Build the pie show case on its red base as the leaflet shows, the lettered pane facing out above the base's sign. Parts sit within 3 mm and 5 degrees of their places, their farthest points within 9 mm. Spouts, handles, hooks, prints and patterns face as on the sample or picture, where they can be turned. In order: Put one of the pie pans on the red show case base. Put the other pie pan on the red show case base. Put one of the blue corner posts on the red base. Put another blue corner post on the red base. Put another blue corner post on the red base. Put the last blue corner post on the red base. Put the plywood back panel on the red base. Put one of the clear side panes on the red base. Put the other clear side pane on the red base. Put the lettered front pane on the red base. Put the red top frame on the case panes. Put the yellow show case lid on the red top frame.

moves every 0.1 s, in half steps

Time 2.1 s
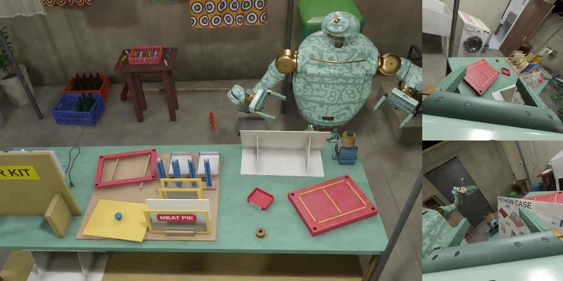C542 R561753581586507450450531419110e529802656 L662746542429530437430474567110e764759601

hold
R500494502e493490509 L500494502e502490502
R500482502e482470522 L500482502e506470505
R500468504e476448530 L500466504e507452509
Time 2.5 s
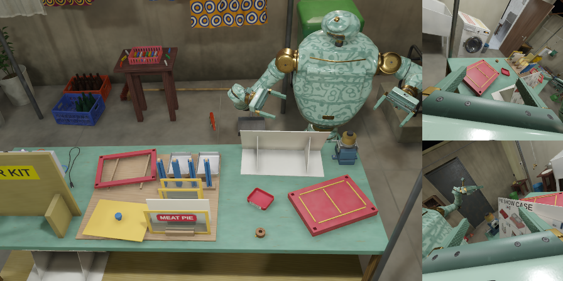C542 R561751581586507450451531419110e527799658 L662744542429530437430474567110e764756601

R500456504498500500500e476434530 L500454504498500500500e505444510
R500448502e476428526 L500446504e502442506
R500446500e478430520 L502444500e500444504
R500450500e483436517 L502450500e498450502
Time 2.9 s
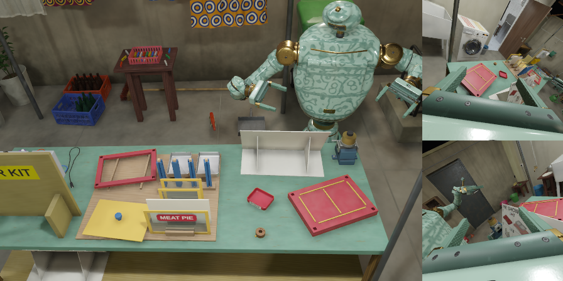C542 R561740582587506450451530418110e522785663 L663732542429529436430474567110e764744602

R500454500e487440515 L500456500e498454504
R500460502e491444515 L500460502e498454504
R498460502e491446513 L500458500e498454504
R500460500e491446513 L500460500e498458504
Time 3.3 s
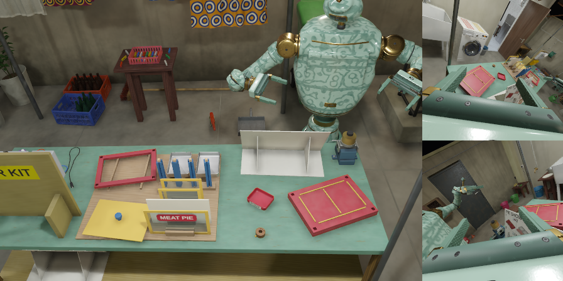C542 R561732582587506450451530418110e519772666 L663725542429529436430475567110e764734603

R500460498e491444513 L500460500e498456504
R500460500e491442513 L500460500e498454504
R500464500e491442515 L500462500e500454504
R498474500e493448517 L500474498502500500500e500460506
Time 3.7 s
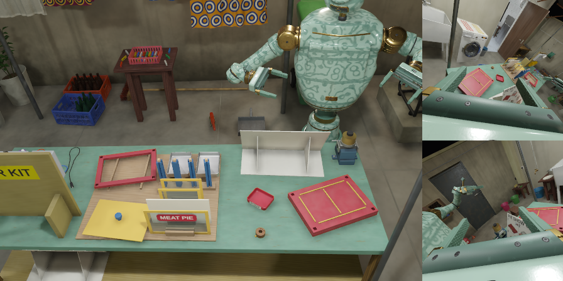C542 R561723581587506450451530418110e517760669 L662716542429529436430474567110e764725604

R498488500502502500500e491464515 L500488498e500476504
R500496500e493484509
hold
hold
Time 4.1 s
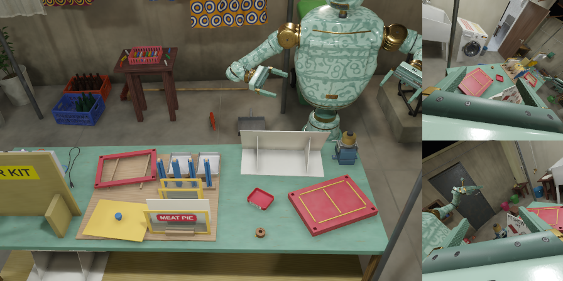C542 R561722581586507450450531419110e516756671 L662715542429530437430474567110e764722605

hold
hold
B502495495
B505484486
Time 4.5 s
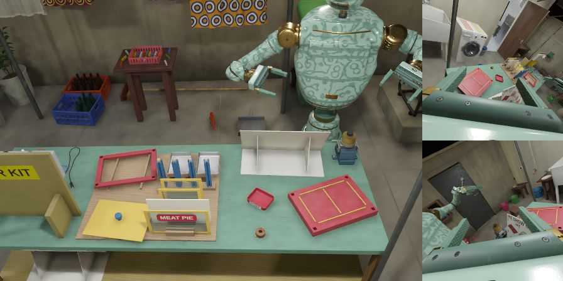C542 R560722582586507449449531419110e515756671 L661715542428529437431474567110e763722604

B510470474
B513458463
B516449454
B517443450
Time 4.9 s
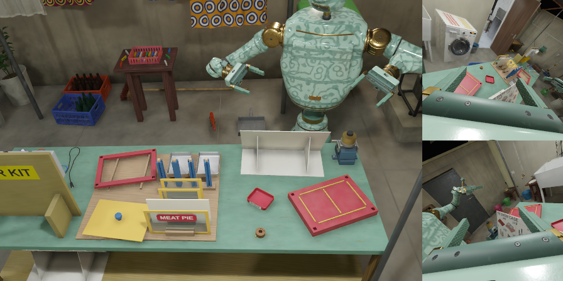C542 R530722590579507439441531426110e500756683 L626715538421530446439474575110e740722591

B518440448
B517442449
B516447453
B514456461
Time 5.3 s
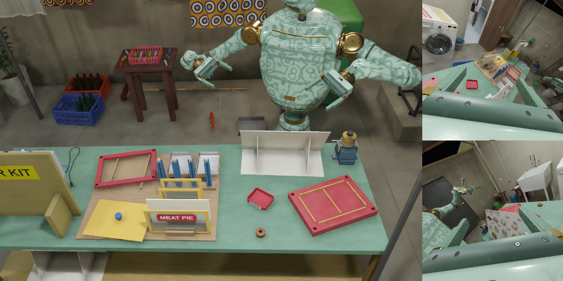C542 R494722605570506429431531435110e478756702 L582715541414530458450474583110e702722575

B511467471
B507479482
B503491491
B504495493
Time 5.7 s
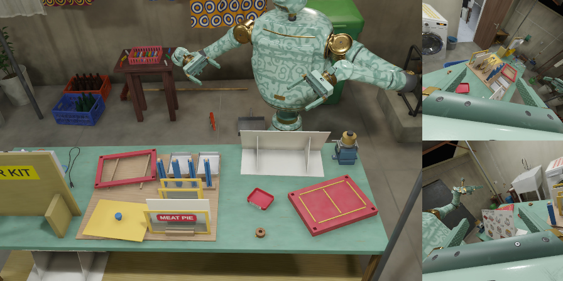C542 R484722612566506425428531438110e470756711 L568715543412530462454474585110e685722570

B509489488
B515481480
B519474472
B523468465
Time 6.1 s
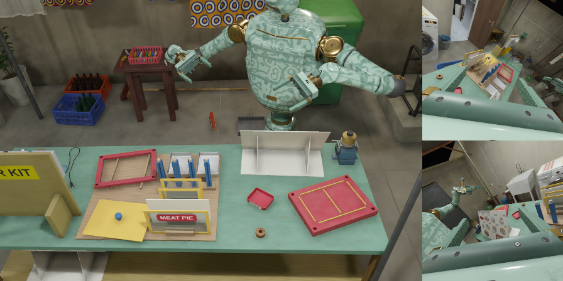C542 R470722617561507421423531444110e464756716 L549715543410530468460474588110e671722564

B527463460
B529460457
B529459456
B529459457
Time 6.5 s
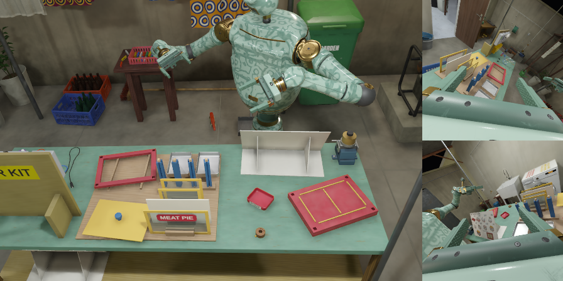C542 R444722630551507414417531454110e450756729 L513715546407530480472474592110e637722553

B528461459
B526465462
B522470467
B518476473
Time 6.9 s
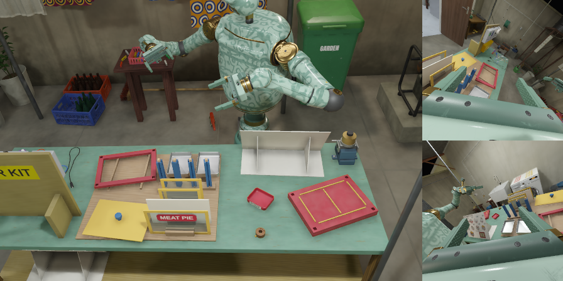C542 R423722644541507409413531463110e440756742 L483715554405530490482474595110e606722546

B513483481
B507490489
hold
hold
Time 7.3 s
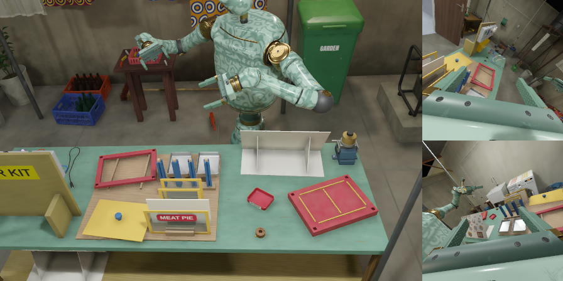C542 R418722649539507408412531465110e436756747 L475715556405530492484474595110e595722545

hold
hold
hold
hold
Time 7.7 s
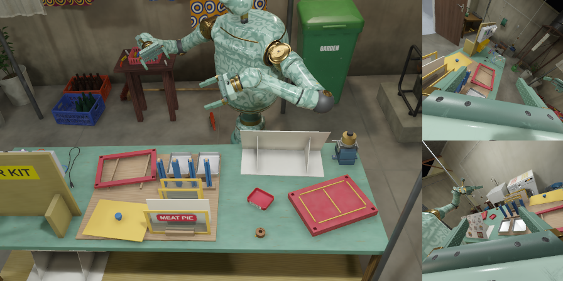C542 R418722649539507408412531465110e437756747 L476715556405530492484474595110e595722545

hold
L499494490500492498460
L492490481502482494460
L487492469503472490460
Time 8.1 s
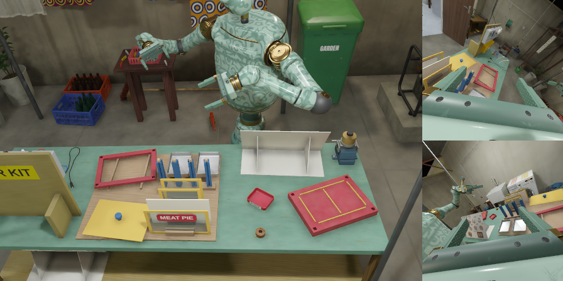C542 R418722648539507408411531465110e437756747 L475714553407533485475474593110e592722544

L485498459505464488500
L484514455507456485500
L486530457509450483500
L489542465509446483460
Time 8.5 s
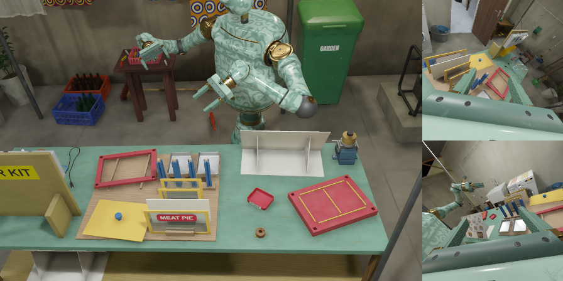C542 R418722648539507408411531465110e437756747 L472718544421544458444474579058e578723540

L494548474511444485462
L499552484513444485500
L501552488515444487500
L502552494515446489500
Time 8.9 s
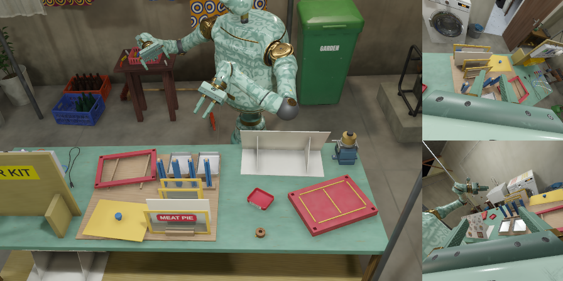C542 R418722648539507408411531465110e437756747 L471729541447556436416475547032e560724540

L504552498517446489500
L504550500517446491500e434462507
L504548504517446493500e444428505
L504548506520446494500e452406506
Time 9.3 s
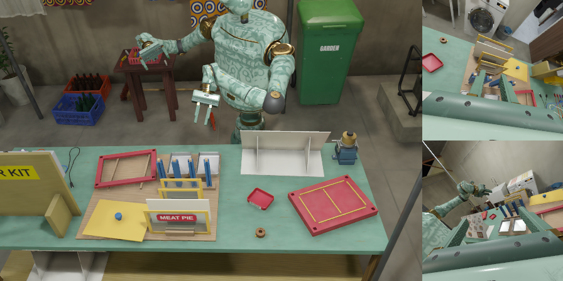C542 R418722648539507408411531465110e437756747 L472740541478567429403477509032e546716541

L506546505522446498500e453416514
L507546507522446500500
L507546511522446500500
L505546514520446502500
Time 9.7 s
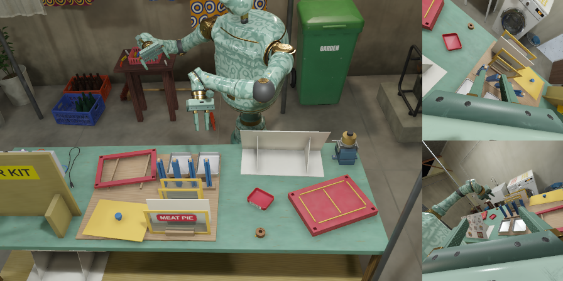C542 R418722649539507408411531465110e436756747 L473748542503576435406479472032e536703545

L501544514521446506500
L501544516519448509500
L501544516519448509500
L499544518519446510500
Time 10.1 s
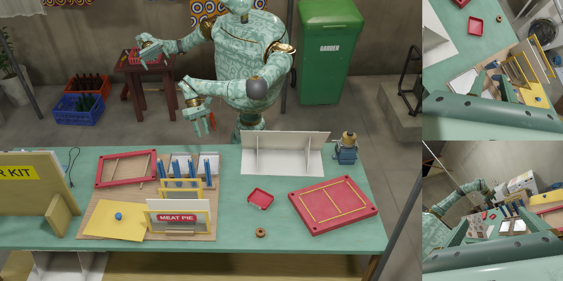C542 R418722649539507408411531465110e436756747 L473759546523585453430481431032e529702548

L497544518517446513500e483520507
L497542518515448513500
L498542520513448515500
L496542520511448517500
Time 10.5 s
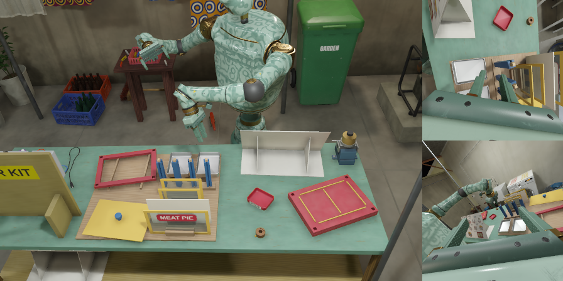C542 R418722648539507408411531465110e436756747 L472768550529592473464484408032e527706549

L494542521511448517500e502534498
L493540519509448517500e508534495
L493542519508446519500e511528493
L491542519504446520500e513524493
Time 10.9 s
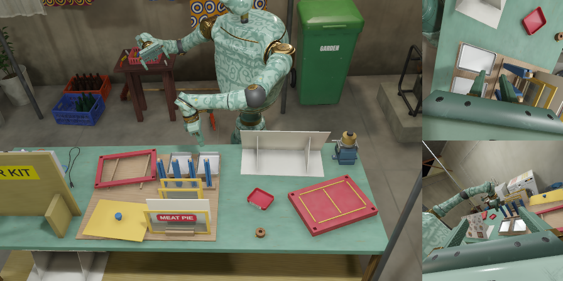C542 R418722648539507408412531465110e437756747 L471778554524597489505488401032e528712548

L490540521502448520500
L488540521502448520500
L488540519500448520500
L488540519498448520500
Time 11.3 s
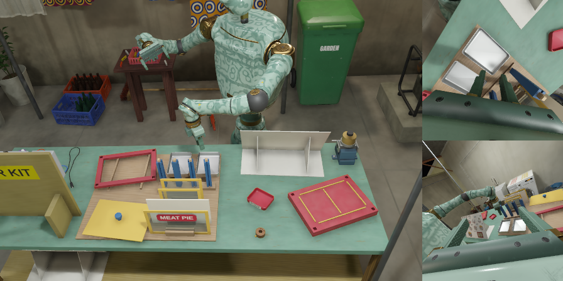C542 R418722649539507408411531465110e437756747 L468786558513599496544490410032e530717547

L488540521496446520500
L486540519493446519500
L486540519491446517500
L484542521489448517500
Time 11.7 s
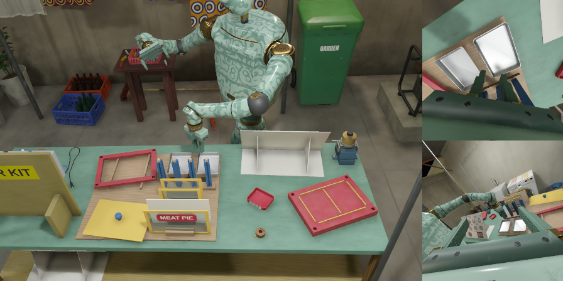C542 R418722649539507408411531465110e437756747 L465795562502600493576494435032e531721547

L482542522489448517500
L484544519487446515500
L483544517487448513500
L485542511487452511500
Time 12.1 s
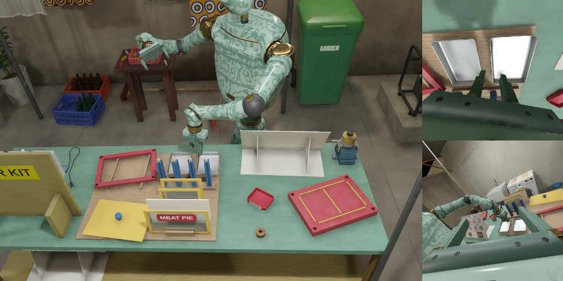C542 R418722649539507408411531465110e437756747 L461805566497598483595497469032e527725550

L486538505487458509500
L492532499489468507500
L496524496492476505500
L500516498496486502500
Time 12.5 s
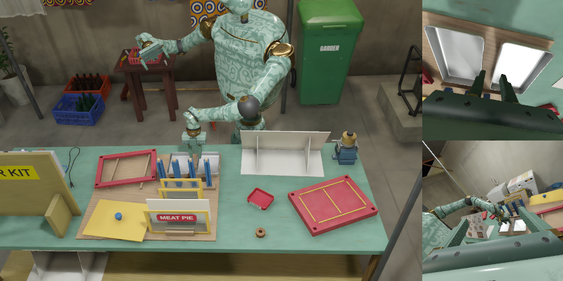C542 R418722649539507408411531465110e437756747 L459811566498597475600500491032e522729554

L500508498498492502500
hold
L502500500
L502500500
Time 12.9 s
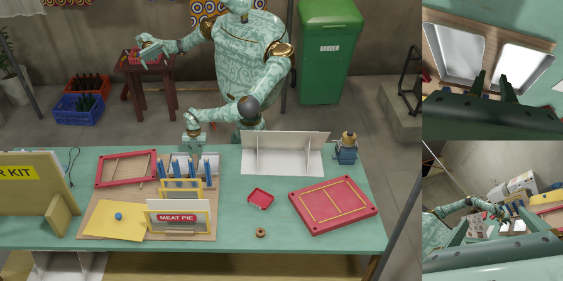C542 R418722649539507408411531465110e437756747 L459812565498597475600500493032e522729555

hold
hold
L506512498
L510526495500502498500
L509536491
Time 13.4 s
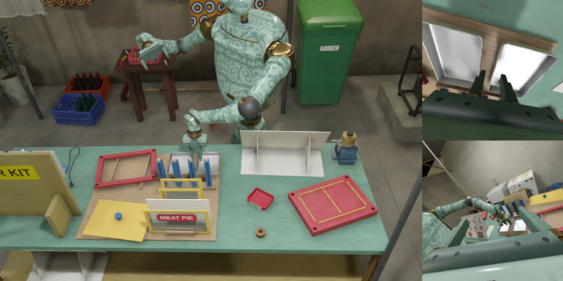C542 R418722649539507408411531465110e437756747 L460815565498597475600500492032e523731555

L503536490500500500500
L500528494
L500518496500500500468
L500510498
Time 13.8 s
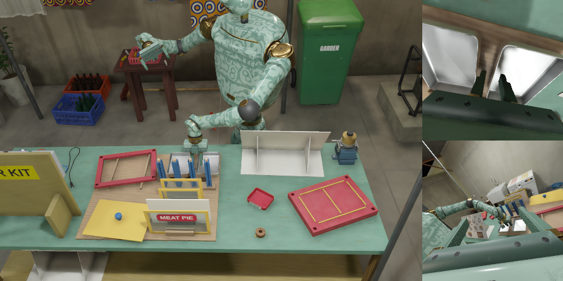C542 R418722649539507408411531465110e437756747 L461821563499597475600499492014e523735556

hold
hold
L502498500
L502480500
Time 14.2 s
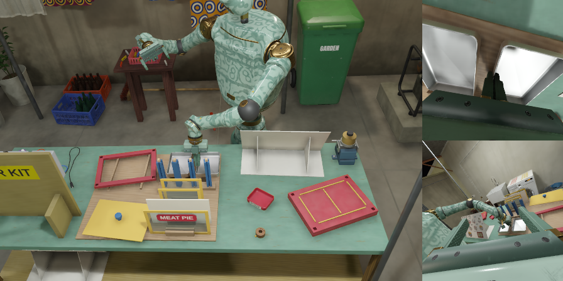C542 R418722648539507408411531465110e437756747 L461821563499597475600499492002e523735556

L502456500
L504432500
L508412497
L518394495
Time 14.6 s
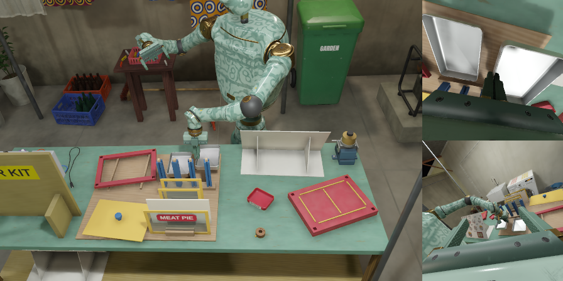C542 R418722649539507408411531465110e437756747 L462806563498597475600500492002e525727552

L527384492
L535380485
L540378479
L544382472
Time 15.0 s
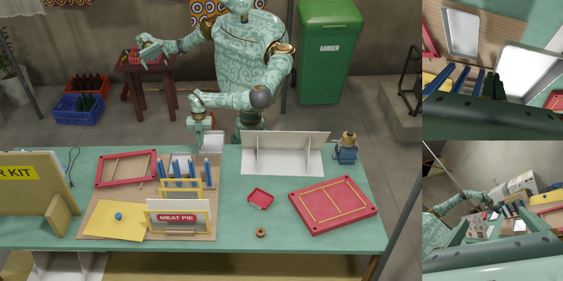C542 R418722649539507408412531465110e437756747 L469781559498597475600500492002e533712545

L547386464
L550394450
L551404438500498500500
L556428427500496500500
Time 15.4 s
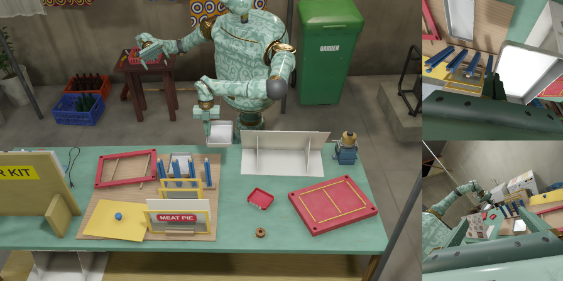C542 R418722649539506408412531465110e437756747 L479760548497597475600501493002e548699541

L562452421500492498500
L571478414500490498500
L581500411498488498500
L589520416498488500500
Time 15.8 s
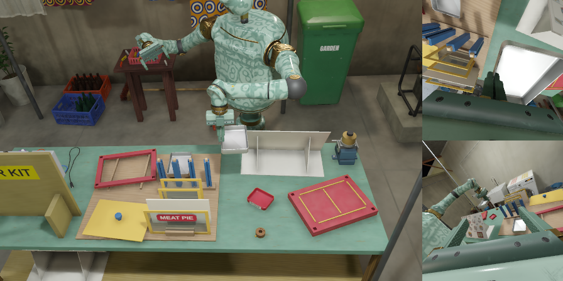C542 R418722649539507408411531465110e437756747 L495757530500597475600500500002e565698539

L596534422500488500500
L596544428500488498500
L595548432500486498500
L597552438498486500500
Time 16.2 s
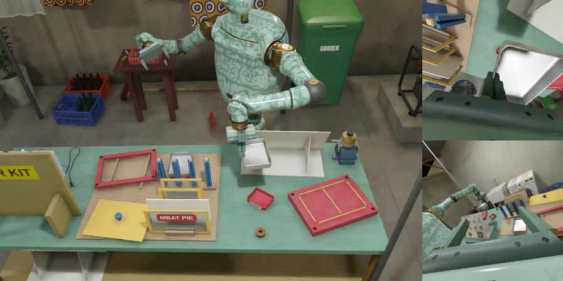C542 R418722649539507408411531465110e437756747 L513765517502597475600500508002e583705540

L598556442498486500500
L598558446500486500500
L598560446500486500500
L598562448500488500500
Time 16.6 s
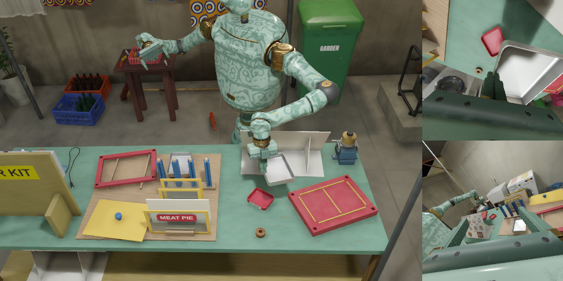C542 R418722649539507408411531465110e437756747 L536779504504597476598500519002e598710545

L598562452500488498500
L599562454500488498500
L599564456498488500500
L599566458498490500500
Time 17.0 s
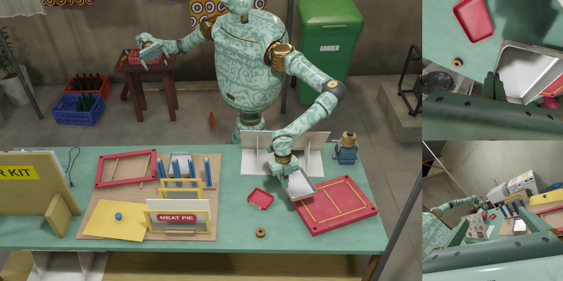C542 R418722648539507408411531465110e437756747 L558793494507597476596500528002e606713549

L597566460500490500500
L585562465
L572556472
L555546479
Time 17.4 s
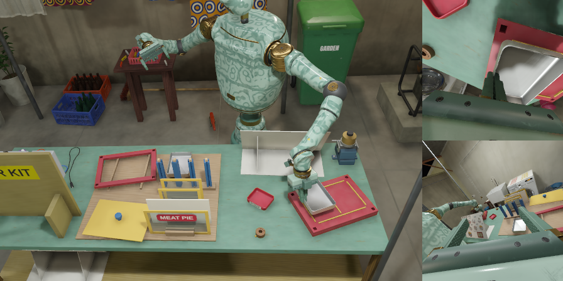C542 R418722648539507408411531465110e437756747 L575806487508597476595500531002e608715551

L539536485
L521522492
L508510497
L502504502
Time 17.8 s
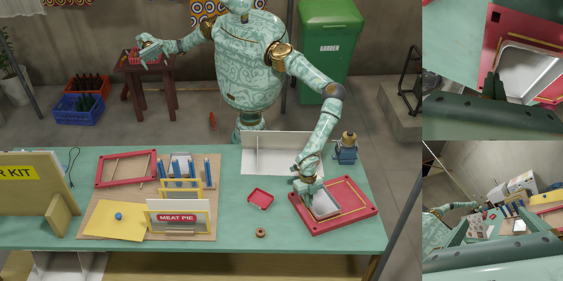C542 R418722648539507408411531465110e437756747 L579810486508597476595500531002e607716550

hold
hold
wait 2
L502502502500500498500
L504506502
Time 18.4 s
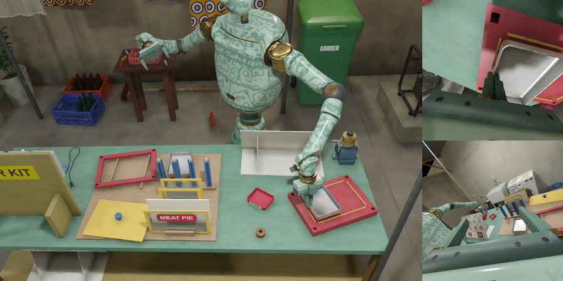C542 R418722648539507408411531465110e437756747 L579811486508597476595500531002e606716550

L504512502
L502514502
L500514502
L500514500
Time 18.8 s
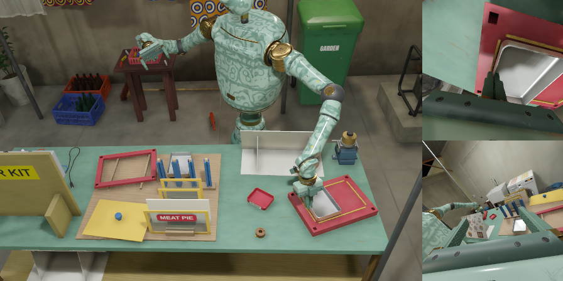C542 R418722648539507408411531465110e437756747 L580814486508597476595499531002e605717549

L500508500
hold
hold
L500500500500500500518
hold
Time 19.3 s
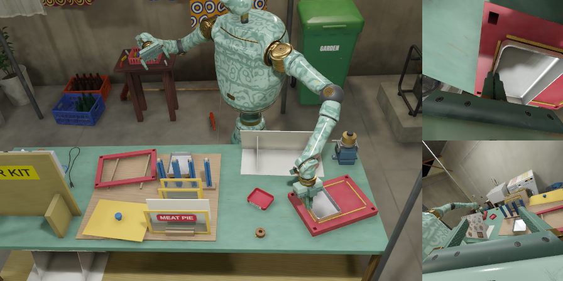C542 R418722649539507408411531465110e437756747 L580815486509597476595499531007e605718549

hold
hold
L500496502
L498480506
L497462508
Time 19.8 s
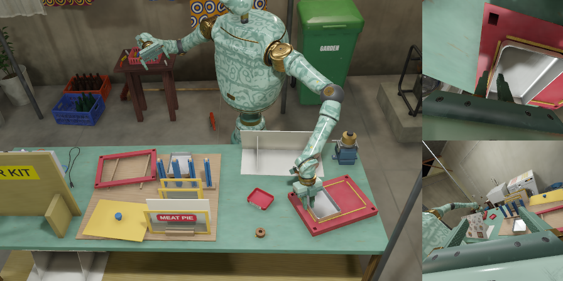C542 R418722648539507408411531465110e437756747 L580813487509597476595499531020e606717550

L495454510
L489454513
L473452516
L454450522500500500512
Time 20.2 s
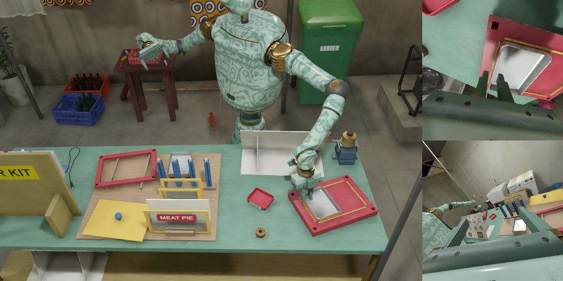C542 R418722649539507408411531465110e437756747 L576804489508597476595499531020e610714552

L436444531
L421438539
L409438544
L404440548
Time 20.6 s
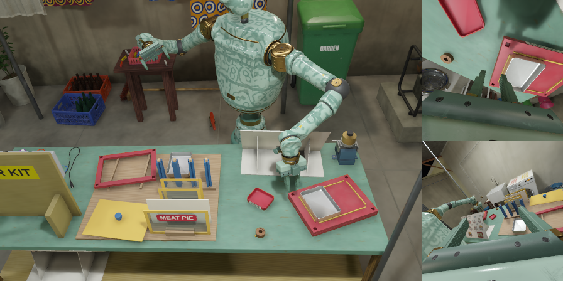C542 R418722649539507408411531465110e437756747 L560791497508597476595499531032e610713552

L402446552e464492477
L400450554e454490472
L398456558500502500500e445488470
L399462560500504500500
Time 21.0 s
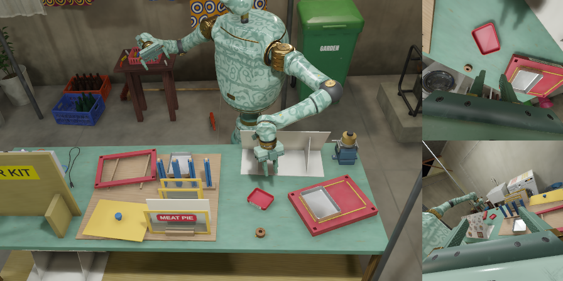C542 R418722649539507408412531465110e437756747 L539781508508597475595499530032e601711546

L399470562500506500500
L399478566498510500500
L399486568498512500500
L397494571498512500500
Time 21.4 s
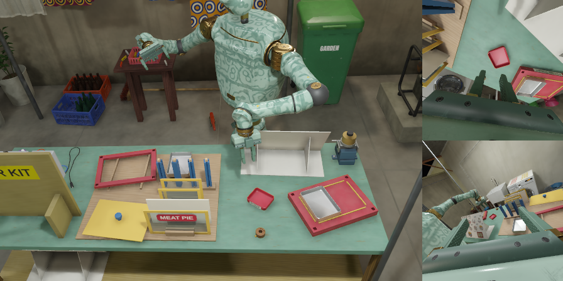C542 R418722648539507408411531465110e436756747 L517775522507596474597499524032e585709541

L399504570496514500500
L402514572496514498500
L404524574496514500500
L406532572498514500500
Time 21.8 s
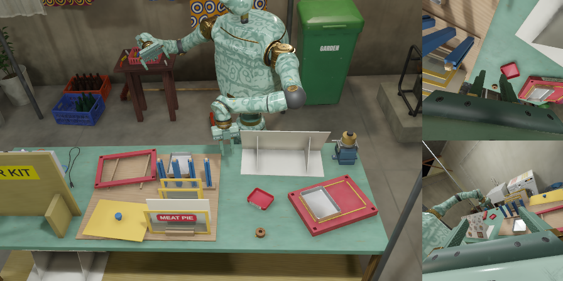C542 R418722648539507408411531465110e436756747 L496778536505595470599499514032e562710538

L408540572498516500500
L409548570496516500500
L413554567496514502500
L415560565496514502500
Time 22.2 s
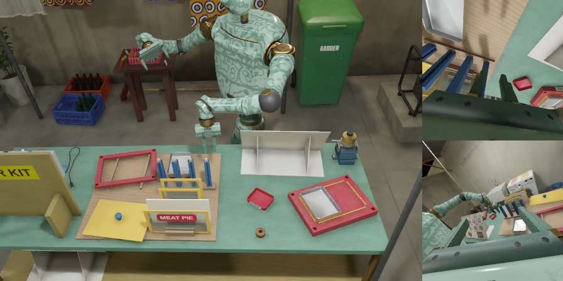C542 R418722648539507408411531465110e436756747 L476788551502594467600499504032e540715543

L419566561496514502500
L423570558496512502500
L432568550498510502500
L441562539
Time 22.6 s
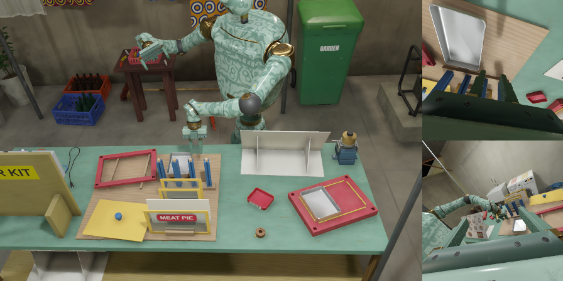C542 R418722649539507408411531465110e436756747 L460802563499594465600499495032e522726554

L456552526500504502500
L469542515
L484528505
L494514500
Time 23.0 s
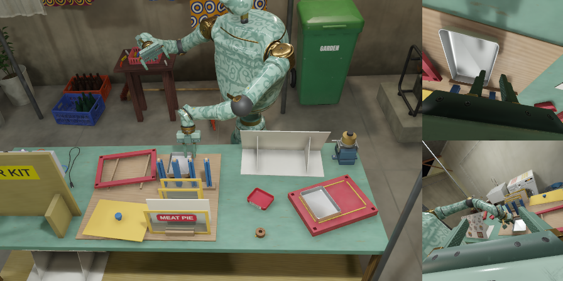C542 R418722649539507408411531465110e436756747 L452811568498594465600499494032e516732561

hold
hold
L502500498
hold
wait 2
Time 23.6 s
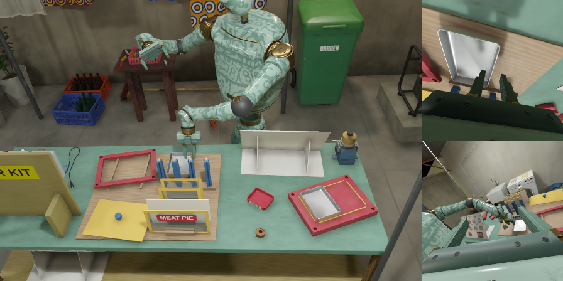C542 R418722649539507408411531465110e436756747 L452812567498594465600500494032e516733561

L500512494
L499526488
L499534486500500498500
L499536484e495514512
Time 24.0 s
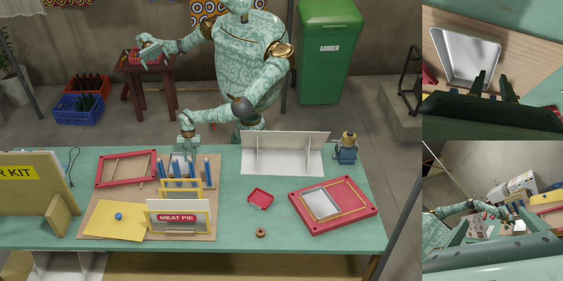C542 R418722649539507408411531465110e436756747 L452816566498594465600500494032e516736563

L499530488
L501518492500500502468
L502508498
hold
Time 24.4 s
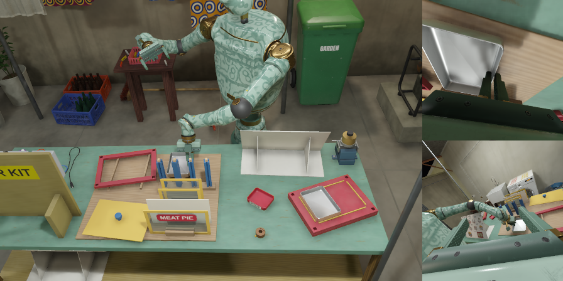C542 R418722649539507408411531465110e437756747 L452821563498594465600500494002e515738564

L500500500
L500496500
L500480500
L502458500
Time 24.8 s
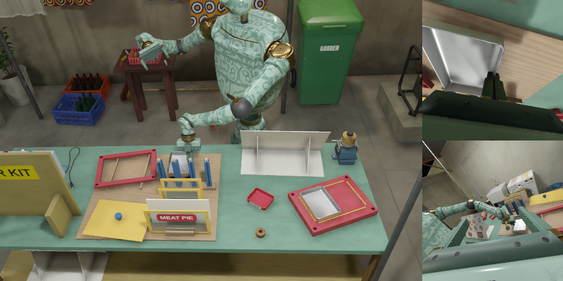C542 R418722648539507408411531465110e437756747 L452819563498594465600500494002e515737563

L512434499
L522416496
L538402493
L551394490
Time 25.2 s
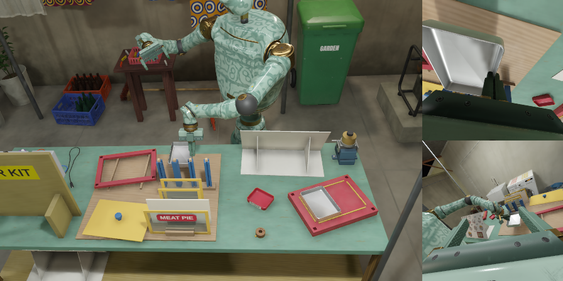C542 R418722649539507408412531465110e437756747 L456804563498594465600500493002e520727555

L565392485
L573396482
L580402477
L586406473
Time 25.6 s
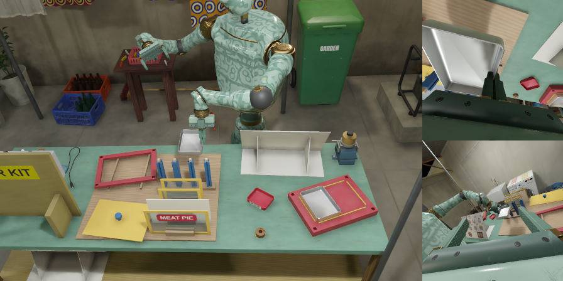C542 R418722649539506408412531465110e437756747 L473779558497594465600500493002e534712545

L592414468
L596422466
L601430462498496498500
L605438457498492498500
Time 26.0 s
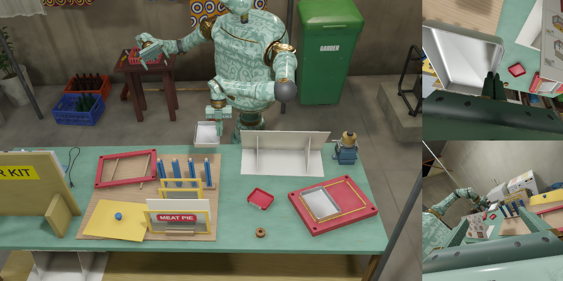C542 R418722649539506408412531465110e437756747 L493763551498593464600500495002e556701539

L609448455500492498500
L613456453500492498500
L614466449500490498500
L616476448500488498500
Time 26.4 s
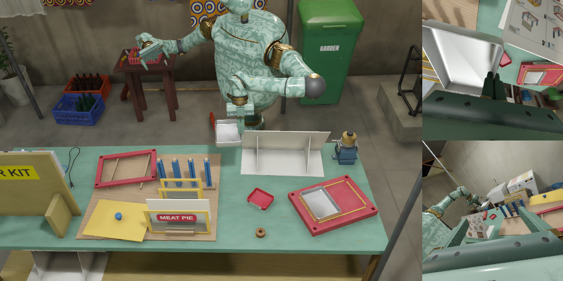C542 R418722649539507408412531465110e437756747 L517755541500594465600500501002e583700541

L618486448500488498500
L618496448500490498500
L620504446500490498500
L620510446500490500500
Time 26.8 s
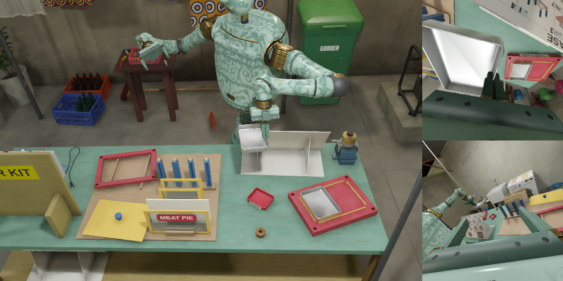C542 R418722649539507408411531465110e437756747 L541755531503594465600500508002e609708551

L618516448498488500500
L618522450498488498500e581546578
L619530454500488498500
L617536454500490498500
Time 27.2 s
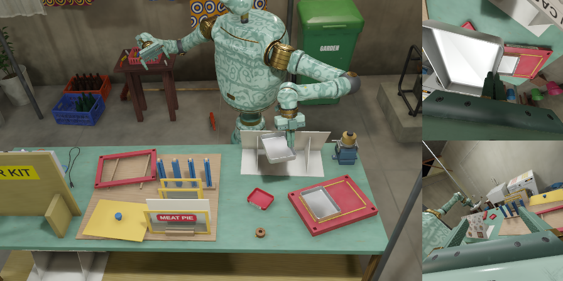C542 R418722649539507408411531465110e437756747 L566760521506594465599500516002e626717568

L617540456500490498500e546542572
L615542459500490500500e536542567
L613548463500490500500e527542562
L613552465498490498500e519544557
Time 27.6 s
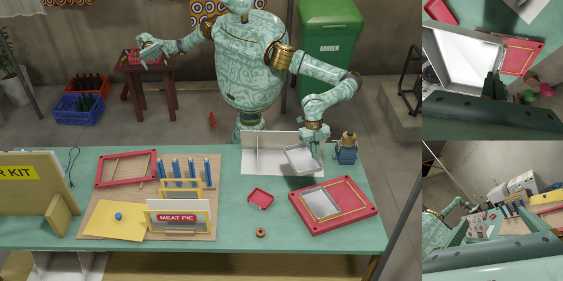C542 R418722649539507408411531465110e436756747 L590769513508594466597500522002e634725582

L612554467498490498500e512542549
L612560469500490500500e507538542
L610566473500490500500e503536534
L607570477498492500500e498536528
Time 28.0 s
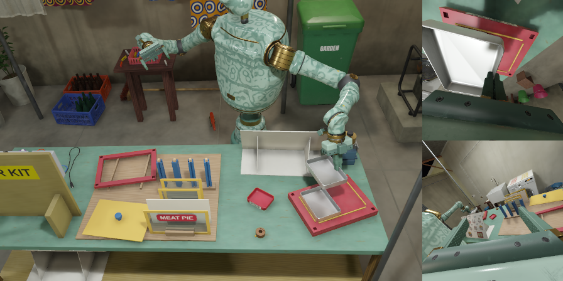C542 R418722649539507408411531465110e436756747 L612783506510594467596500529002e636734590

L599578480498494498500e494536523
L591584485e491534515
L573584488e489534507
L556580493500500500500e486532501
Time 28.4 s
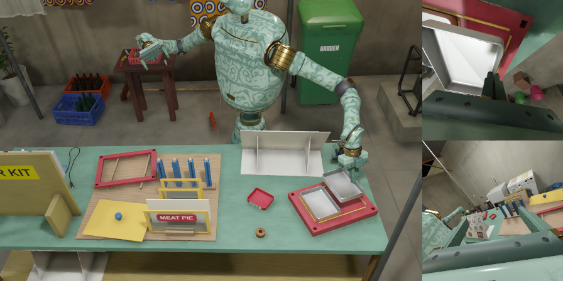C542 R418722648539507408411531465110e437756747 L629800504511594467595499531002e634741593

L534568495e486526499
L518552499e488520497
L508532501
L502516502
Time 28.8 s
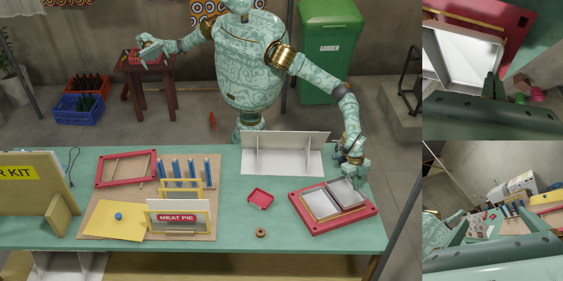C542 R418722648539507408411531465110e437755747 L633809503512593466595499531002e631745593

hold
L500502500
hold
hold
hold
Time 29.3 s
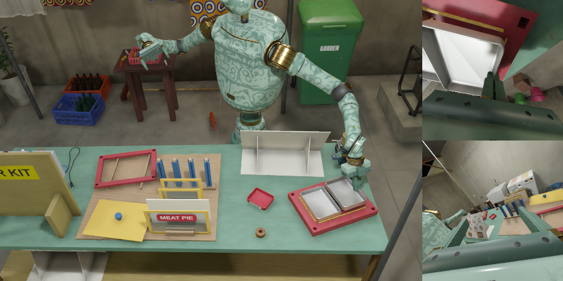C542 R418722648539507408411531465110e437756747 L633810503512593466595499531002e631746593

L500502500
L500508498
L500512498500502500500
L500514500
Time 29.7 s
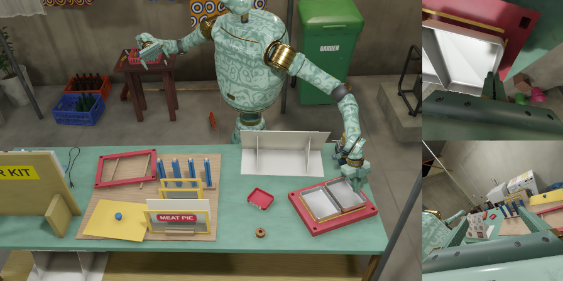C542 R418722648539507408411531465110e437756747 L633812503511594467595499530002e631746592

L500516502
L500514502
L500508500
hold
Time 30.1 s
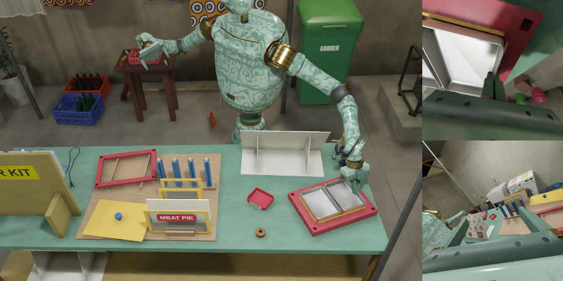C542 R418722649539507408411531465110e437756747 L633815503511594467595499530002e630747592

hold
L500500500500500500518
hold
hold
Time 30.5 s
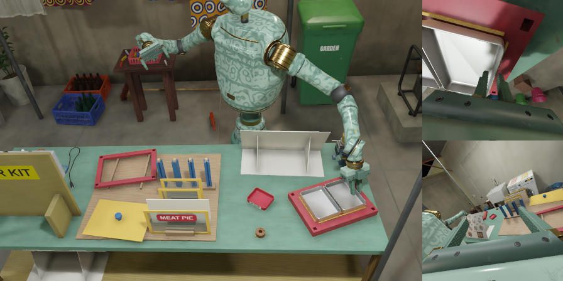C542 R418722649539507408411531465110e437756747 L633815503511594467595499530020e630747592

hold
L500496502
L499480508
L497460512
L495450512e513486517
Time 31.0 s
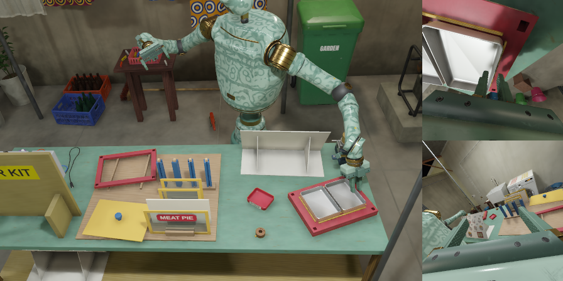C542 R418722648539507408411531465110e437756747 L633811504511594466595499530020e632745594

L491448507500502500530e511486511
L478440498500508500500e512478501
L459430489500516500500e511472491
L435420489500526500500e509470485
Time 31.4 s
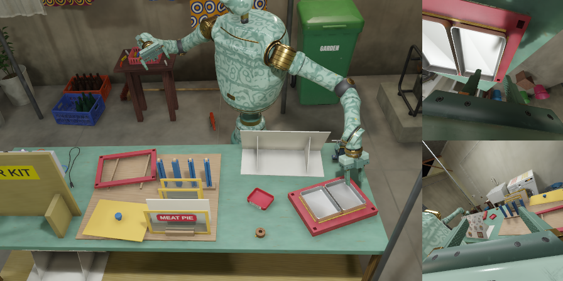C542 R418722649539507408411531465110e437756747 L629800505510593466597499526050e634741594

L415416495500532500500e507470483
L398422504500536500500e505472482
L389430513500538500500e502474480
L383438518502542500500e498476472
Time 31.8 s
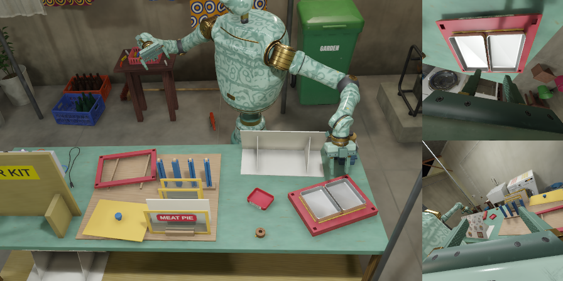C542 R418722649539507408411531465110e437756747 L610783504502593464600499503050e635735591

L379444522502542502500e495472466
L376452526500544502500e489474459
L374458528500544500500e486474455
L372464531500546500500e480474447
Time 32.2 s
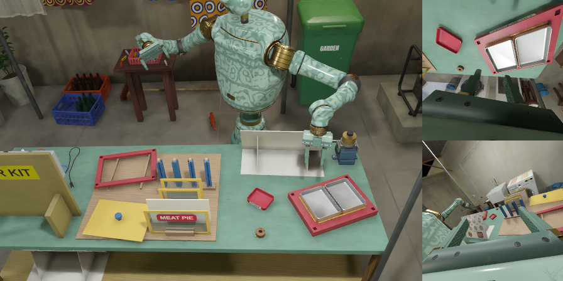C542 R418722649539507408411531465110e437756747 L581771510490593466595499468050e634729583

L372468533502546502500e473472442
L370472533502546502500e467470436
L368476533500546502500e456464429
L368482533500546502500
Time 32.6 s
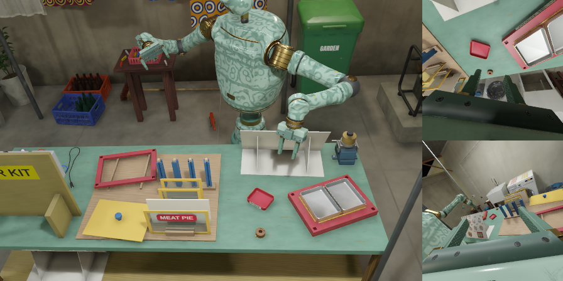C542 R418722649539507408411531465110e437756747 L554765516479594472579499439050e627722569

L368486533500546502500
L366490533500546502500
L368496533500544500500
L368500531500542502500
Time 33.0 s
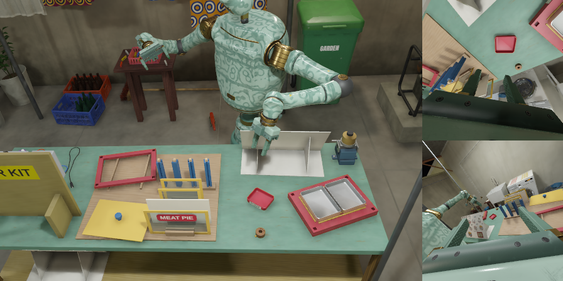C542 R418722648539507408411531465110e436756747 L527763523472594480555499417050e612710553

L368506529500542502500e393440443
L368512525500540502500e380446450
L371516521500538502500
L383522518500534502500
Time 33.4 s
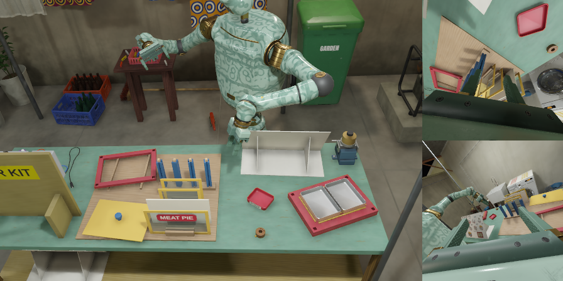C542 R418722648539507408411531465110e437756747 L499766528467594490529500404050e588699542

L399526512500528502500
L422528506500520502500
L444526503500514502500
L470518498
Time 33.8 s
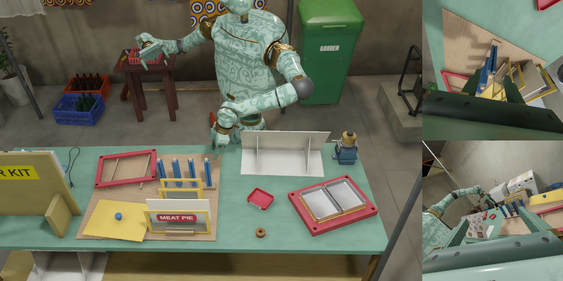C542 R418722648539507408411531465110e437756747 L482772530466594496513500401050e570699539

L488510497498502502500
hold
hold
L500500500
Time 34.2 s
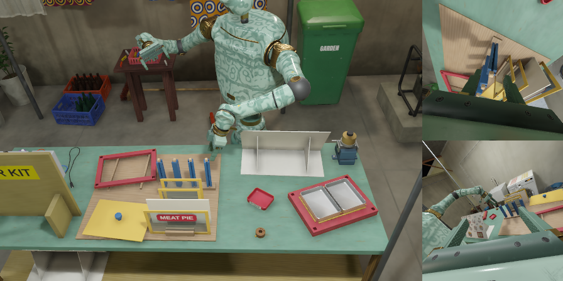C542 R418722649539507408411531465110e437756747 L480773530465594496512500401050e568700539

hold
hold
hold
L494514500
L486532499
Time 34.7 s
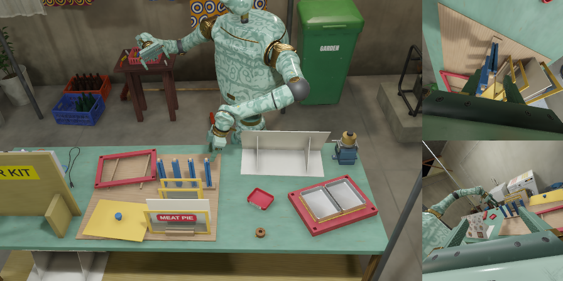C542 R418722649539507408411531465110e437756747 L479776530465594496512500401050e568700539

L478548498
L476556498
L478556498e466520501
L482550497
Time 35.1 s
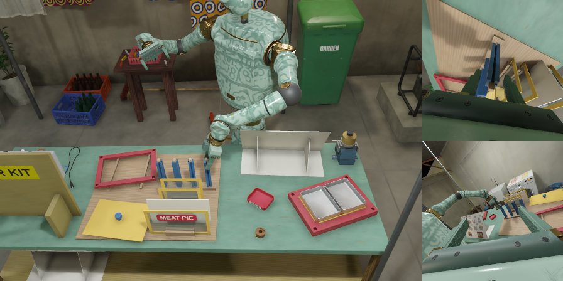C542 R418722648539507408411531465110e437756747 L475786529465594496512500401050e560705539

L486536499
L490524501500500500460
L496510500500500500460
L500502500500500500468
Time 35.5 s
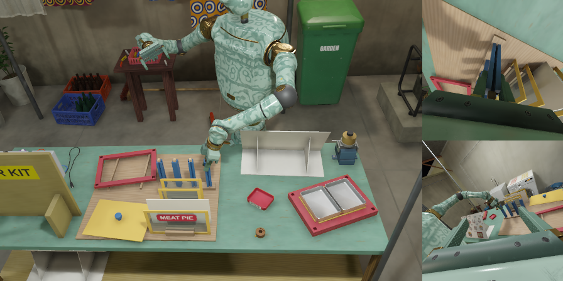C542 R418722649539507408411531465110e437756747 L473792529465594496512500401023e557708539

hold
L500498500
L500480500
L502462498
L511456493500498502500
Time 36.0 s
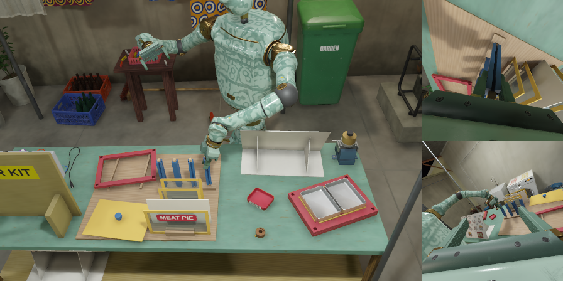C542 R418722648539507408411531465110e437756747 L473787529466594496512500401023e557706539

L523466484500494502500
L541480467500484500500
L560492451500474500500
L581498437500464500500e566494501
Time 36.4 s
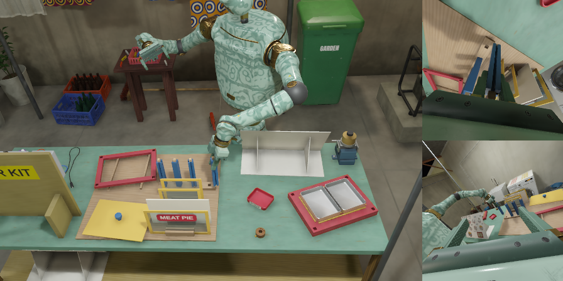C542 R418722648539507408412531465110e437756747 L483783521466594491526500403023e566704539

L596500426500456500500e573494504
L602500419500450500500e575504508
L606502417500446500500e573518510
L610500419500444498500e567514513
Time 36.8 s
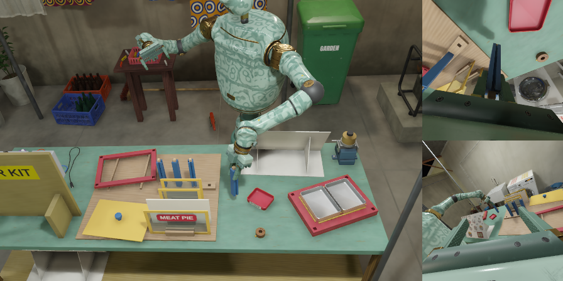C542 R418722649539507408411531465110e436756747 L505784504471594479560500420023e582705540

L612498419500442498500e559508515
L610494423498442500500e551502514
L612494425498442500500
L614494426500440500500
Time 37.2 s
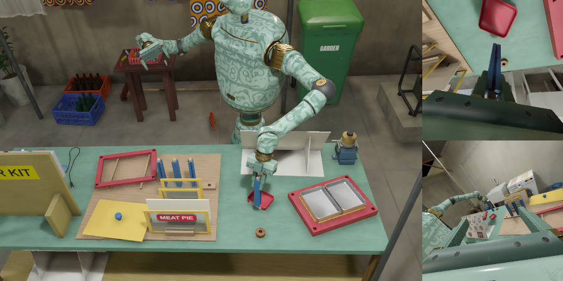C542 R418722649539507408411531465110e437756747 L529783488483593469588500452023e594707543

L615492428500440500500
L617492430500442498500
L617490432500444498500
L619492436500446498500
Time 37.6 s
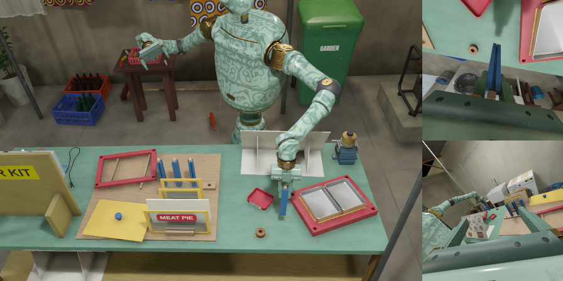C542 R418722649539507408411531465110e436756747 L554781473498594465600500492023e599708546

L618494440500448500500
L608498447498454500500
L595502456498462498500
L574506468500472498500
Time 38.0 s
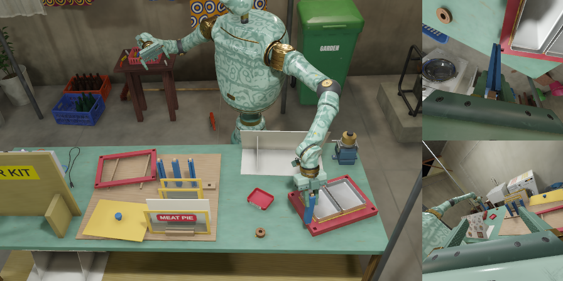C542 R418722648539507408411531465110e436756747 L576781463509594466597499524023e600709546

L554508478500480500500
L531508487500490500500
L511506493498496500500
hold
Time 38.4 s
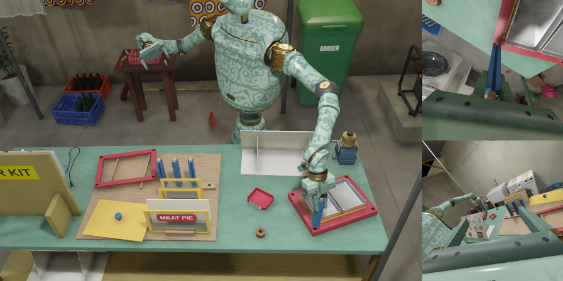C542 R418722648539507408411531465110e436756747 L582783460511593466595500531023e598710545

L500502500
hold
hold
hold
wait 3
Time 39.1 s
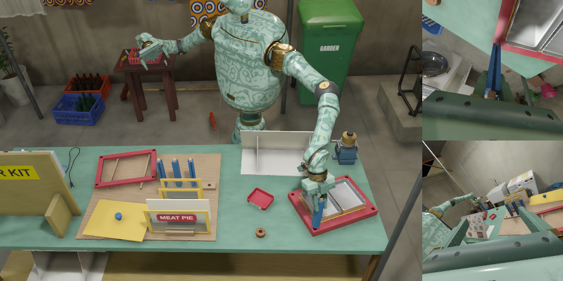C542 R418722648539507408411531465110e436756747 L582783460511593466595500531023e598711545

L500500500502500500500
L500504500
L500512500
L500518500
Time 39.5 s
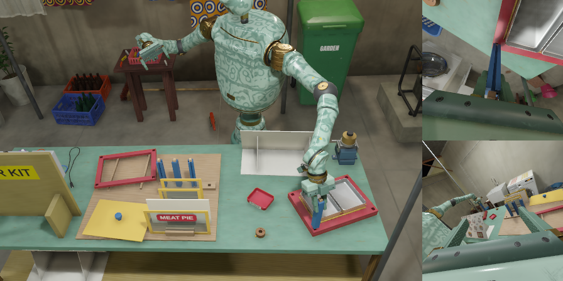C542 R418722648539507408411531465110e436756747 L582785460511594467595499531023e597711545

L502520500
L502518500
L500522500
L500532500
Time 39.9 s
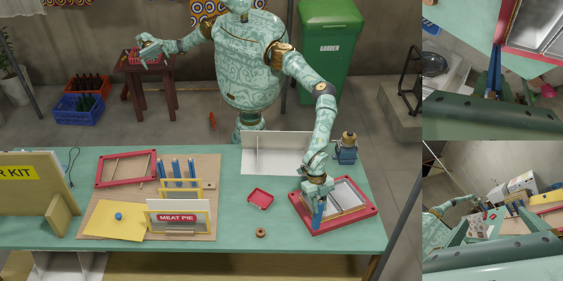C542 R418722649539506408411531465110e436756747 L582786461512593466595499531023e595712544

L500538498
L502542498
L502530498
L502514498
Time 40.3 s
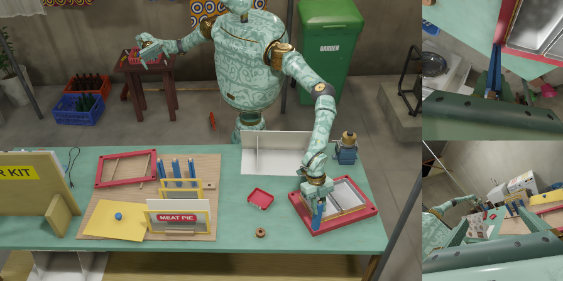C542 R418722650539506408412531465110e437756747 L582788461512593466595499531023e595713544

L502508498
hold
hold
L500512500
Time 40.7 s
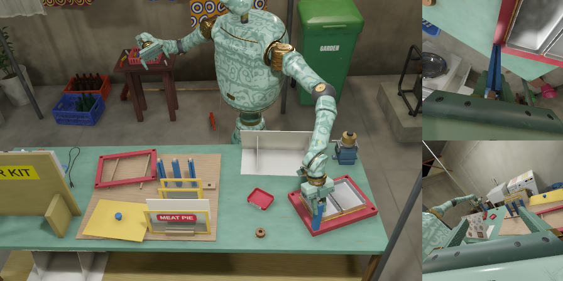C542 R418722649539506408411531465110e436756747 L582788460512593467595499531023e595713544

L500514500
L502522500
L502530498
L502538498
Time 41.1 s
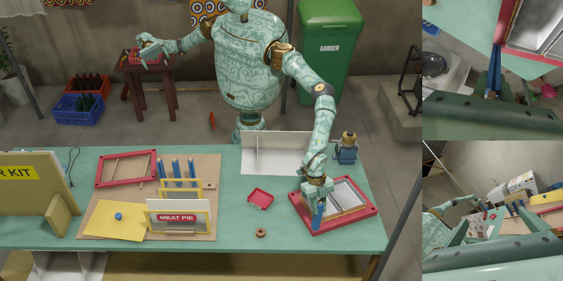C542 R418722650539506408411531465110e436756747 L582788461512593466595499531023e594713544

L502544498
L502544498
L502538498
L502522498
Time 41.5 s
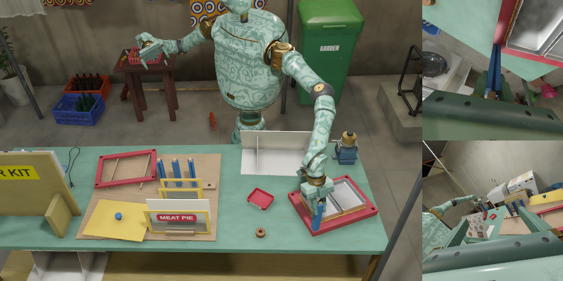C542 R418722650539506408412531465110e437756747 L582789461512593466595499531023e594713544

L502508498
L502504498
hold
hold
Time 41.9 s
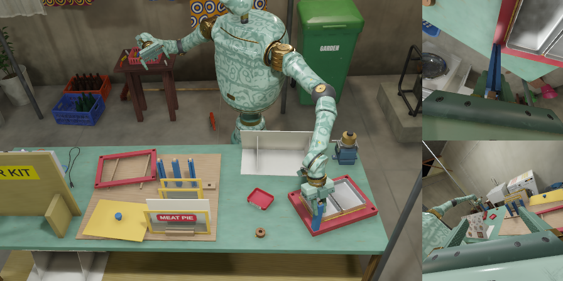C542 R418722649539507408411531465110e436756747 L582789460512594467595499531023e595713544

hold
L500502500500500500527
hold
hold
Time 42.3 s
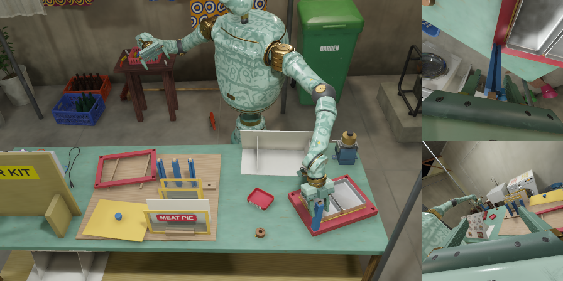C542 R418722648539507408411531465110e436756747 L582789460512594467595499531050e595713544

hold
L500496502
L499480508
L495458514
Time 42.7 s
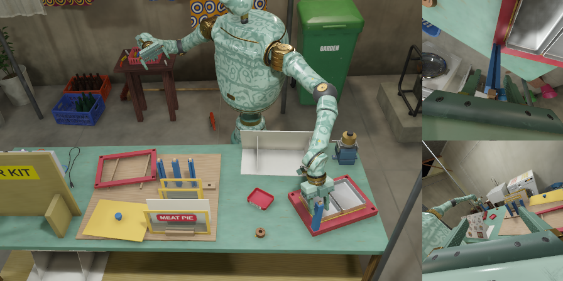C542 R418722648539507408411531465110e436756747 L582786461512594467595499531050e596712545

L494438521
L494430525
L492438525
L486452521
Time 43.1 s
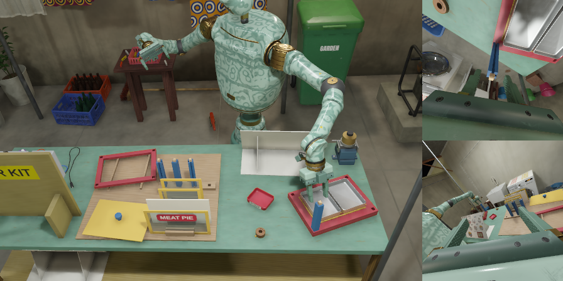C542 R418722649539507408411531465110e436756747 L580774465511594466595499531050e604709548

L468470521500508500500
L448486524500516500500
L424494532500526500500
L405498540502534500500e492492495
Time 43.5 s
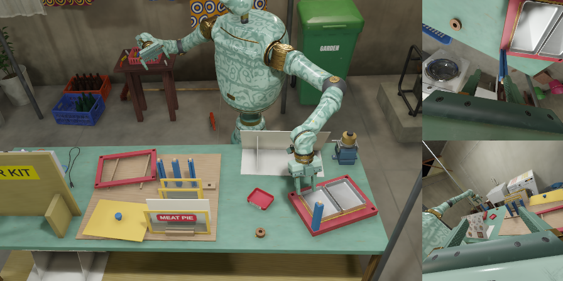C542 R418722648539507408411531465110e436756747 L567770472507593465599499517050e606709549

L389498547502542500500e485490491
L382498552500548500500e481490490
L380498556500550500500e475492486
L380496560500552500500e471490484
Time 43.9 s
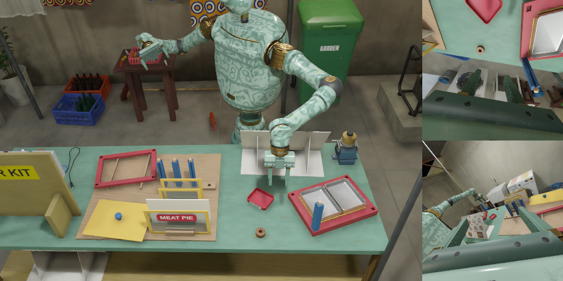C542 R418722648539507408411531465110e437755747 L545770481496594465599499487050e602707547

L381494562500554500500e464490483
L381494562500556502500e458488481
L383496564502556502500e452488482
L385494566502556500500e446486482
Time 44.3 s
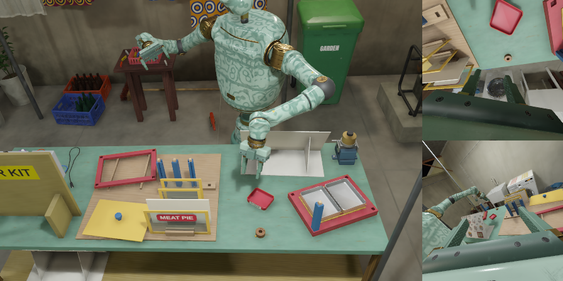C542 R418722648539507408411531465110e437756747 L517769496481594470583499445050e593704543

L385494568500556500500e440488483
L387494569500556502500e437488485
L389496571500554502500
L390498573500552502500
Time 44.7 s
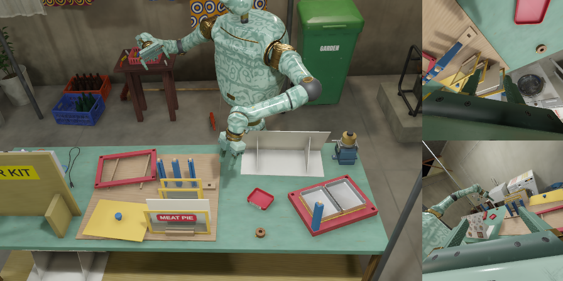C542 R418722648539507408411531465110e437756747 L493768510471594480555499416050e579702540

L392502575502550500500
L394504575502548500500
L405510568500542500500
L419514561500536502500
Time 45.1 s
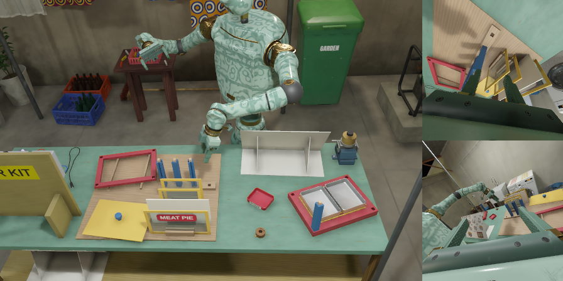C542 R418722648539507408411531465110e437756747 L471770525467594491524500403050e562703539

L438516547500526502500
L456516532500518502500e458506505
L477514516500510500500
L491508507
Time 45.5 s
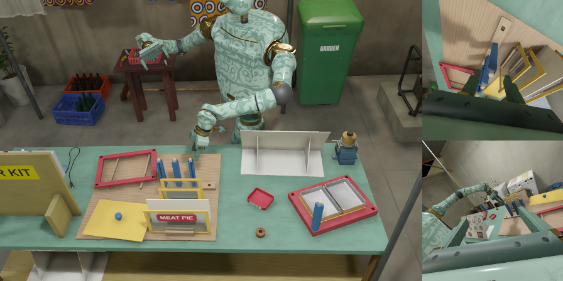C542 R418722649539507408411531465110e437756747 L463773531466594496512500401050e552705540

L498504502
L500500500500500502500
hold
hold
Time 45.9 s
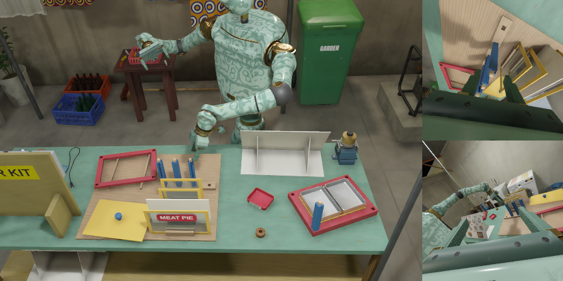C542 R418722649539507408411531465110e437756747 L462773531465594496512500401050e552705540

hold
L496516500
L488532499
L482548497
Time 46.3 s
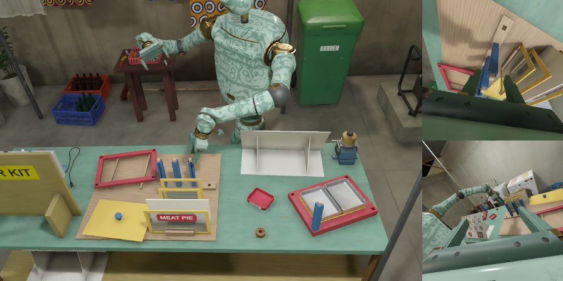C542 R418722649539507408411531465110e437756747 L461777531465594496512500401050e550707540

L478554496
L478556498
L482550499
L488536499
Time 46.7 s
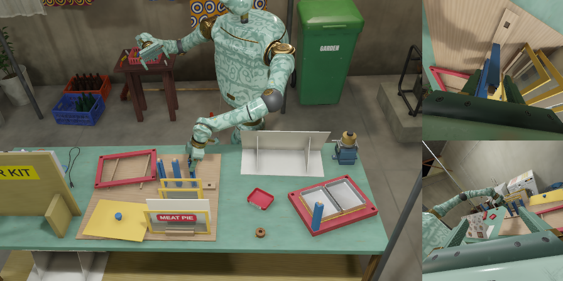C542 R418722648539507408411531465110e437756747 L457788530465594496512500401050e544714542

L492522501500500502460
L496510498500500502460
L500504500498500500460
L500500500498500500477
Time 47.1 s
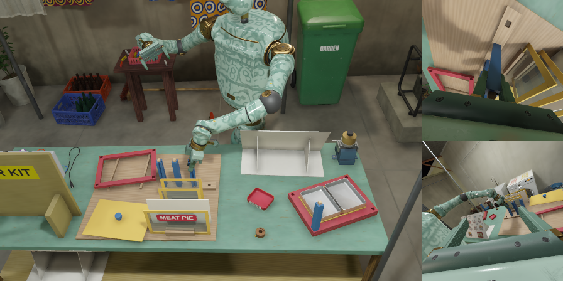C542 R418722649539507408411531465110e437756747 L456792530465593496512500401023e543716542

L500496500
L500480500
L502462498
L510458495500496500500
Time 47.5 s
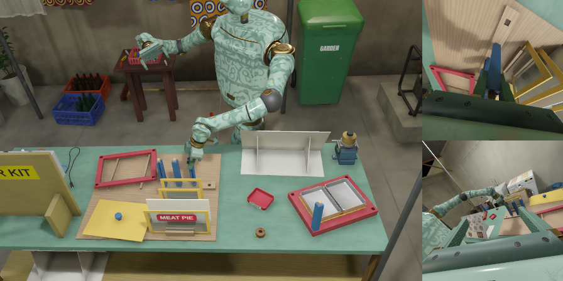C542 R418722648539507408411531465110e437756747 L456787530465593496512500401023e543714542

L521464492500490500500
L543474486500482500500e539472489
L562480477500474500500e557472487
L586486469500464500500e577474488
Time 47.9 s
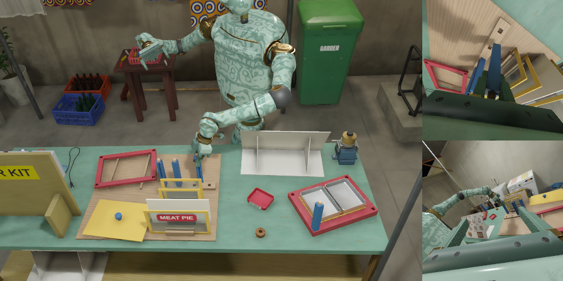C542 R418722648539507408411531465110e437756747 L466782526466593490528500404023e552709540

L604488465500456500500
L615488464502450500500
L618486466502446500500
L618488468500444498500
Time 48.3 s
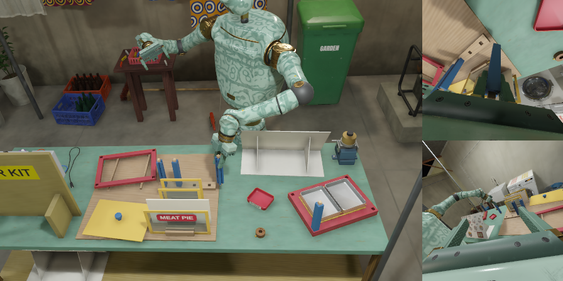C542 R418722648539507408412531465110e437756747 L490779519471593478561501421023e572705539

L616488470500444498500
L614490473500444498500
L614492475500444500500
L616494474500442500500
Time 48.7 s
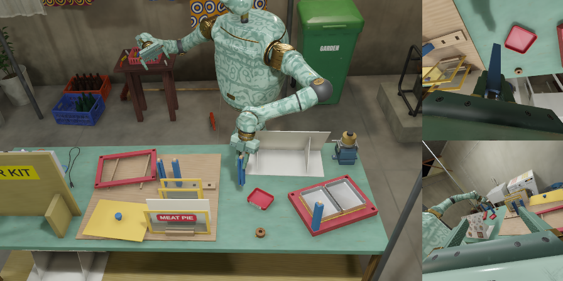C542 R418722649539507408412531465110e437756747 L514777514482593469587501451023e590706542

L618498476502442498500
L618500476502444498500
L621502478500444498500
L625506480500444498500
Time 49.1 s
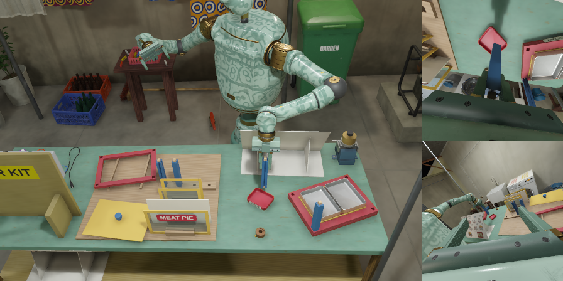C542 R418722648539507408412531465110e437755747 L539777509496593465600500491023e606709550

L625510480500446498500
L615516483500452498500
L599518486500460498500e541524539
L575518488500470498500
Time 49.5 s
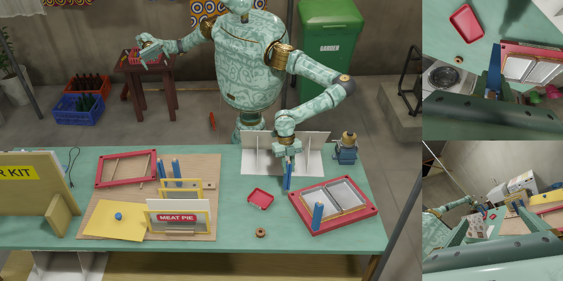C542 R418722649539507408411531465110e437756747 L562780506508594466597500523023e618714559

L553516492500480500500
L532512497500488500500
L516508499500494500500
L504504500
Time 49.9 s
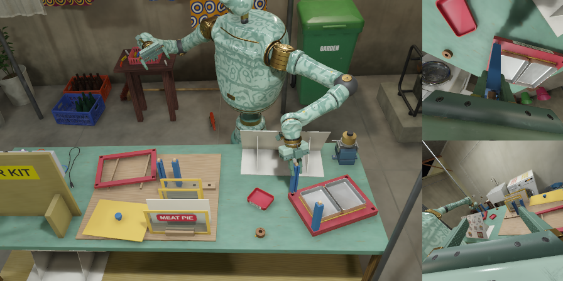C542 R418722649539507408411531465110e436756747 L568783506511594466595500531023e621715562

hold
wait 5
L500502500
L500506500
L500512500
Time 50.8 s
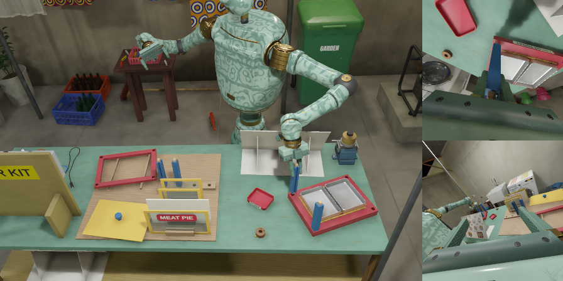C542 R418722649539507408411531465110e436756747 L567784505511593466595500531023e621715561

L500518502
L500520502
L500520500
L502526500500500500500
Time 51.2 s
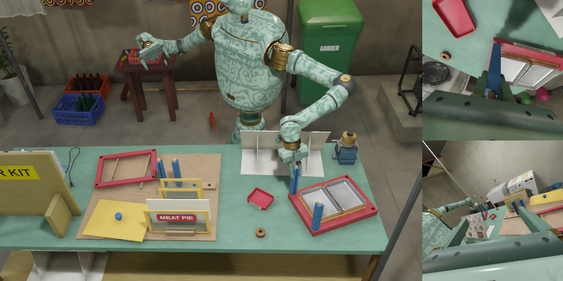C542 R418722649539506408411531465110e436756747 L567786506512593466595499531023e620715560

L502536500
L502544498
L504548498
L504528498
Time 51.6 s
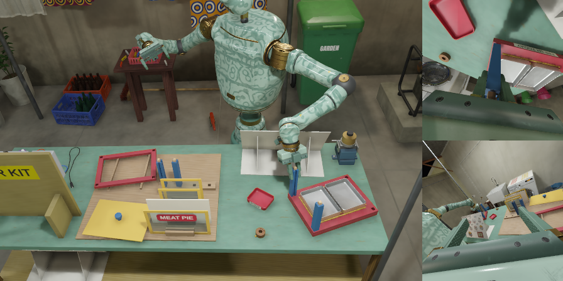C542 R418722650539506408411531465110e437756747 L567789506512593465595499530024e619714559

L506508500
L504504500
hold
L502502502
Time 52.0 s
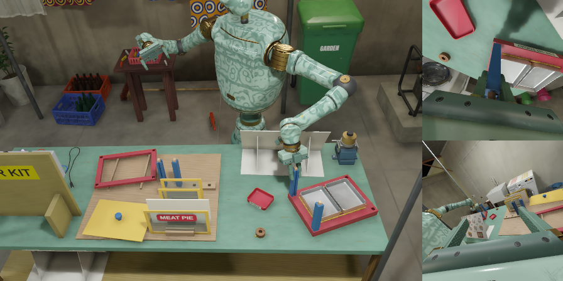C542 R418722648539507408411531465110e436756747 L567789505511593466595499530023e620715560

hold
L502502500502500500527
hold
hold
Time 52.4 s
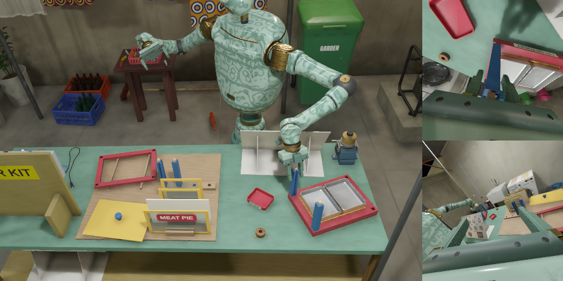C542 R418722649539507408411531465110e436756747 L568789505511593466595499530050e620715560

hold
L498496502
L497480508
L495460514498500500500
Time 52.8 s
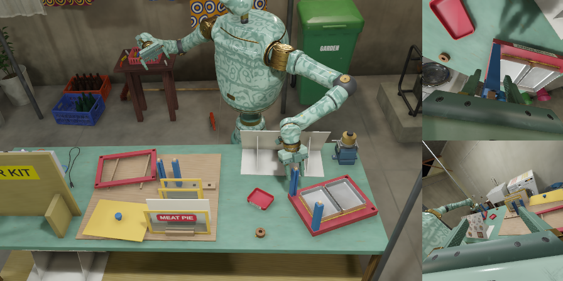C542 R418722648539507408411531465110e436756747 L567788506511594467595499530050e620715560

L494442521
L494434525
L492440523
L487452517
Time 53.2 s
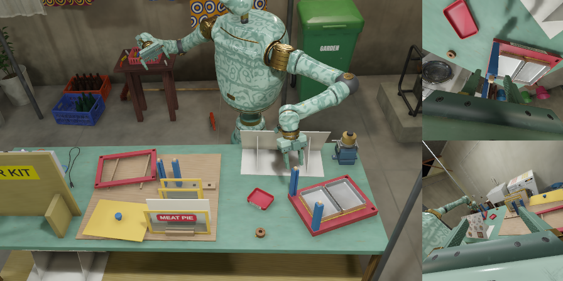C542 R418722649539507408411531465110e436756747 L566775511511593465595500530050e623715563

L469466515500502500500
L449478512500506500500
L425488514500510498500
L407492518502512498500
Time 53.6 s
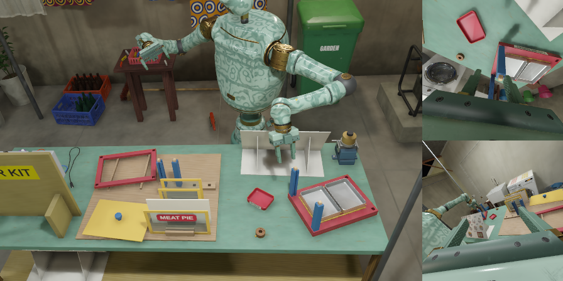C542 R418722649539507408411531465110e436756747 L555770513510593465596499526050e617712558

L389496519502514500500
L381500520500516502500
L377504522500518502500e401472448
L378504524500518502500e392470455
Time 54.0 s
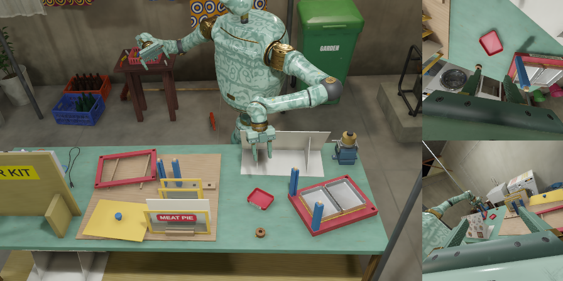C542 R418722648539507408411531465110e437756747 L531770517506593465599499516050e599707546

L376504524500518500500
L378506526500520500500
L376506528500520502500
L378504528500520502500
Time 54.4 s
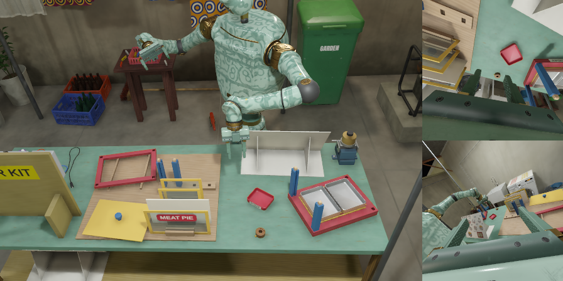C542 R418722648539507408411531465110e437756747 L505771523502593464600499502050e574703539

L378502528500520502500
L378502530500518502500
L378502530500518502500
L378498530500518502500
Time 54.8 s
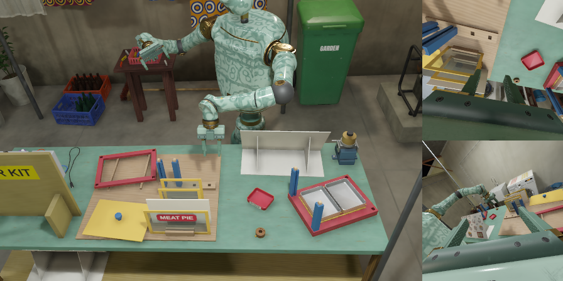C542 R418722648539507408411531465110e437756747 L482772528498594465600499491050e550704540

L380498530500516500500
L382498528500514502500
L394500525500510502500
L409498519
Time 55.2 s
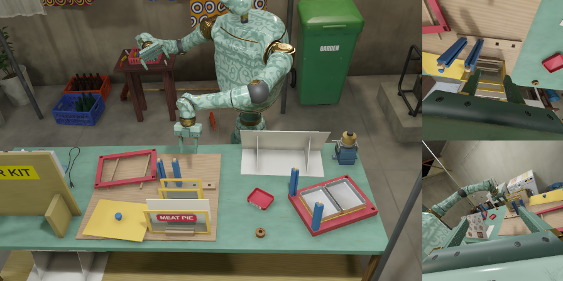C542 R418722649539507408411531465110e437756747 L454772535494594466598499479050e528706548

L429502512
L448502506
L470504500
L488504497
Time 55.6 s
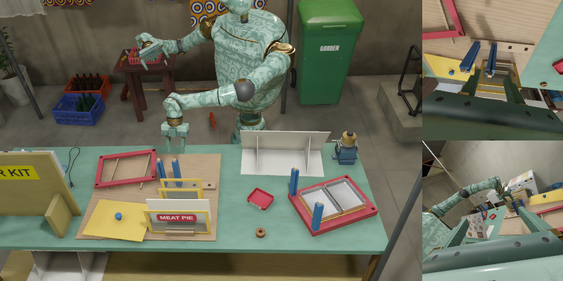C542 R418722649539507408411531465110e437756747 L442773537494594466598499479050e517709555

L498502496
hold
hold
hold
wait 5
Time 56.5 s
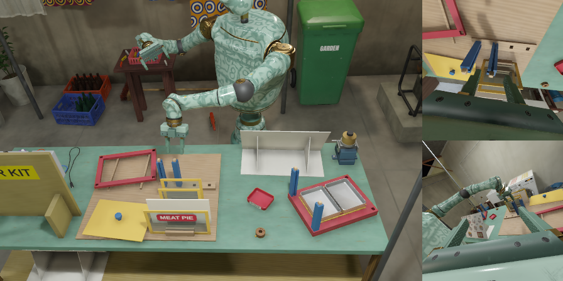C542 R418722649539507408411531465110e437756747 L441774536493594465598499479050e517709556

L499514492
L497530486
L496548480
L494556478
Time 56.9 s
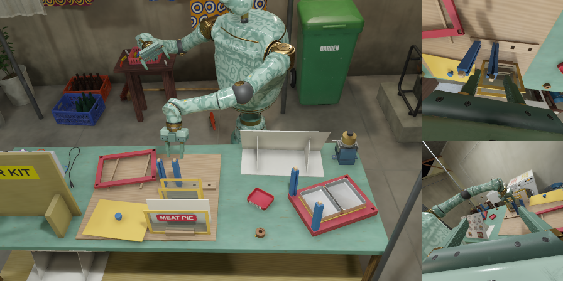C542 R418722649539507408411531465110e437756747 L441779534493594465598499479050e516713557

L496556478
L496550480
L497536486
L499524492500500500460
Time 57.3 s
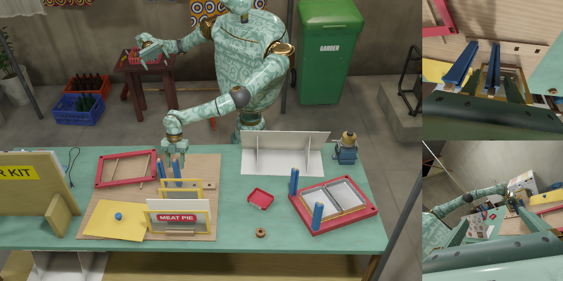C542 R418722648539507408411531465110e437756747 L440790530493594466598499479050e513720560

L500510496500500500460
L500502498498500500462
hold
L502496500
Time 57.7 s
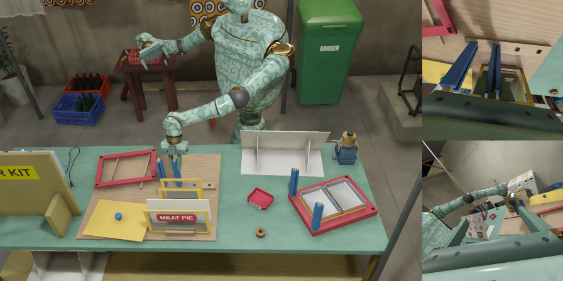C542 R418722649539507408411531465110e437756747 L440792529493594465598499479023e512721561

L502480500e503482492
L502462498e507470489
L510454495
L521454492500498500500
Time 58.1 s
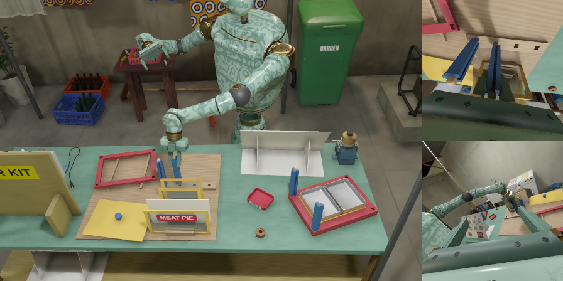C542 R418722648539507408412531465110e436756747 L440787529493593465598499479023e514717558

L545456482500494500500
L566454473500490500500
L587452465502486500500
L603450461502482500500
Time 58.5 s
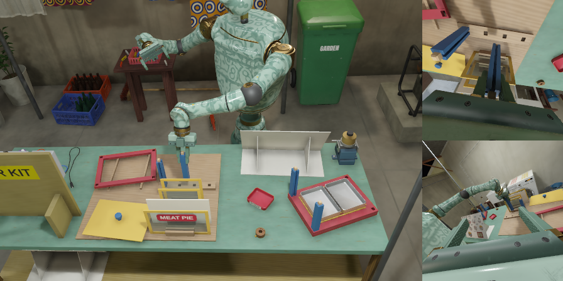C542 R418722648539507408412531465110e436756747 L453776524495593464599500485023e527710549

L613450459500480500500
L617454458500478498500
L621458460502478498500
L621462460502478498500e601470480
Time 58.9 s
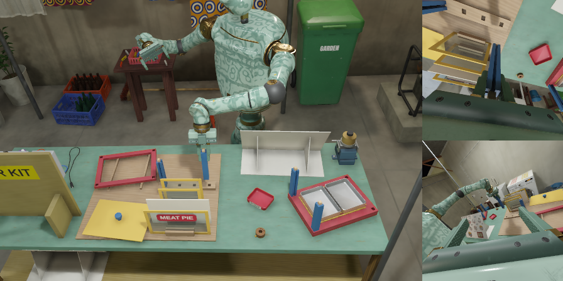C542 R418722649539507408412531465110e437756747 L477766515500593464600500500023e549703541

L621466460500476498500
L623470460500476498500
L625474462500478500500
L625476462500478500500
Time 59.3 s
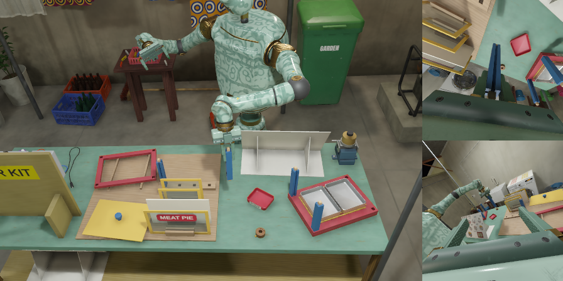C542 R418722649539507408412531465110e437756747 L503760507506593465599500516023e571699539

L627480464502480498500
L628484466502482498500
L628486466500486498500
L626488466500490498500
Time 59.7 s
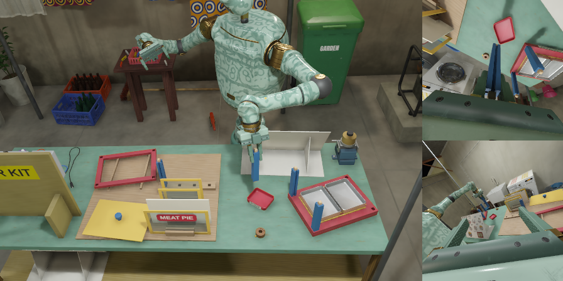C542 R418722649539507408412531465110e437756747 L529756500510593466596500528023e592702543

L628494467500494498500
L628496467
L626500470
L626504472
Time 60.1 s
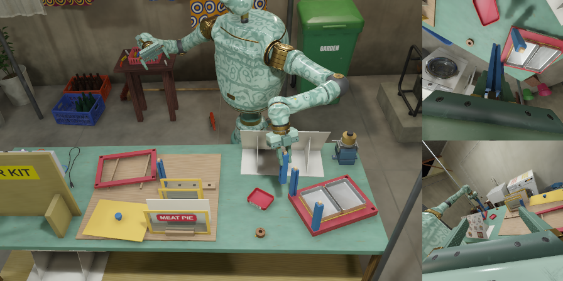C542 R418722649539507408411531465110e437756747 L556755494511593466595499530023e610708552

L626508474
L626510474e552532548
L624512476e546538546
L623516478
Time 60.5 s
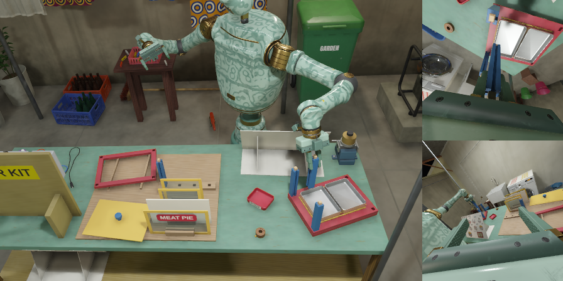C542 R418722649539507408411531465110e436756747 L583757488511593466595499530023e622715562

L625522480
L625524480
L623528482
L623530484e514526523
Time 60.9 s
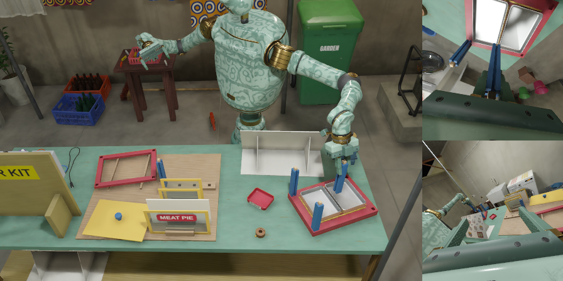C542 R418722649539507408411531465110e436756747 L609762484511594467595499531023e628720570

L621534486
L617536488
L610536491
L596534494
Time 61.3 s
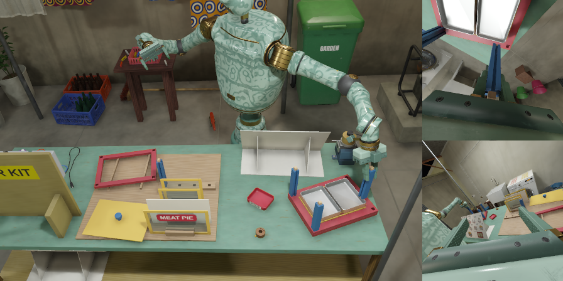C542 R418722649539507408411531465110e436756747 L634770482511594467595499530023e629723573

L572534494
L548534496
L524538496e493508491
L508540495500500500500e491510493
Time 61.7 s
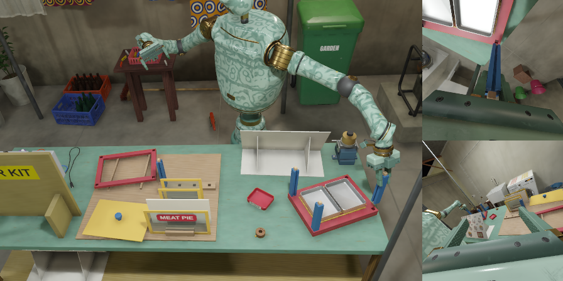C542 R418722649539507408411531465110e436756747 L646778482512593466595499531023e628724572

L500528498e494510495
L500514500
L500504500
hold
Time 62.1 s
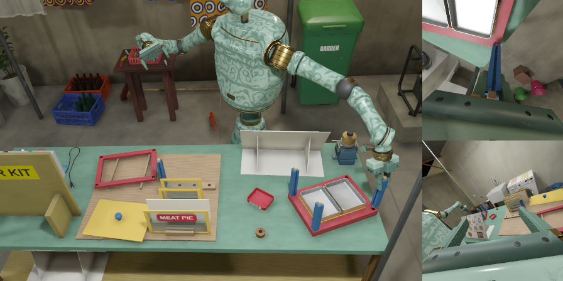C542 R418722649539507408411531465110e437756747 L646783481512593466595499531023e627726571

hold
hold
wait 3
L500502500
L500508500
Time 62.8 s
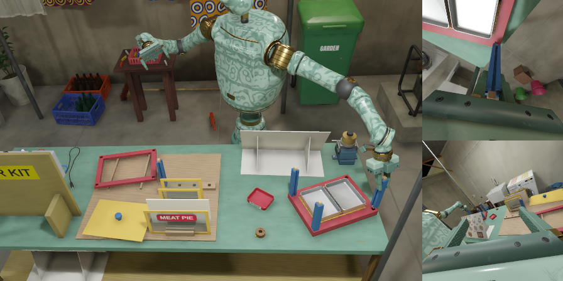C542 R418722648539507408411531465110e437756747 L646783481512593466595499531023e627726571

L500514500
L500518502
L500520502
L500520500
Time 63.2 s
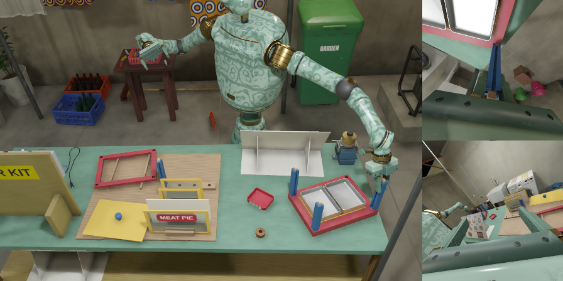C542 R418722648539507408411531465110e437756747 L646786481512593466595499531023e627726571

L500526500502500500500
L502536500
L504548500
L506552500
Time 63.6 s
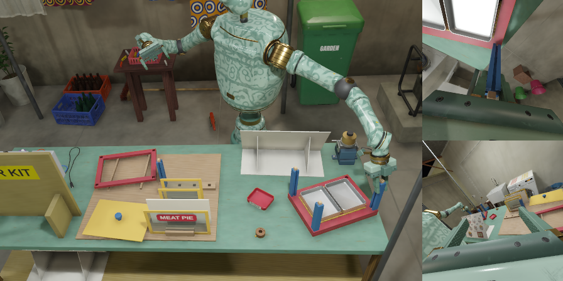C542 R418722650539506408412531465110e437755747 L645787481513593466595497530023e626726569

L506530502
L506508502
L506504502
hold
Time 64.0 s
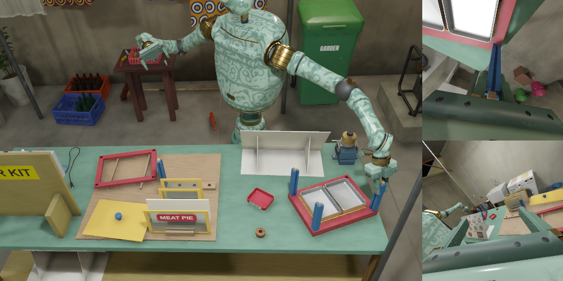C542 R418722648539507408411531465110e437756747 L646788481512594467595499530023e626726570

hold
hold
L502500500500500500500
hold
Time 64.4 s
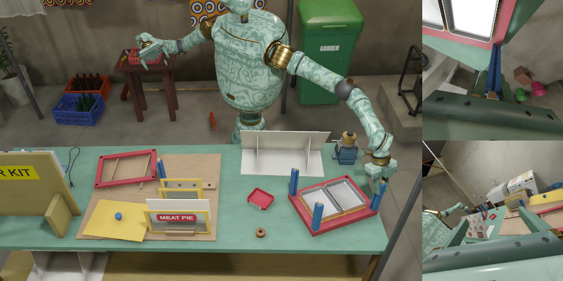C542 R418722649539507408411531465110e437756747 L646788481512594467595499530023e626726570

hold
L500500500
L500500500500500500527
hold
hold
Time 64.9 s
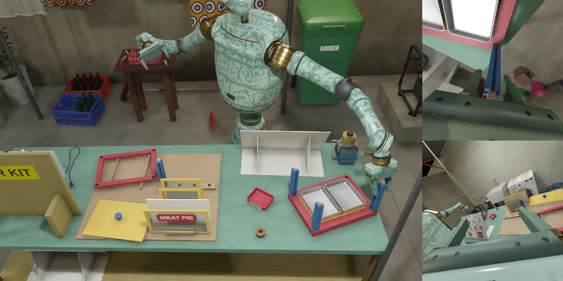C542 R418722648539507408411531465110e437756747 L646789481511594467595499530050e626726570

hold
hold
L498484506
L497464514
L496444522
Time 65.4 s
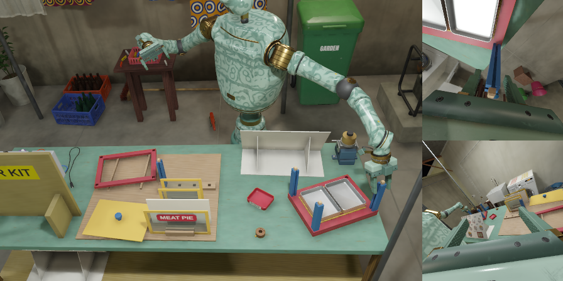C542 R418722648539507408411531465110e437756747 L646785482511594467595499530050e628726572

L494432527
L492436523
L487448517e511496515
L469464515e507504511
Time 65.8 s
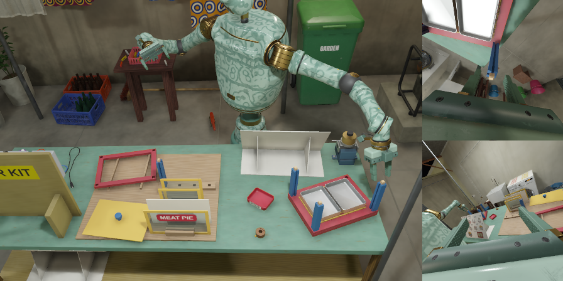C542 R418722649539507408411531465110e437756747 L644772487511594466595499530050e632724577

L449474514
L425480516
L405480520
L390484523500502500500
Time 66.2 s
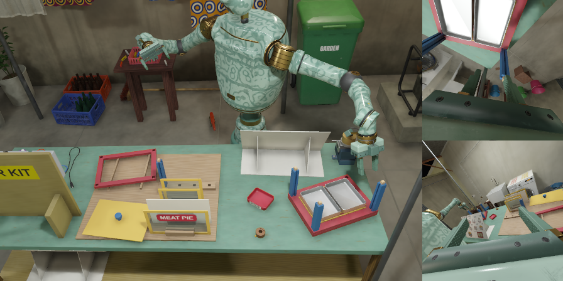C542 R418722649539507408411531465110e437756747 L629767490512593466595499531050e634723580

L380488524500504500500e497490492
L376492526502506500500e490492481
L374492526502506502500e486484471
L374494526502506502500e483478467
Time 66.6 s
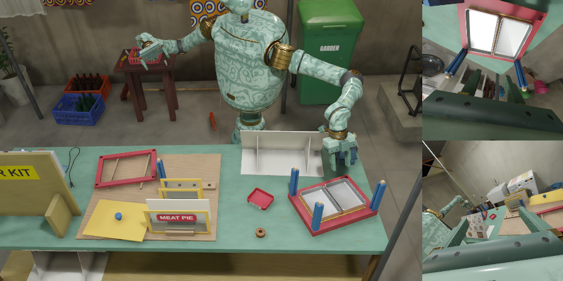C542 R418722648539507408411531465110e437756747 L603765495511593466596498528050e632721577

L372496529500508502500e474480458
L372498529500510502500e470480454
L374500528500508502500e462474447
L374500530502508502500e455472443
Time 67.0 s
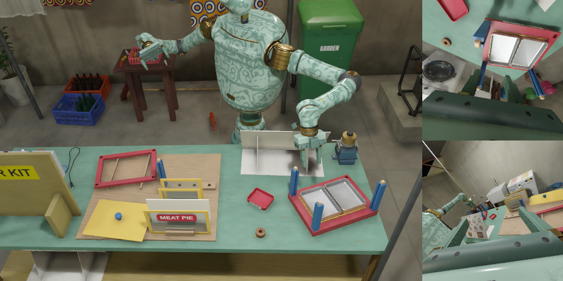C542 R418722649539507408411531465110e436756747 L577765501509593465597499522050e626716567

L376500530502508500500e443476440
L376502530500510500500
L376502530500510502500
L376504532500508502500
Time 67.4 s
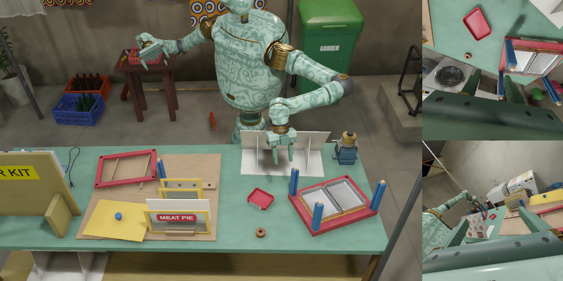C542 R418722648539507408411531465110e437756747 L550765507507593465599499516050e613710554

L376502532500508502500
L376504532500510502500
L376506532500510502500
L378506534500508500500e391474463
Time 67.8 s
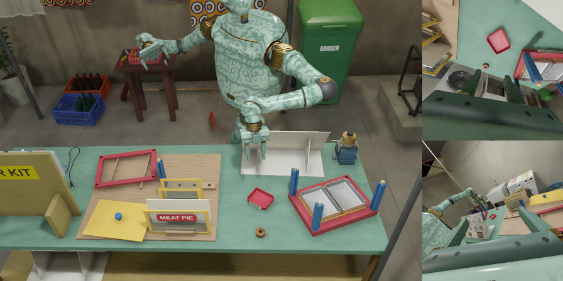C542 R418722648539507408411531465110e437756747 L524766513505593465599499510050e593706543

L378506534500508500500
L378504532500510502500
L378508534500510502500
L378508534500508502500
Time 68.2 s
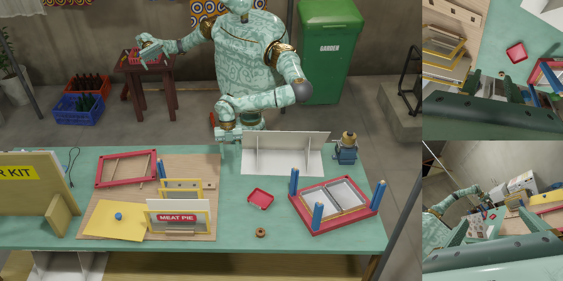C542 R418722648539507408411531465110e437756747 L498768520503593464600499504050e567702539

L378510534500508502500
L378510534500508502500
L381510536500508502500
L384510534500508502500
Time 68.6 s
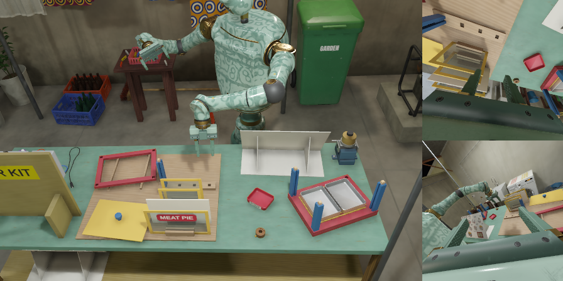C542 R418722648539507408411531465110e437756747 L472771528501594465600499499050e542703542

L390510533500508502500
L408508528
L425506520500504502500
L447506514
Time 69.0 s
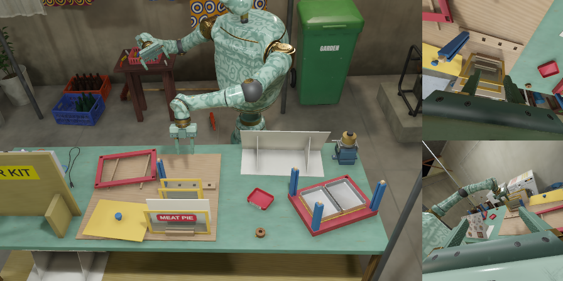C542 R418722649539507408411531465110e437756747 L451773534499594465600499495050e523707551

L467504509498502500500
L484500501
hold
hold
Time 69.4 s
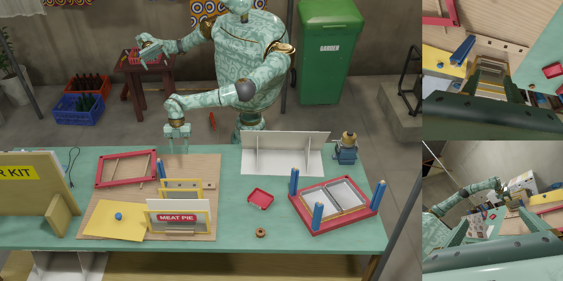C542 R418722649539507408411531465110e437756747 L446773535499593464600499494050e518708554

L502500500
hold
B503497500
B508491501
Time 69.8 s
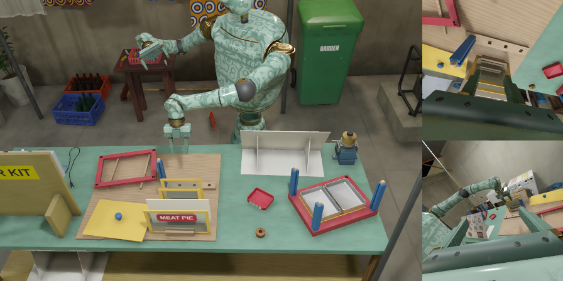C542 R418722649539507408411531465110e436756747 L446773535499593464600499494050e518708554

B514484501
B518478502
B522474502
B523472502
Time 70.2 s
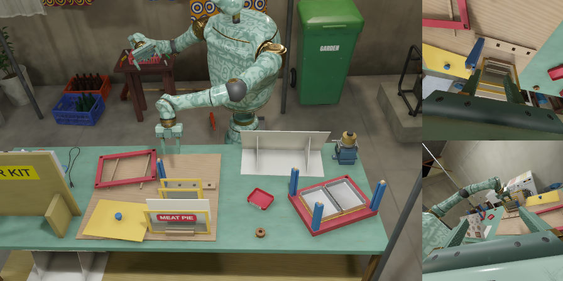C542 R407722650539507408412531465110e425756748 L436773536499593464600499495050e508708556

B522474502
B518478502
L504498500 B513484501
B507492501
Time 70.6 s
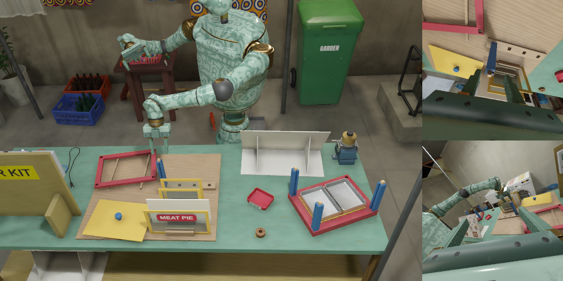C542 R395722651539507408412531464110e412756750 L424774537499593464600499495050e496708558

hold
hold
hold
hold
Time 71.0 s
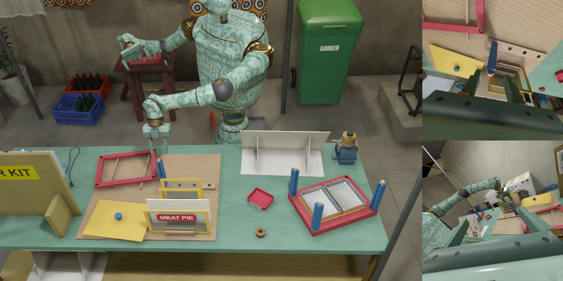C542 R394722651540507408412531464110e411756750 L424773537499593464600499495050e496708558

L498502500
L500514494
L501530488
L501546482500502500500
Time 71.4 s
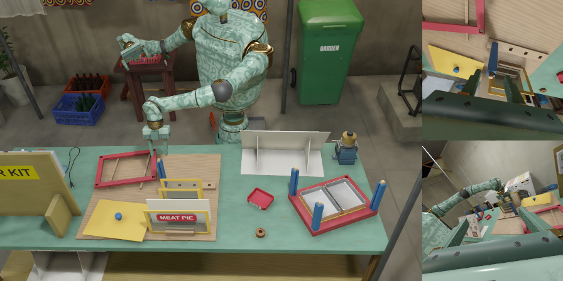C542 R394722651540507408412531464110e411756750 L424777536499593464600499495050e495710558

L498556478
L498556478
L500550480
L501538486
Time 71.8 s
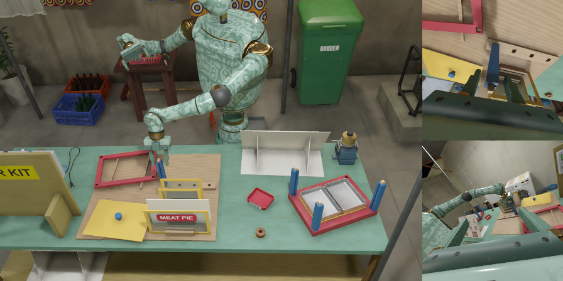C542 R394722651540507408412531464110e411756750 L423787532499594465600499494050e493718560

L501524492500500502460
L500510496500500502460
L502502498500500500460
L500500500500500500477
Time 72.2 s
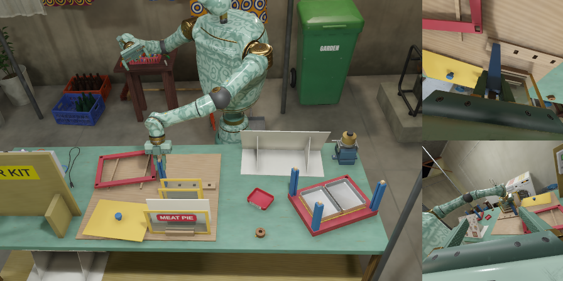C542 R394722651540507408412531464110e411756750 L423792530498594465600499494023e493720560

L502496500
L502478500
L504460500
L514456499500502500500
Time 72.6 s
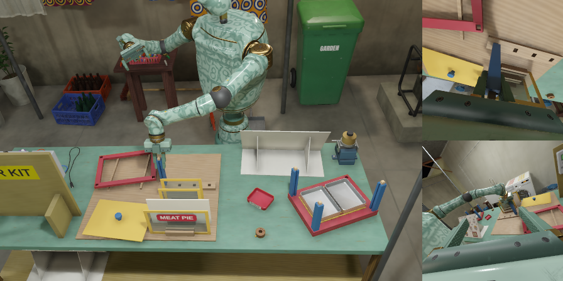C542 R394722651540507408412531464110e411756750 L423788530498594465600500494023e494718559

L528464494500504500500
L551472488500510500500
L575476482500514500500e582470449
L601478478500520500500
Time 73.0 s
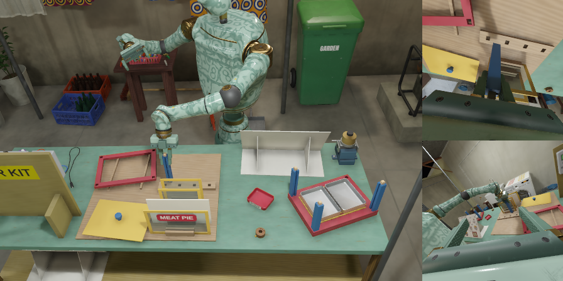C542 R394722651540507408412531464110e411756750 L433781528496593464599500488023e506712551

L617478478500524498500
L625480480502526498500
L627484482502528498500
L629486483500528500500
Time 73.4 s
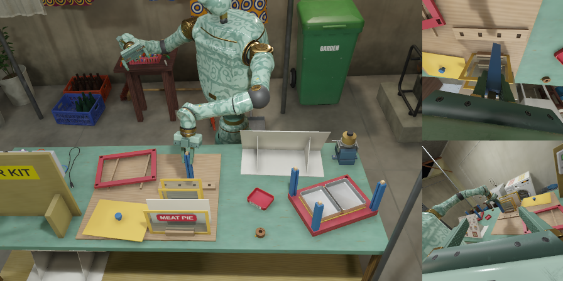C542 R394722651540507408412531464110e411756750 L459777524489593466595500469023e535709543

L629488485500530500500
L630488489500532498500
L630490491500532498500
L630492491500532498500
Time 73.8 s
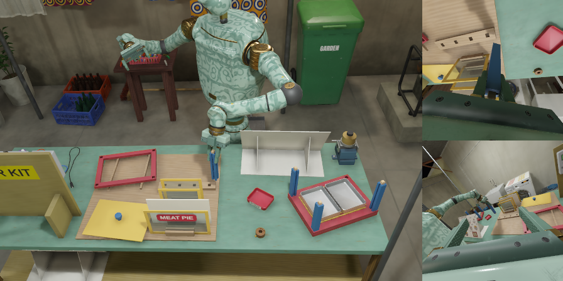C542 R394722651540507408412531464110e411756750 L486775522482593469586500448023e567710546

L630492493500532498500
L632492495500532498500
L632494497502532500500
L630496499502532500500e603508588
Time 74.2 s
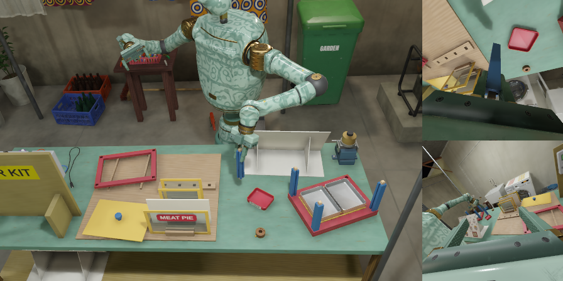C542 R394722651540507408412531464110e411756750 L510773521476593474573500432023e593711561

L631496501500530498500e590514591
L631498503500530498500e576514594
L631498503500530498500e562510591
L633500505500530498500e547514582
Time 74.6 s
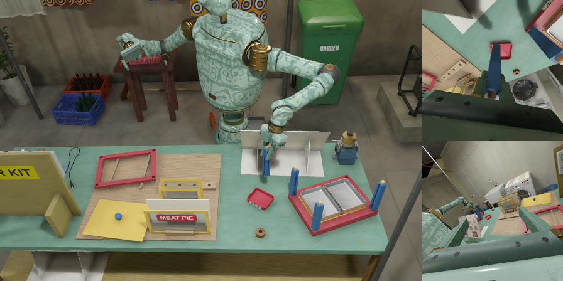C542 R394722651540507408412531464110e411756750 L541772522470594481554500416023e610713581

L631500505500528498500e536514577
L629504508500526500500e528516568
L629504508500524500500e521516557
L631506507500520498500e516512547
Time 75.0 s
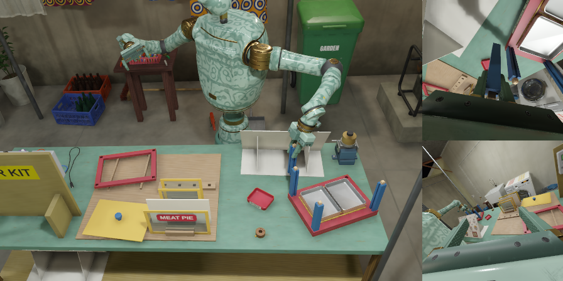C542 R394722651540507408412531464110e411756750 L568773524466593487537500407023e616717597

L631506507500514498500e511510541
L629508508e507514532
L631512507500502498500
L631516507
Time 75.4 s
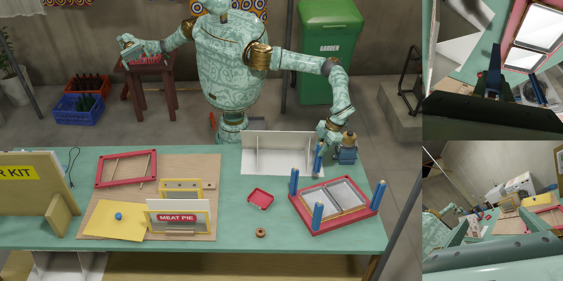C542 R394722651540507408412531464110e411755750 L596774526466593489531500405023e618719604

L629518506
L617520503
L600522502e492514479
L576524500e490518477
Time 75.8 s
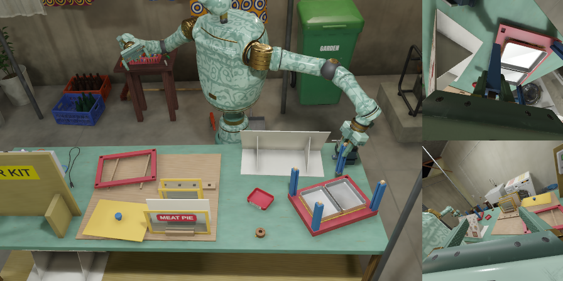C542 R394722651540507408412531464110e411756750 L621779527465593489531500405023e617721602

L554524500
L530516498
L512508497
L504504498
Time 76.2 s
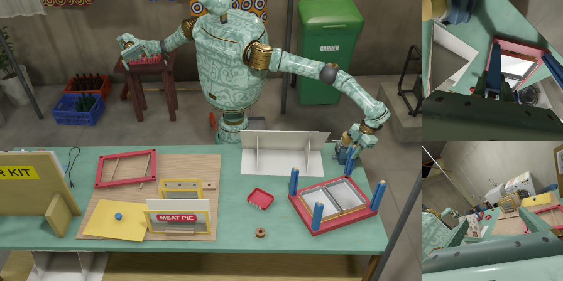C542 R394722651540507408412531464110e411756750 L628782527466593489531500405023e616724599

hold
hold
hold
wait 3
L498502502
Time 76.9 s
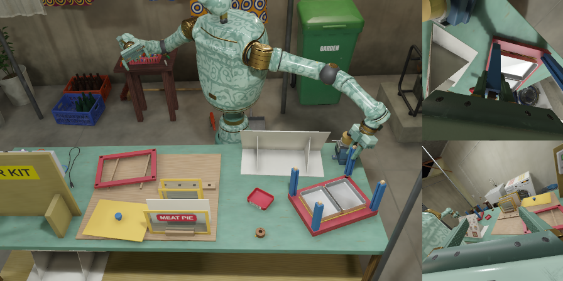C542 R394722651540507408412531464110e411756750 L628783527467594489531500405023e616724598

L498506504500502500500
L498512502
L500516500
L500518500
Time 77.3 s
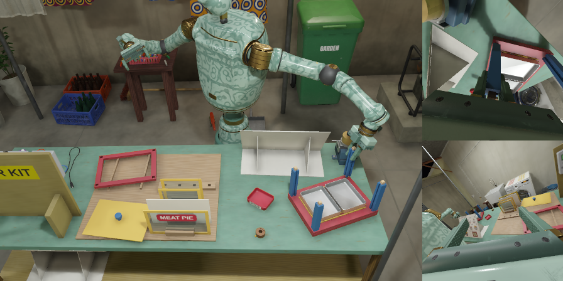C542 R394722651540507408412531464110e411756750 L628785528466594489530500405023e615725598

L500520500
L500526500
L500536500
L500542500
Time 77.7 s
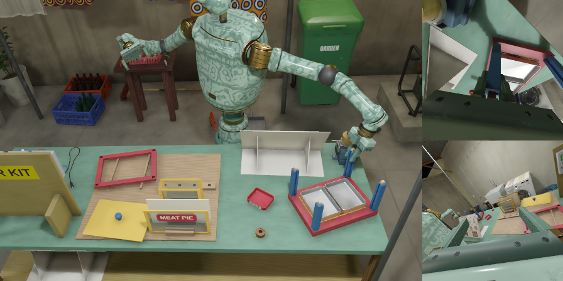C542 R394722652540506408412531464110e411755750 L628787528467594489530499405023e615726598

L502544500
L504524500
L504506500
L504502500
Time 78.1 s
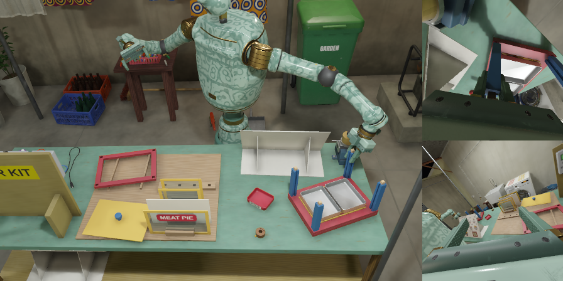C542 R394722651540506408412531464110e411756750 L628788528466593489530500405023e615727598

L502502500
hold
hold
L502502500500500500500
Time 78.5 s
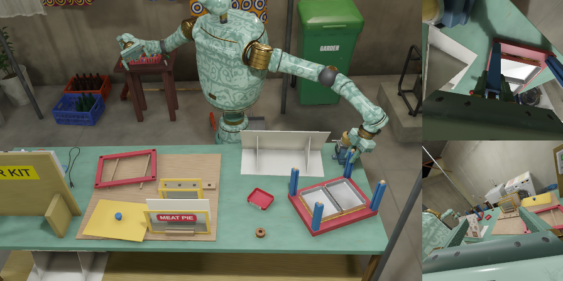C542 R394722651540507408412531464110e411756750 L628788528466593489530500405023e615727598

L502504502498502502500
hold
L500504500
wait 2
L500500500
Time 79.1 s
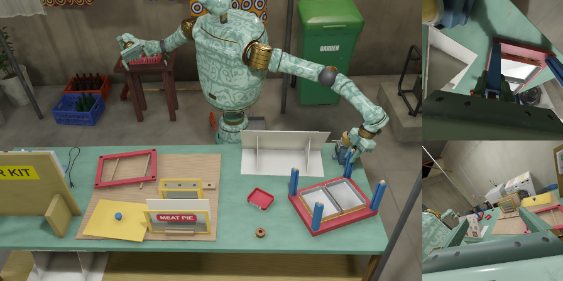C542 R394722651540507408412531464110e411756750 L628788528465593489529499404023e615727598

hold
hold
hold
L500500500500500500527
hold
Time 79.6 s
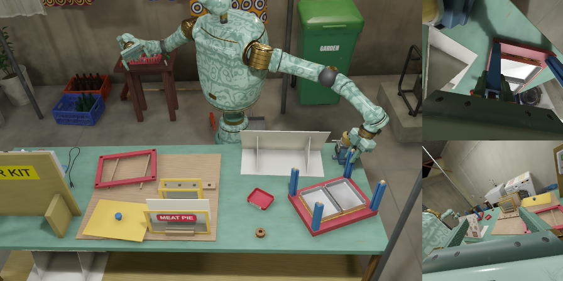C542 R394722651540507408412531464110e411756750 L628788528465593489529499404035e615727598

hold
L500500500
L502492500
L508476503
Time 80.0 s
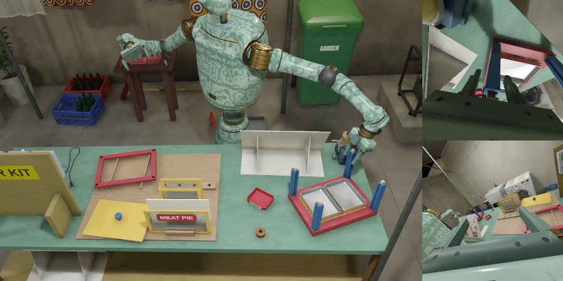C542 R394722651540507408412531464110e411756750 L628788528465593489529499404050e615727598

L515456507
L523440510
L525434508
L519442507
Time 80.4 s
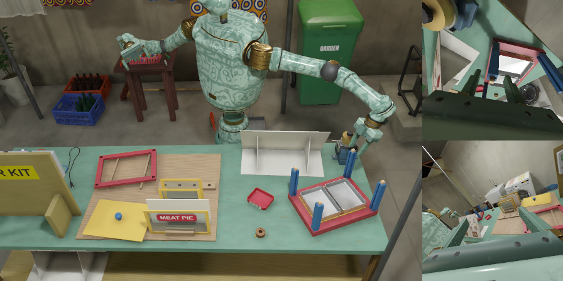C542 R394722651540507408412531464110e411756750 L633775529465593489529499404050e616721599

L506454500
L487466487
L464474473
L440482459500498500500
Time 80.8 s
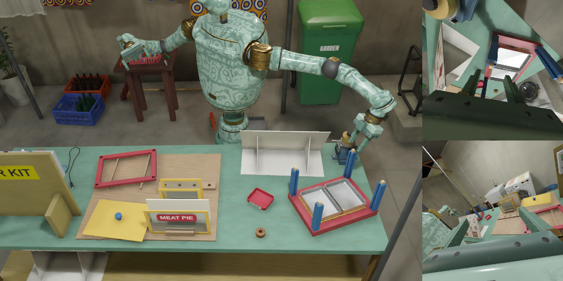C542 R394722651540507408412531464110e411756750 L628768526465593489530499404050e617716598

L424492448500496500480
L409500439500496500500
L402508436500494500500
L398512434500494500500e482502455
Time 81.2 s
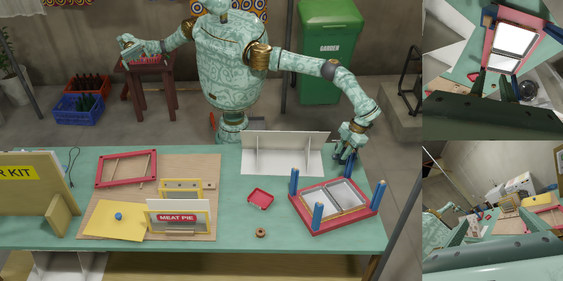C542 R394722651540507408412531464110e411756750 L609769513466593488533500406030e615715592

L396516434500494500500e476504448
Re498504500 L398518434500494500500e469502442
L398522434500494500500
L398522436500494500500
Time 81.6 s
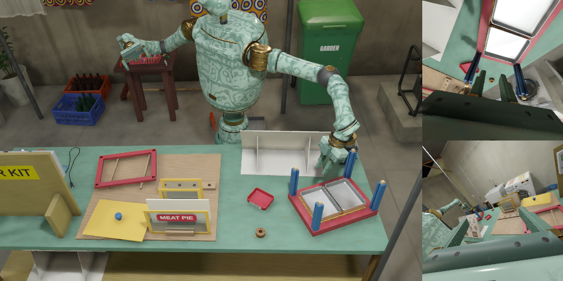C542 R394722651540507408412531464110e411756750 L587774498467593487537500407030e608715579

L403524438500494500500
L405524442500494500500
L415522447
L430516456
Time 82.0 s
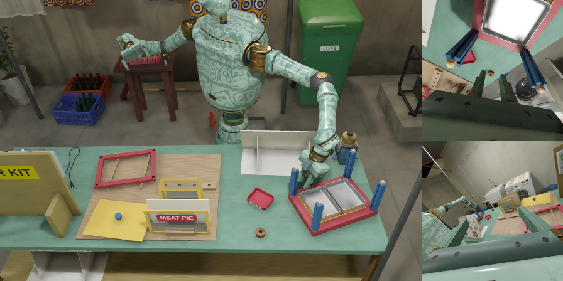C542 R394722651540507408412531464110e411756750 L568779486468594486540501408030e598713565

L447512466
L464508479
L479502488
L492500495
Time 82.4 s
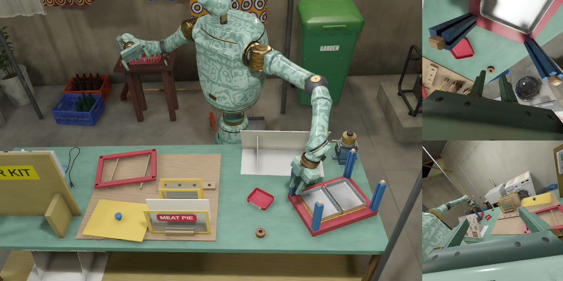C542 R394722651540507408412531464110e411756750 L561780482468594486540500408030e591712559

hold
hold
hold
B501498492
B504495476
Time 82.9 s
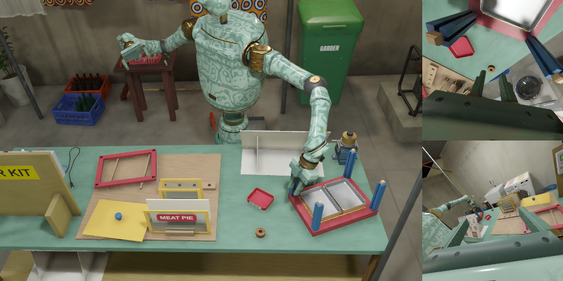C542 R394722653538507408411531466110e411756750 L558780481467593486539500408030e590712559

B506490458
B508487445
B509486440
B508487443
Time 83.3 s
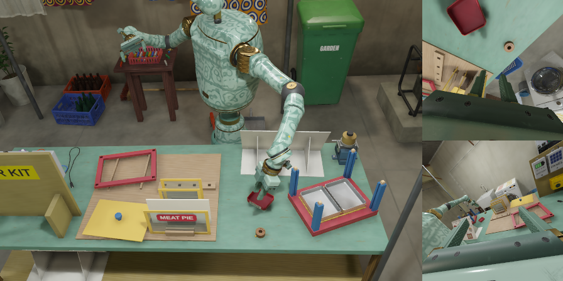C542 R385722673523507403407531480110e418756765 L520780478466594492523500403030e566712550

B506489454
B504493472
B503498487
B504499484
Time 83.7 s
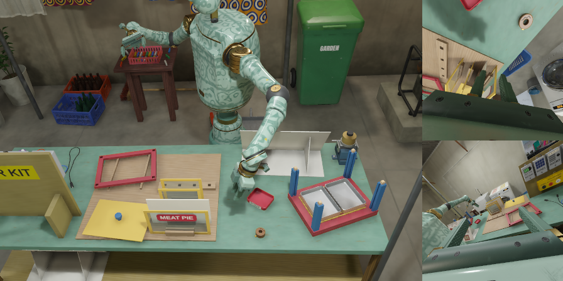C542 R383722684515507401406531487110e424756775 L503780478465594494516500401030e551712546

B509498467
B514496450
B517496443
L496498502 B516496443
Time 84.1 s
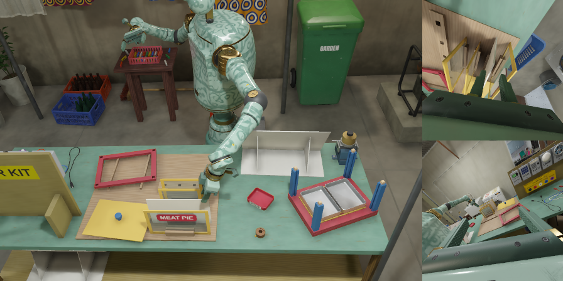C542 R380722697503507400405531499110e432756782 L473780478465594499503500400030e529712539

B514496451
B509497467
B504499486
hold
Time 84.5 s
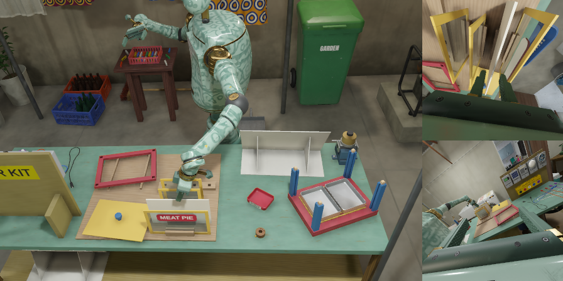C542 R378722708493507400405531509110e439756788 L448780481465594502493500400030e510712536

hold
hold
hold
hold
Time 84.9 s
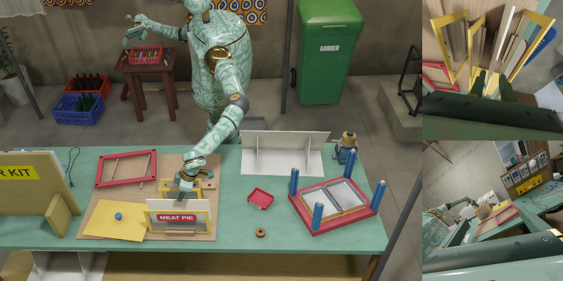C542 R379722708493507400405531509110e439756788 L449780481465594502493500400030e511712536

hold
hold
hold
hold
L492514501
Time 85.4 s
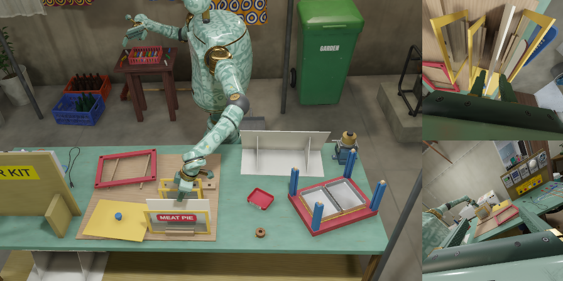C542 R378722708493507400405531509110e439756788 L449780481465594502493500400030e511712536

L486532501
L482546501
L480548502
L484538501
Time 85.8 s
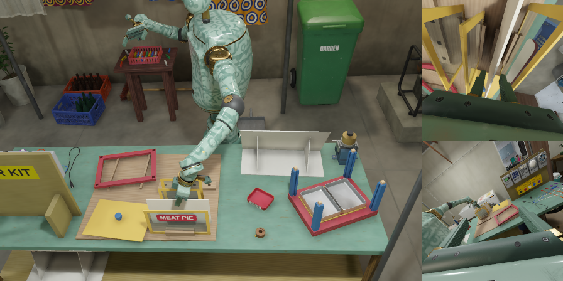C542 R379722708493507400405531509110e439756788 L446787481465594503493500400030e505713535

L490524501500500500470
L496510500
hold
L500500500
L500498500
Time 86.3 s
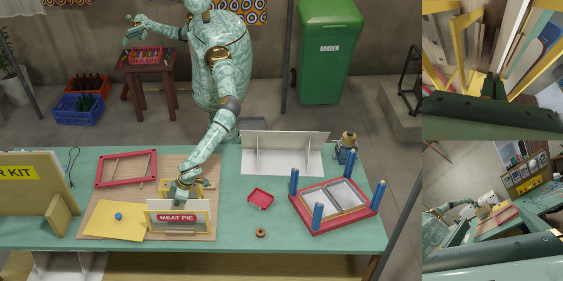C542 R379722708493507400405531509110e439756788 L444792481465594503493500400003e502714535

L500482500
L500464500
L502450500
L500444502
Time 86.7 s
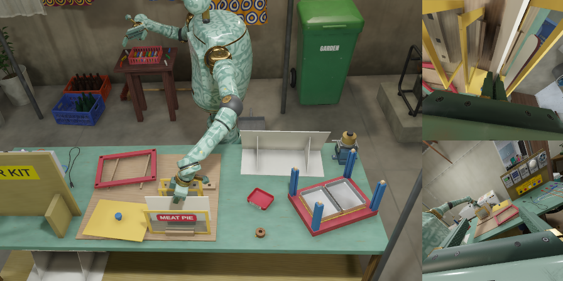C542 R379722708493507400405531509110e439756788 L444786481465594503493500400003e505713535

L488446505500502500500
L475448508500504500500
L455442516500506500500
L442432521500508500500
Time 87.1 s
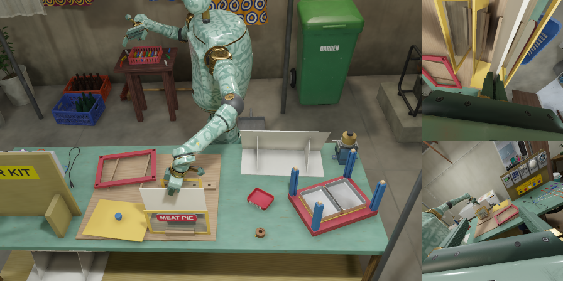C542 R379722708493507400405531509110e439756788 L439774483465594503491500400003e505711535

L430424526500512500500
L424420530500514500500
L422416532500514500500
Re500500500 L423416534500514502500e440466503
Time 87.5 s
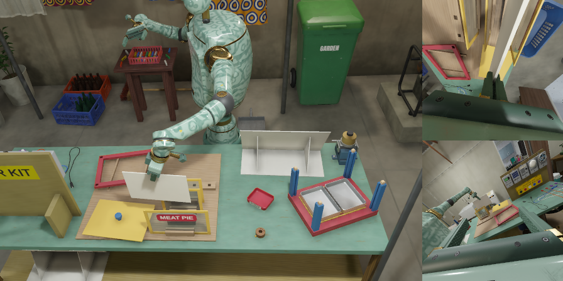C542 R379722708493507400405531509110e439756788 L423758488466594507482500402003e495708535

L431420536500514502500
L439426535500512500500
L448438532500508500500
L458452526500504500500
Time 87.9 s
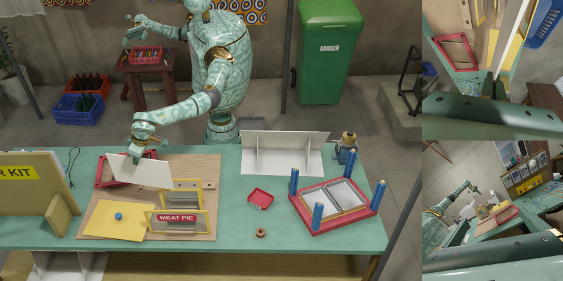C542 R378722708493507400405531509110e439756788 L410742496467594510473500404003e483701536

L473468518
L483480511
L492490505
hold
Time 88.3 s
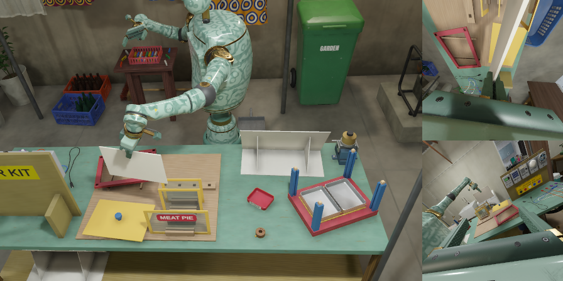C542 R379722708493507400405531509110e439756788 L405738498467594510473500404003e479699537

hold
B498501502
B490504509
B479508520
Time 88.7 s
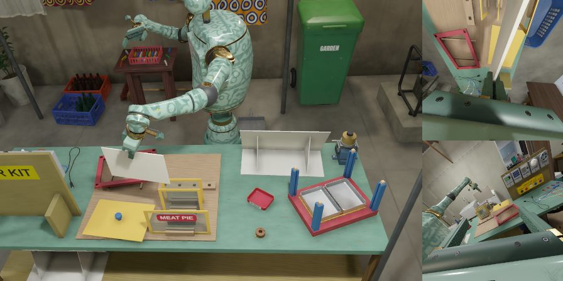C542 R379723706495507400405531507110e439756787 L410738497467594509474500403003e482699537

L510496499 B469511530
B460514537
B454516543
B451517546
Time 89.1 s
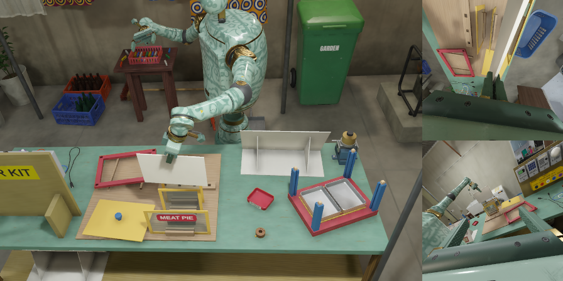C542 R396722692506507400405531496110e445756780 L450737487466594505486501401003e513699536

B450517547
B452517545
B457515541
B464513534
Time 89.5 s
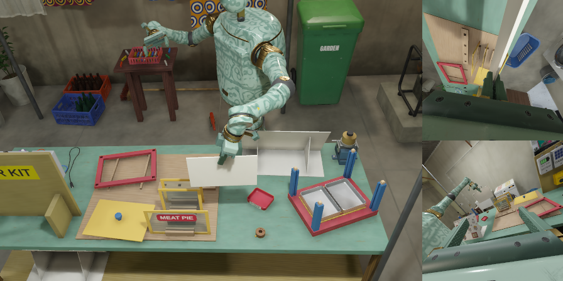C542 R416722678519507402406531484110e452756772 L496737483465594501499501400003e553699539

B473510526
B483506516
B493503507
B496505505
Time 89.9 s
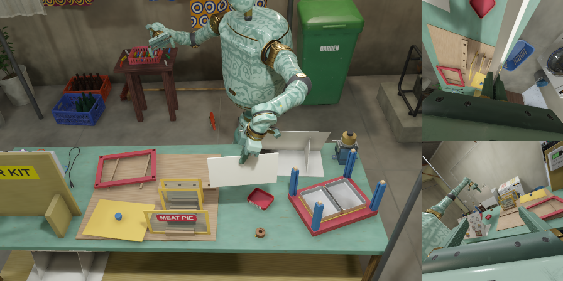C542 R422722675523507403407531480110e456756769 L510737482465594499503500400003e569699542

B493510510
B486516518
B481522525
B477527531
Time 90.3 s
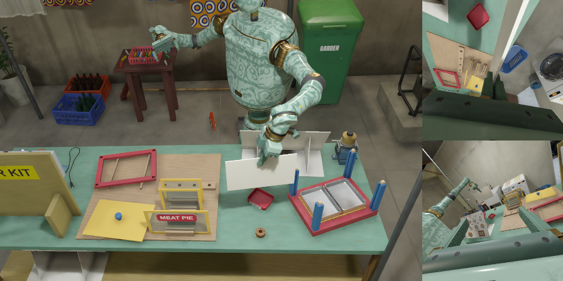C542 R432722665529507404408531475110e459756762 L531737478465594497509500400003e583699541

B474530535
B472532537
B471533538
B471533538
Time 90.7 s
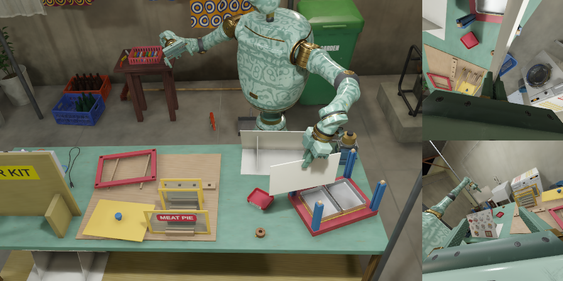C542 R451722648539507408412531465110e467756748 L570737473466594494519501402003e614699541

B473531536
B475528533
B479524528
B483520523
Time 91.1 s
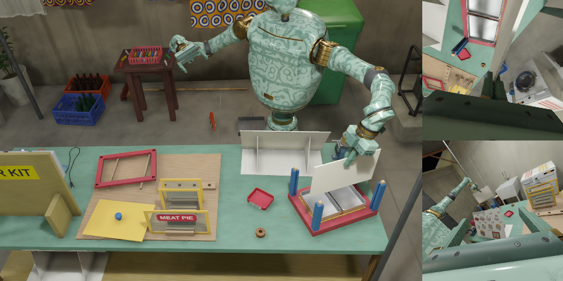C542 R469722636547507412415531457110e476756737 L603737473466594491528501404003e642699545

B488514516
B494508509
hold
L494498500
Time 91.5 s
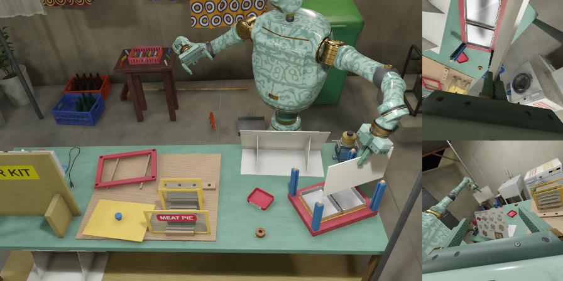C542 R473722633549507413416531455110e479756733 L611737473466594490531501405003e651699547

hold
hold
hold
hold
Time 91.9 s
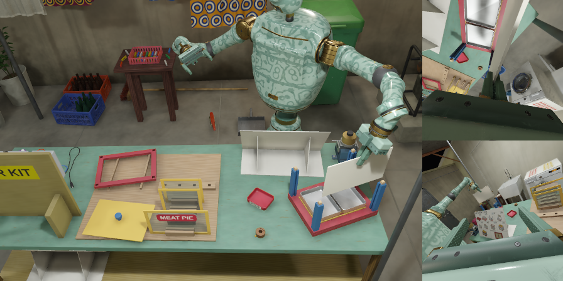C542 R473722633549507413416531455110e479756733 L611737473467594490531501405003e651699547

hold
hold
hold
hold
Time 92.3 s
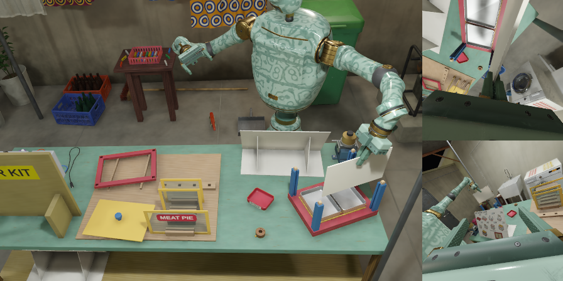C542 R473722633549507413416531455110e479756733 L611737473467594490531500405003e651699547

L504506498
L506514496498500500500
L504518498
L502518500
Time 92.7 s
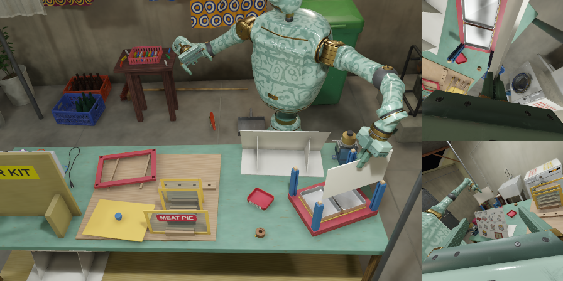C542 R473722633549507413416531455110e479756733 L611741472467594489530500405003e652700547

L500518500
L500518500
L500516502
L500516502
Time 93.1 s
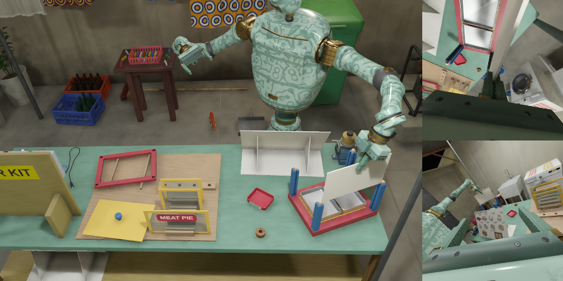C542 R473722633549507413416531455110e479756733 L611745472467594489531500405003e652701547

L502518502
L502518500
L500510500
hold
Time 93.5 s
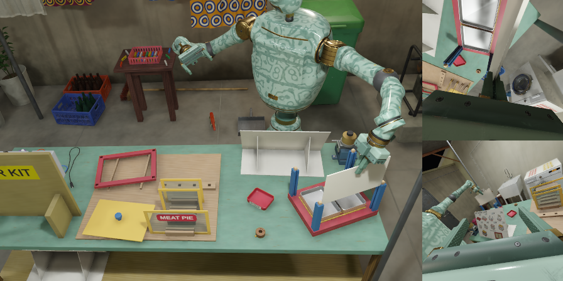C542 R473722633549507413416531455110e479756733 L611748472467594489530500405003e653703547

hold
hold
L502514500
L502530500
L500542502
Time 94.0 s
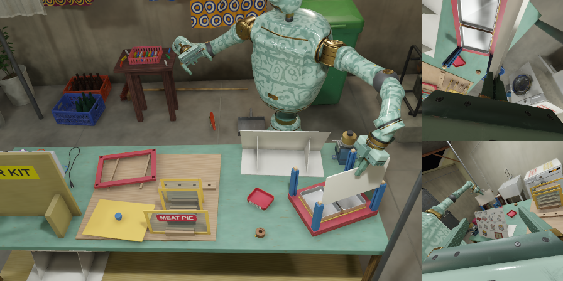C542 R473722633549507413416531455110e479756733 L612750472467594489531500405003e653704547

L500548502
L502552500
L502552500
L500552500
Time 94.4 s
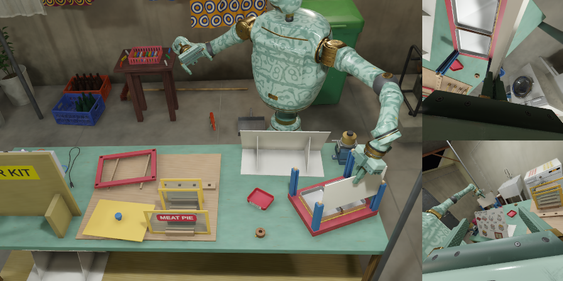C542 R473722633549507413416531455110e479756733 L612762472467594489530500405003e654708547

L500552502
L500552502
L500552500
L500550500
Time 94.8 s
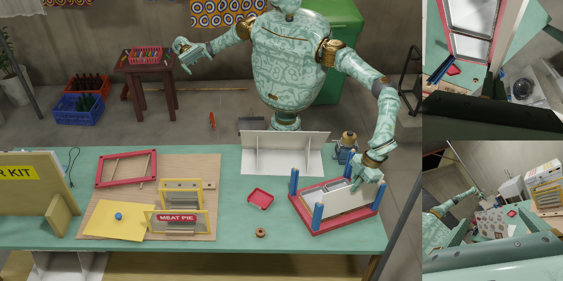C542 R473722633549507413416531455110e479756733 L612774472467594489530500405003e653712546

L500550502e492510497
L502544502
L502536500
L500526500
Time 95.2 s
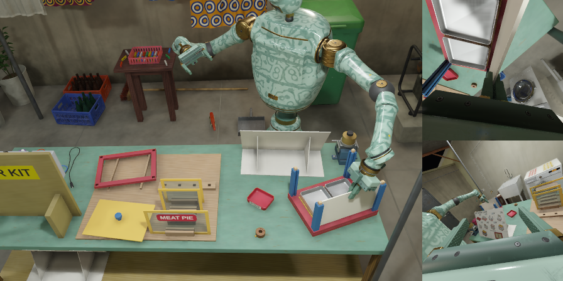C542 R473722633549507413416531455110e479756733 L612783472467594489530500405003e651714546

L500516500
L500508502
hold
hold
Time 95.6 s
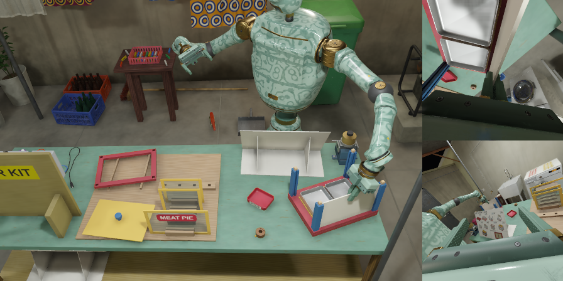C542 R473722633549507413416531455110e479756733 L612786472467594489530499405003e650715546

hold
L500500500502500500521
hold
L500500500500500500500
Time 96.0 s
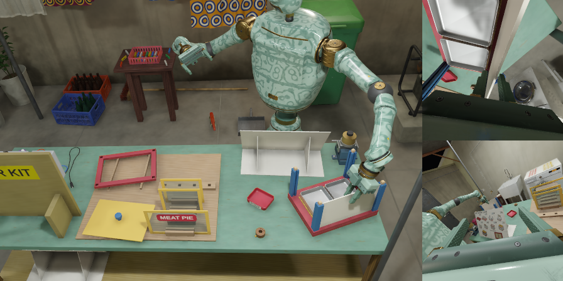C542 R473722633549507413416531455110e479756733 L612786472467594489531500405024e650716545

hold
L502496502
L506480503
L512464505
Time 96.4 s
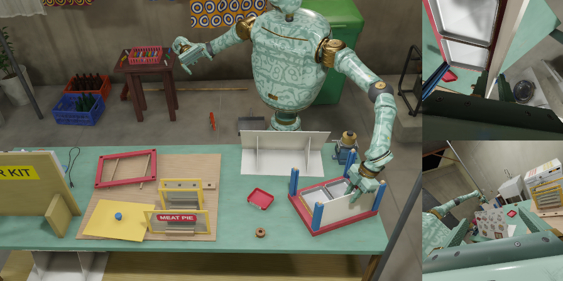C542 R473722633549507413416531455110e479756733 L612785473467594489530500405024e651715546

L519454507
L519450509
L515456513
L510464521
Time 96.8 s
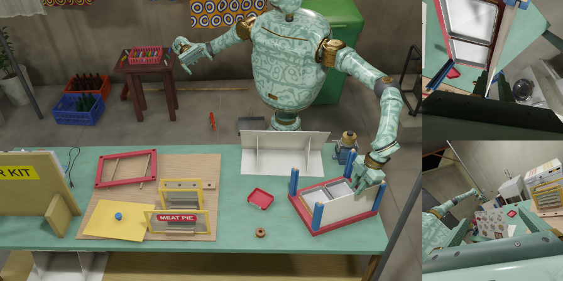C542 R473722633549507413416531455110e479756733 L616775474467594489531500405024e657711548

L505474534
L502482544
L501490540
L500494528
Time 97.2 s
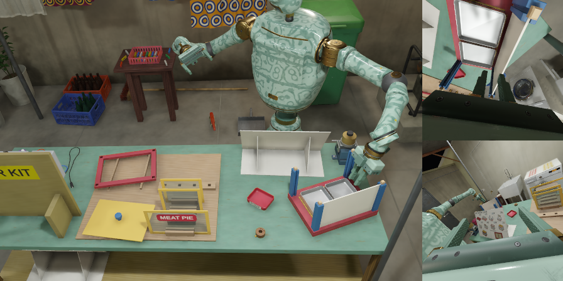C542 R473722633549507413416531455110e479756733 L616771481467594489531500405024e666710553

L499498514500500500500
hold
hold
L500498500
hold
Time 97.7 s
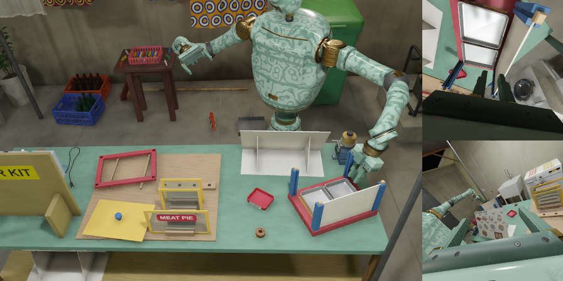C542 R473722633549507413416531455110e479756733 L616771484467594489531499405024e667710554

B503496498
B509490495
B515483491
B520476487
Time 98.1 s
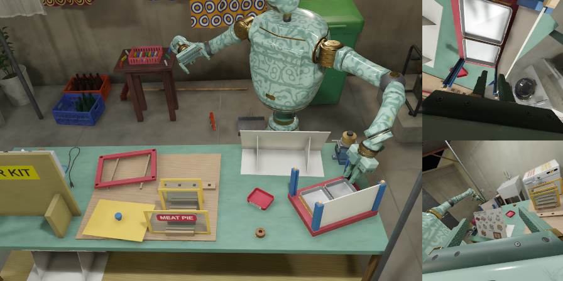C542 R470722634548507413416530456110e475756734 L611771483466593489530500405024e660710553

B524471485
B526468483
B528466482
B528466482
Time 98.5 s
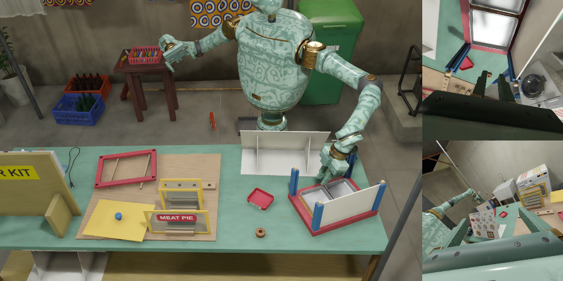C542 R449722641544507410414531460110e461756741 L582771483466594491525500403024e638710550

B526469484
B523473486
B519478488
B513484491
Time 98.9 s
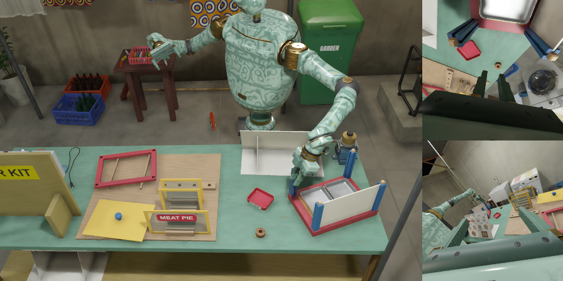C542 R432722648540507408412531464110e449756746 L558770484466594492520499402024e617710549

B507491495
B504496498
B505495497
B510490494
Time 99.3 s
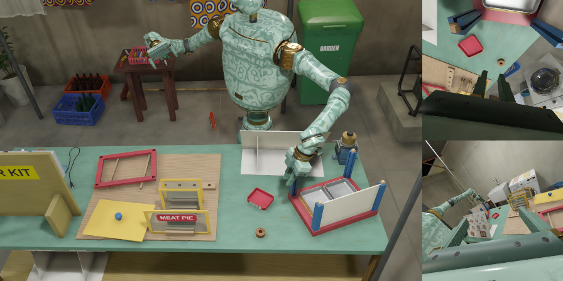C542 R429722649539507408411531465110e446756748 L553771484465594493519500402024e612710548

B517484491
B522479488
B526475485
B528473484
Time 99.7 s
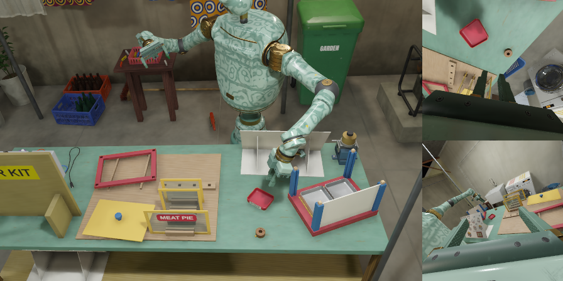C542 R415722654535507407410531468110e437756752 L534771485465594494516500401024e595710547

B529472483
B528473483
B527474484
B525476486
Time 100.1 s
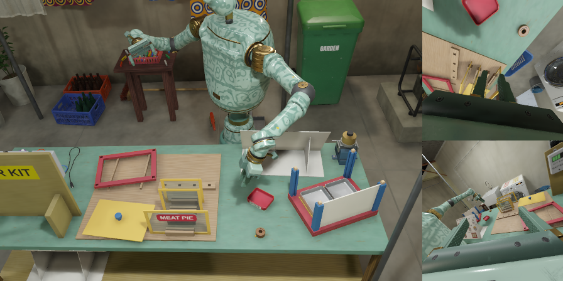C542 R398722661531507405409531473110e424756758 L508770486465594496511500401024e573710545

B522479488
B517484490
B511489493
hold
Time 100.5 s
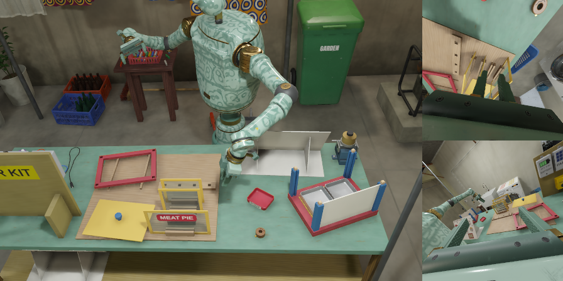C542 R387722666528507404408531475110e416756762 L492770488465594497508500400024e558710545

hold
hold
hold
hold
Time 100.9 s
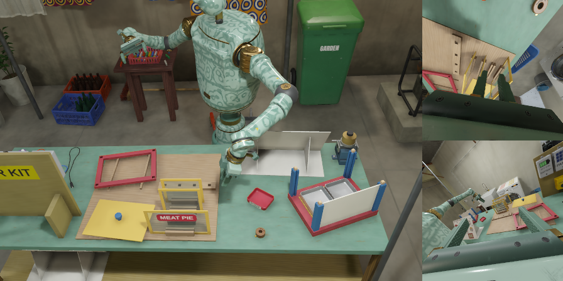C542 R388722666528507404408531475110e416756762 L493771488465594497508500400024e558710545

hold
hold
hold
hold
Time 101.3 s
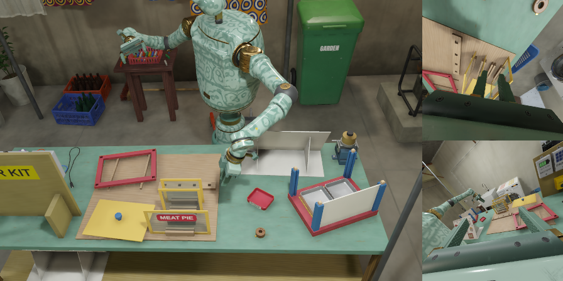C542 R387722666528507404408531475110e416756762 L492770488465594497508500400024e558710545

hold
L485500507500502500506
L469504515
L452506522500504500500
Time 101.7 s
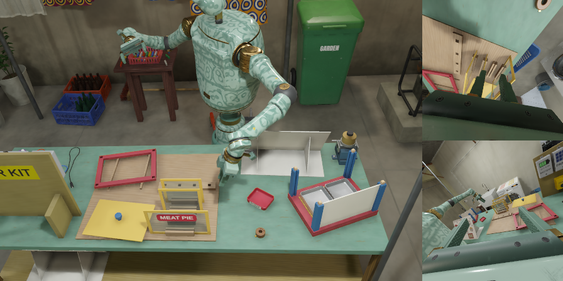C542 R387722666528507404408531475110e416756762 L489771489465594497507500400030e557710544

L438510527500506500500
L423514536500508500500
L413516543500510500500
L410518548500510500500
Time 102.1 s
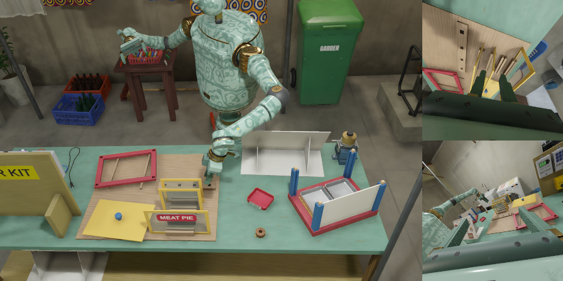C542 R387722666528507404408531475110e416756762 L473774496465594499501500400030e549711542

L412518549500510500500
L421516545500510500500e447500492
L433514538500508502500e451498494
L448512526500504502500
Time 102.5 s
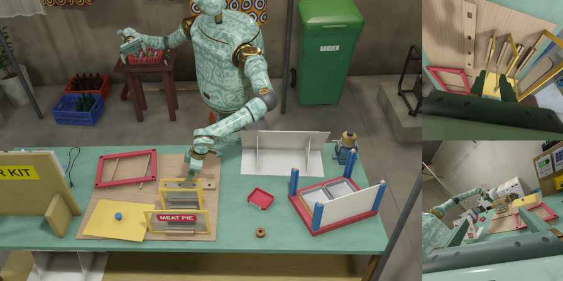C542 R387722666528507404408531475110e416756762 L456778506465594502495500400030e537711540

L463512519
L479510512500502500500
L489506507
hold
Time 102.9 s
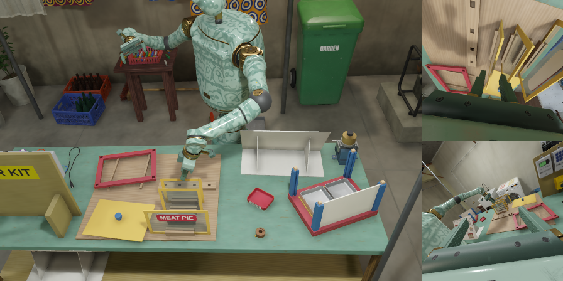C542 R387722666528507404408531475110e416756762 L451780508465594502493500400030e533712539

L500500500
hold
L500500500
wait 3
L494516502
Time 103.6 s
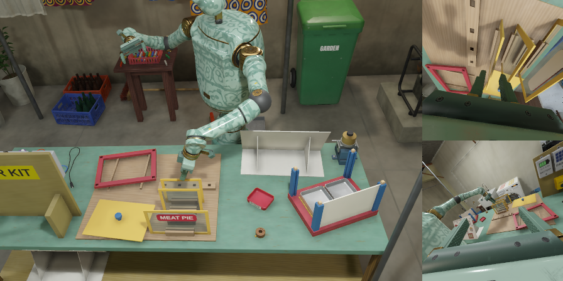C542 R387722666528507404408531475110e416756762 L450780508465594502493500400030e532712539

L486534503502500500500
L482546501
L482548501
L486540503
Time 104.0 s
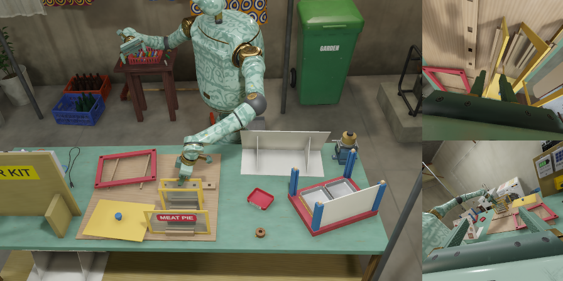C542 R387722666528507404408531475110e416756762 L447789509465594503493501400030e527716540

L490526501500500502470
hold
L500502500
hold
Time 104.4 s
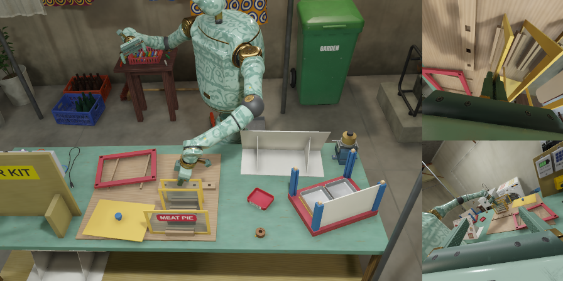C542 R387722666528507404408531475110e416756762 L446792509465593503493501400004e525718540

L500498502
L500480502
L500460500500498500500
L502444502
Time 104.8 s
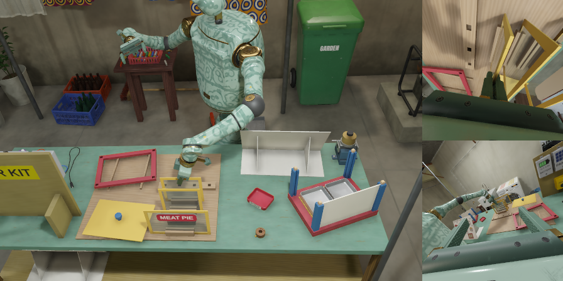C542 R387722666528507404408531475110e416756762 L446789509465594503493501400004e526716540

L506442503500498500500
L521450510500492500500
L541460515500484500500e554472500
L566464519500474500500
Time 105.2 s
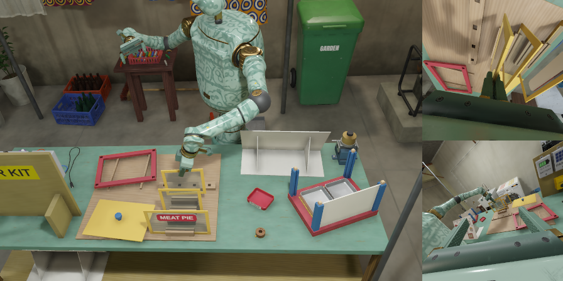C542 R387722666528507404408531475110e416756762 L450779510465594500500500400004e534711540

L588462517500466500500
L605458509500460500500
L616456501500454500500
L622454492502450500500
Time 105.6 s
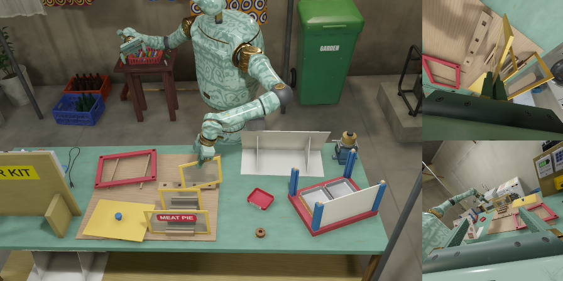C542 R387722666528507404408531475110e416756762 L471771513467594490528500404004e556709544

L621454484502448502500
L620454476500446500500
L620454470500444500500
L619452464500442500500
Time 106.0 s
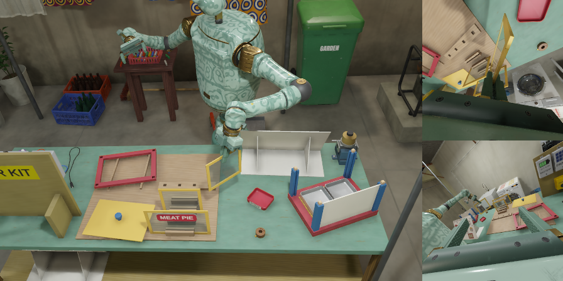C542 R387722666528507404408531475110e416756762 L496761508473594478563500422004e575712554

L617454462500442500500e552518542
L619454460500442500500e541518535
L619454456500442500500e533512529
L619454454500444500500e524502522
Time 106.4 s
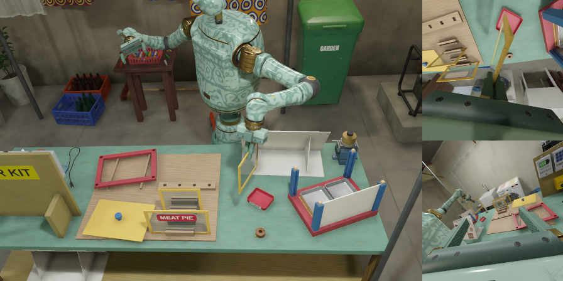C542 R387722666528507404408531475110e416756762 L521752500484594469589500455004e585715562

L617454454500444498500e520498518
L619456454500444498500e513500513
L619458456500446500500e509498507
L619462456500450500500e504496504
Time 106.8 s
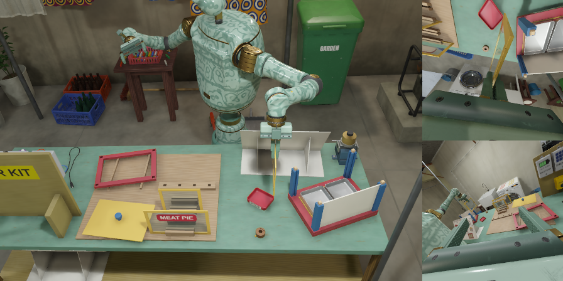C542 R387722666528507404408531475110e416756762 L545743491498594465600500493004e588715565

L617466460500452498500e500496500
L608474467498458498500
L592486476498466500500
L573500488500476500500
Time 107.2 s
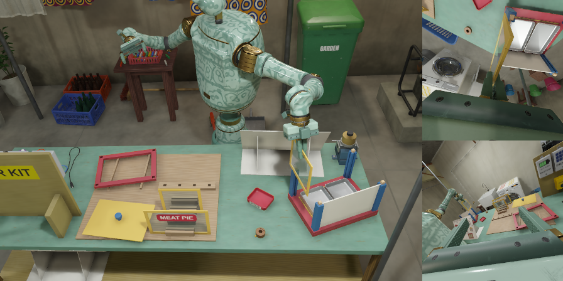C542 R387722666528507404408531475110e416756762 L567738484508594466597500523004e588714565

L552510496500484498500
L526512498500490498500
L510508499500496500500
L502502502
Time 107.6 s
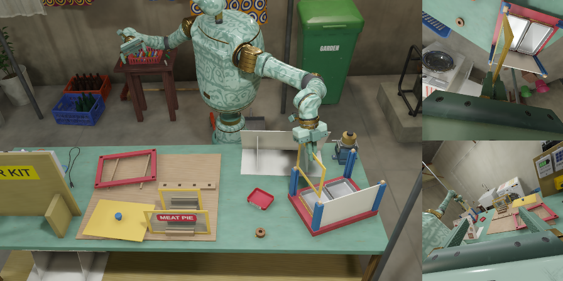C542 R387722666528507404408531475110e416756762 L574740483512594467595499531004e589714566

L500500502
L500498502
hold
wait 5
L498498502
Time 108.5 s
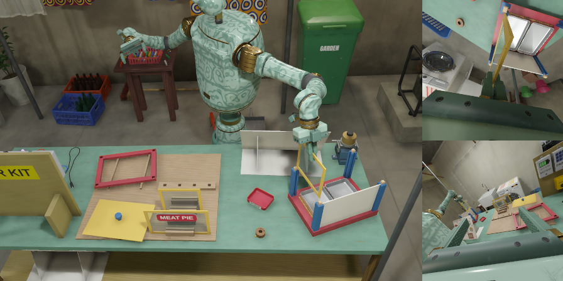C542 R387722666528507404408531475110e416756762 L575740483511594467595499531004e589714566

hold
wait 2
L498498500
L498502500500502498500
L498508500
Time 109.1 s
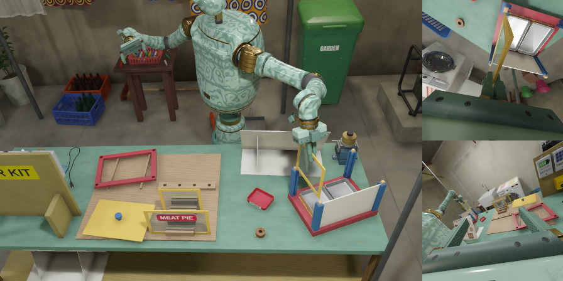C542 R387722666528507404408531475110e416756762 L574741483512594467595499530004e589714566

L500514502
L500516502
L500518502
L498518500
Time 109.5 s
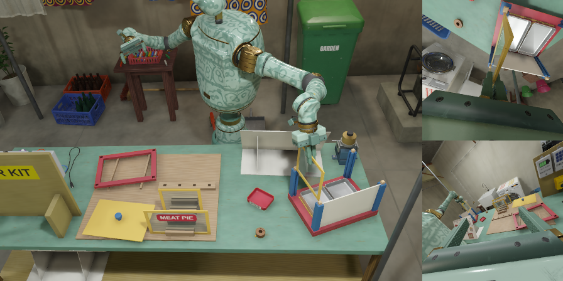C542 R387722666528507404408531475110e416756762 L574745483512593466595499530004e590715567

L500516500
L500508502
hold
hold
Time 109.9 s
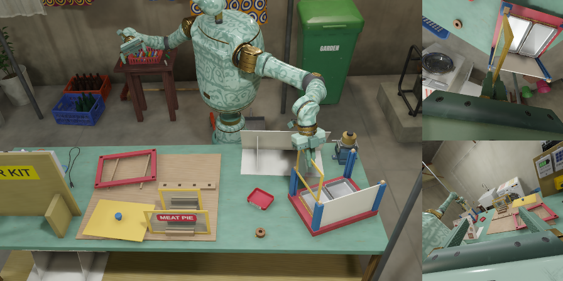C542 R387722666528507404408531475110e416756762 L574748483512593466595499530004e590715568

hold
L500512502e500510504
L502528502
L502540502
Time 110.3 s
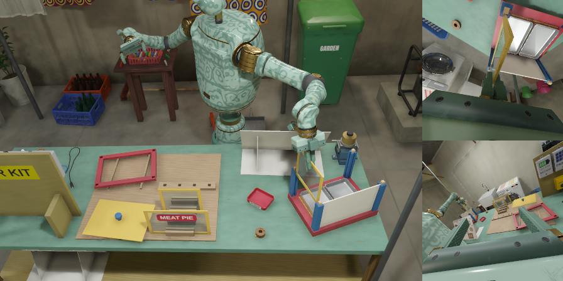C542 R387722666528507404408531475110e416756762 L574752483512593466595499530004e591717568

L500546502
L500550502
L500550502
L500550502e502512506
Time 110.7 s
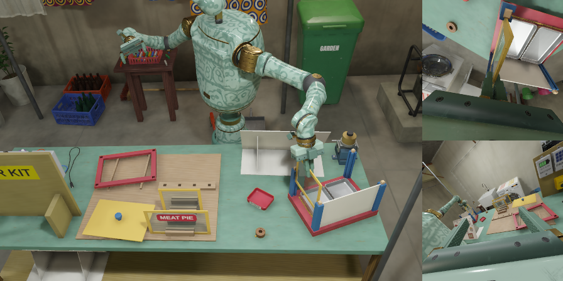C542 R387722666528507404408531475110e416756762 L574763483512593466595499530004e592718570

L500552502e500514502
L500552502e500510502
L500550502e500506502
L500548502e498508498
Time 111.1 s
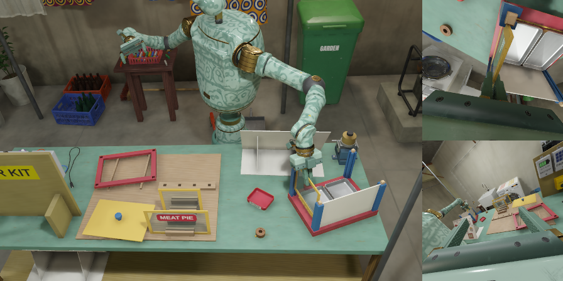C542 R387722666528507404408531475110e416756762 L575775483512593466595499530004e592720570

L500548502e498510500
L500544502
L498536502
L498524502
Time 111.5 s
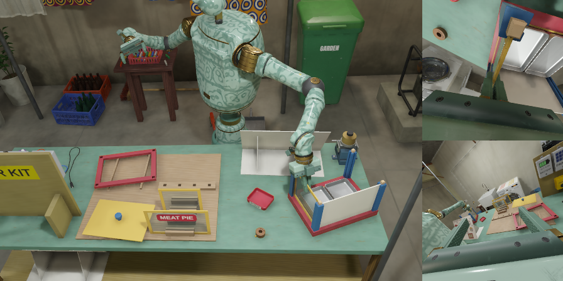C542 R387722666528507404408531475110e416756762 L574784483512593466595499530004e591722570

L500514502
L500506502
hold
hold
L500500502500500502520
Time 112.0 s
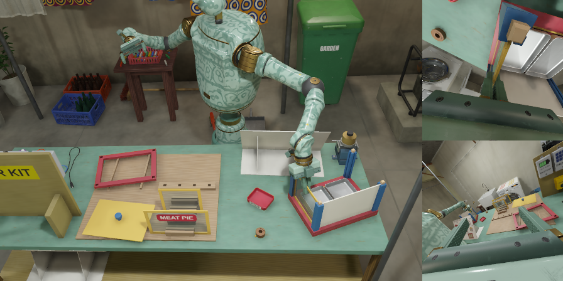C542 R387722666528507404408531475110e416756762 L574786483512593466595499530004e591722570

hold
hold
hold
L498488504
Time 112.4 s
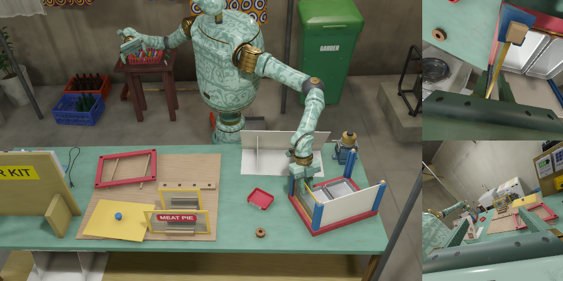C542 R387722666528507404408531475110e416756762 L574786484511593466595499530024e591722570

L497470510500500498500
L495454518
L496446520
L485450515500504500500e507502509
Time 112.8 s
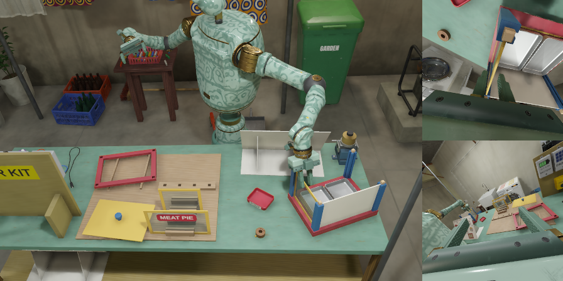C542 R387722666528507404408531475110e416756762 L574779486512593466595499530024e593720573

L468460505500512500500
L446466496500522500506
L419470493502534500500
L395476493502544500500
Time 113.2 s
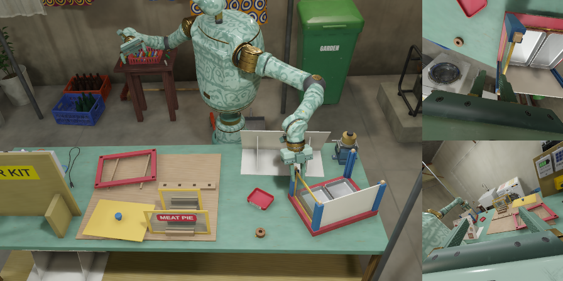C542 R387722666528507404408531475110e416756762 L562770487506593465599499515030e592719570

L377484496500550500500e469492462
L371490498500554500500e465494461
L370494501500558502500
L374498504500560502500
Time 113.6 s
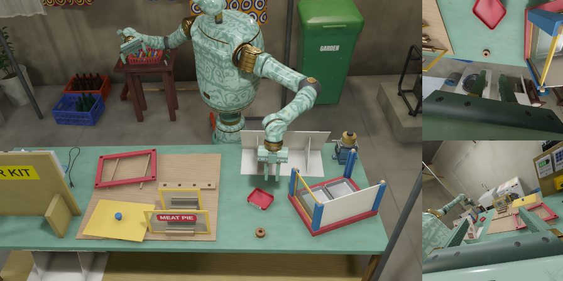C542 R387722666528507404408531475110e416756762 L536767486493594466597499476030e584717562

L378502508500558502500
L378506510500558502500
L381508512500558500500
L381510512500558500500
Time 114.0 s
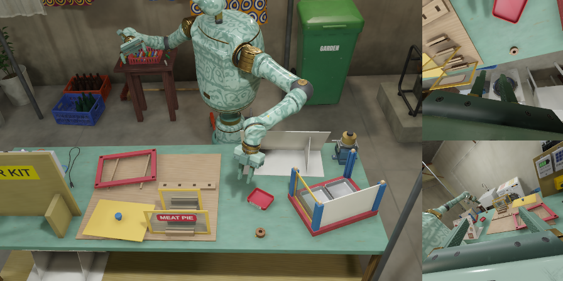C542 R387722666528507404408531475110e416756762 L513768487480594471581499441030e574712553

L383512514500558502500
L383514516500558502500
L381514518500558500500e411480461
L377516518500558500500e401478468
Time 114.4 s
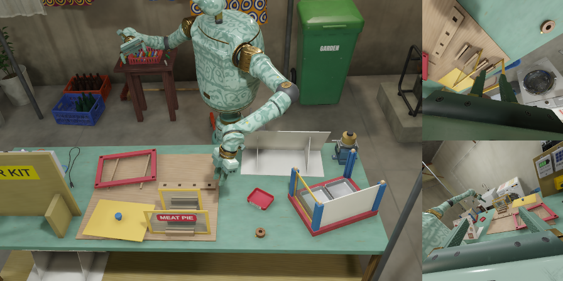C542 R387722666528507404408531475110e416756762 L484772490469594484545500410030e557708544

L375518518500556502500
L383520518500552502500
L395522517500546500500
L413520515500536500500
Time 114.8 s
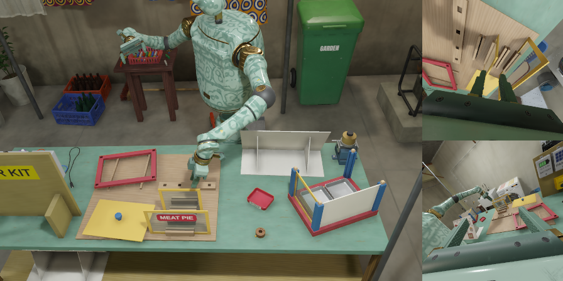C542 R387722666528507404408531475110e416756762 L460776494465594498508500400030e533708540

L435520511500526502500
L460516505498516502500
L482510501498508500500
L494504500
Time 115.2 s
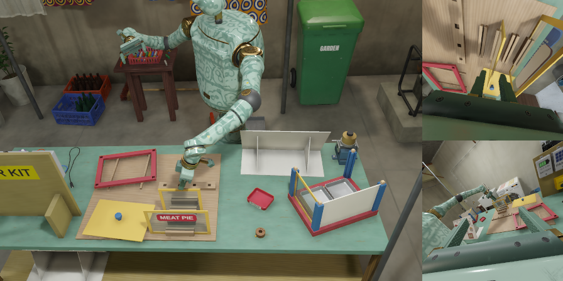C542 R387722666528507404408531475110e416756762 L450780495465594502494500400030e522711540

L498502500
hold
hold
hold
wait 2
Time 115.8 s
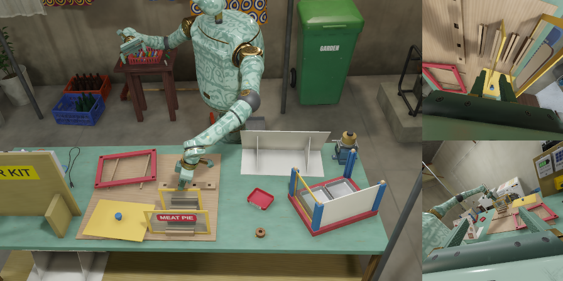C542 R387722666528507404408531475110e416756762 L449780495465594502494500400030e522712540

L496516500
L490534499
L484546501
L482546501
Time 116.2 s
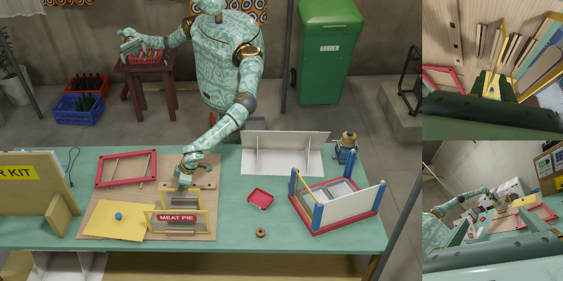C542 R387722666528507404408531475110e416756762 L447786495465594502494500400030e518715540

L486538501
L490526501500500502470
L496512500
hold
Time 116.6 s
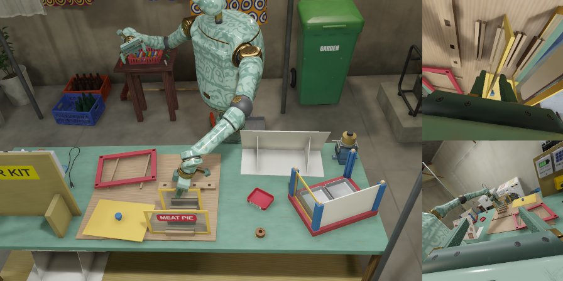C542 R387722666528507404408531475110e416756762 L445792495465593503493500400030e514719542

hold
hold
hold
L502496500
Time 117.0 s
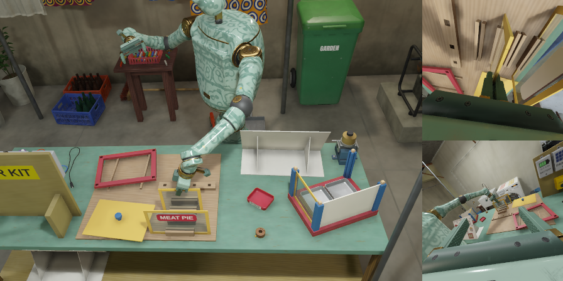C542 R387722666528507404408531475110e416756762 L445792495464593503493500400004e514719542

L502478500
L500458500
L502444502e509466493
L508440501
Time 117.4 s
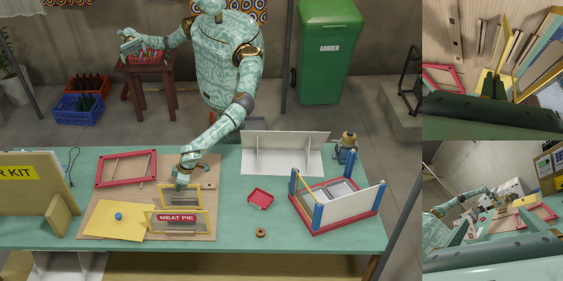C542 R387722666528507404408531475110e416756762 L445784495465594503494500400004e516715541

L526444500500498500500
L546448498500494500500
L572446494500484500500
L592440493500476500500
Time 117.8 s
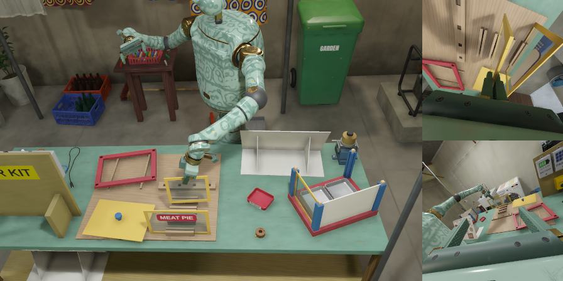C542 R387722666528507404408531475110e416756762 L457773494465594499502500400004e528708539

L606436491500472500500
L612434491500468500500
L616436491500466500500
L620440490500464502500
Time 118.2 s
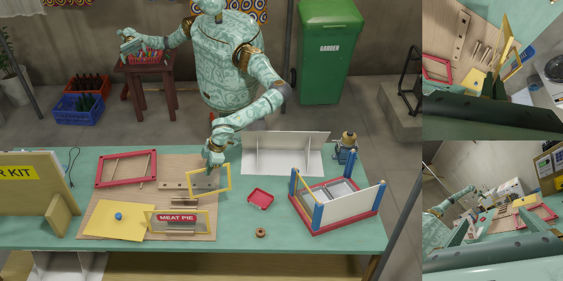C542 R387722666528507404408531475110e416756762 L477761493466594492522499402004e552705543

L620444490502464502500
L622446492502462500500
L624448492500462500500
L624452492500460500500
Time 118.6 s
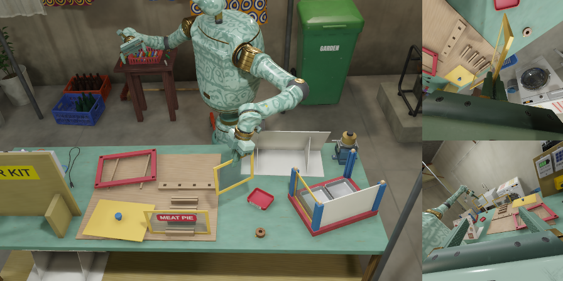C542 R387722666528507404408531475110e416756762 L502750491469594483548500412004e570710550

L626454494500460500500e555534540
L628458496500460500500e549538538
L628462498500458500500
L630466499500458500500
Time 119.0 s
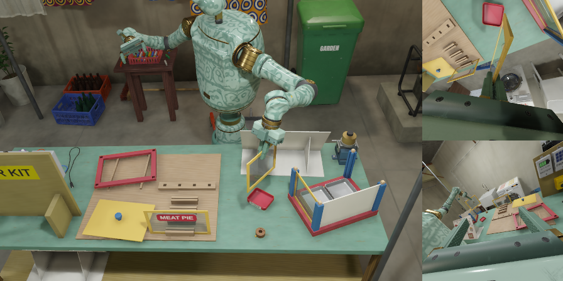C542 R387722666528507404408531475110e416756762 L532741490476594474574500433004e581717559

L633468501500458500500
L633472503500458500500e531520534
L633478505500458498500e527518532
L633482507500458498500e525514530
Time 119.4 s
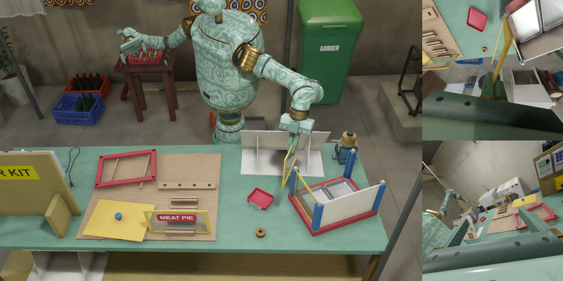C542 R387722666528507404408531475110e416756762 L556736491484594469589500454004e588721566

L633484511500458500500e525508530
L634488513500460500500e520508526
L634492515500460500500e518506525
L634498517500462500500e516506523
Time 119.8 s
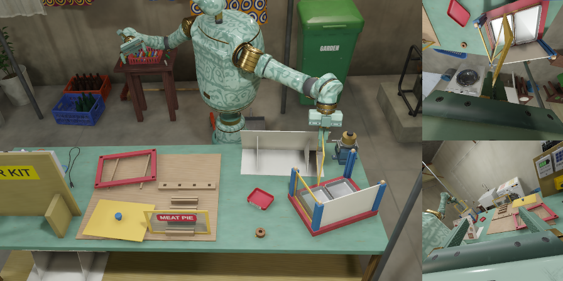C542 R387722666528507404408531475110e416756762 L588734494495594465599500486004e593723572

L634502519500462498500e514504521
L632502521500462498500e509502513
L632506523500464500500e505500508
L629510526500466500500e502498504
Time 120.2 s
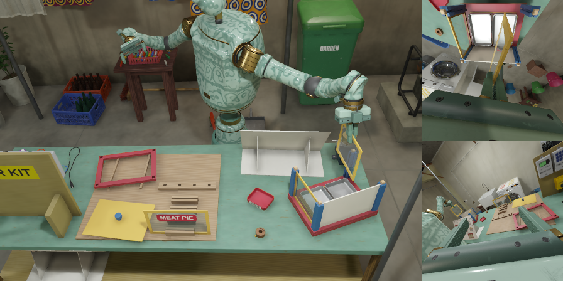C542 R387722666528507404408531475110e416756762 L612735498503594465600500509004e595724575

L616512525500470498500e502492498
L600512524502476498500
L576512518500482500500
L555512514500486500500
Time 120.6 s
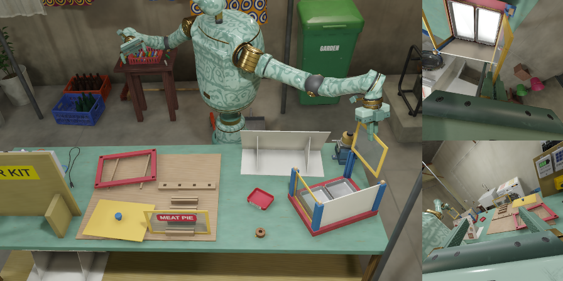C542 R387722666528507404408531475110e416756762 L634738503509594466596500527004e595722575

L533508507500492498500
L514504503
L504500502
L500498502
hold
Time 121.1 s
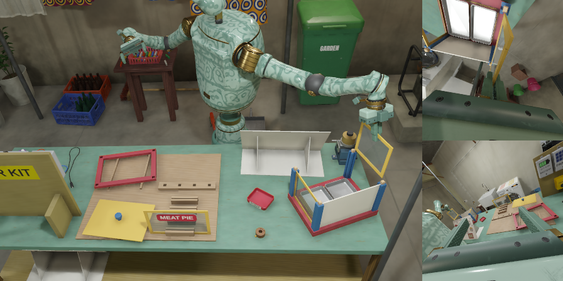C542 R387722666528507404408531475110e416756762 L638740504511594466595499530004e595721576

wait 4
L500498500
L500502500
L498508500
L498514500
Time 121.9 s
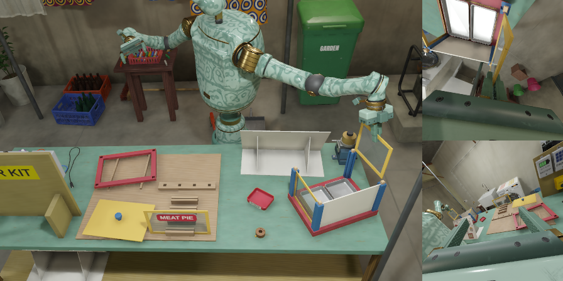C542 R387722666528507404408531475110e416756762 L638741504511594466595499530004e595722576

L500518500
L500518502
L500518502
L498514502
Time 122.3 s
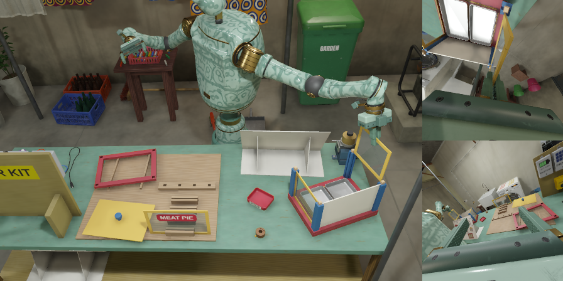C542 R387722666528507404408531475110e416756762 L638745504511593466595499530004e596725577

L498508502
hold
L500498500
hold
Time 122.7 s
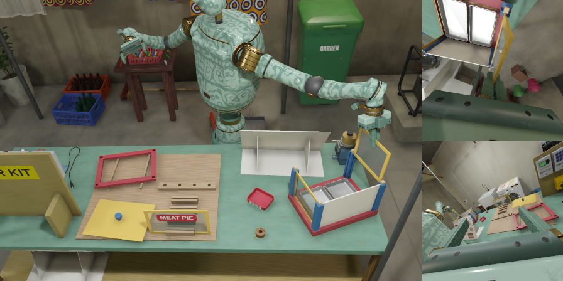C542 R387722666528507404408531475110e416756762 L638747504511594466595499530004e596726578

hold
L500512502
L500528502
L500540502
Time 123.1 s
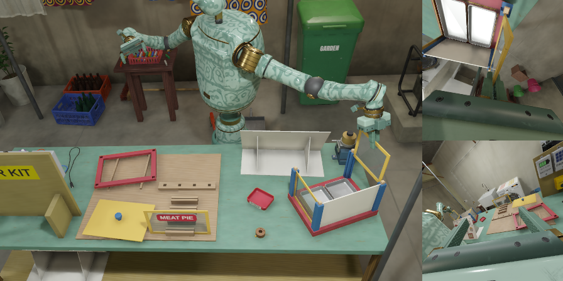C542 R387722666528507404408531475110e416756762 L638750504512593466595499530004e596727578

L500546500
L500550502
L500552502
L500550502
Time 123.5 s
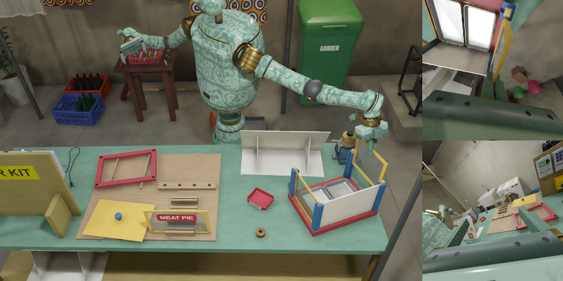C542 R387722666528507404408531475110e416756762 L638761504512593466595499530004e595733581

L500550502e490530505
L500550502e490528505
L498552500
L500550502
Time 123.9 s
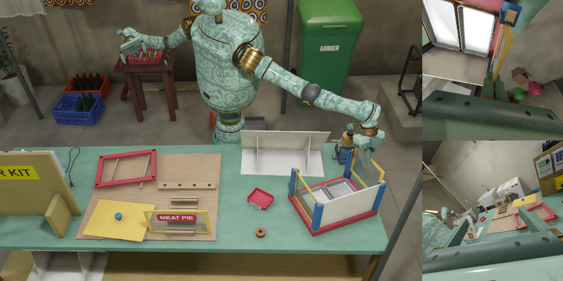C542 R387722666528507404408531475110e416756762 L638773504512593466595499530004e594738582

L500548502
L500542502
L498536502
L500524502
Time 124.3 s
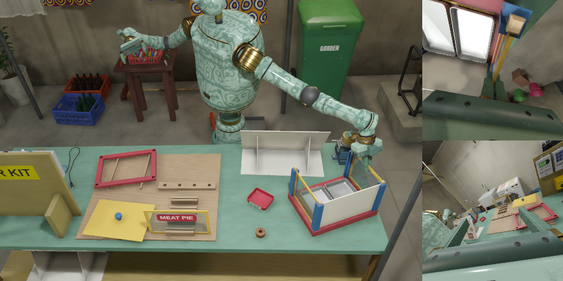C542 R387722666528507404408531475110e416756762 L638783504512593466595499530004e593742583

L500514500
L500506500
hold
hold
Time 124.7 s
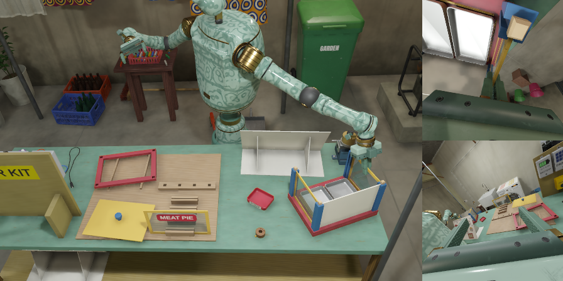C542 R387722666528507404408531475110e416756762 L639785504512593466595499530004e592742582

L500500502500500500520
hold
hold
hold
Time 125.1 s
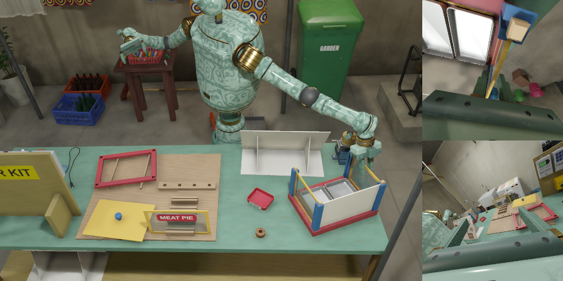C542 R387722666528507404408531475110e416756762 L639785504512593466595499530024e592743583

L500496500
L498484504
L497470510
L495458516
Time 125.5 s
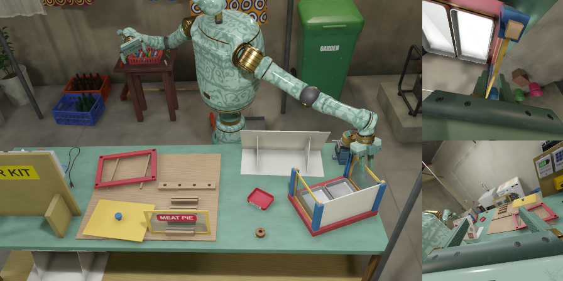C542 R387722666528507404408531475110e416756762 L638781505512593466595499530024e593742584

L495452518
L497454514
L498460506
L500470502
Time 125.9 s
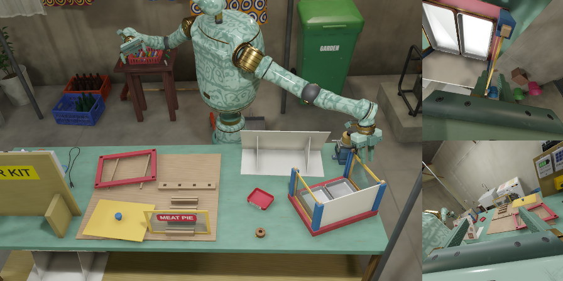C542 R387722666528507404408531475110e416756762 L637772508511593466595499530024e595741586

L498478500
L500488500
hold
L500500500
hold
B500500499
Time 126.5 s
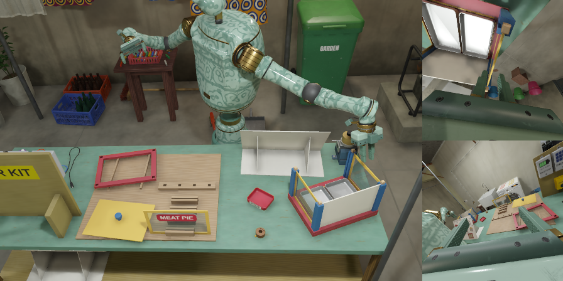C542 R387722666528507404408531475110e416756762 L637770508511593466595499530024e596740586

B504497490
B510491473
B515484455
B519480443
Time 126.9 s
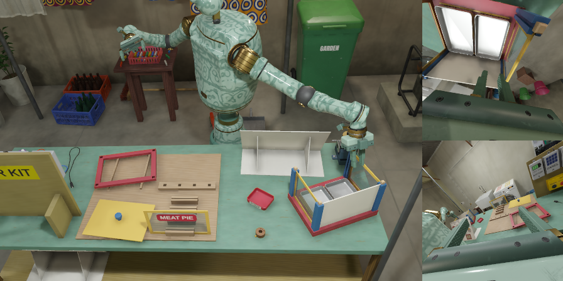C542 R383722675521507402406531482110e418756769 L621770499509593465597500523024e584740580

B522478437
B521479439
B518481447
B513486461
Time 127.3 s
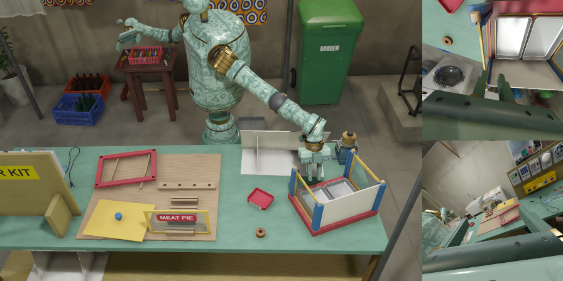C542 R372722699504507400405531499110e424756785 L575770484503593464600499506024e555740570

B507493479
B505499488
B510501481
B518502463
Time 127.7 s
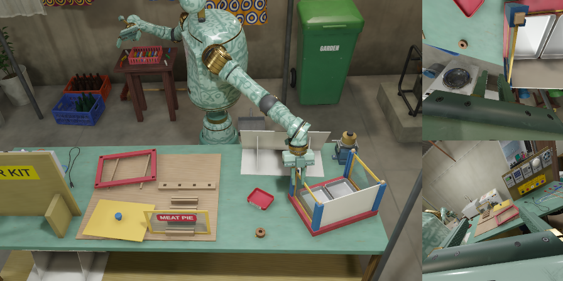C542 R371722706499507400405531503110e427756789 L564770481501593464600499501024e544740567

B526501448
B530501439
B530501438
B528501442
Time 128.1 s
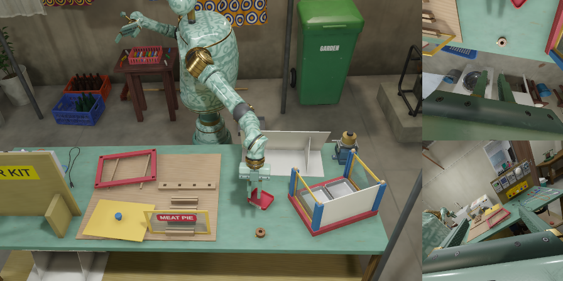C542 R365722721481507402407531520110e435756793 L515770466495593465599499483024e514740555

B523501453
B515501470
B506500487
hold
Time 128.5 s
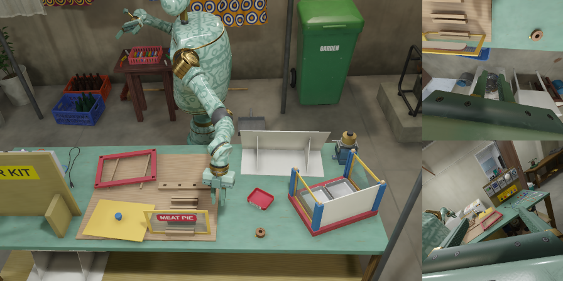C542 R363722731471507404410531529110e440756795 L487770462492593465596499474024e495740550

hold
hold
hold
hold
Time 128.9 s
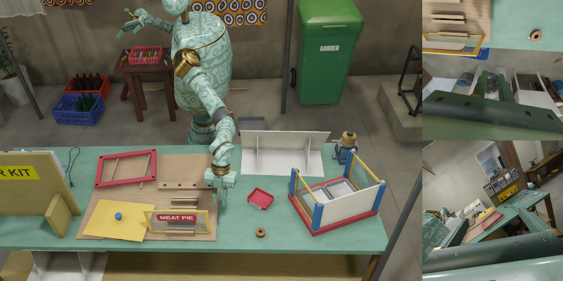C542 R364722730472507404409531529110e440756796 L488770462491593465596499474024e495740550

hold
L500500500500502500506
L486500501502508500500
L472502502504516500500
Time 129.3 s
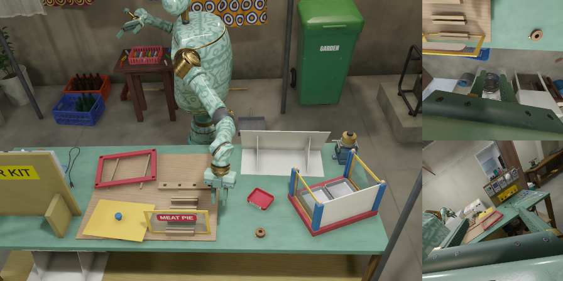C542 R364722730472507404409531529110e440756796 L487770462490594466596499471030e495739550

L462504503506526498500
L454506506508534495500
L448508508510540495500
L445510511511546493500
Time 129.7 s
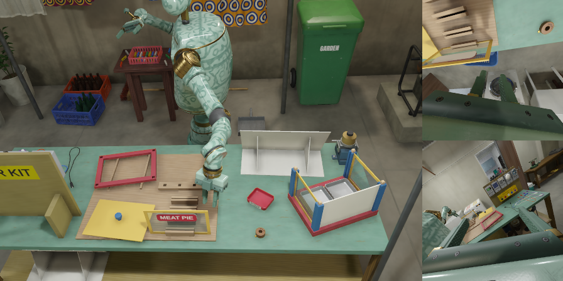C542 R364722730472507404409531529110e440756796 L478771463486596474587499450030e491737547

L445510511511550491500
L445510511511552491500
L447512510511552491500
L449512510509552489500
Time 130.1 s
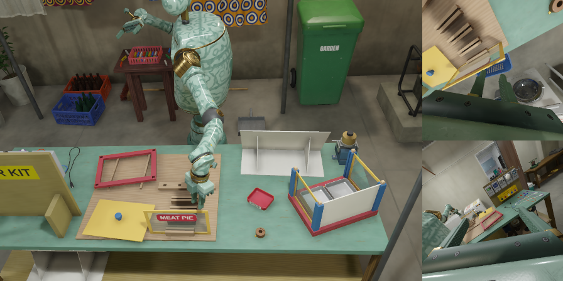C542 R364722730472507404409531529110e440756796 L467774465485598486566499424030e484733542

L451510510507552487500e456488481
L450508508505552488500
L450506508505550488500
L450504508503548488500
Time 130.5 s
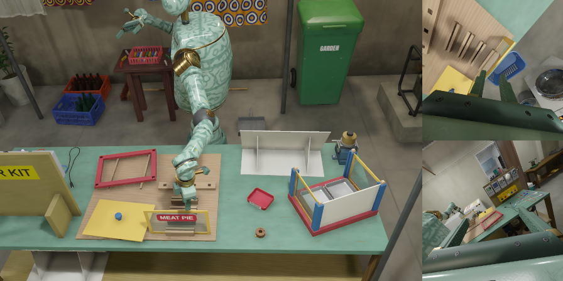C542 R364722730472507404409531529110e440756796 L457776467491600496532499405030e475730539

L452504506503544490500
L458504503501538492500
L468504501500530494500
L478508500500522494500
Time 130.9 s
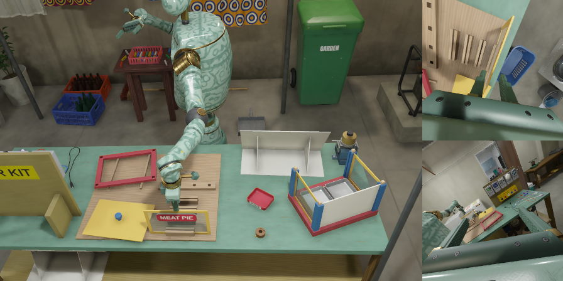C542 R364722730472507404409531529110e440756796 L447777468499600500500500400030e469727537

L488508499500512496500
L496506498500506498500
L500504500
hold
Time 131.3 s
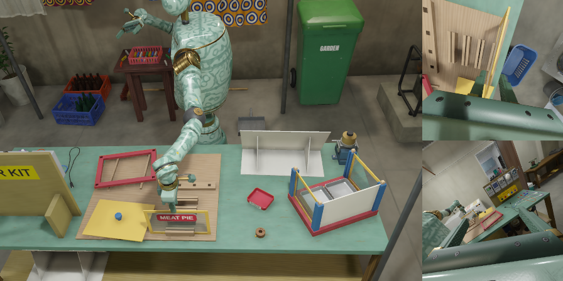C542 R364722730472507404409531529110e440756796 L445779467501600500493500400030e467726536

hold
hold
L500500500
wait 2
L500516500
L500534500
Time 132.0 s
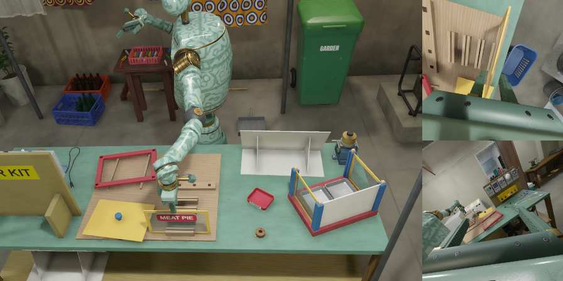C542 R364722730472507404409531529110e440756796 L445779467501600500493500400030e467727536

L500548500
L500550500
L500542500
L500526500500500502470
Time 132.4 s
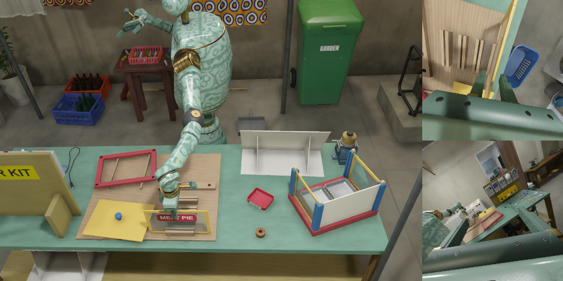C542 R364722730472507404409531529110e440756796 L445790467501600500493500400030e465729537

L500512500
hold
L500500500500500500500
L500498500
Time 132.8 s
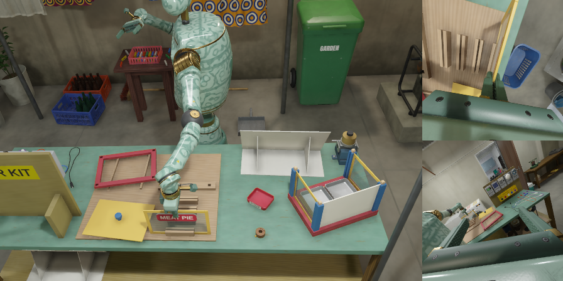C542 R364722731472507404409531529110e440756796 L445792467501600500493500400004e464729537

L500480500
L500460500
L500446500
L502448502500496500500
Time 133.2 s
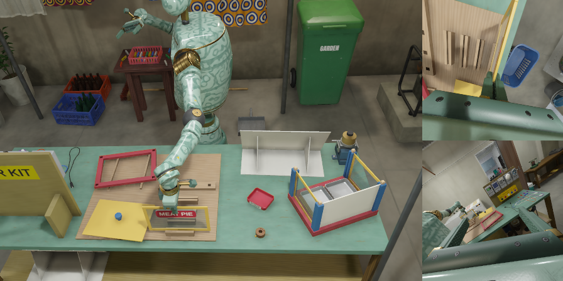C542 R364722730472507404409531529110e440756796 L445784467501600500494500400004e466727536

L504454502500486500500
L510464501500474500500
L518466501500462500500
L524466502500454500500
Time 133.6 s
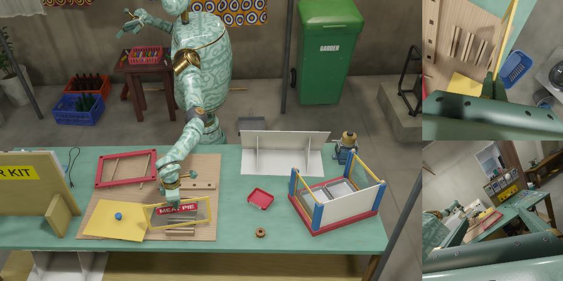C542 R364722730472507404409531529110e440756796 L447778467500600500512500401004e469725536

L528464502500450500500
L530466502500446500500
L530466502500444500500
L528468502500444500500
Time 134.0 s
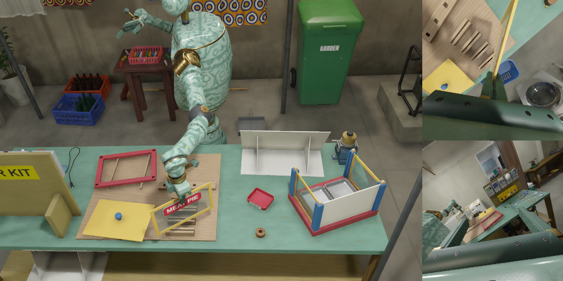C542 R364722730472507404409531529110e440756796 L453771468500600500549500413004e473724537

L528468502500444500500
L528470500500444500500
L526470500500446498500
L526470502500446498500
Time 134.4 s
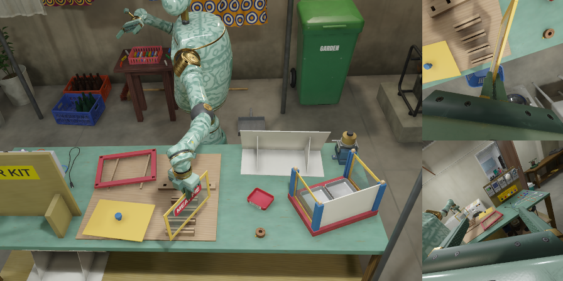C542 R364722730472507404409531529110e440756796 L459764468501600500583500444004e475722537

L526470502500444500500
L526470502500444500500e506494503
L526470502500444500500e504494502
L524470502500444500500e506490502
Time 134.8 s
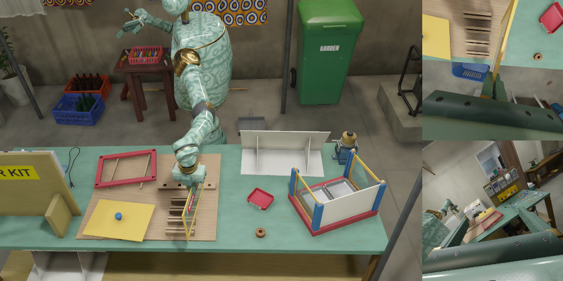C542 R364722730472507404409531529110e440756796 L465758468500600500599500483004e477720537

L526470502500444500500e506490502
L526470502500444500500
L526470504500444500500
L526470504500444500500
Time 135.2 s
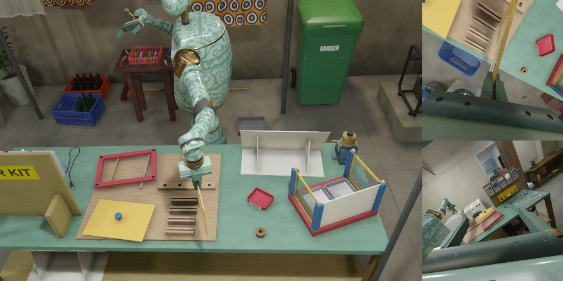C542 R364722730472507404409531529110e440756796 L471752468500600501597500525004e478718537

L528472504500444500500
L529472506500444500500
L529470506500446498500
L531468506500444498500
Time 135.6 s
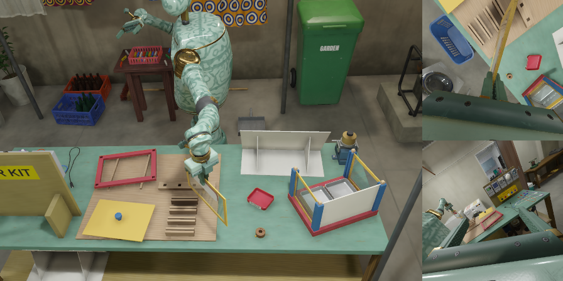C542 R364722730472507404409531529110e440756796 L477747469501600501579499562004e481714538

L531468508500444500500e521472506
L533470507500444500500e527468510
L533470509500448500500
L531470510500452500500
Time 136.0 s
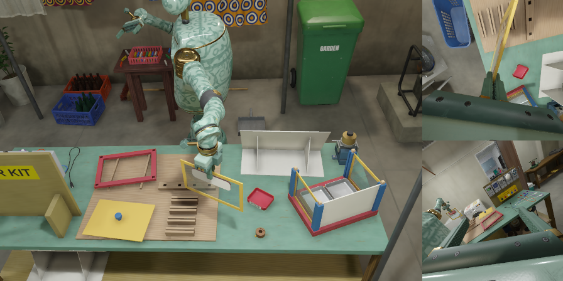C542 R364722730472507404409531529110e440756795 L483741471500600501548499588004e485708539

L527474508500458500500
L523478508500468498500
L517484507500478498500
L512490505500486500500e513486509
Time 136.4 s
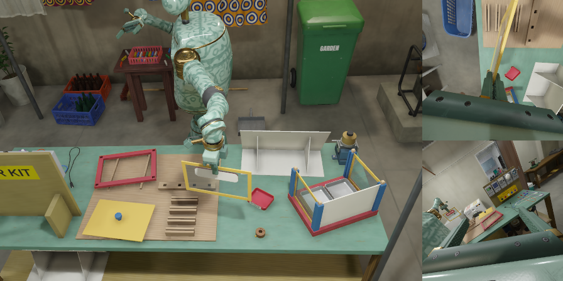C542 R364722730472507404409531529110e440756795 L488737472500600501527499596004e488705540

L506494503e509490507
L502494502498498500500e506496503
hold
L500496502500500500500
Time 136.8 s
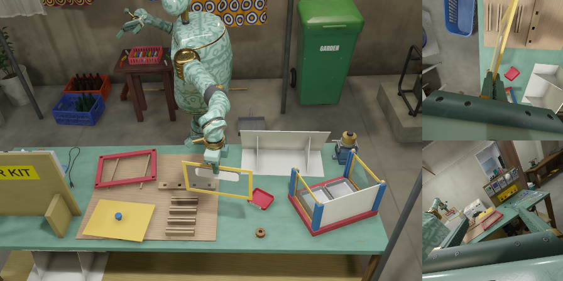C542 R364722730472507404409531529110e440756796 L488737472500600500525500597004e490704541

B500500501
B499499510
B498498527
L502496502 B497497544
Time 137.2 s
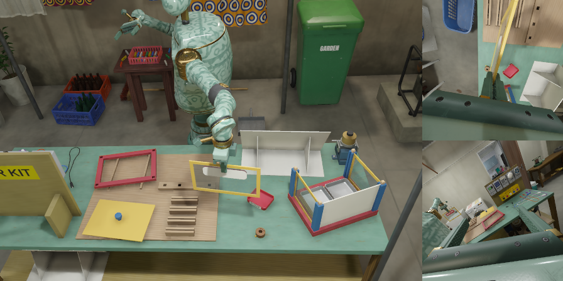C542 R361722726477507403408531524110e436756795 L499737474500600500521500598004e494704542

B496496557
B495495563
B495495562
B496496554
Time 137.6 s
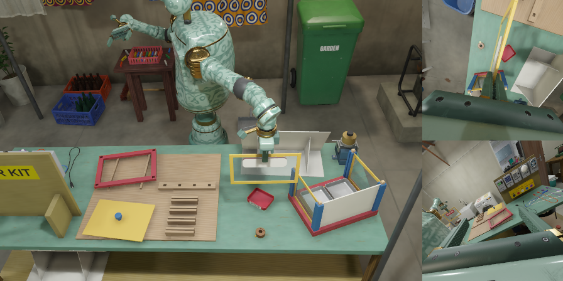C542 R356722708494507400405531508110e417756790 L536737485500600500503500600004e518704551

B497497540
B498498522
B499500512
B499501519
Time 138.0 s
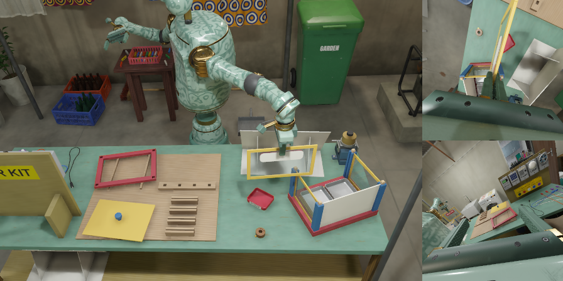C542 R354722701501507400405531501110e409756786 L549737491500600500496500600004e529704557

B499502536
B498503552
B497504561
B497504563
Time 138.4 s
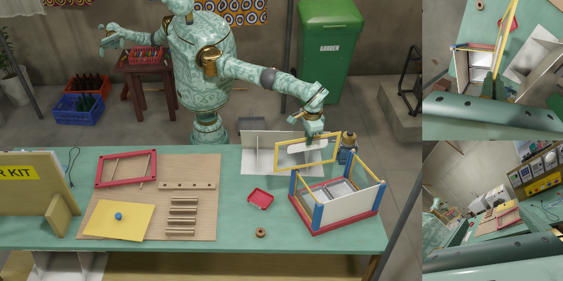C542 R353722682516507402406531486110e395756776 L578737505500600500481500598004e546704566

B498504557
B498503546
B499502530
hold
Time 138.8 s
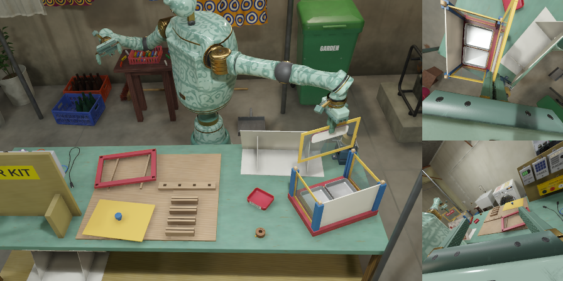C542 R355722668528507404408531475110e383756764 L599737518500600500469500595004e562704577

hold
hold
hold
hold
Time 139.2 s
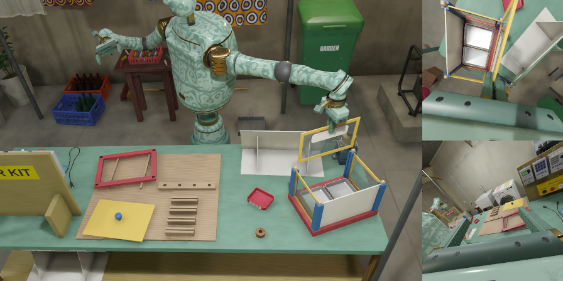C542 R354722668528507404408531476110e383756764 L598737518500600500469500595004e562704577

hold
hold
L498502502
L500510502
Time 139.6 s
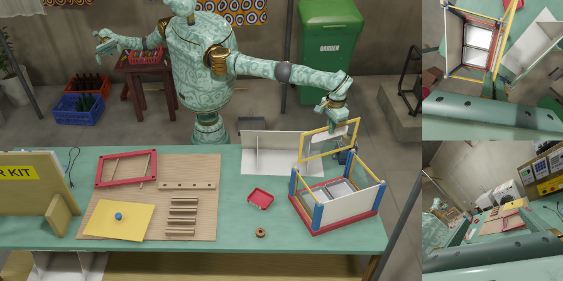C542 R354722668528507404408531476110e383756764 L598738518500600500469500595004e562704577

L500516502
L500516502
L498514502
L498514500
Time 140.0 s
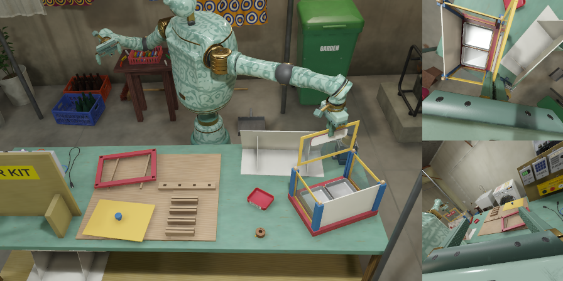C542 R354722668528507404408531476110e383756764 L598742518500600500469500595004e563707578

L500514500
L500514502
L500514502
L500514502
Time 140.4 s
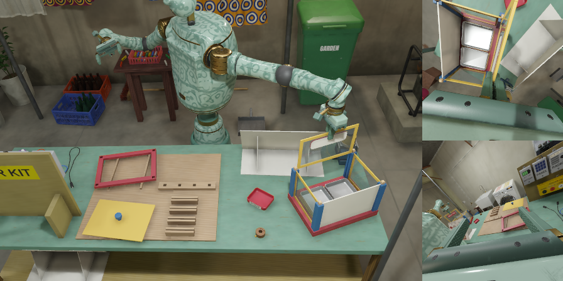C542 R354722668528507404408531476110e383756764 L598746518500600500469500595004e564710579

L498508502
hold
hold
hold
L498510500
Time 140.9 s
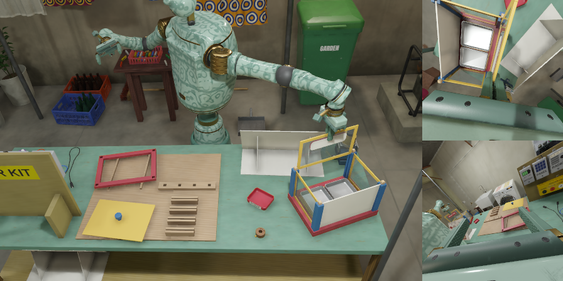C542 R354722668528507404408531476110e383756764 L598747518500600500469500595004e564710579

L498528500
L498540502
L498544502
L500548502
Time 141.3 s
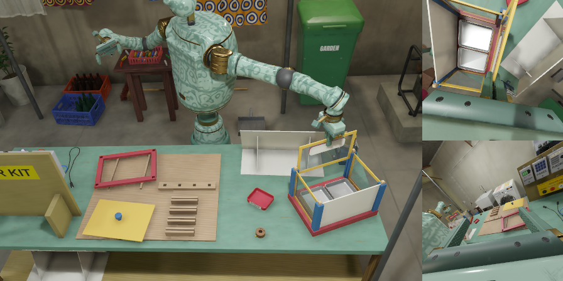C542 R354722668528507404408531476110e383756764 L598756518500600500469500595004e565715581

L500550500
L498548500e496532500
L498548502
L500548502
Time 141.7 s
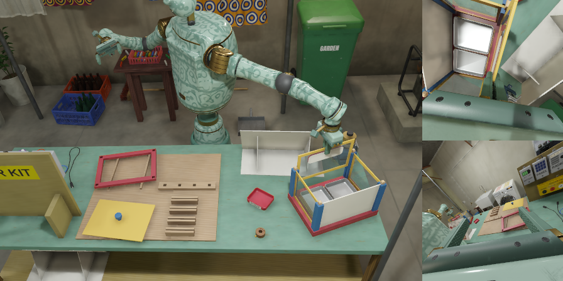C542 R354722668528507404408531476110e383756764 L598766518501600500469500595004e565722582

L500548502
L498548500
L498548500
L500542500
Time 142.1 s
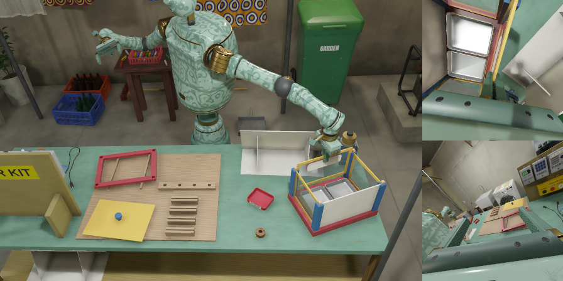C542 R354722668528507404408531476110e383756764 L598779518501600500469500595004e564727582

L500534502
L498522502
L498514502
hold
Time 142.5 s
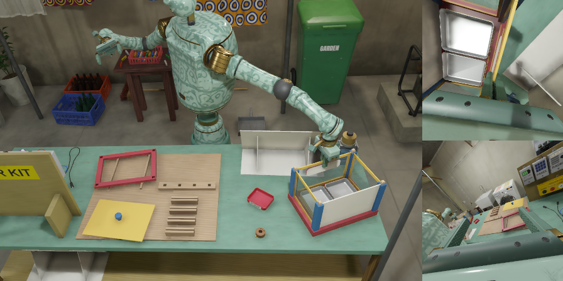C542 R354722668528507404408531476110e383756764 L598785518501600500470500595004e563729581

hold
hold
L500498500500500500520
hold
hold
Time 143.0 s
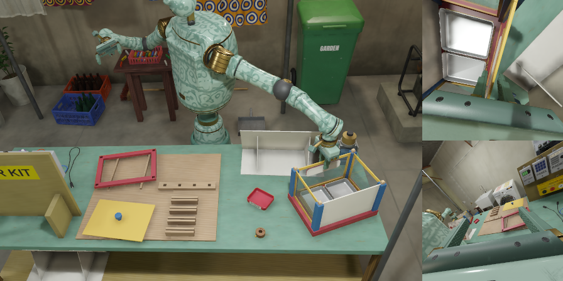C542 R354722668528507404408531476110e383756764 L598785518501600500470500595024e563729581

L500500502
L500490502
L500470502
L500452500
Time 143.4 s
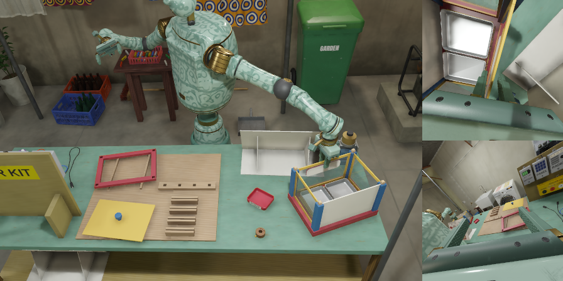C542 R354722668528507404408531476110e383756764 L598782518501600500470500595024e563728582

L498444500
L488448497500506498500
L469462492500512498500
L445474488500520498528e507502509
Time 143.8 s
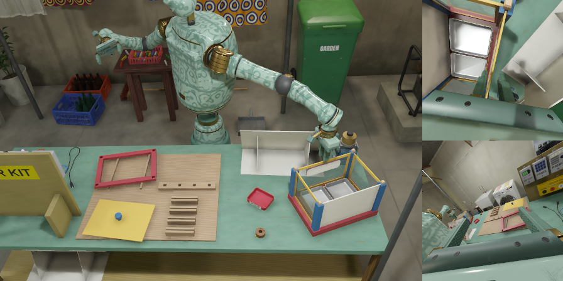C542 R354722668528507404408531476110e383756764 L595772517502600500474501596024e565724583

L423478486502528498500e503508510
L403478486502534496500e503506510
L388478485502540496500e502496506
L379480488500546496500e500496494
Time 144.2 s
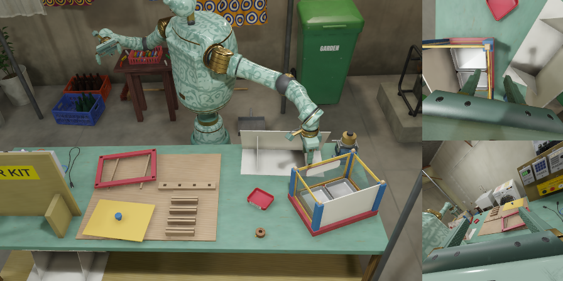C542 R354722668528507404408531476110e383756764 L576768514505600500497500600052e566725585

L375482490500550496500e497492490
L373484492500550496500e493490483
L373486496500552496500e488492475
L371486498500554498500e483494469
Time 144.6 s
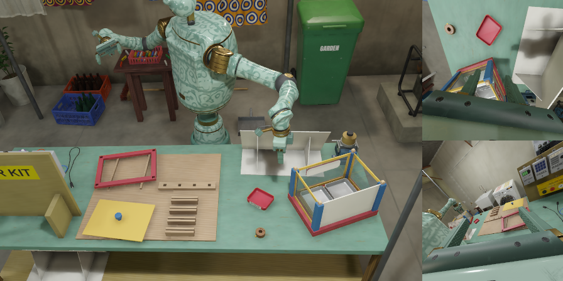C542 R354722668528507404408531476110e383756764 L549764512508600497534500594052e565723582

L372490500500554496500e481494467
L370492503498556496500e477490462
L370496505496558496500e472490458
L370498509496558498500e468492456
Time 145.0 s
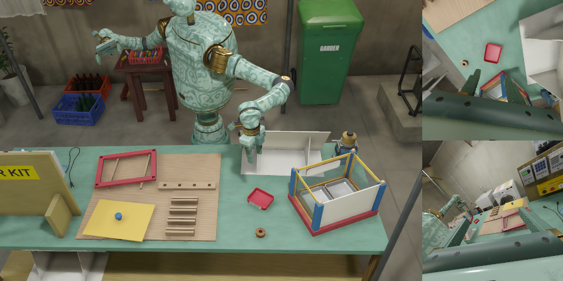C542 R354722668528507404408531476110e383756764 L526763513510599493564499577052e560722574

L370500511496558498500e462488451
L370502511496558498500e458484449
L373508512496558498500e452482448
L373508514494558498500e450476450
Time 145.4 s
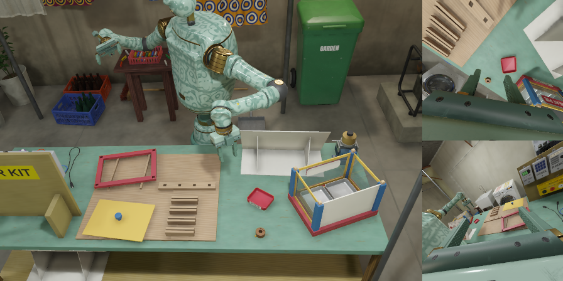C542 R354722668528507404408531476110e383756764 L496764515507599485592499539052e551718563

L373510518494558498500e442472449
L373514520494558500500
L373516520494558502500
L373520520494558502500
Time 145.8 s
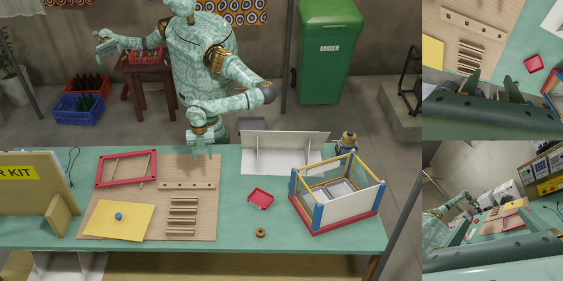C542 R354722668528507404408531476110e383756764 L469767519501598480600499498052e538712553

L371524523492560503500
L372530525492560503500
L374532526494558504500e405478468
L374536528494556504500e402482476
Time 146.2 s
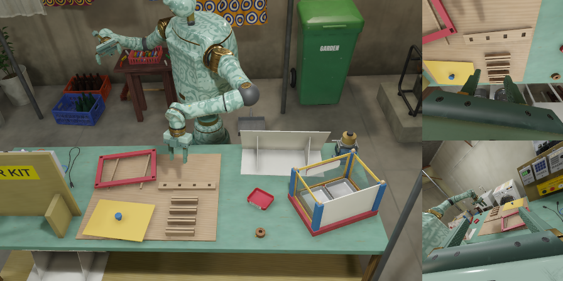C542 R354722668528507404408531476110e383756764 L443773524491597477590499457052e519706544

L376538530494556504500e402492482
L376544532497556506500e403504488
L378548530497556506500
L380552530495554506500
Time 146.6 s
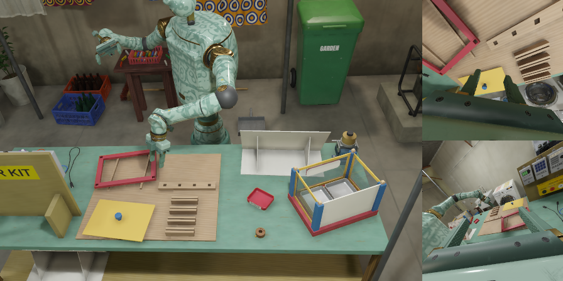C542 R354722668528507404408531476110e383756764 L417783530480596481567499425052e497707541

L384556532497552506500
L388560531497550508500
L392568531497548508500
L402570526497544506500
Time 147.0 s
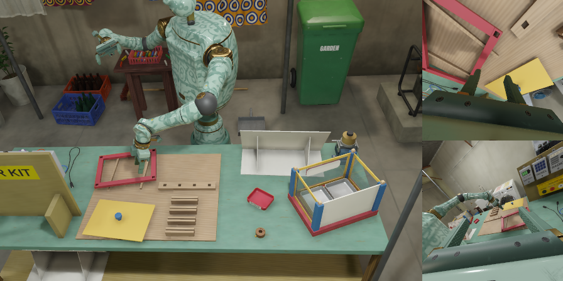C542 R354722668528507404408531476110e383756764 L394796537470595489536500407052e477715544

L415568521498538506500
L435560515498530506500
L455550510498522504500
L470534504498514504500
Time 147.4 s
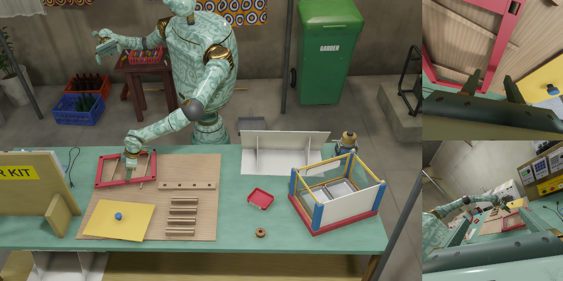C542 R354722668528507404408531476110e383756764 L380809541466594496514500401052e464727551

L484520499
L494508497
hold
hold
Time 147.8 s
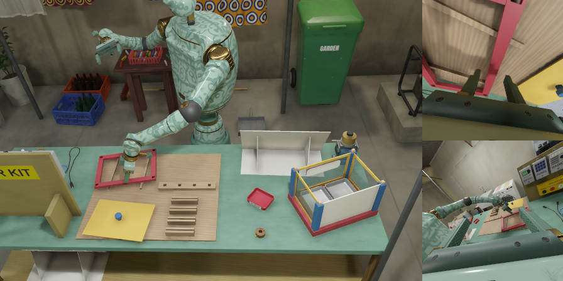C542 R354722668528507404408531476110e383756764 L378812541465594496511500401052e462729552

hold
L500500500
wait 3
L496512498
L492528497
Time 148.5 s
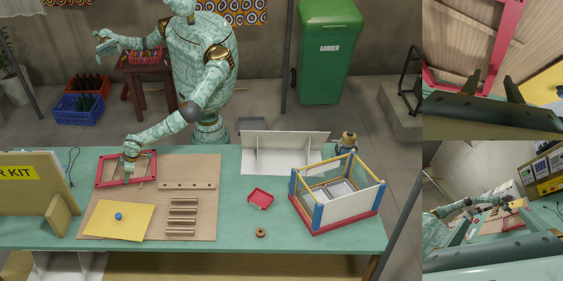C542 R354722668528507404408531476110e383756764 L377814540465594496511500401052e461730553

L488538499
L486538499
L488530499
L492520499500500500460
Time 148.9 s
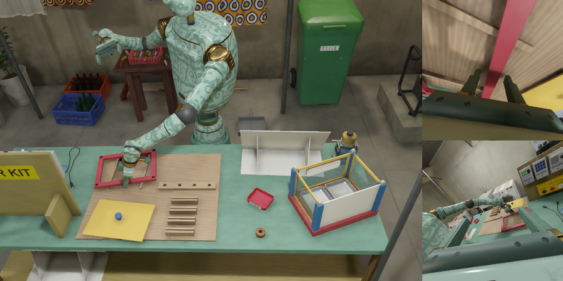C542 R354722668528507404408531476110e383756764 L375821540465594496511500401052e457736558

L496510500500500500460
L500502502500500500460
L502498500498500500477
L502496500
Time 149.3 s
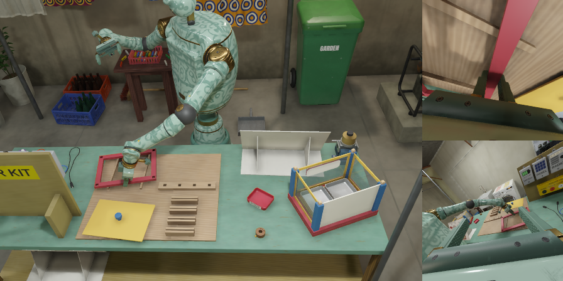C542 R354722668528507404408531476110e383756764 L374822540465594496511500401023e456737559

L502482498
L504464498500500500500e509470481
L516448497502496500500
L534438493502490500500
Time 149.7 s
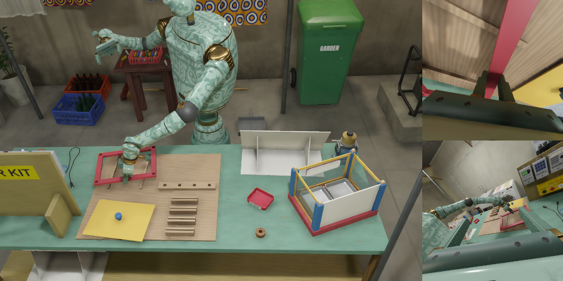C542 R354722668528507404408531476110e383756764 L376815539465594495513499401023e458732555

L553428486502478500500
L571420480502466500500
L587416479502460500500
L596416476502456500500
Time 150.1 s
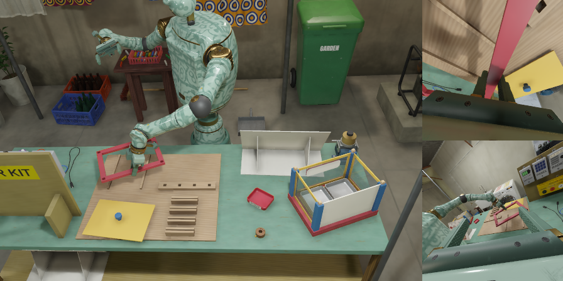C542 R354722668528507404408531475110e383756764 L389800536467594487534499406023e474718545

L604422475502452500500
L608426473500450500500e597452482
L612432473500448500500e598460490
L616438472502446500500e602468498
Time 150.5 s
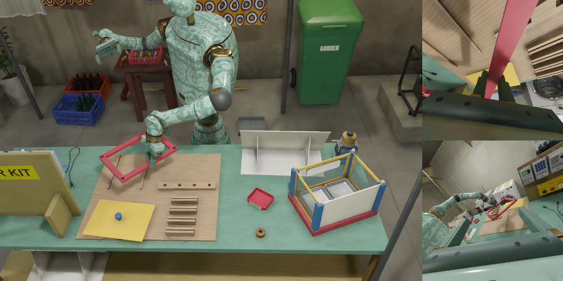C542 R354722668528507404408531475110e383756764 L415783530475593475569499427023e494708541

L620444474502444500500
L622448474502444500500
L626454476500444500500
L626460476500442500500
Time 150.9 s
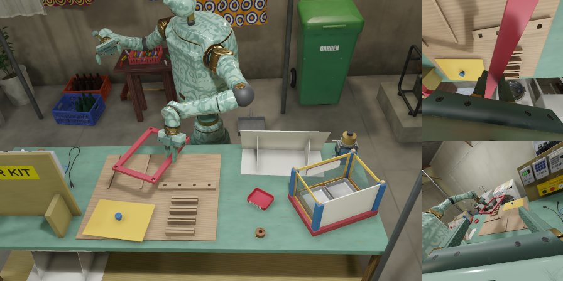C542 R354722668528507404408531475110e383756764 L441773524487593467592499461023e516706544

L628464475500442500500
L628468475500442500500
L629474477500442500500
L629476479500440500500
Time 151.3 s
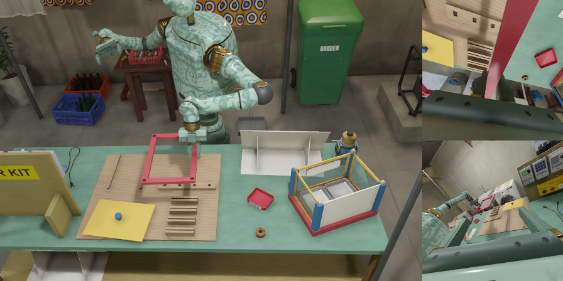C542 R354722668528507404408531475110e383756764 L467767520501593464600499502023e536711551

L629480481500440500500
L631484483500442500500e567538553
L631486483500442500500
L631490485500442500500
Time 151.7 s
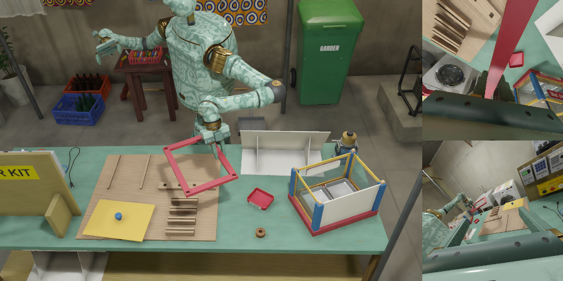C542 R354722668528507404408531475110e383756764 L494764517516593468590499544023e550718562

L633492487500442500500
L634494489498440500500e545522555
L636498491498440500500
L636500491500442500500
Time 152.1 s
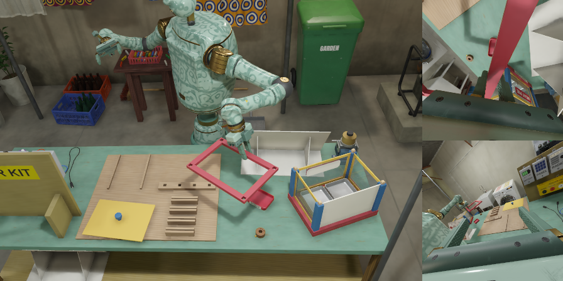C542 R354722668528507404408531476110e383756764 L522764515528593478563500577023e559722574

L636502493500444500500e530508546
L634502495498444500500e521510536
L632504497498446498500e519510535
L632506499500446498500e514506527
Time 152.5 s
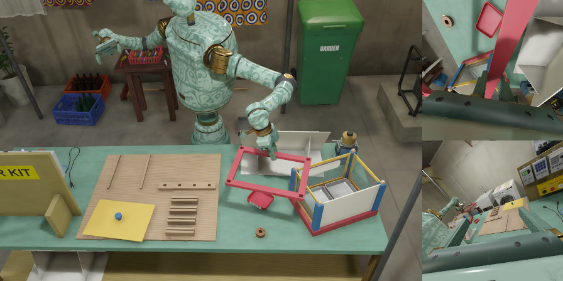C542 R354722668528507404408531476110e383756764 L550765514535593491528499596023e564723582

L633508501500448500500e510506519
L633508503498450500500e507506515
L633508505498452498500e503508510
L627510508498454498500e498508500
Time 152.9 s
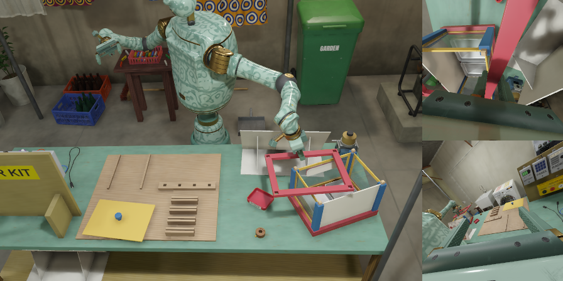C542 R354722668528507404408531476110e383756764 L577767515535594504492499600023e566725584

L615508511498460498500e496508494
L601508512498468498500
L579508512498478498500
L559508509498486498500
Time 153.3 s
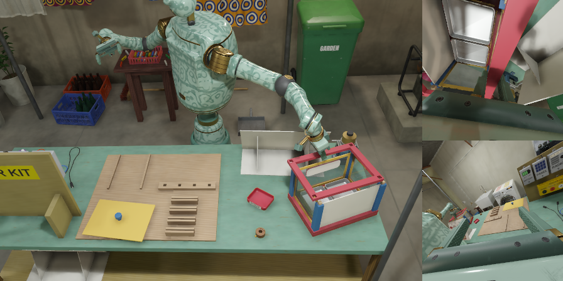C542 R354722668528507404408531476110e383756764 L596770518534593511471499596023e564725583

L535506505
L516504503
hold
hold
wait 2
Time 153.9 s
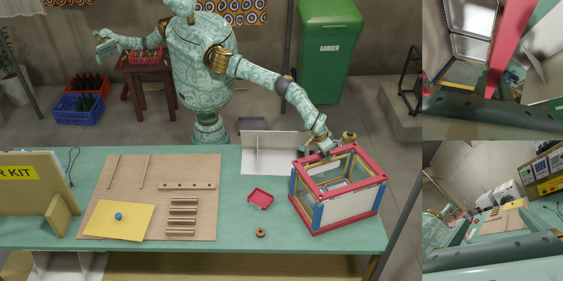C542 R354722668528507404408531476110e383756764 L599771518534593511469499595023e564726582

hold
L500498500498500498500
hold
hold
L502504500
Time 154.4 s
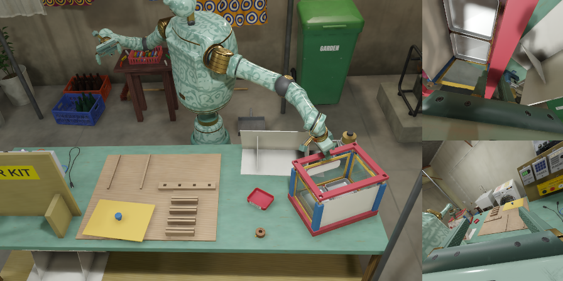C542 R354722668528507404408531476110e383756764 L599771518535593511469500595023e564726583

L502510500498500498500
L500512500
L500514500
L500514500
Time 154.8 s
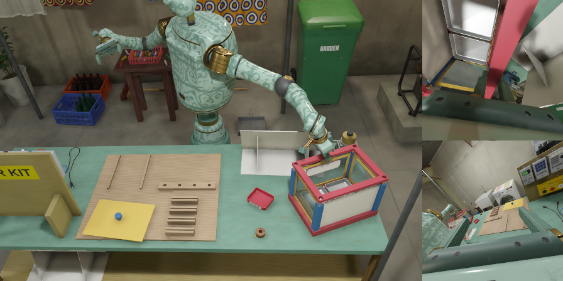C542 R354722668528507404408531476110e383756764 L600774518535593511469501595023e564727583

L500514500
L500514500
L500516500
L500520500
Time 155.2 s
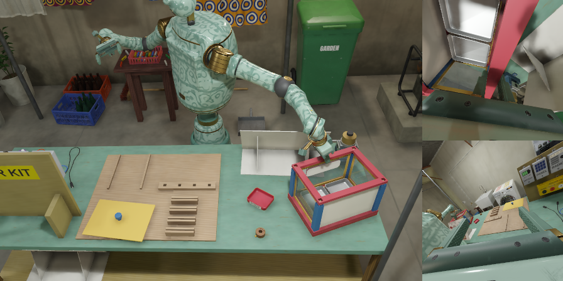C542 R354722668528507404408531476110e383756764 L600777518536593511470501595023e564728583

L500520500
L502510500
L502502500
hold
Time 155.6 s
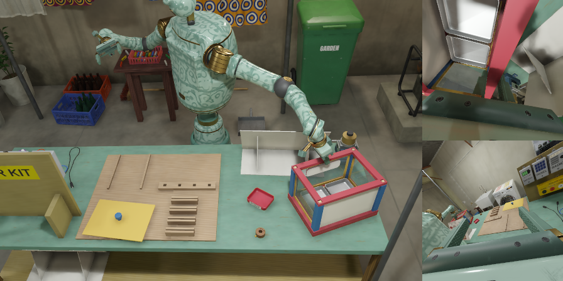C542 R354722669528507404408531476110e383756764 L599778518536593511470501595023e564728583

hold
hold
L500498500
hold
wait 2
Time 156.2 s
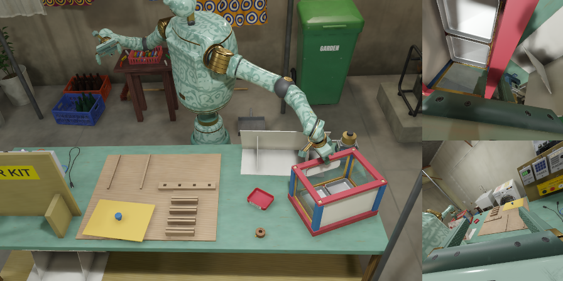C542 R354722668528507404408531476110e383756764 L600778518535593511469501595023e564728583

L500500500500500500521
hold
hold
hold
L500498500
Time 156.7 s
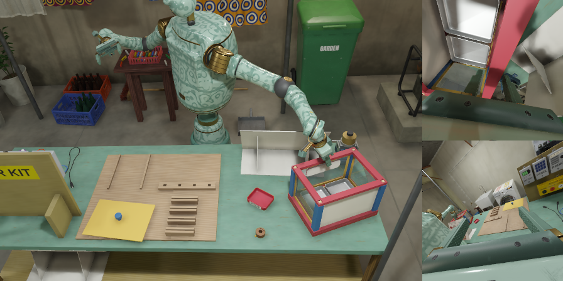C542 R354722668528507404408531476110e383756764 L600778518536593511469501595044e564728583

L494482498
L488464497
L482454495
L477456494
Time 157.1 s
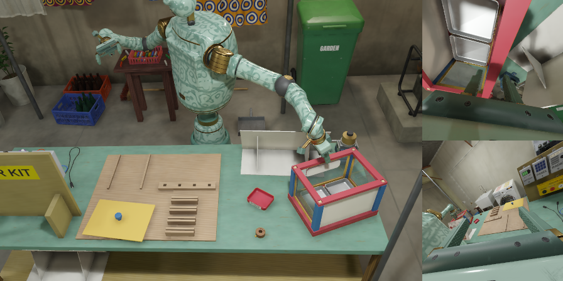C542 R354722668528507404408531476110e383756764 L597772518535593511469501595044e565725583

L463466485500506500500
L446478476500512500514e495492486
L423486464500524500500e490498481
L404492454500534500500e486500477
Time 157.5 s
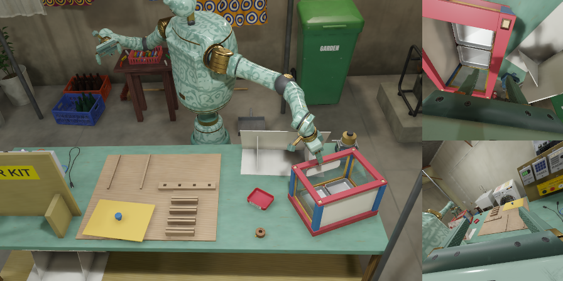C542 R354722668528507404408531476110e383756764 L586767512536593507479501598058e564723580

L391498449500542500500e481500469
L383502445500548502500e477498464
L381508445502550502500e473496462
L379512448502552500500e471496462
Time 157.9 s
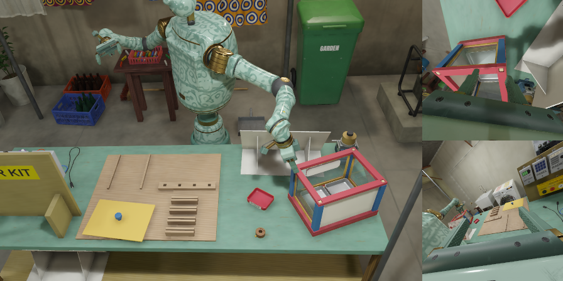C542 R354722668528507404408531476110e383756764 L562767501537593496512500599058e559723573

L377516448500556500500e469494460
L380520450500556502500e467490461
L380524450500556502500e463488461
L378528452500558502500
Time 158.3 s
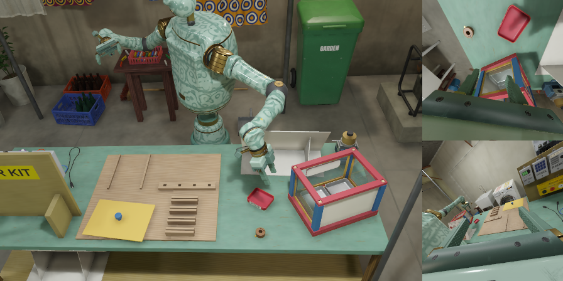C542 R354722668528507404408531476110e383756764 L536772490532593482550499586058e552721564

L378534456500558502500
L378540460500558502500
L381546464500558502500
L381552468500558502500
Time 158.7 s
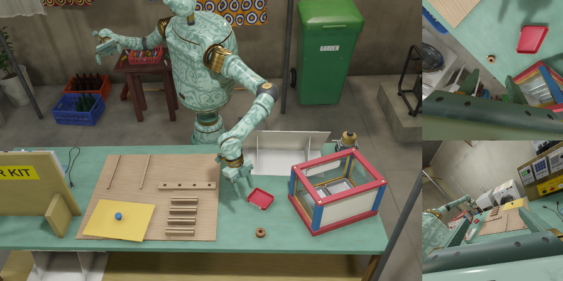C542 R354722668528507404408531476110e383756764 L511780481522593471581498558058e540714554

L383558471498556502500
L386566477498552502500e421496464
L392572485500550502500e421514468
L401574490500546502500e422518474
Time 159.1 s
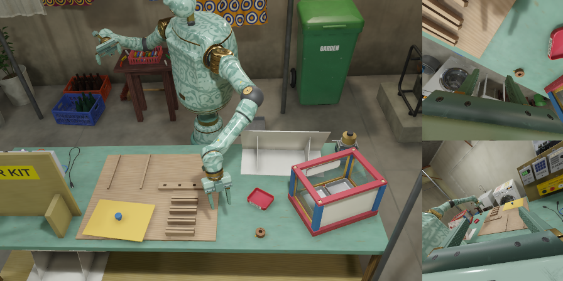C542 R354722668528507404408531476110e383757764 L487794476510593466597498523058e523713546

L417566495500536502500e428518482
L436556499498528502500
L458542501498520502500
L474528500500512500500
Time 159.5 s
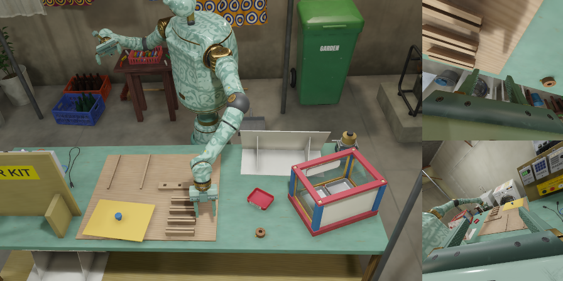C542 R354722668528507404408531476110e383756764 L472807476501593464600499501058e511717543

L488514501500506500500
hold
hold
hold
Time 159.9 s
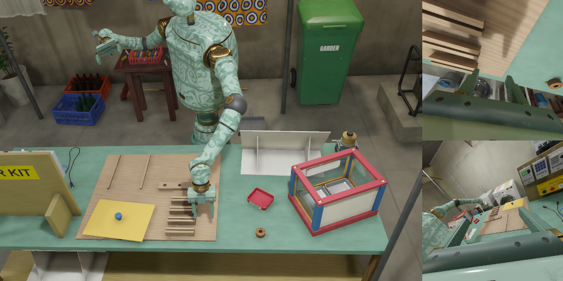C542 R354722668528507404408531476110e383756764 L471809476500593464600499499058e509718543

hold
L500500500
hold
L500500500
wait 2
B501499497
B505494484
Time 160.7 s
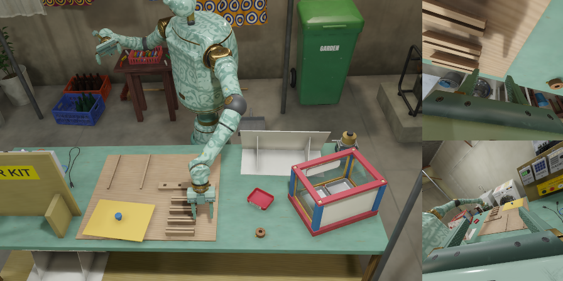C542 R354722669527507404408531476110e383756764 L469809476500593464600499498058e508718542

L500498500 B511487466
B516481452
B517480448
B515483455
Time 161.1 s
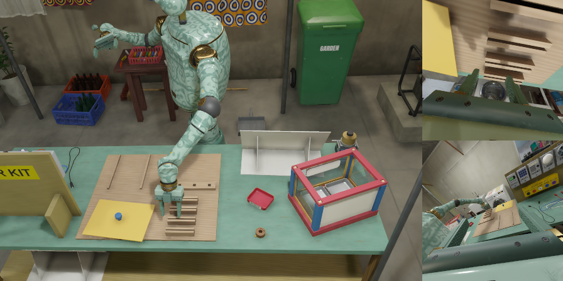C542 R344722688514506401406531489110e386756777 L432809481495593465599499484058e483718541

B509490471
B505496487
B507498486
B513497473
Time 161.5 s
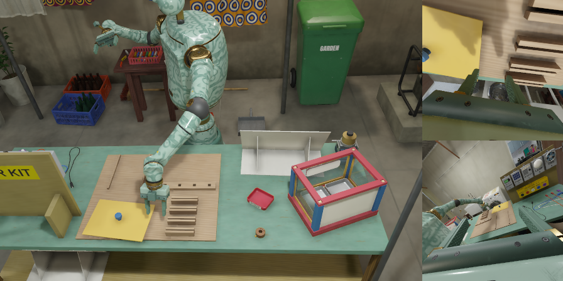C542 R343722694509507401405530493110e389756783 L421809482494593465598499480058e470718541

B519495460
B522494454
B521494457
B516495466
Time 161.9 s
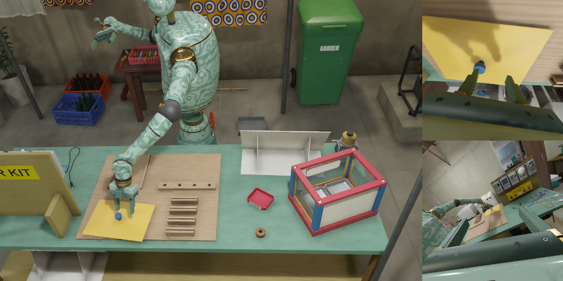C542 R335722709495507400405531506110e393756789 L383809489489593466594499467058e444718540

B508498481
hold
hold
hold
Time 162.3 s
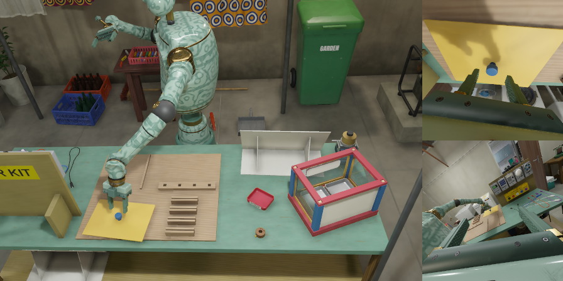C542 R335722711493507400405531508110e395756791 L379809490488593466594499465058e437718540

hold
hold
hold
L502500500
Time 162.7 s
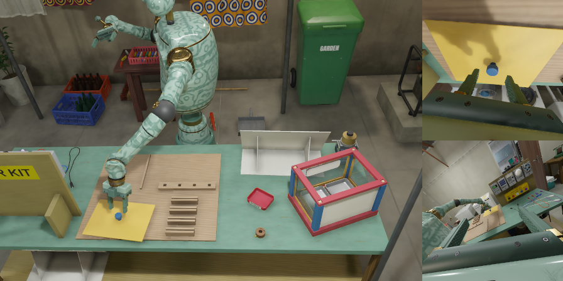C542 R335722711493507400405531508110e395756791 L379809490488593466594499465058e438718540

hold
hold
L500502500
L500512496
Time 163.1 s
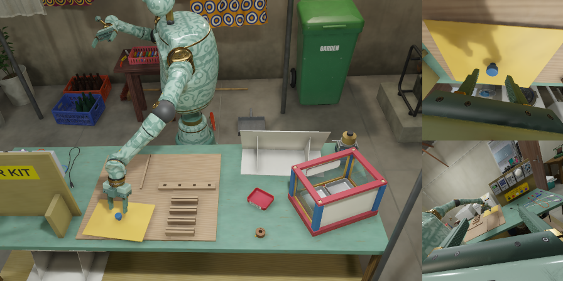C542 R335722711493507400405531508110e395756791 L379809490488593466594499465058e437718540

L497526490
L495536486
L493538487
L495530490
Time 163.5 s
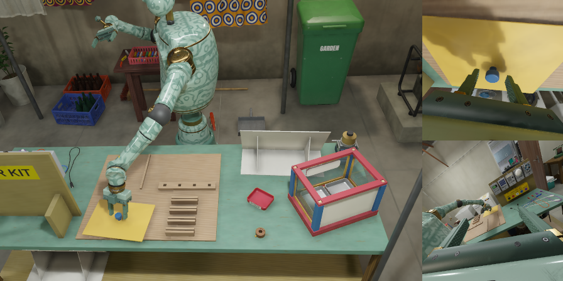C542 R335722711493507400405531508110e395756791 L378817487488594467594499465058e432723542

L498520494500500500460
L500508496500500502460
L500502498500500500463
hold
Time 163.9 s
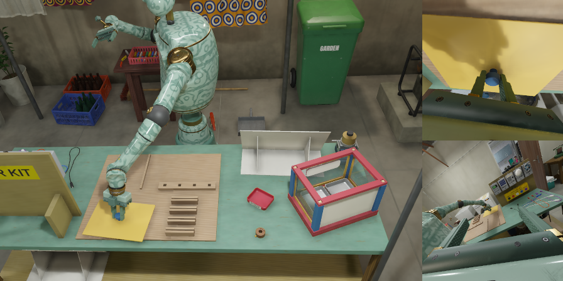C542 R335722711493507400405531508110e395756791 L377818486488594467594499465029e430726543

L502498500
L502482500
L502460502
L503436508500502502500
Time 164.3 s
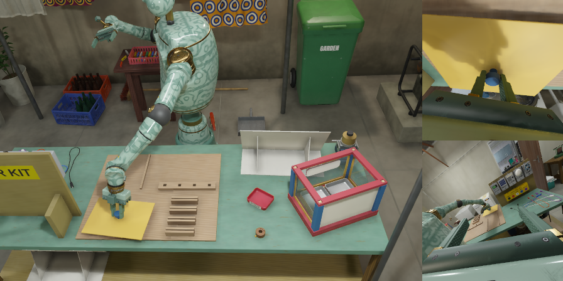C542 R335722710493507400405531508110e395756791 L377815486488594467594499465029e432723542

L507418515500506502500
L510402521500512500500
L512390527500514500500
L515384531500516500500
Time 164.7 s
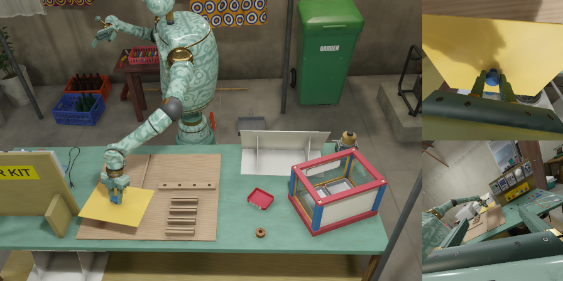C542 R335722711493507400405531508110e395756791 L380793491485594468590499457029e446714538

L517384531500516500500
L519390531500516500500
L520400528500514500500
L518416523500512502500
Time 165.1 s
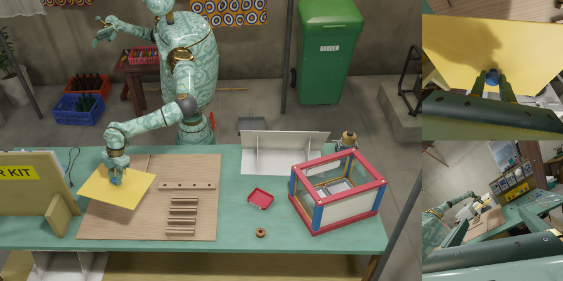C542 R335722711493507400405531508110e395756791 L383773497482594469585499448029e460710538

L516434519500508502500
L511454515500504500500
L509468509500502500500
L504484504500502500500
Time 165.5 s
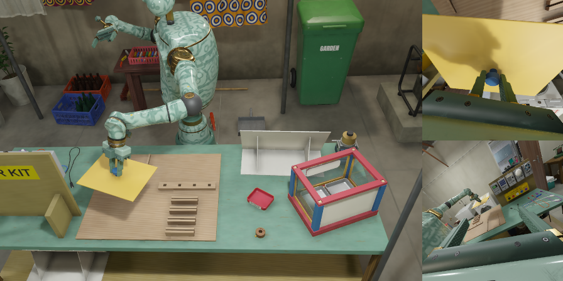C542 R335722711493507400405531508110e395756791 L386763500481593470583500445029e465710539

hold
L500498502
hold
hold
hold
L502496502
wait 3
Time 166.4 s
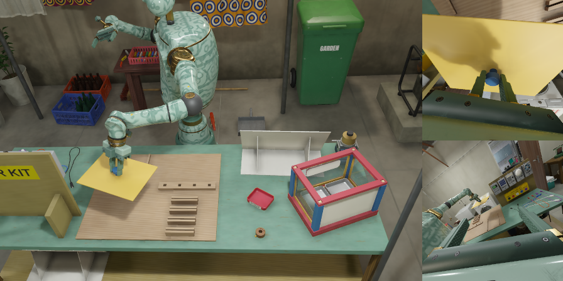C542 R335722711493507400405531508110e395756791 L386762500481594470583500444029e466710539

B497501504
B489504514
B478507528
B466510542
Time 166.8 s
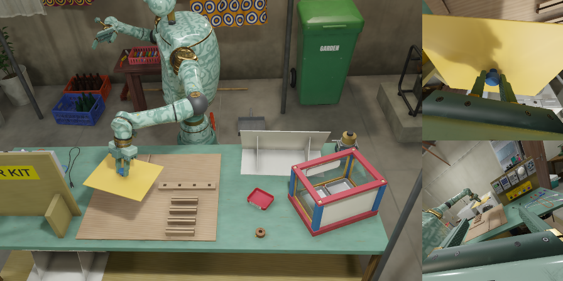C542 R337723706497507400405531505110e395756789 L396763498482594470585499447029e475710540

B457512554
B451513561
B449514564
B450514563
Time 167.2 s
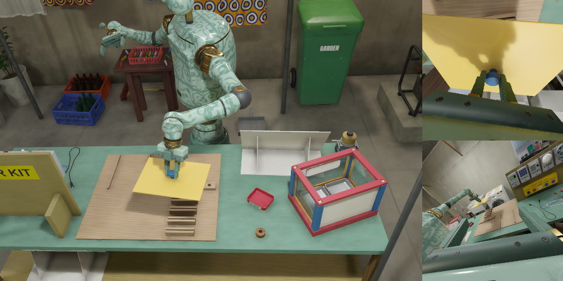C542 R353722689512507401405531490110e397756778 L443763492486594467592500461029e520710547

B455513557
B462511549
B472508536
B483505522
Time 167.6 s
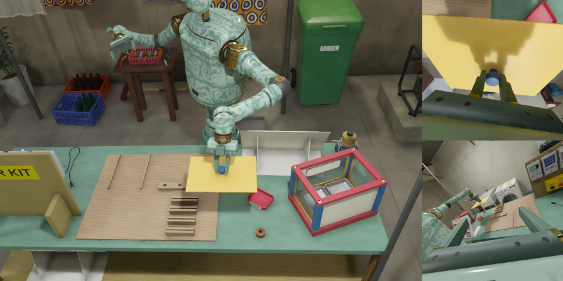C542 R373722674529507404408530474110e400756770 L495762495492593465597500477029e555710559

B493503509
B497506508
B495512515
B491519525
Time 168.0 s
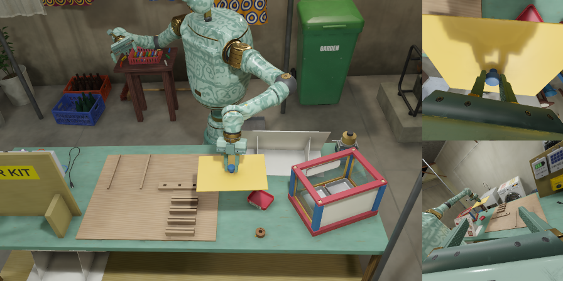C542 R375722671531506405409531472110e401756766 L501762495494593465598499479029e563710561

B487525534
B484531541
B482534546
B481536549
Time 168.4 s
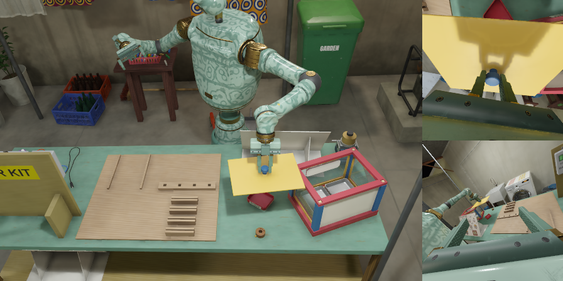C542 R389722653541507409413531463110e405756750 L533762492497594465599500490029e589710564

B481538551
B481538551
B481535548
B483531543
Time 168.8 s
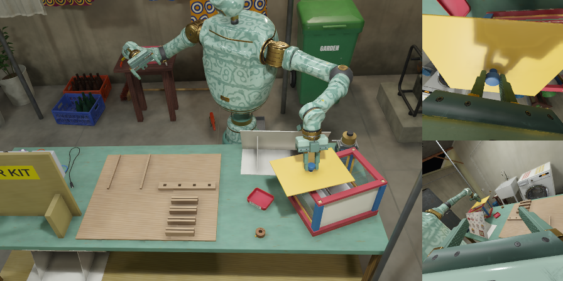C542 R414722628556507417420531449110e412756729 L583763493502594465600500507029e622710573

B486527537
B489522529
B493515520
B497508511
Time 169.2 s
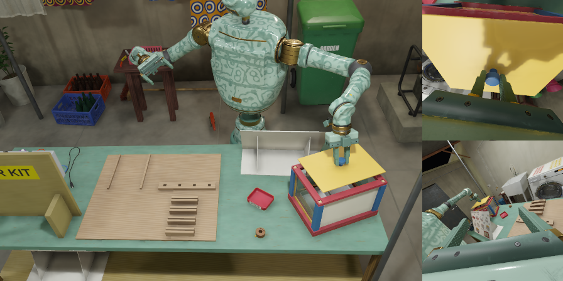C542 R429722617563507423425531442110e418756717 L609763497505594465599500515029e641710580

hold
hold
hold
hold
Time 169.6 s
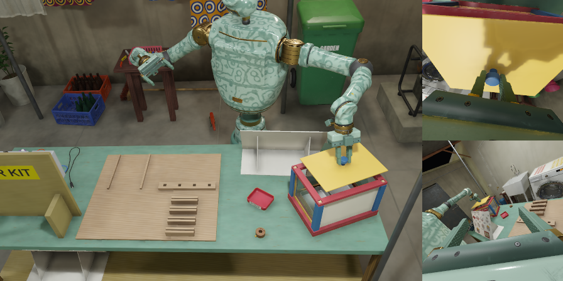C542 R429722616563507423425531441110e418756716 L610762498506594465599499516029e642710581

L502500500
L494502497
L483506491500502500500
L481508488500504500500
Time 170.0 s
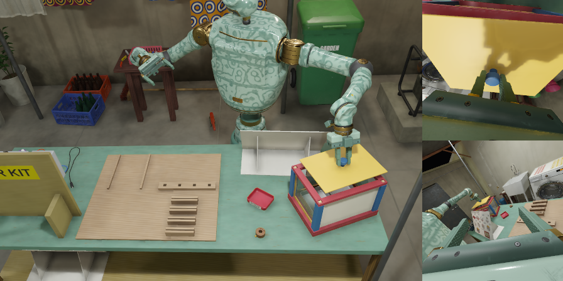C542 R429722616563507423425531441110e418756716 L609763497506594465599500516029e641710579

L483508487500504500500
L487506491
L492504495
hold
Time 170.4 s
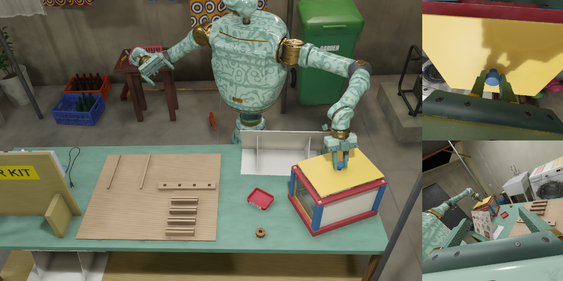C542 R429722616563507423425531441110e418756716 L606766494505594465599500514029e639710577

L500498500
hold
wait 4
L500502502
L500508502
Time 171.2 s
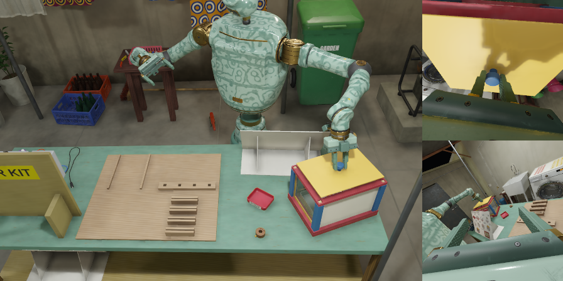C542 R429722616563507423425531441110e418756716 L606766494505594465599500514029e638710577

L500512502
L500514500
L500514502
L500514502
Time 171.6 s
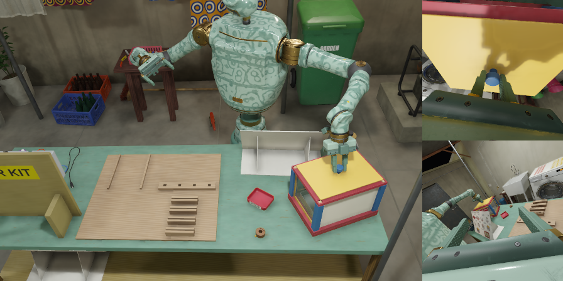C542 R429722616563507423425531441110e418756716 L606770494505594465599500514029e638710576

L500508502
hold
hold
L500500500500500500540
L500500500500500500540
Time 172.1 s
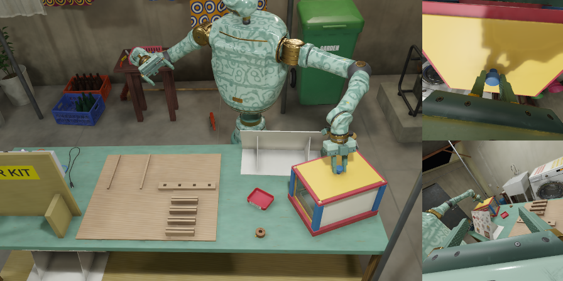C542 R429722616563507423425531441110e418756716 L606771494505594465599499514038e638710576

L500500502500500500535
hold
L500490504500500500540
L501474510500500500538
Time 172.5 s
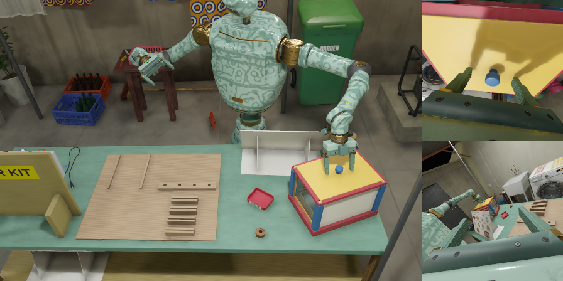C542 R429722616563507423425531441110e418756716 L606770495505594465599499514103e638710577

L498456520
L494442531
L495434541
L494428549
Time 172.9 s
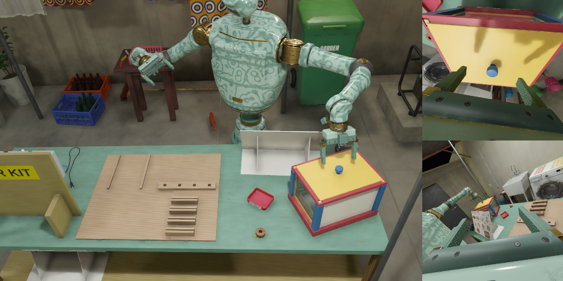C542 R429722616563507423425531441110e418756716 L605759501505594465599500514110e642710580

L492434549
L492446545
L493460535
L496474524
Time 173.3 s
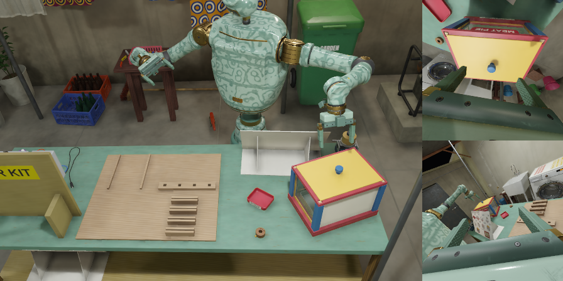C542 R429722616563507423425531441110e418756716 L603747510505593465599500514110e645710585

L497486514
L498494506
hold
hold
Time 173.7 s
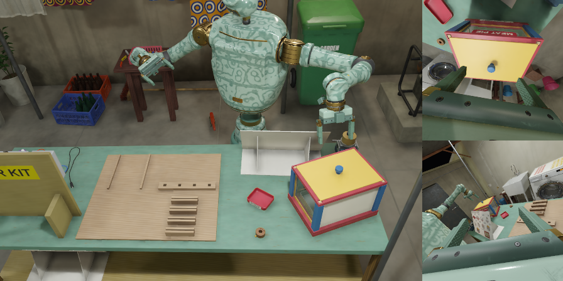C542 R429722616563507423425531441110e418756716 L603745511505594465599500514110e645710585

hold
hold
hold
hold
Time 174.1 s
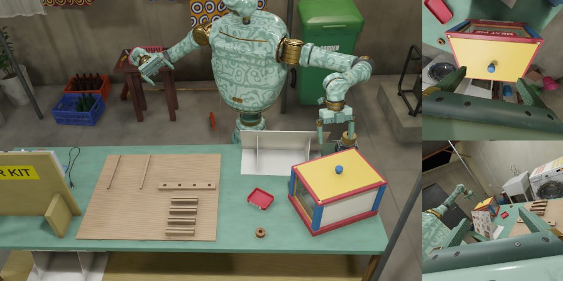C542 R429722616563507423425531441110e418756716 L603745511505594465599500514110e645710585

hold
hold
hold
hold
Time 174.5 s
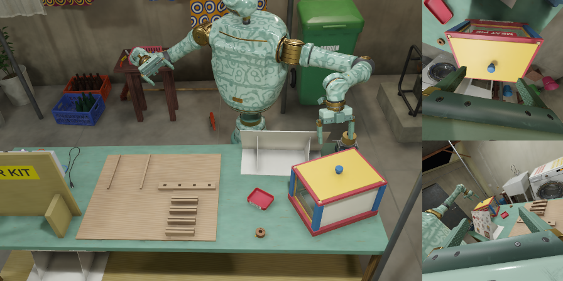C542 R429722616563507423425531441110e418756716 L603745511505594465599500514110e645710585

done
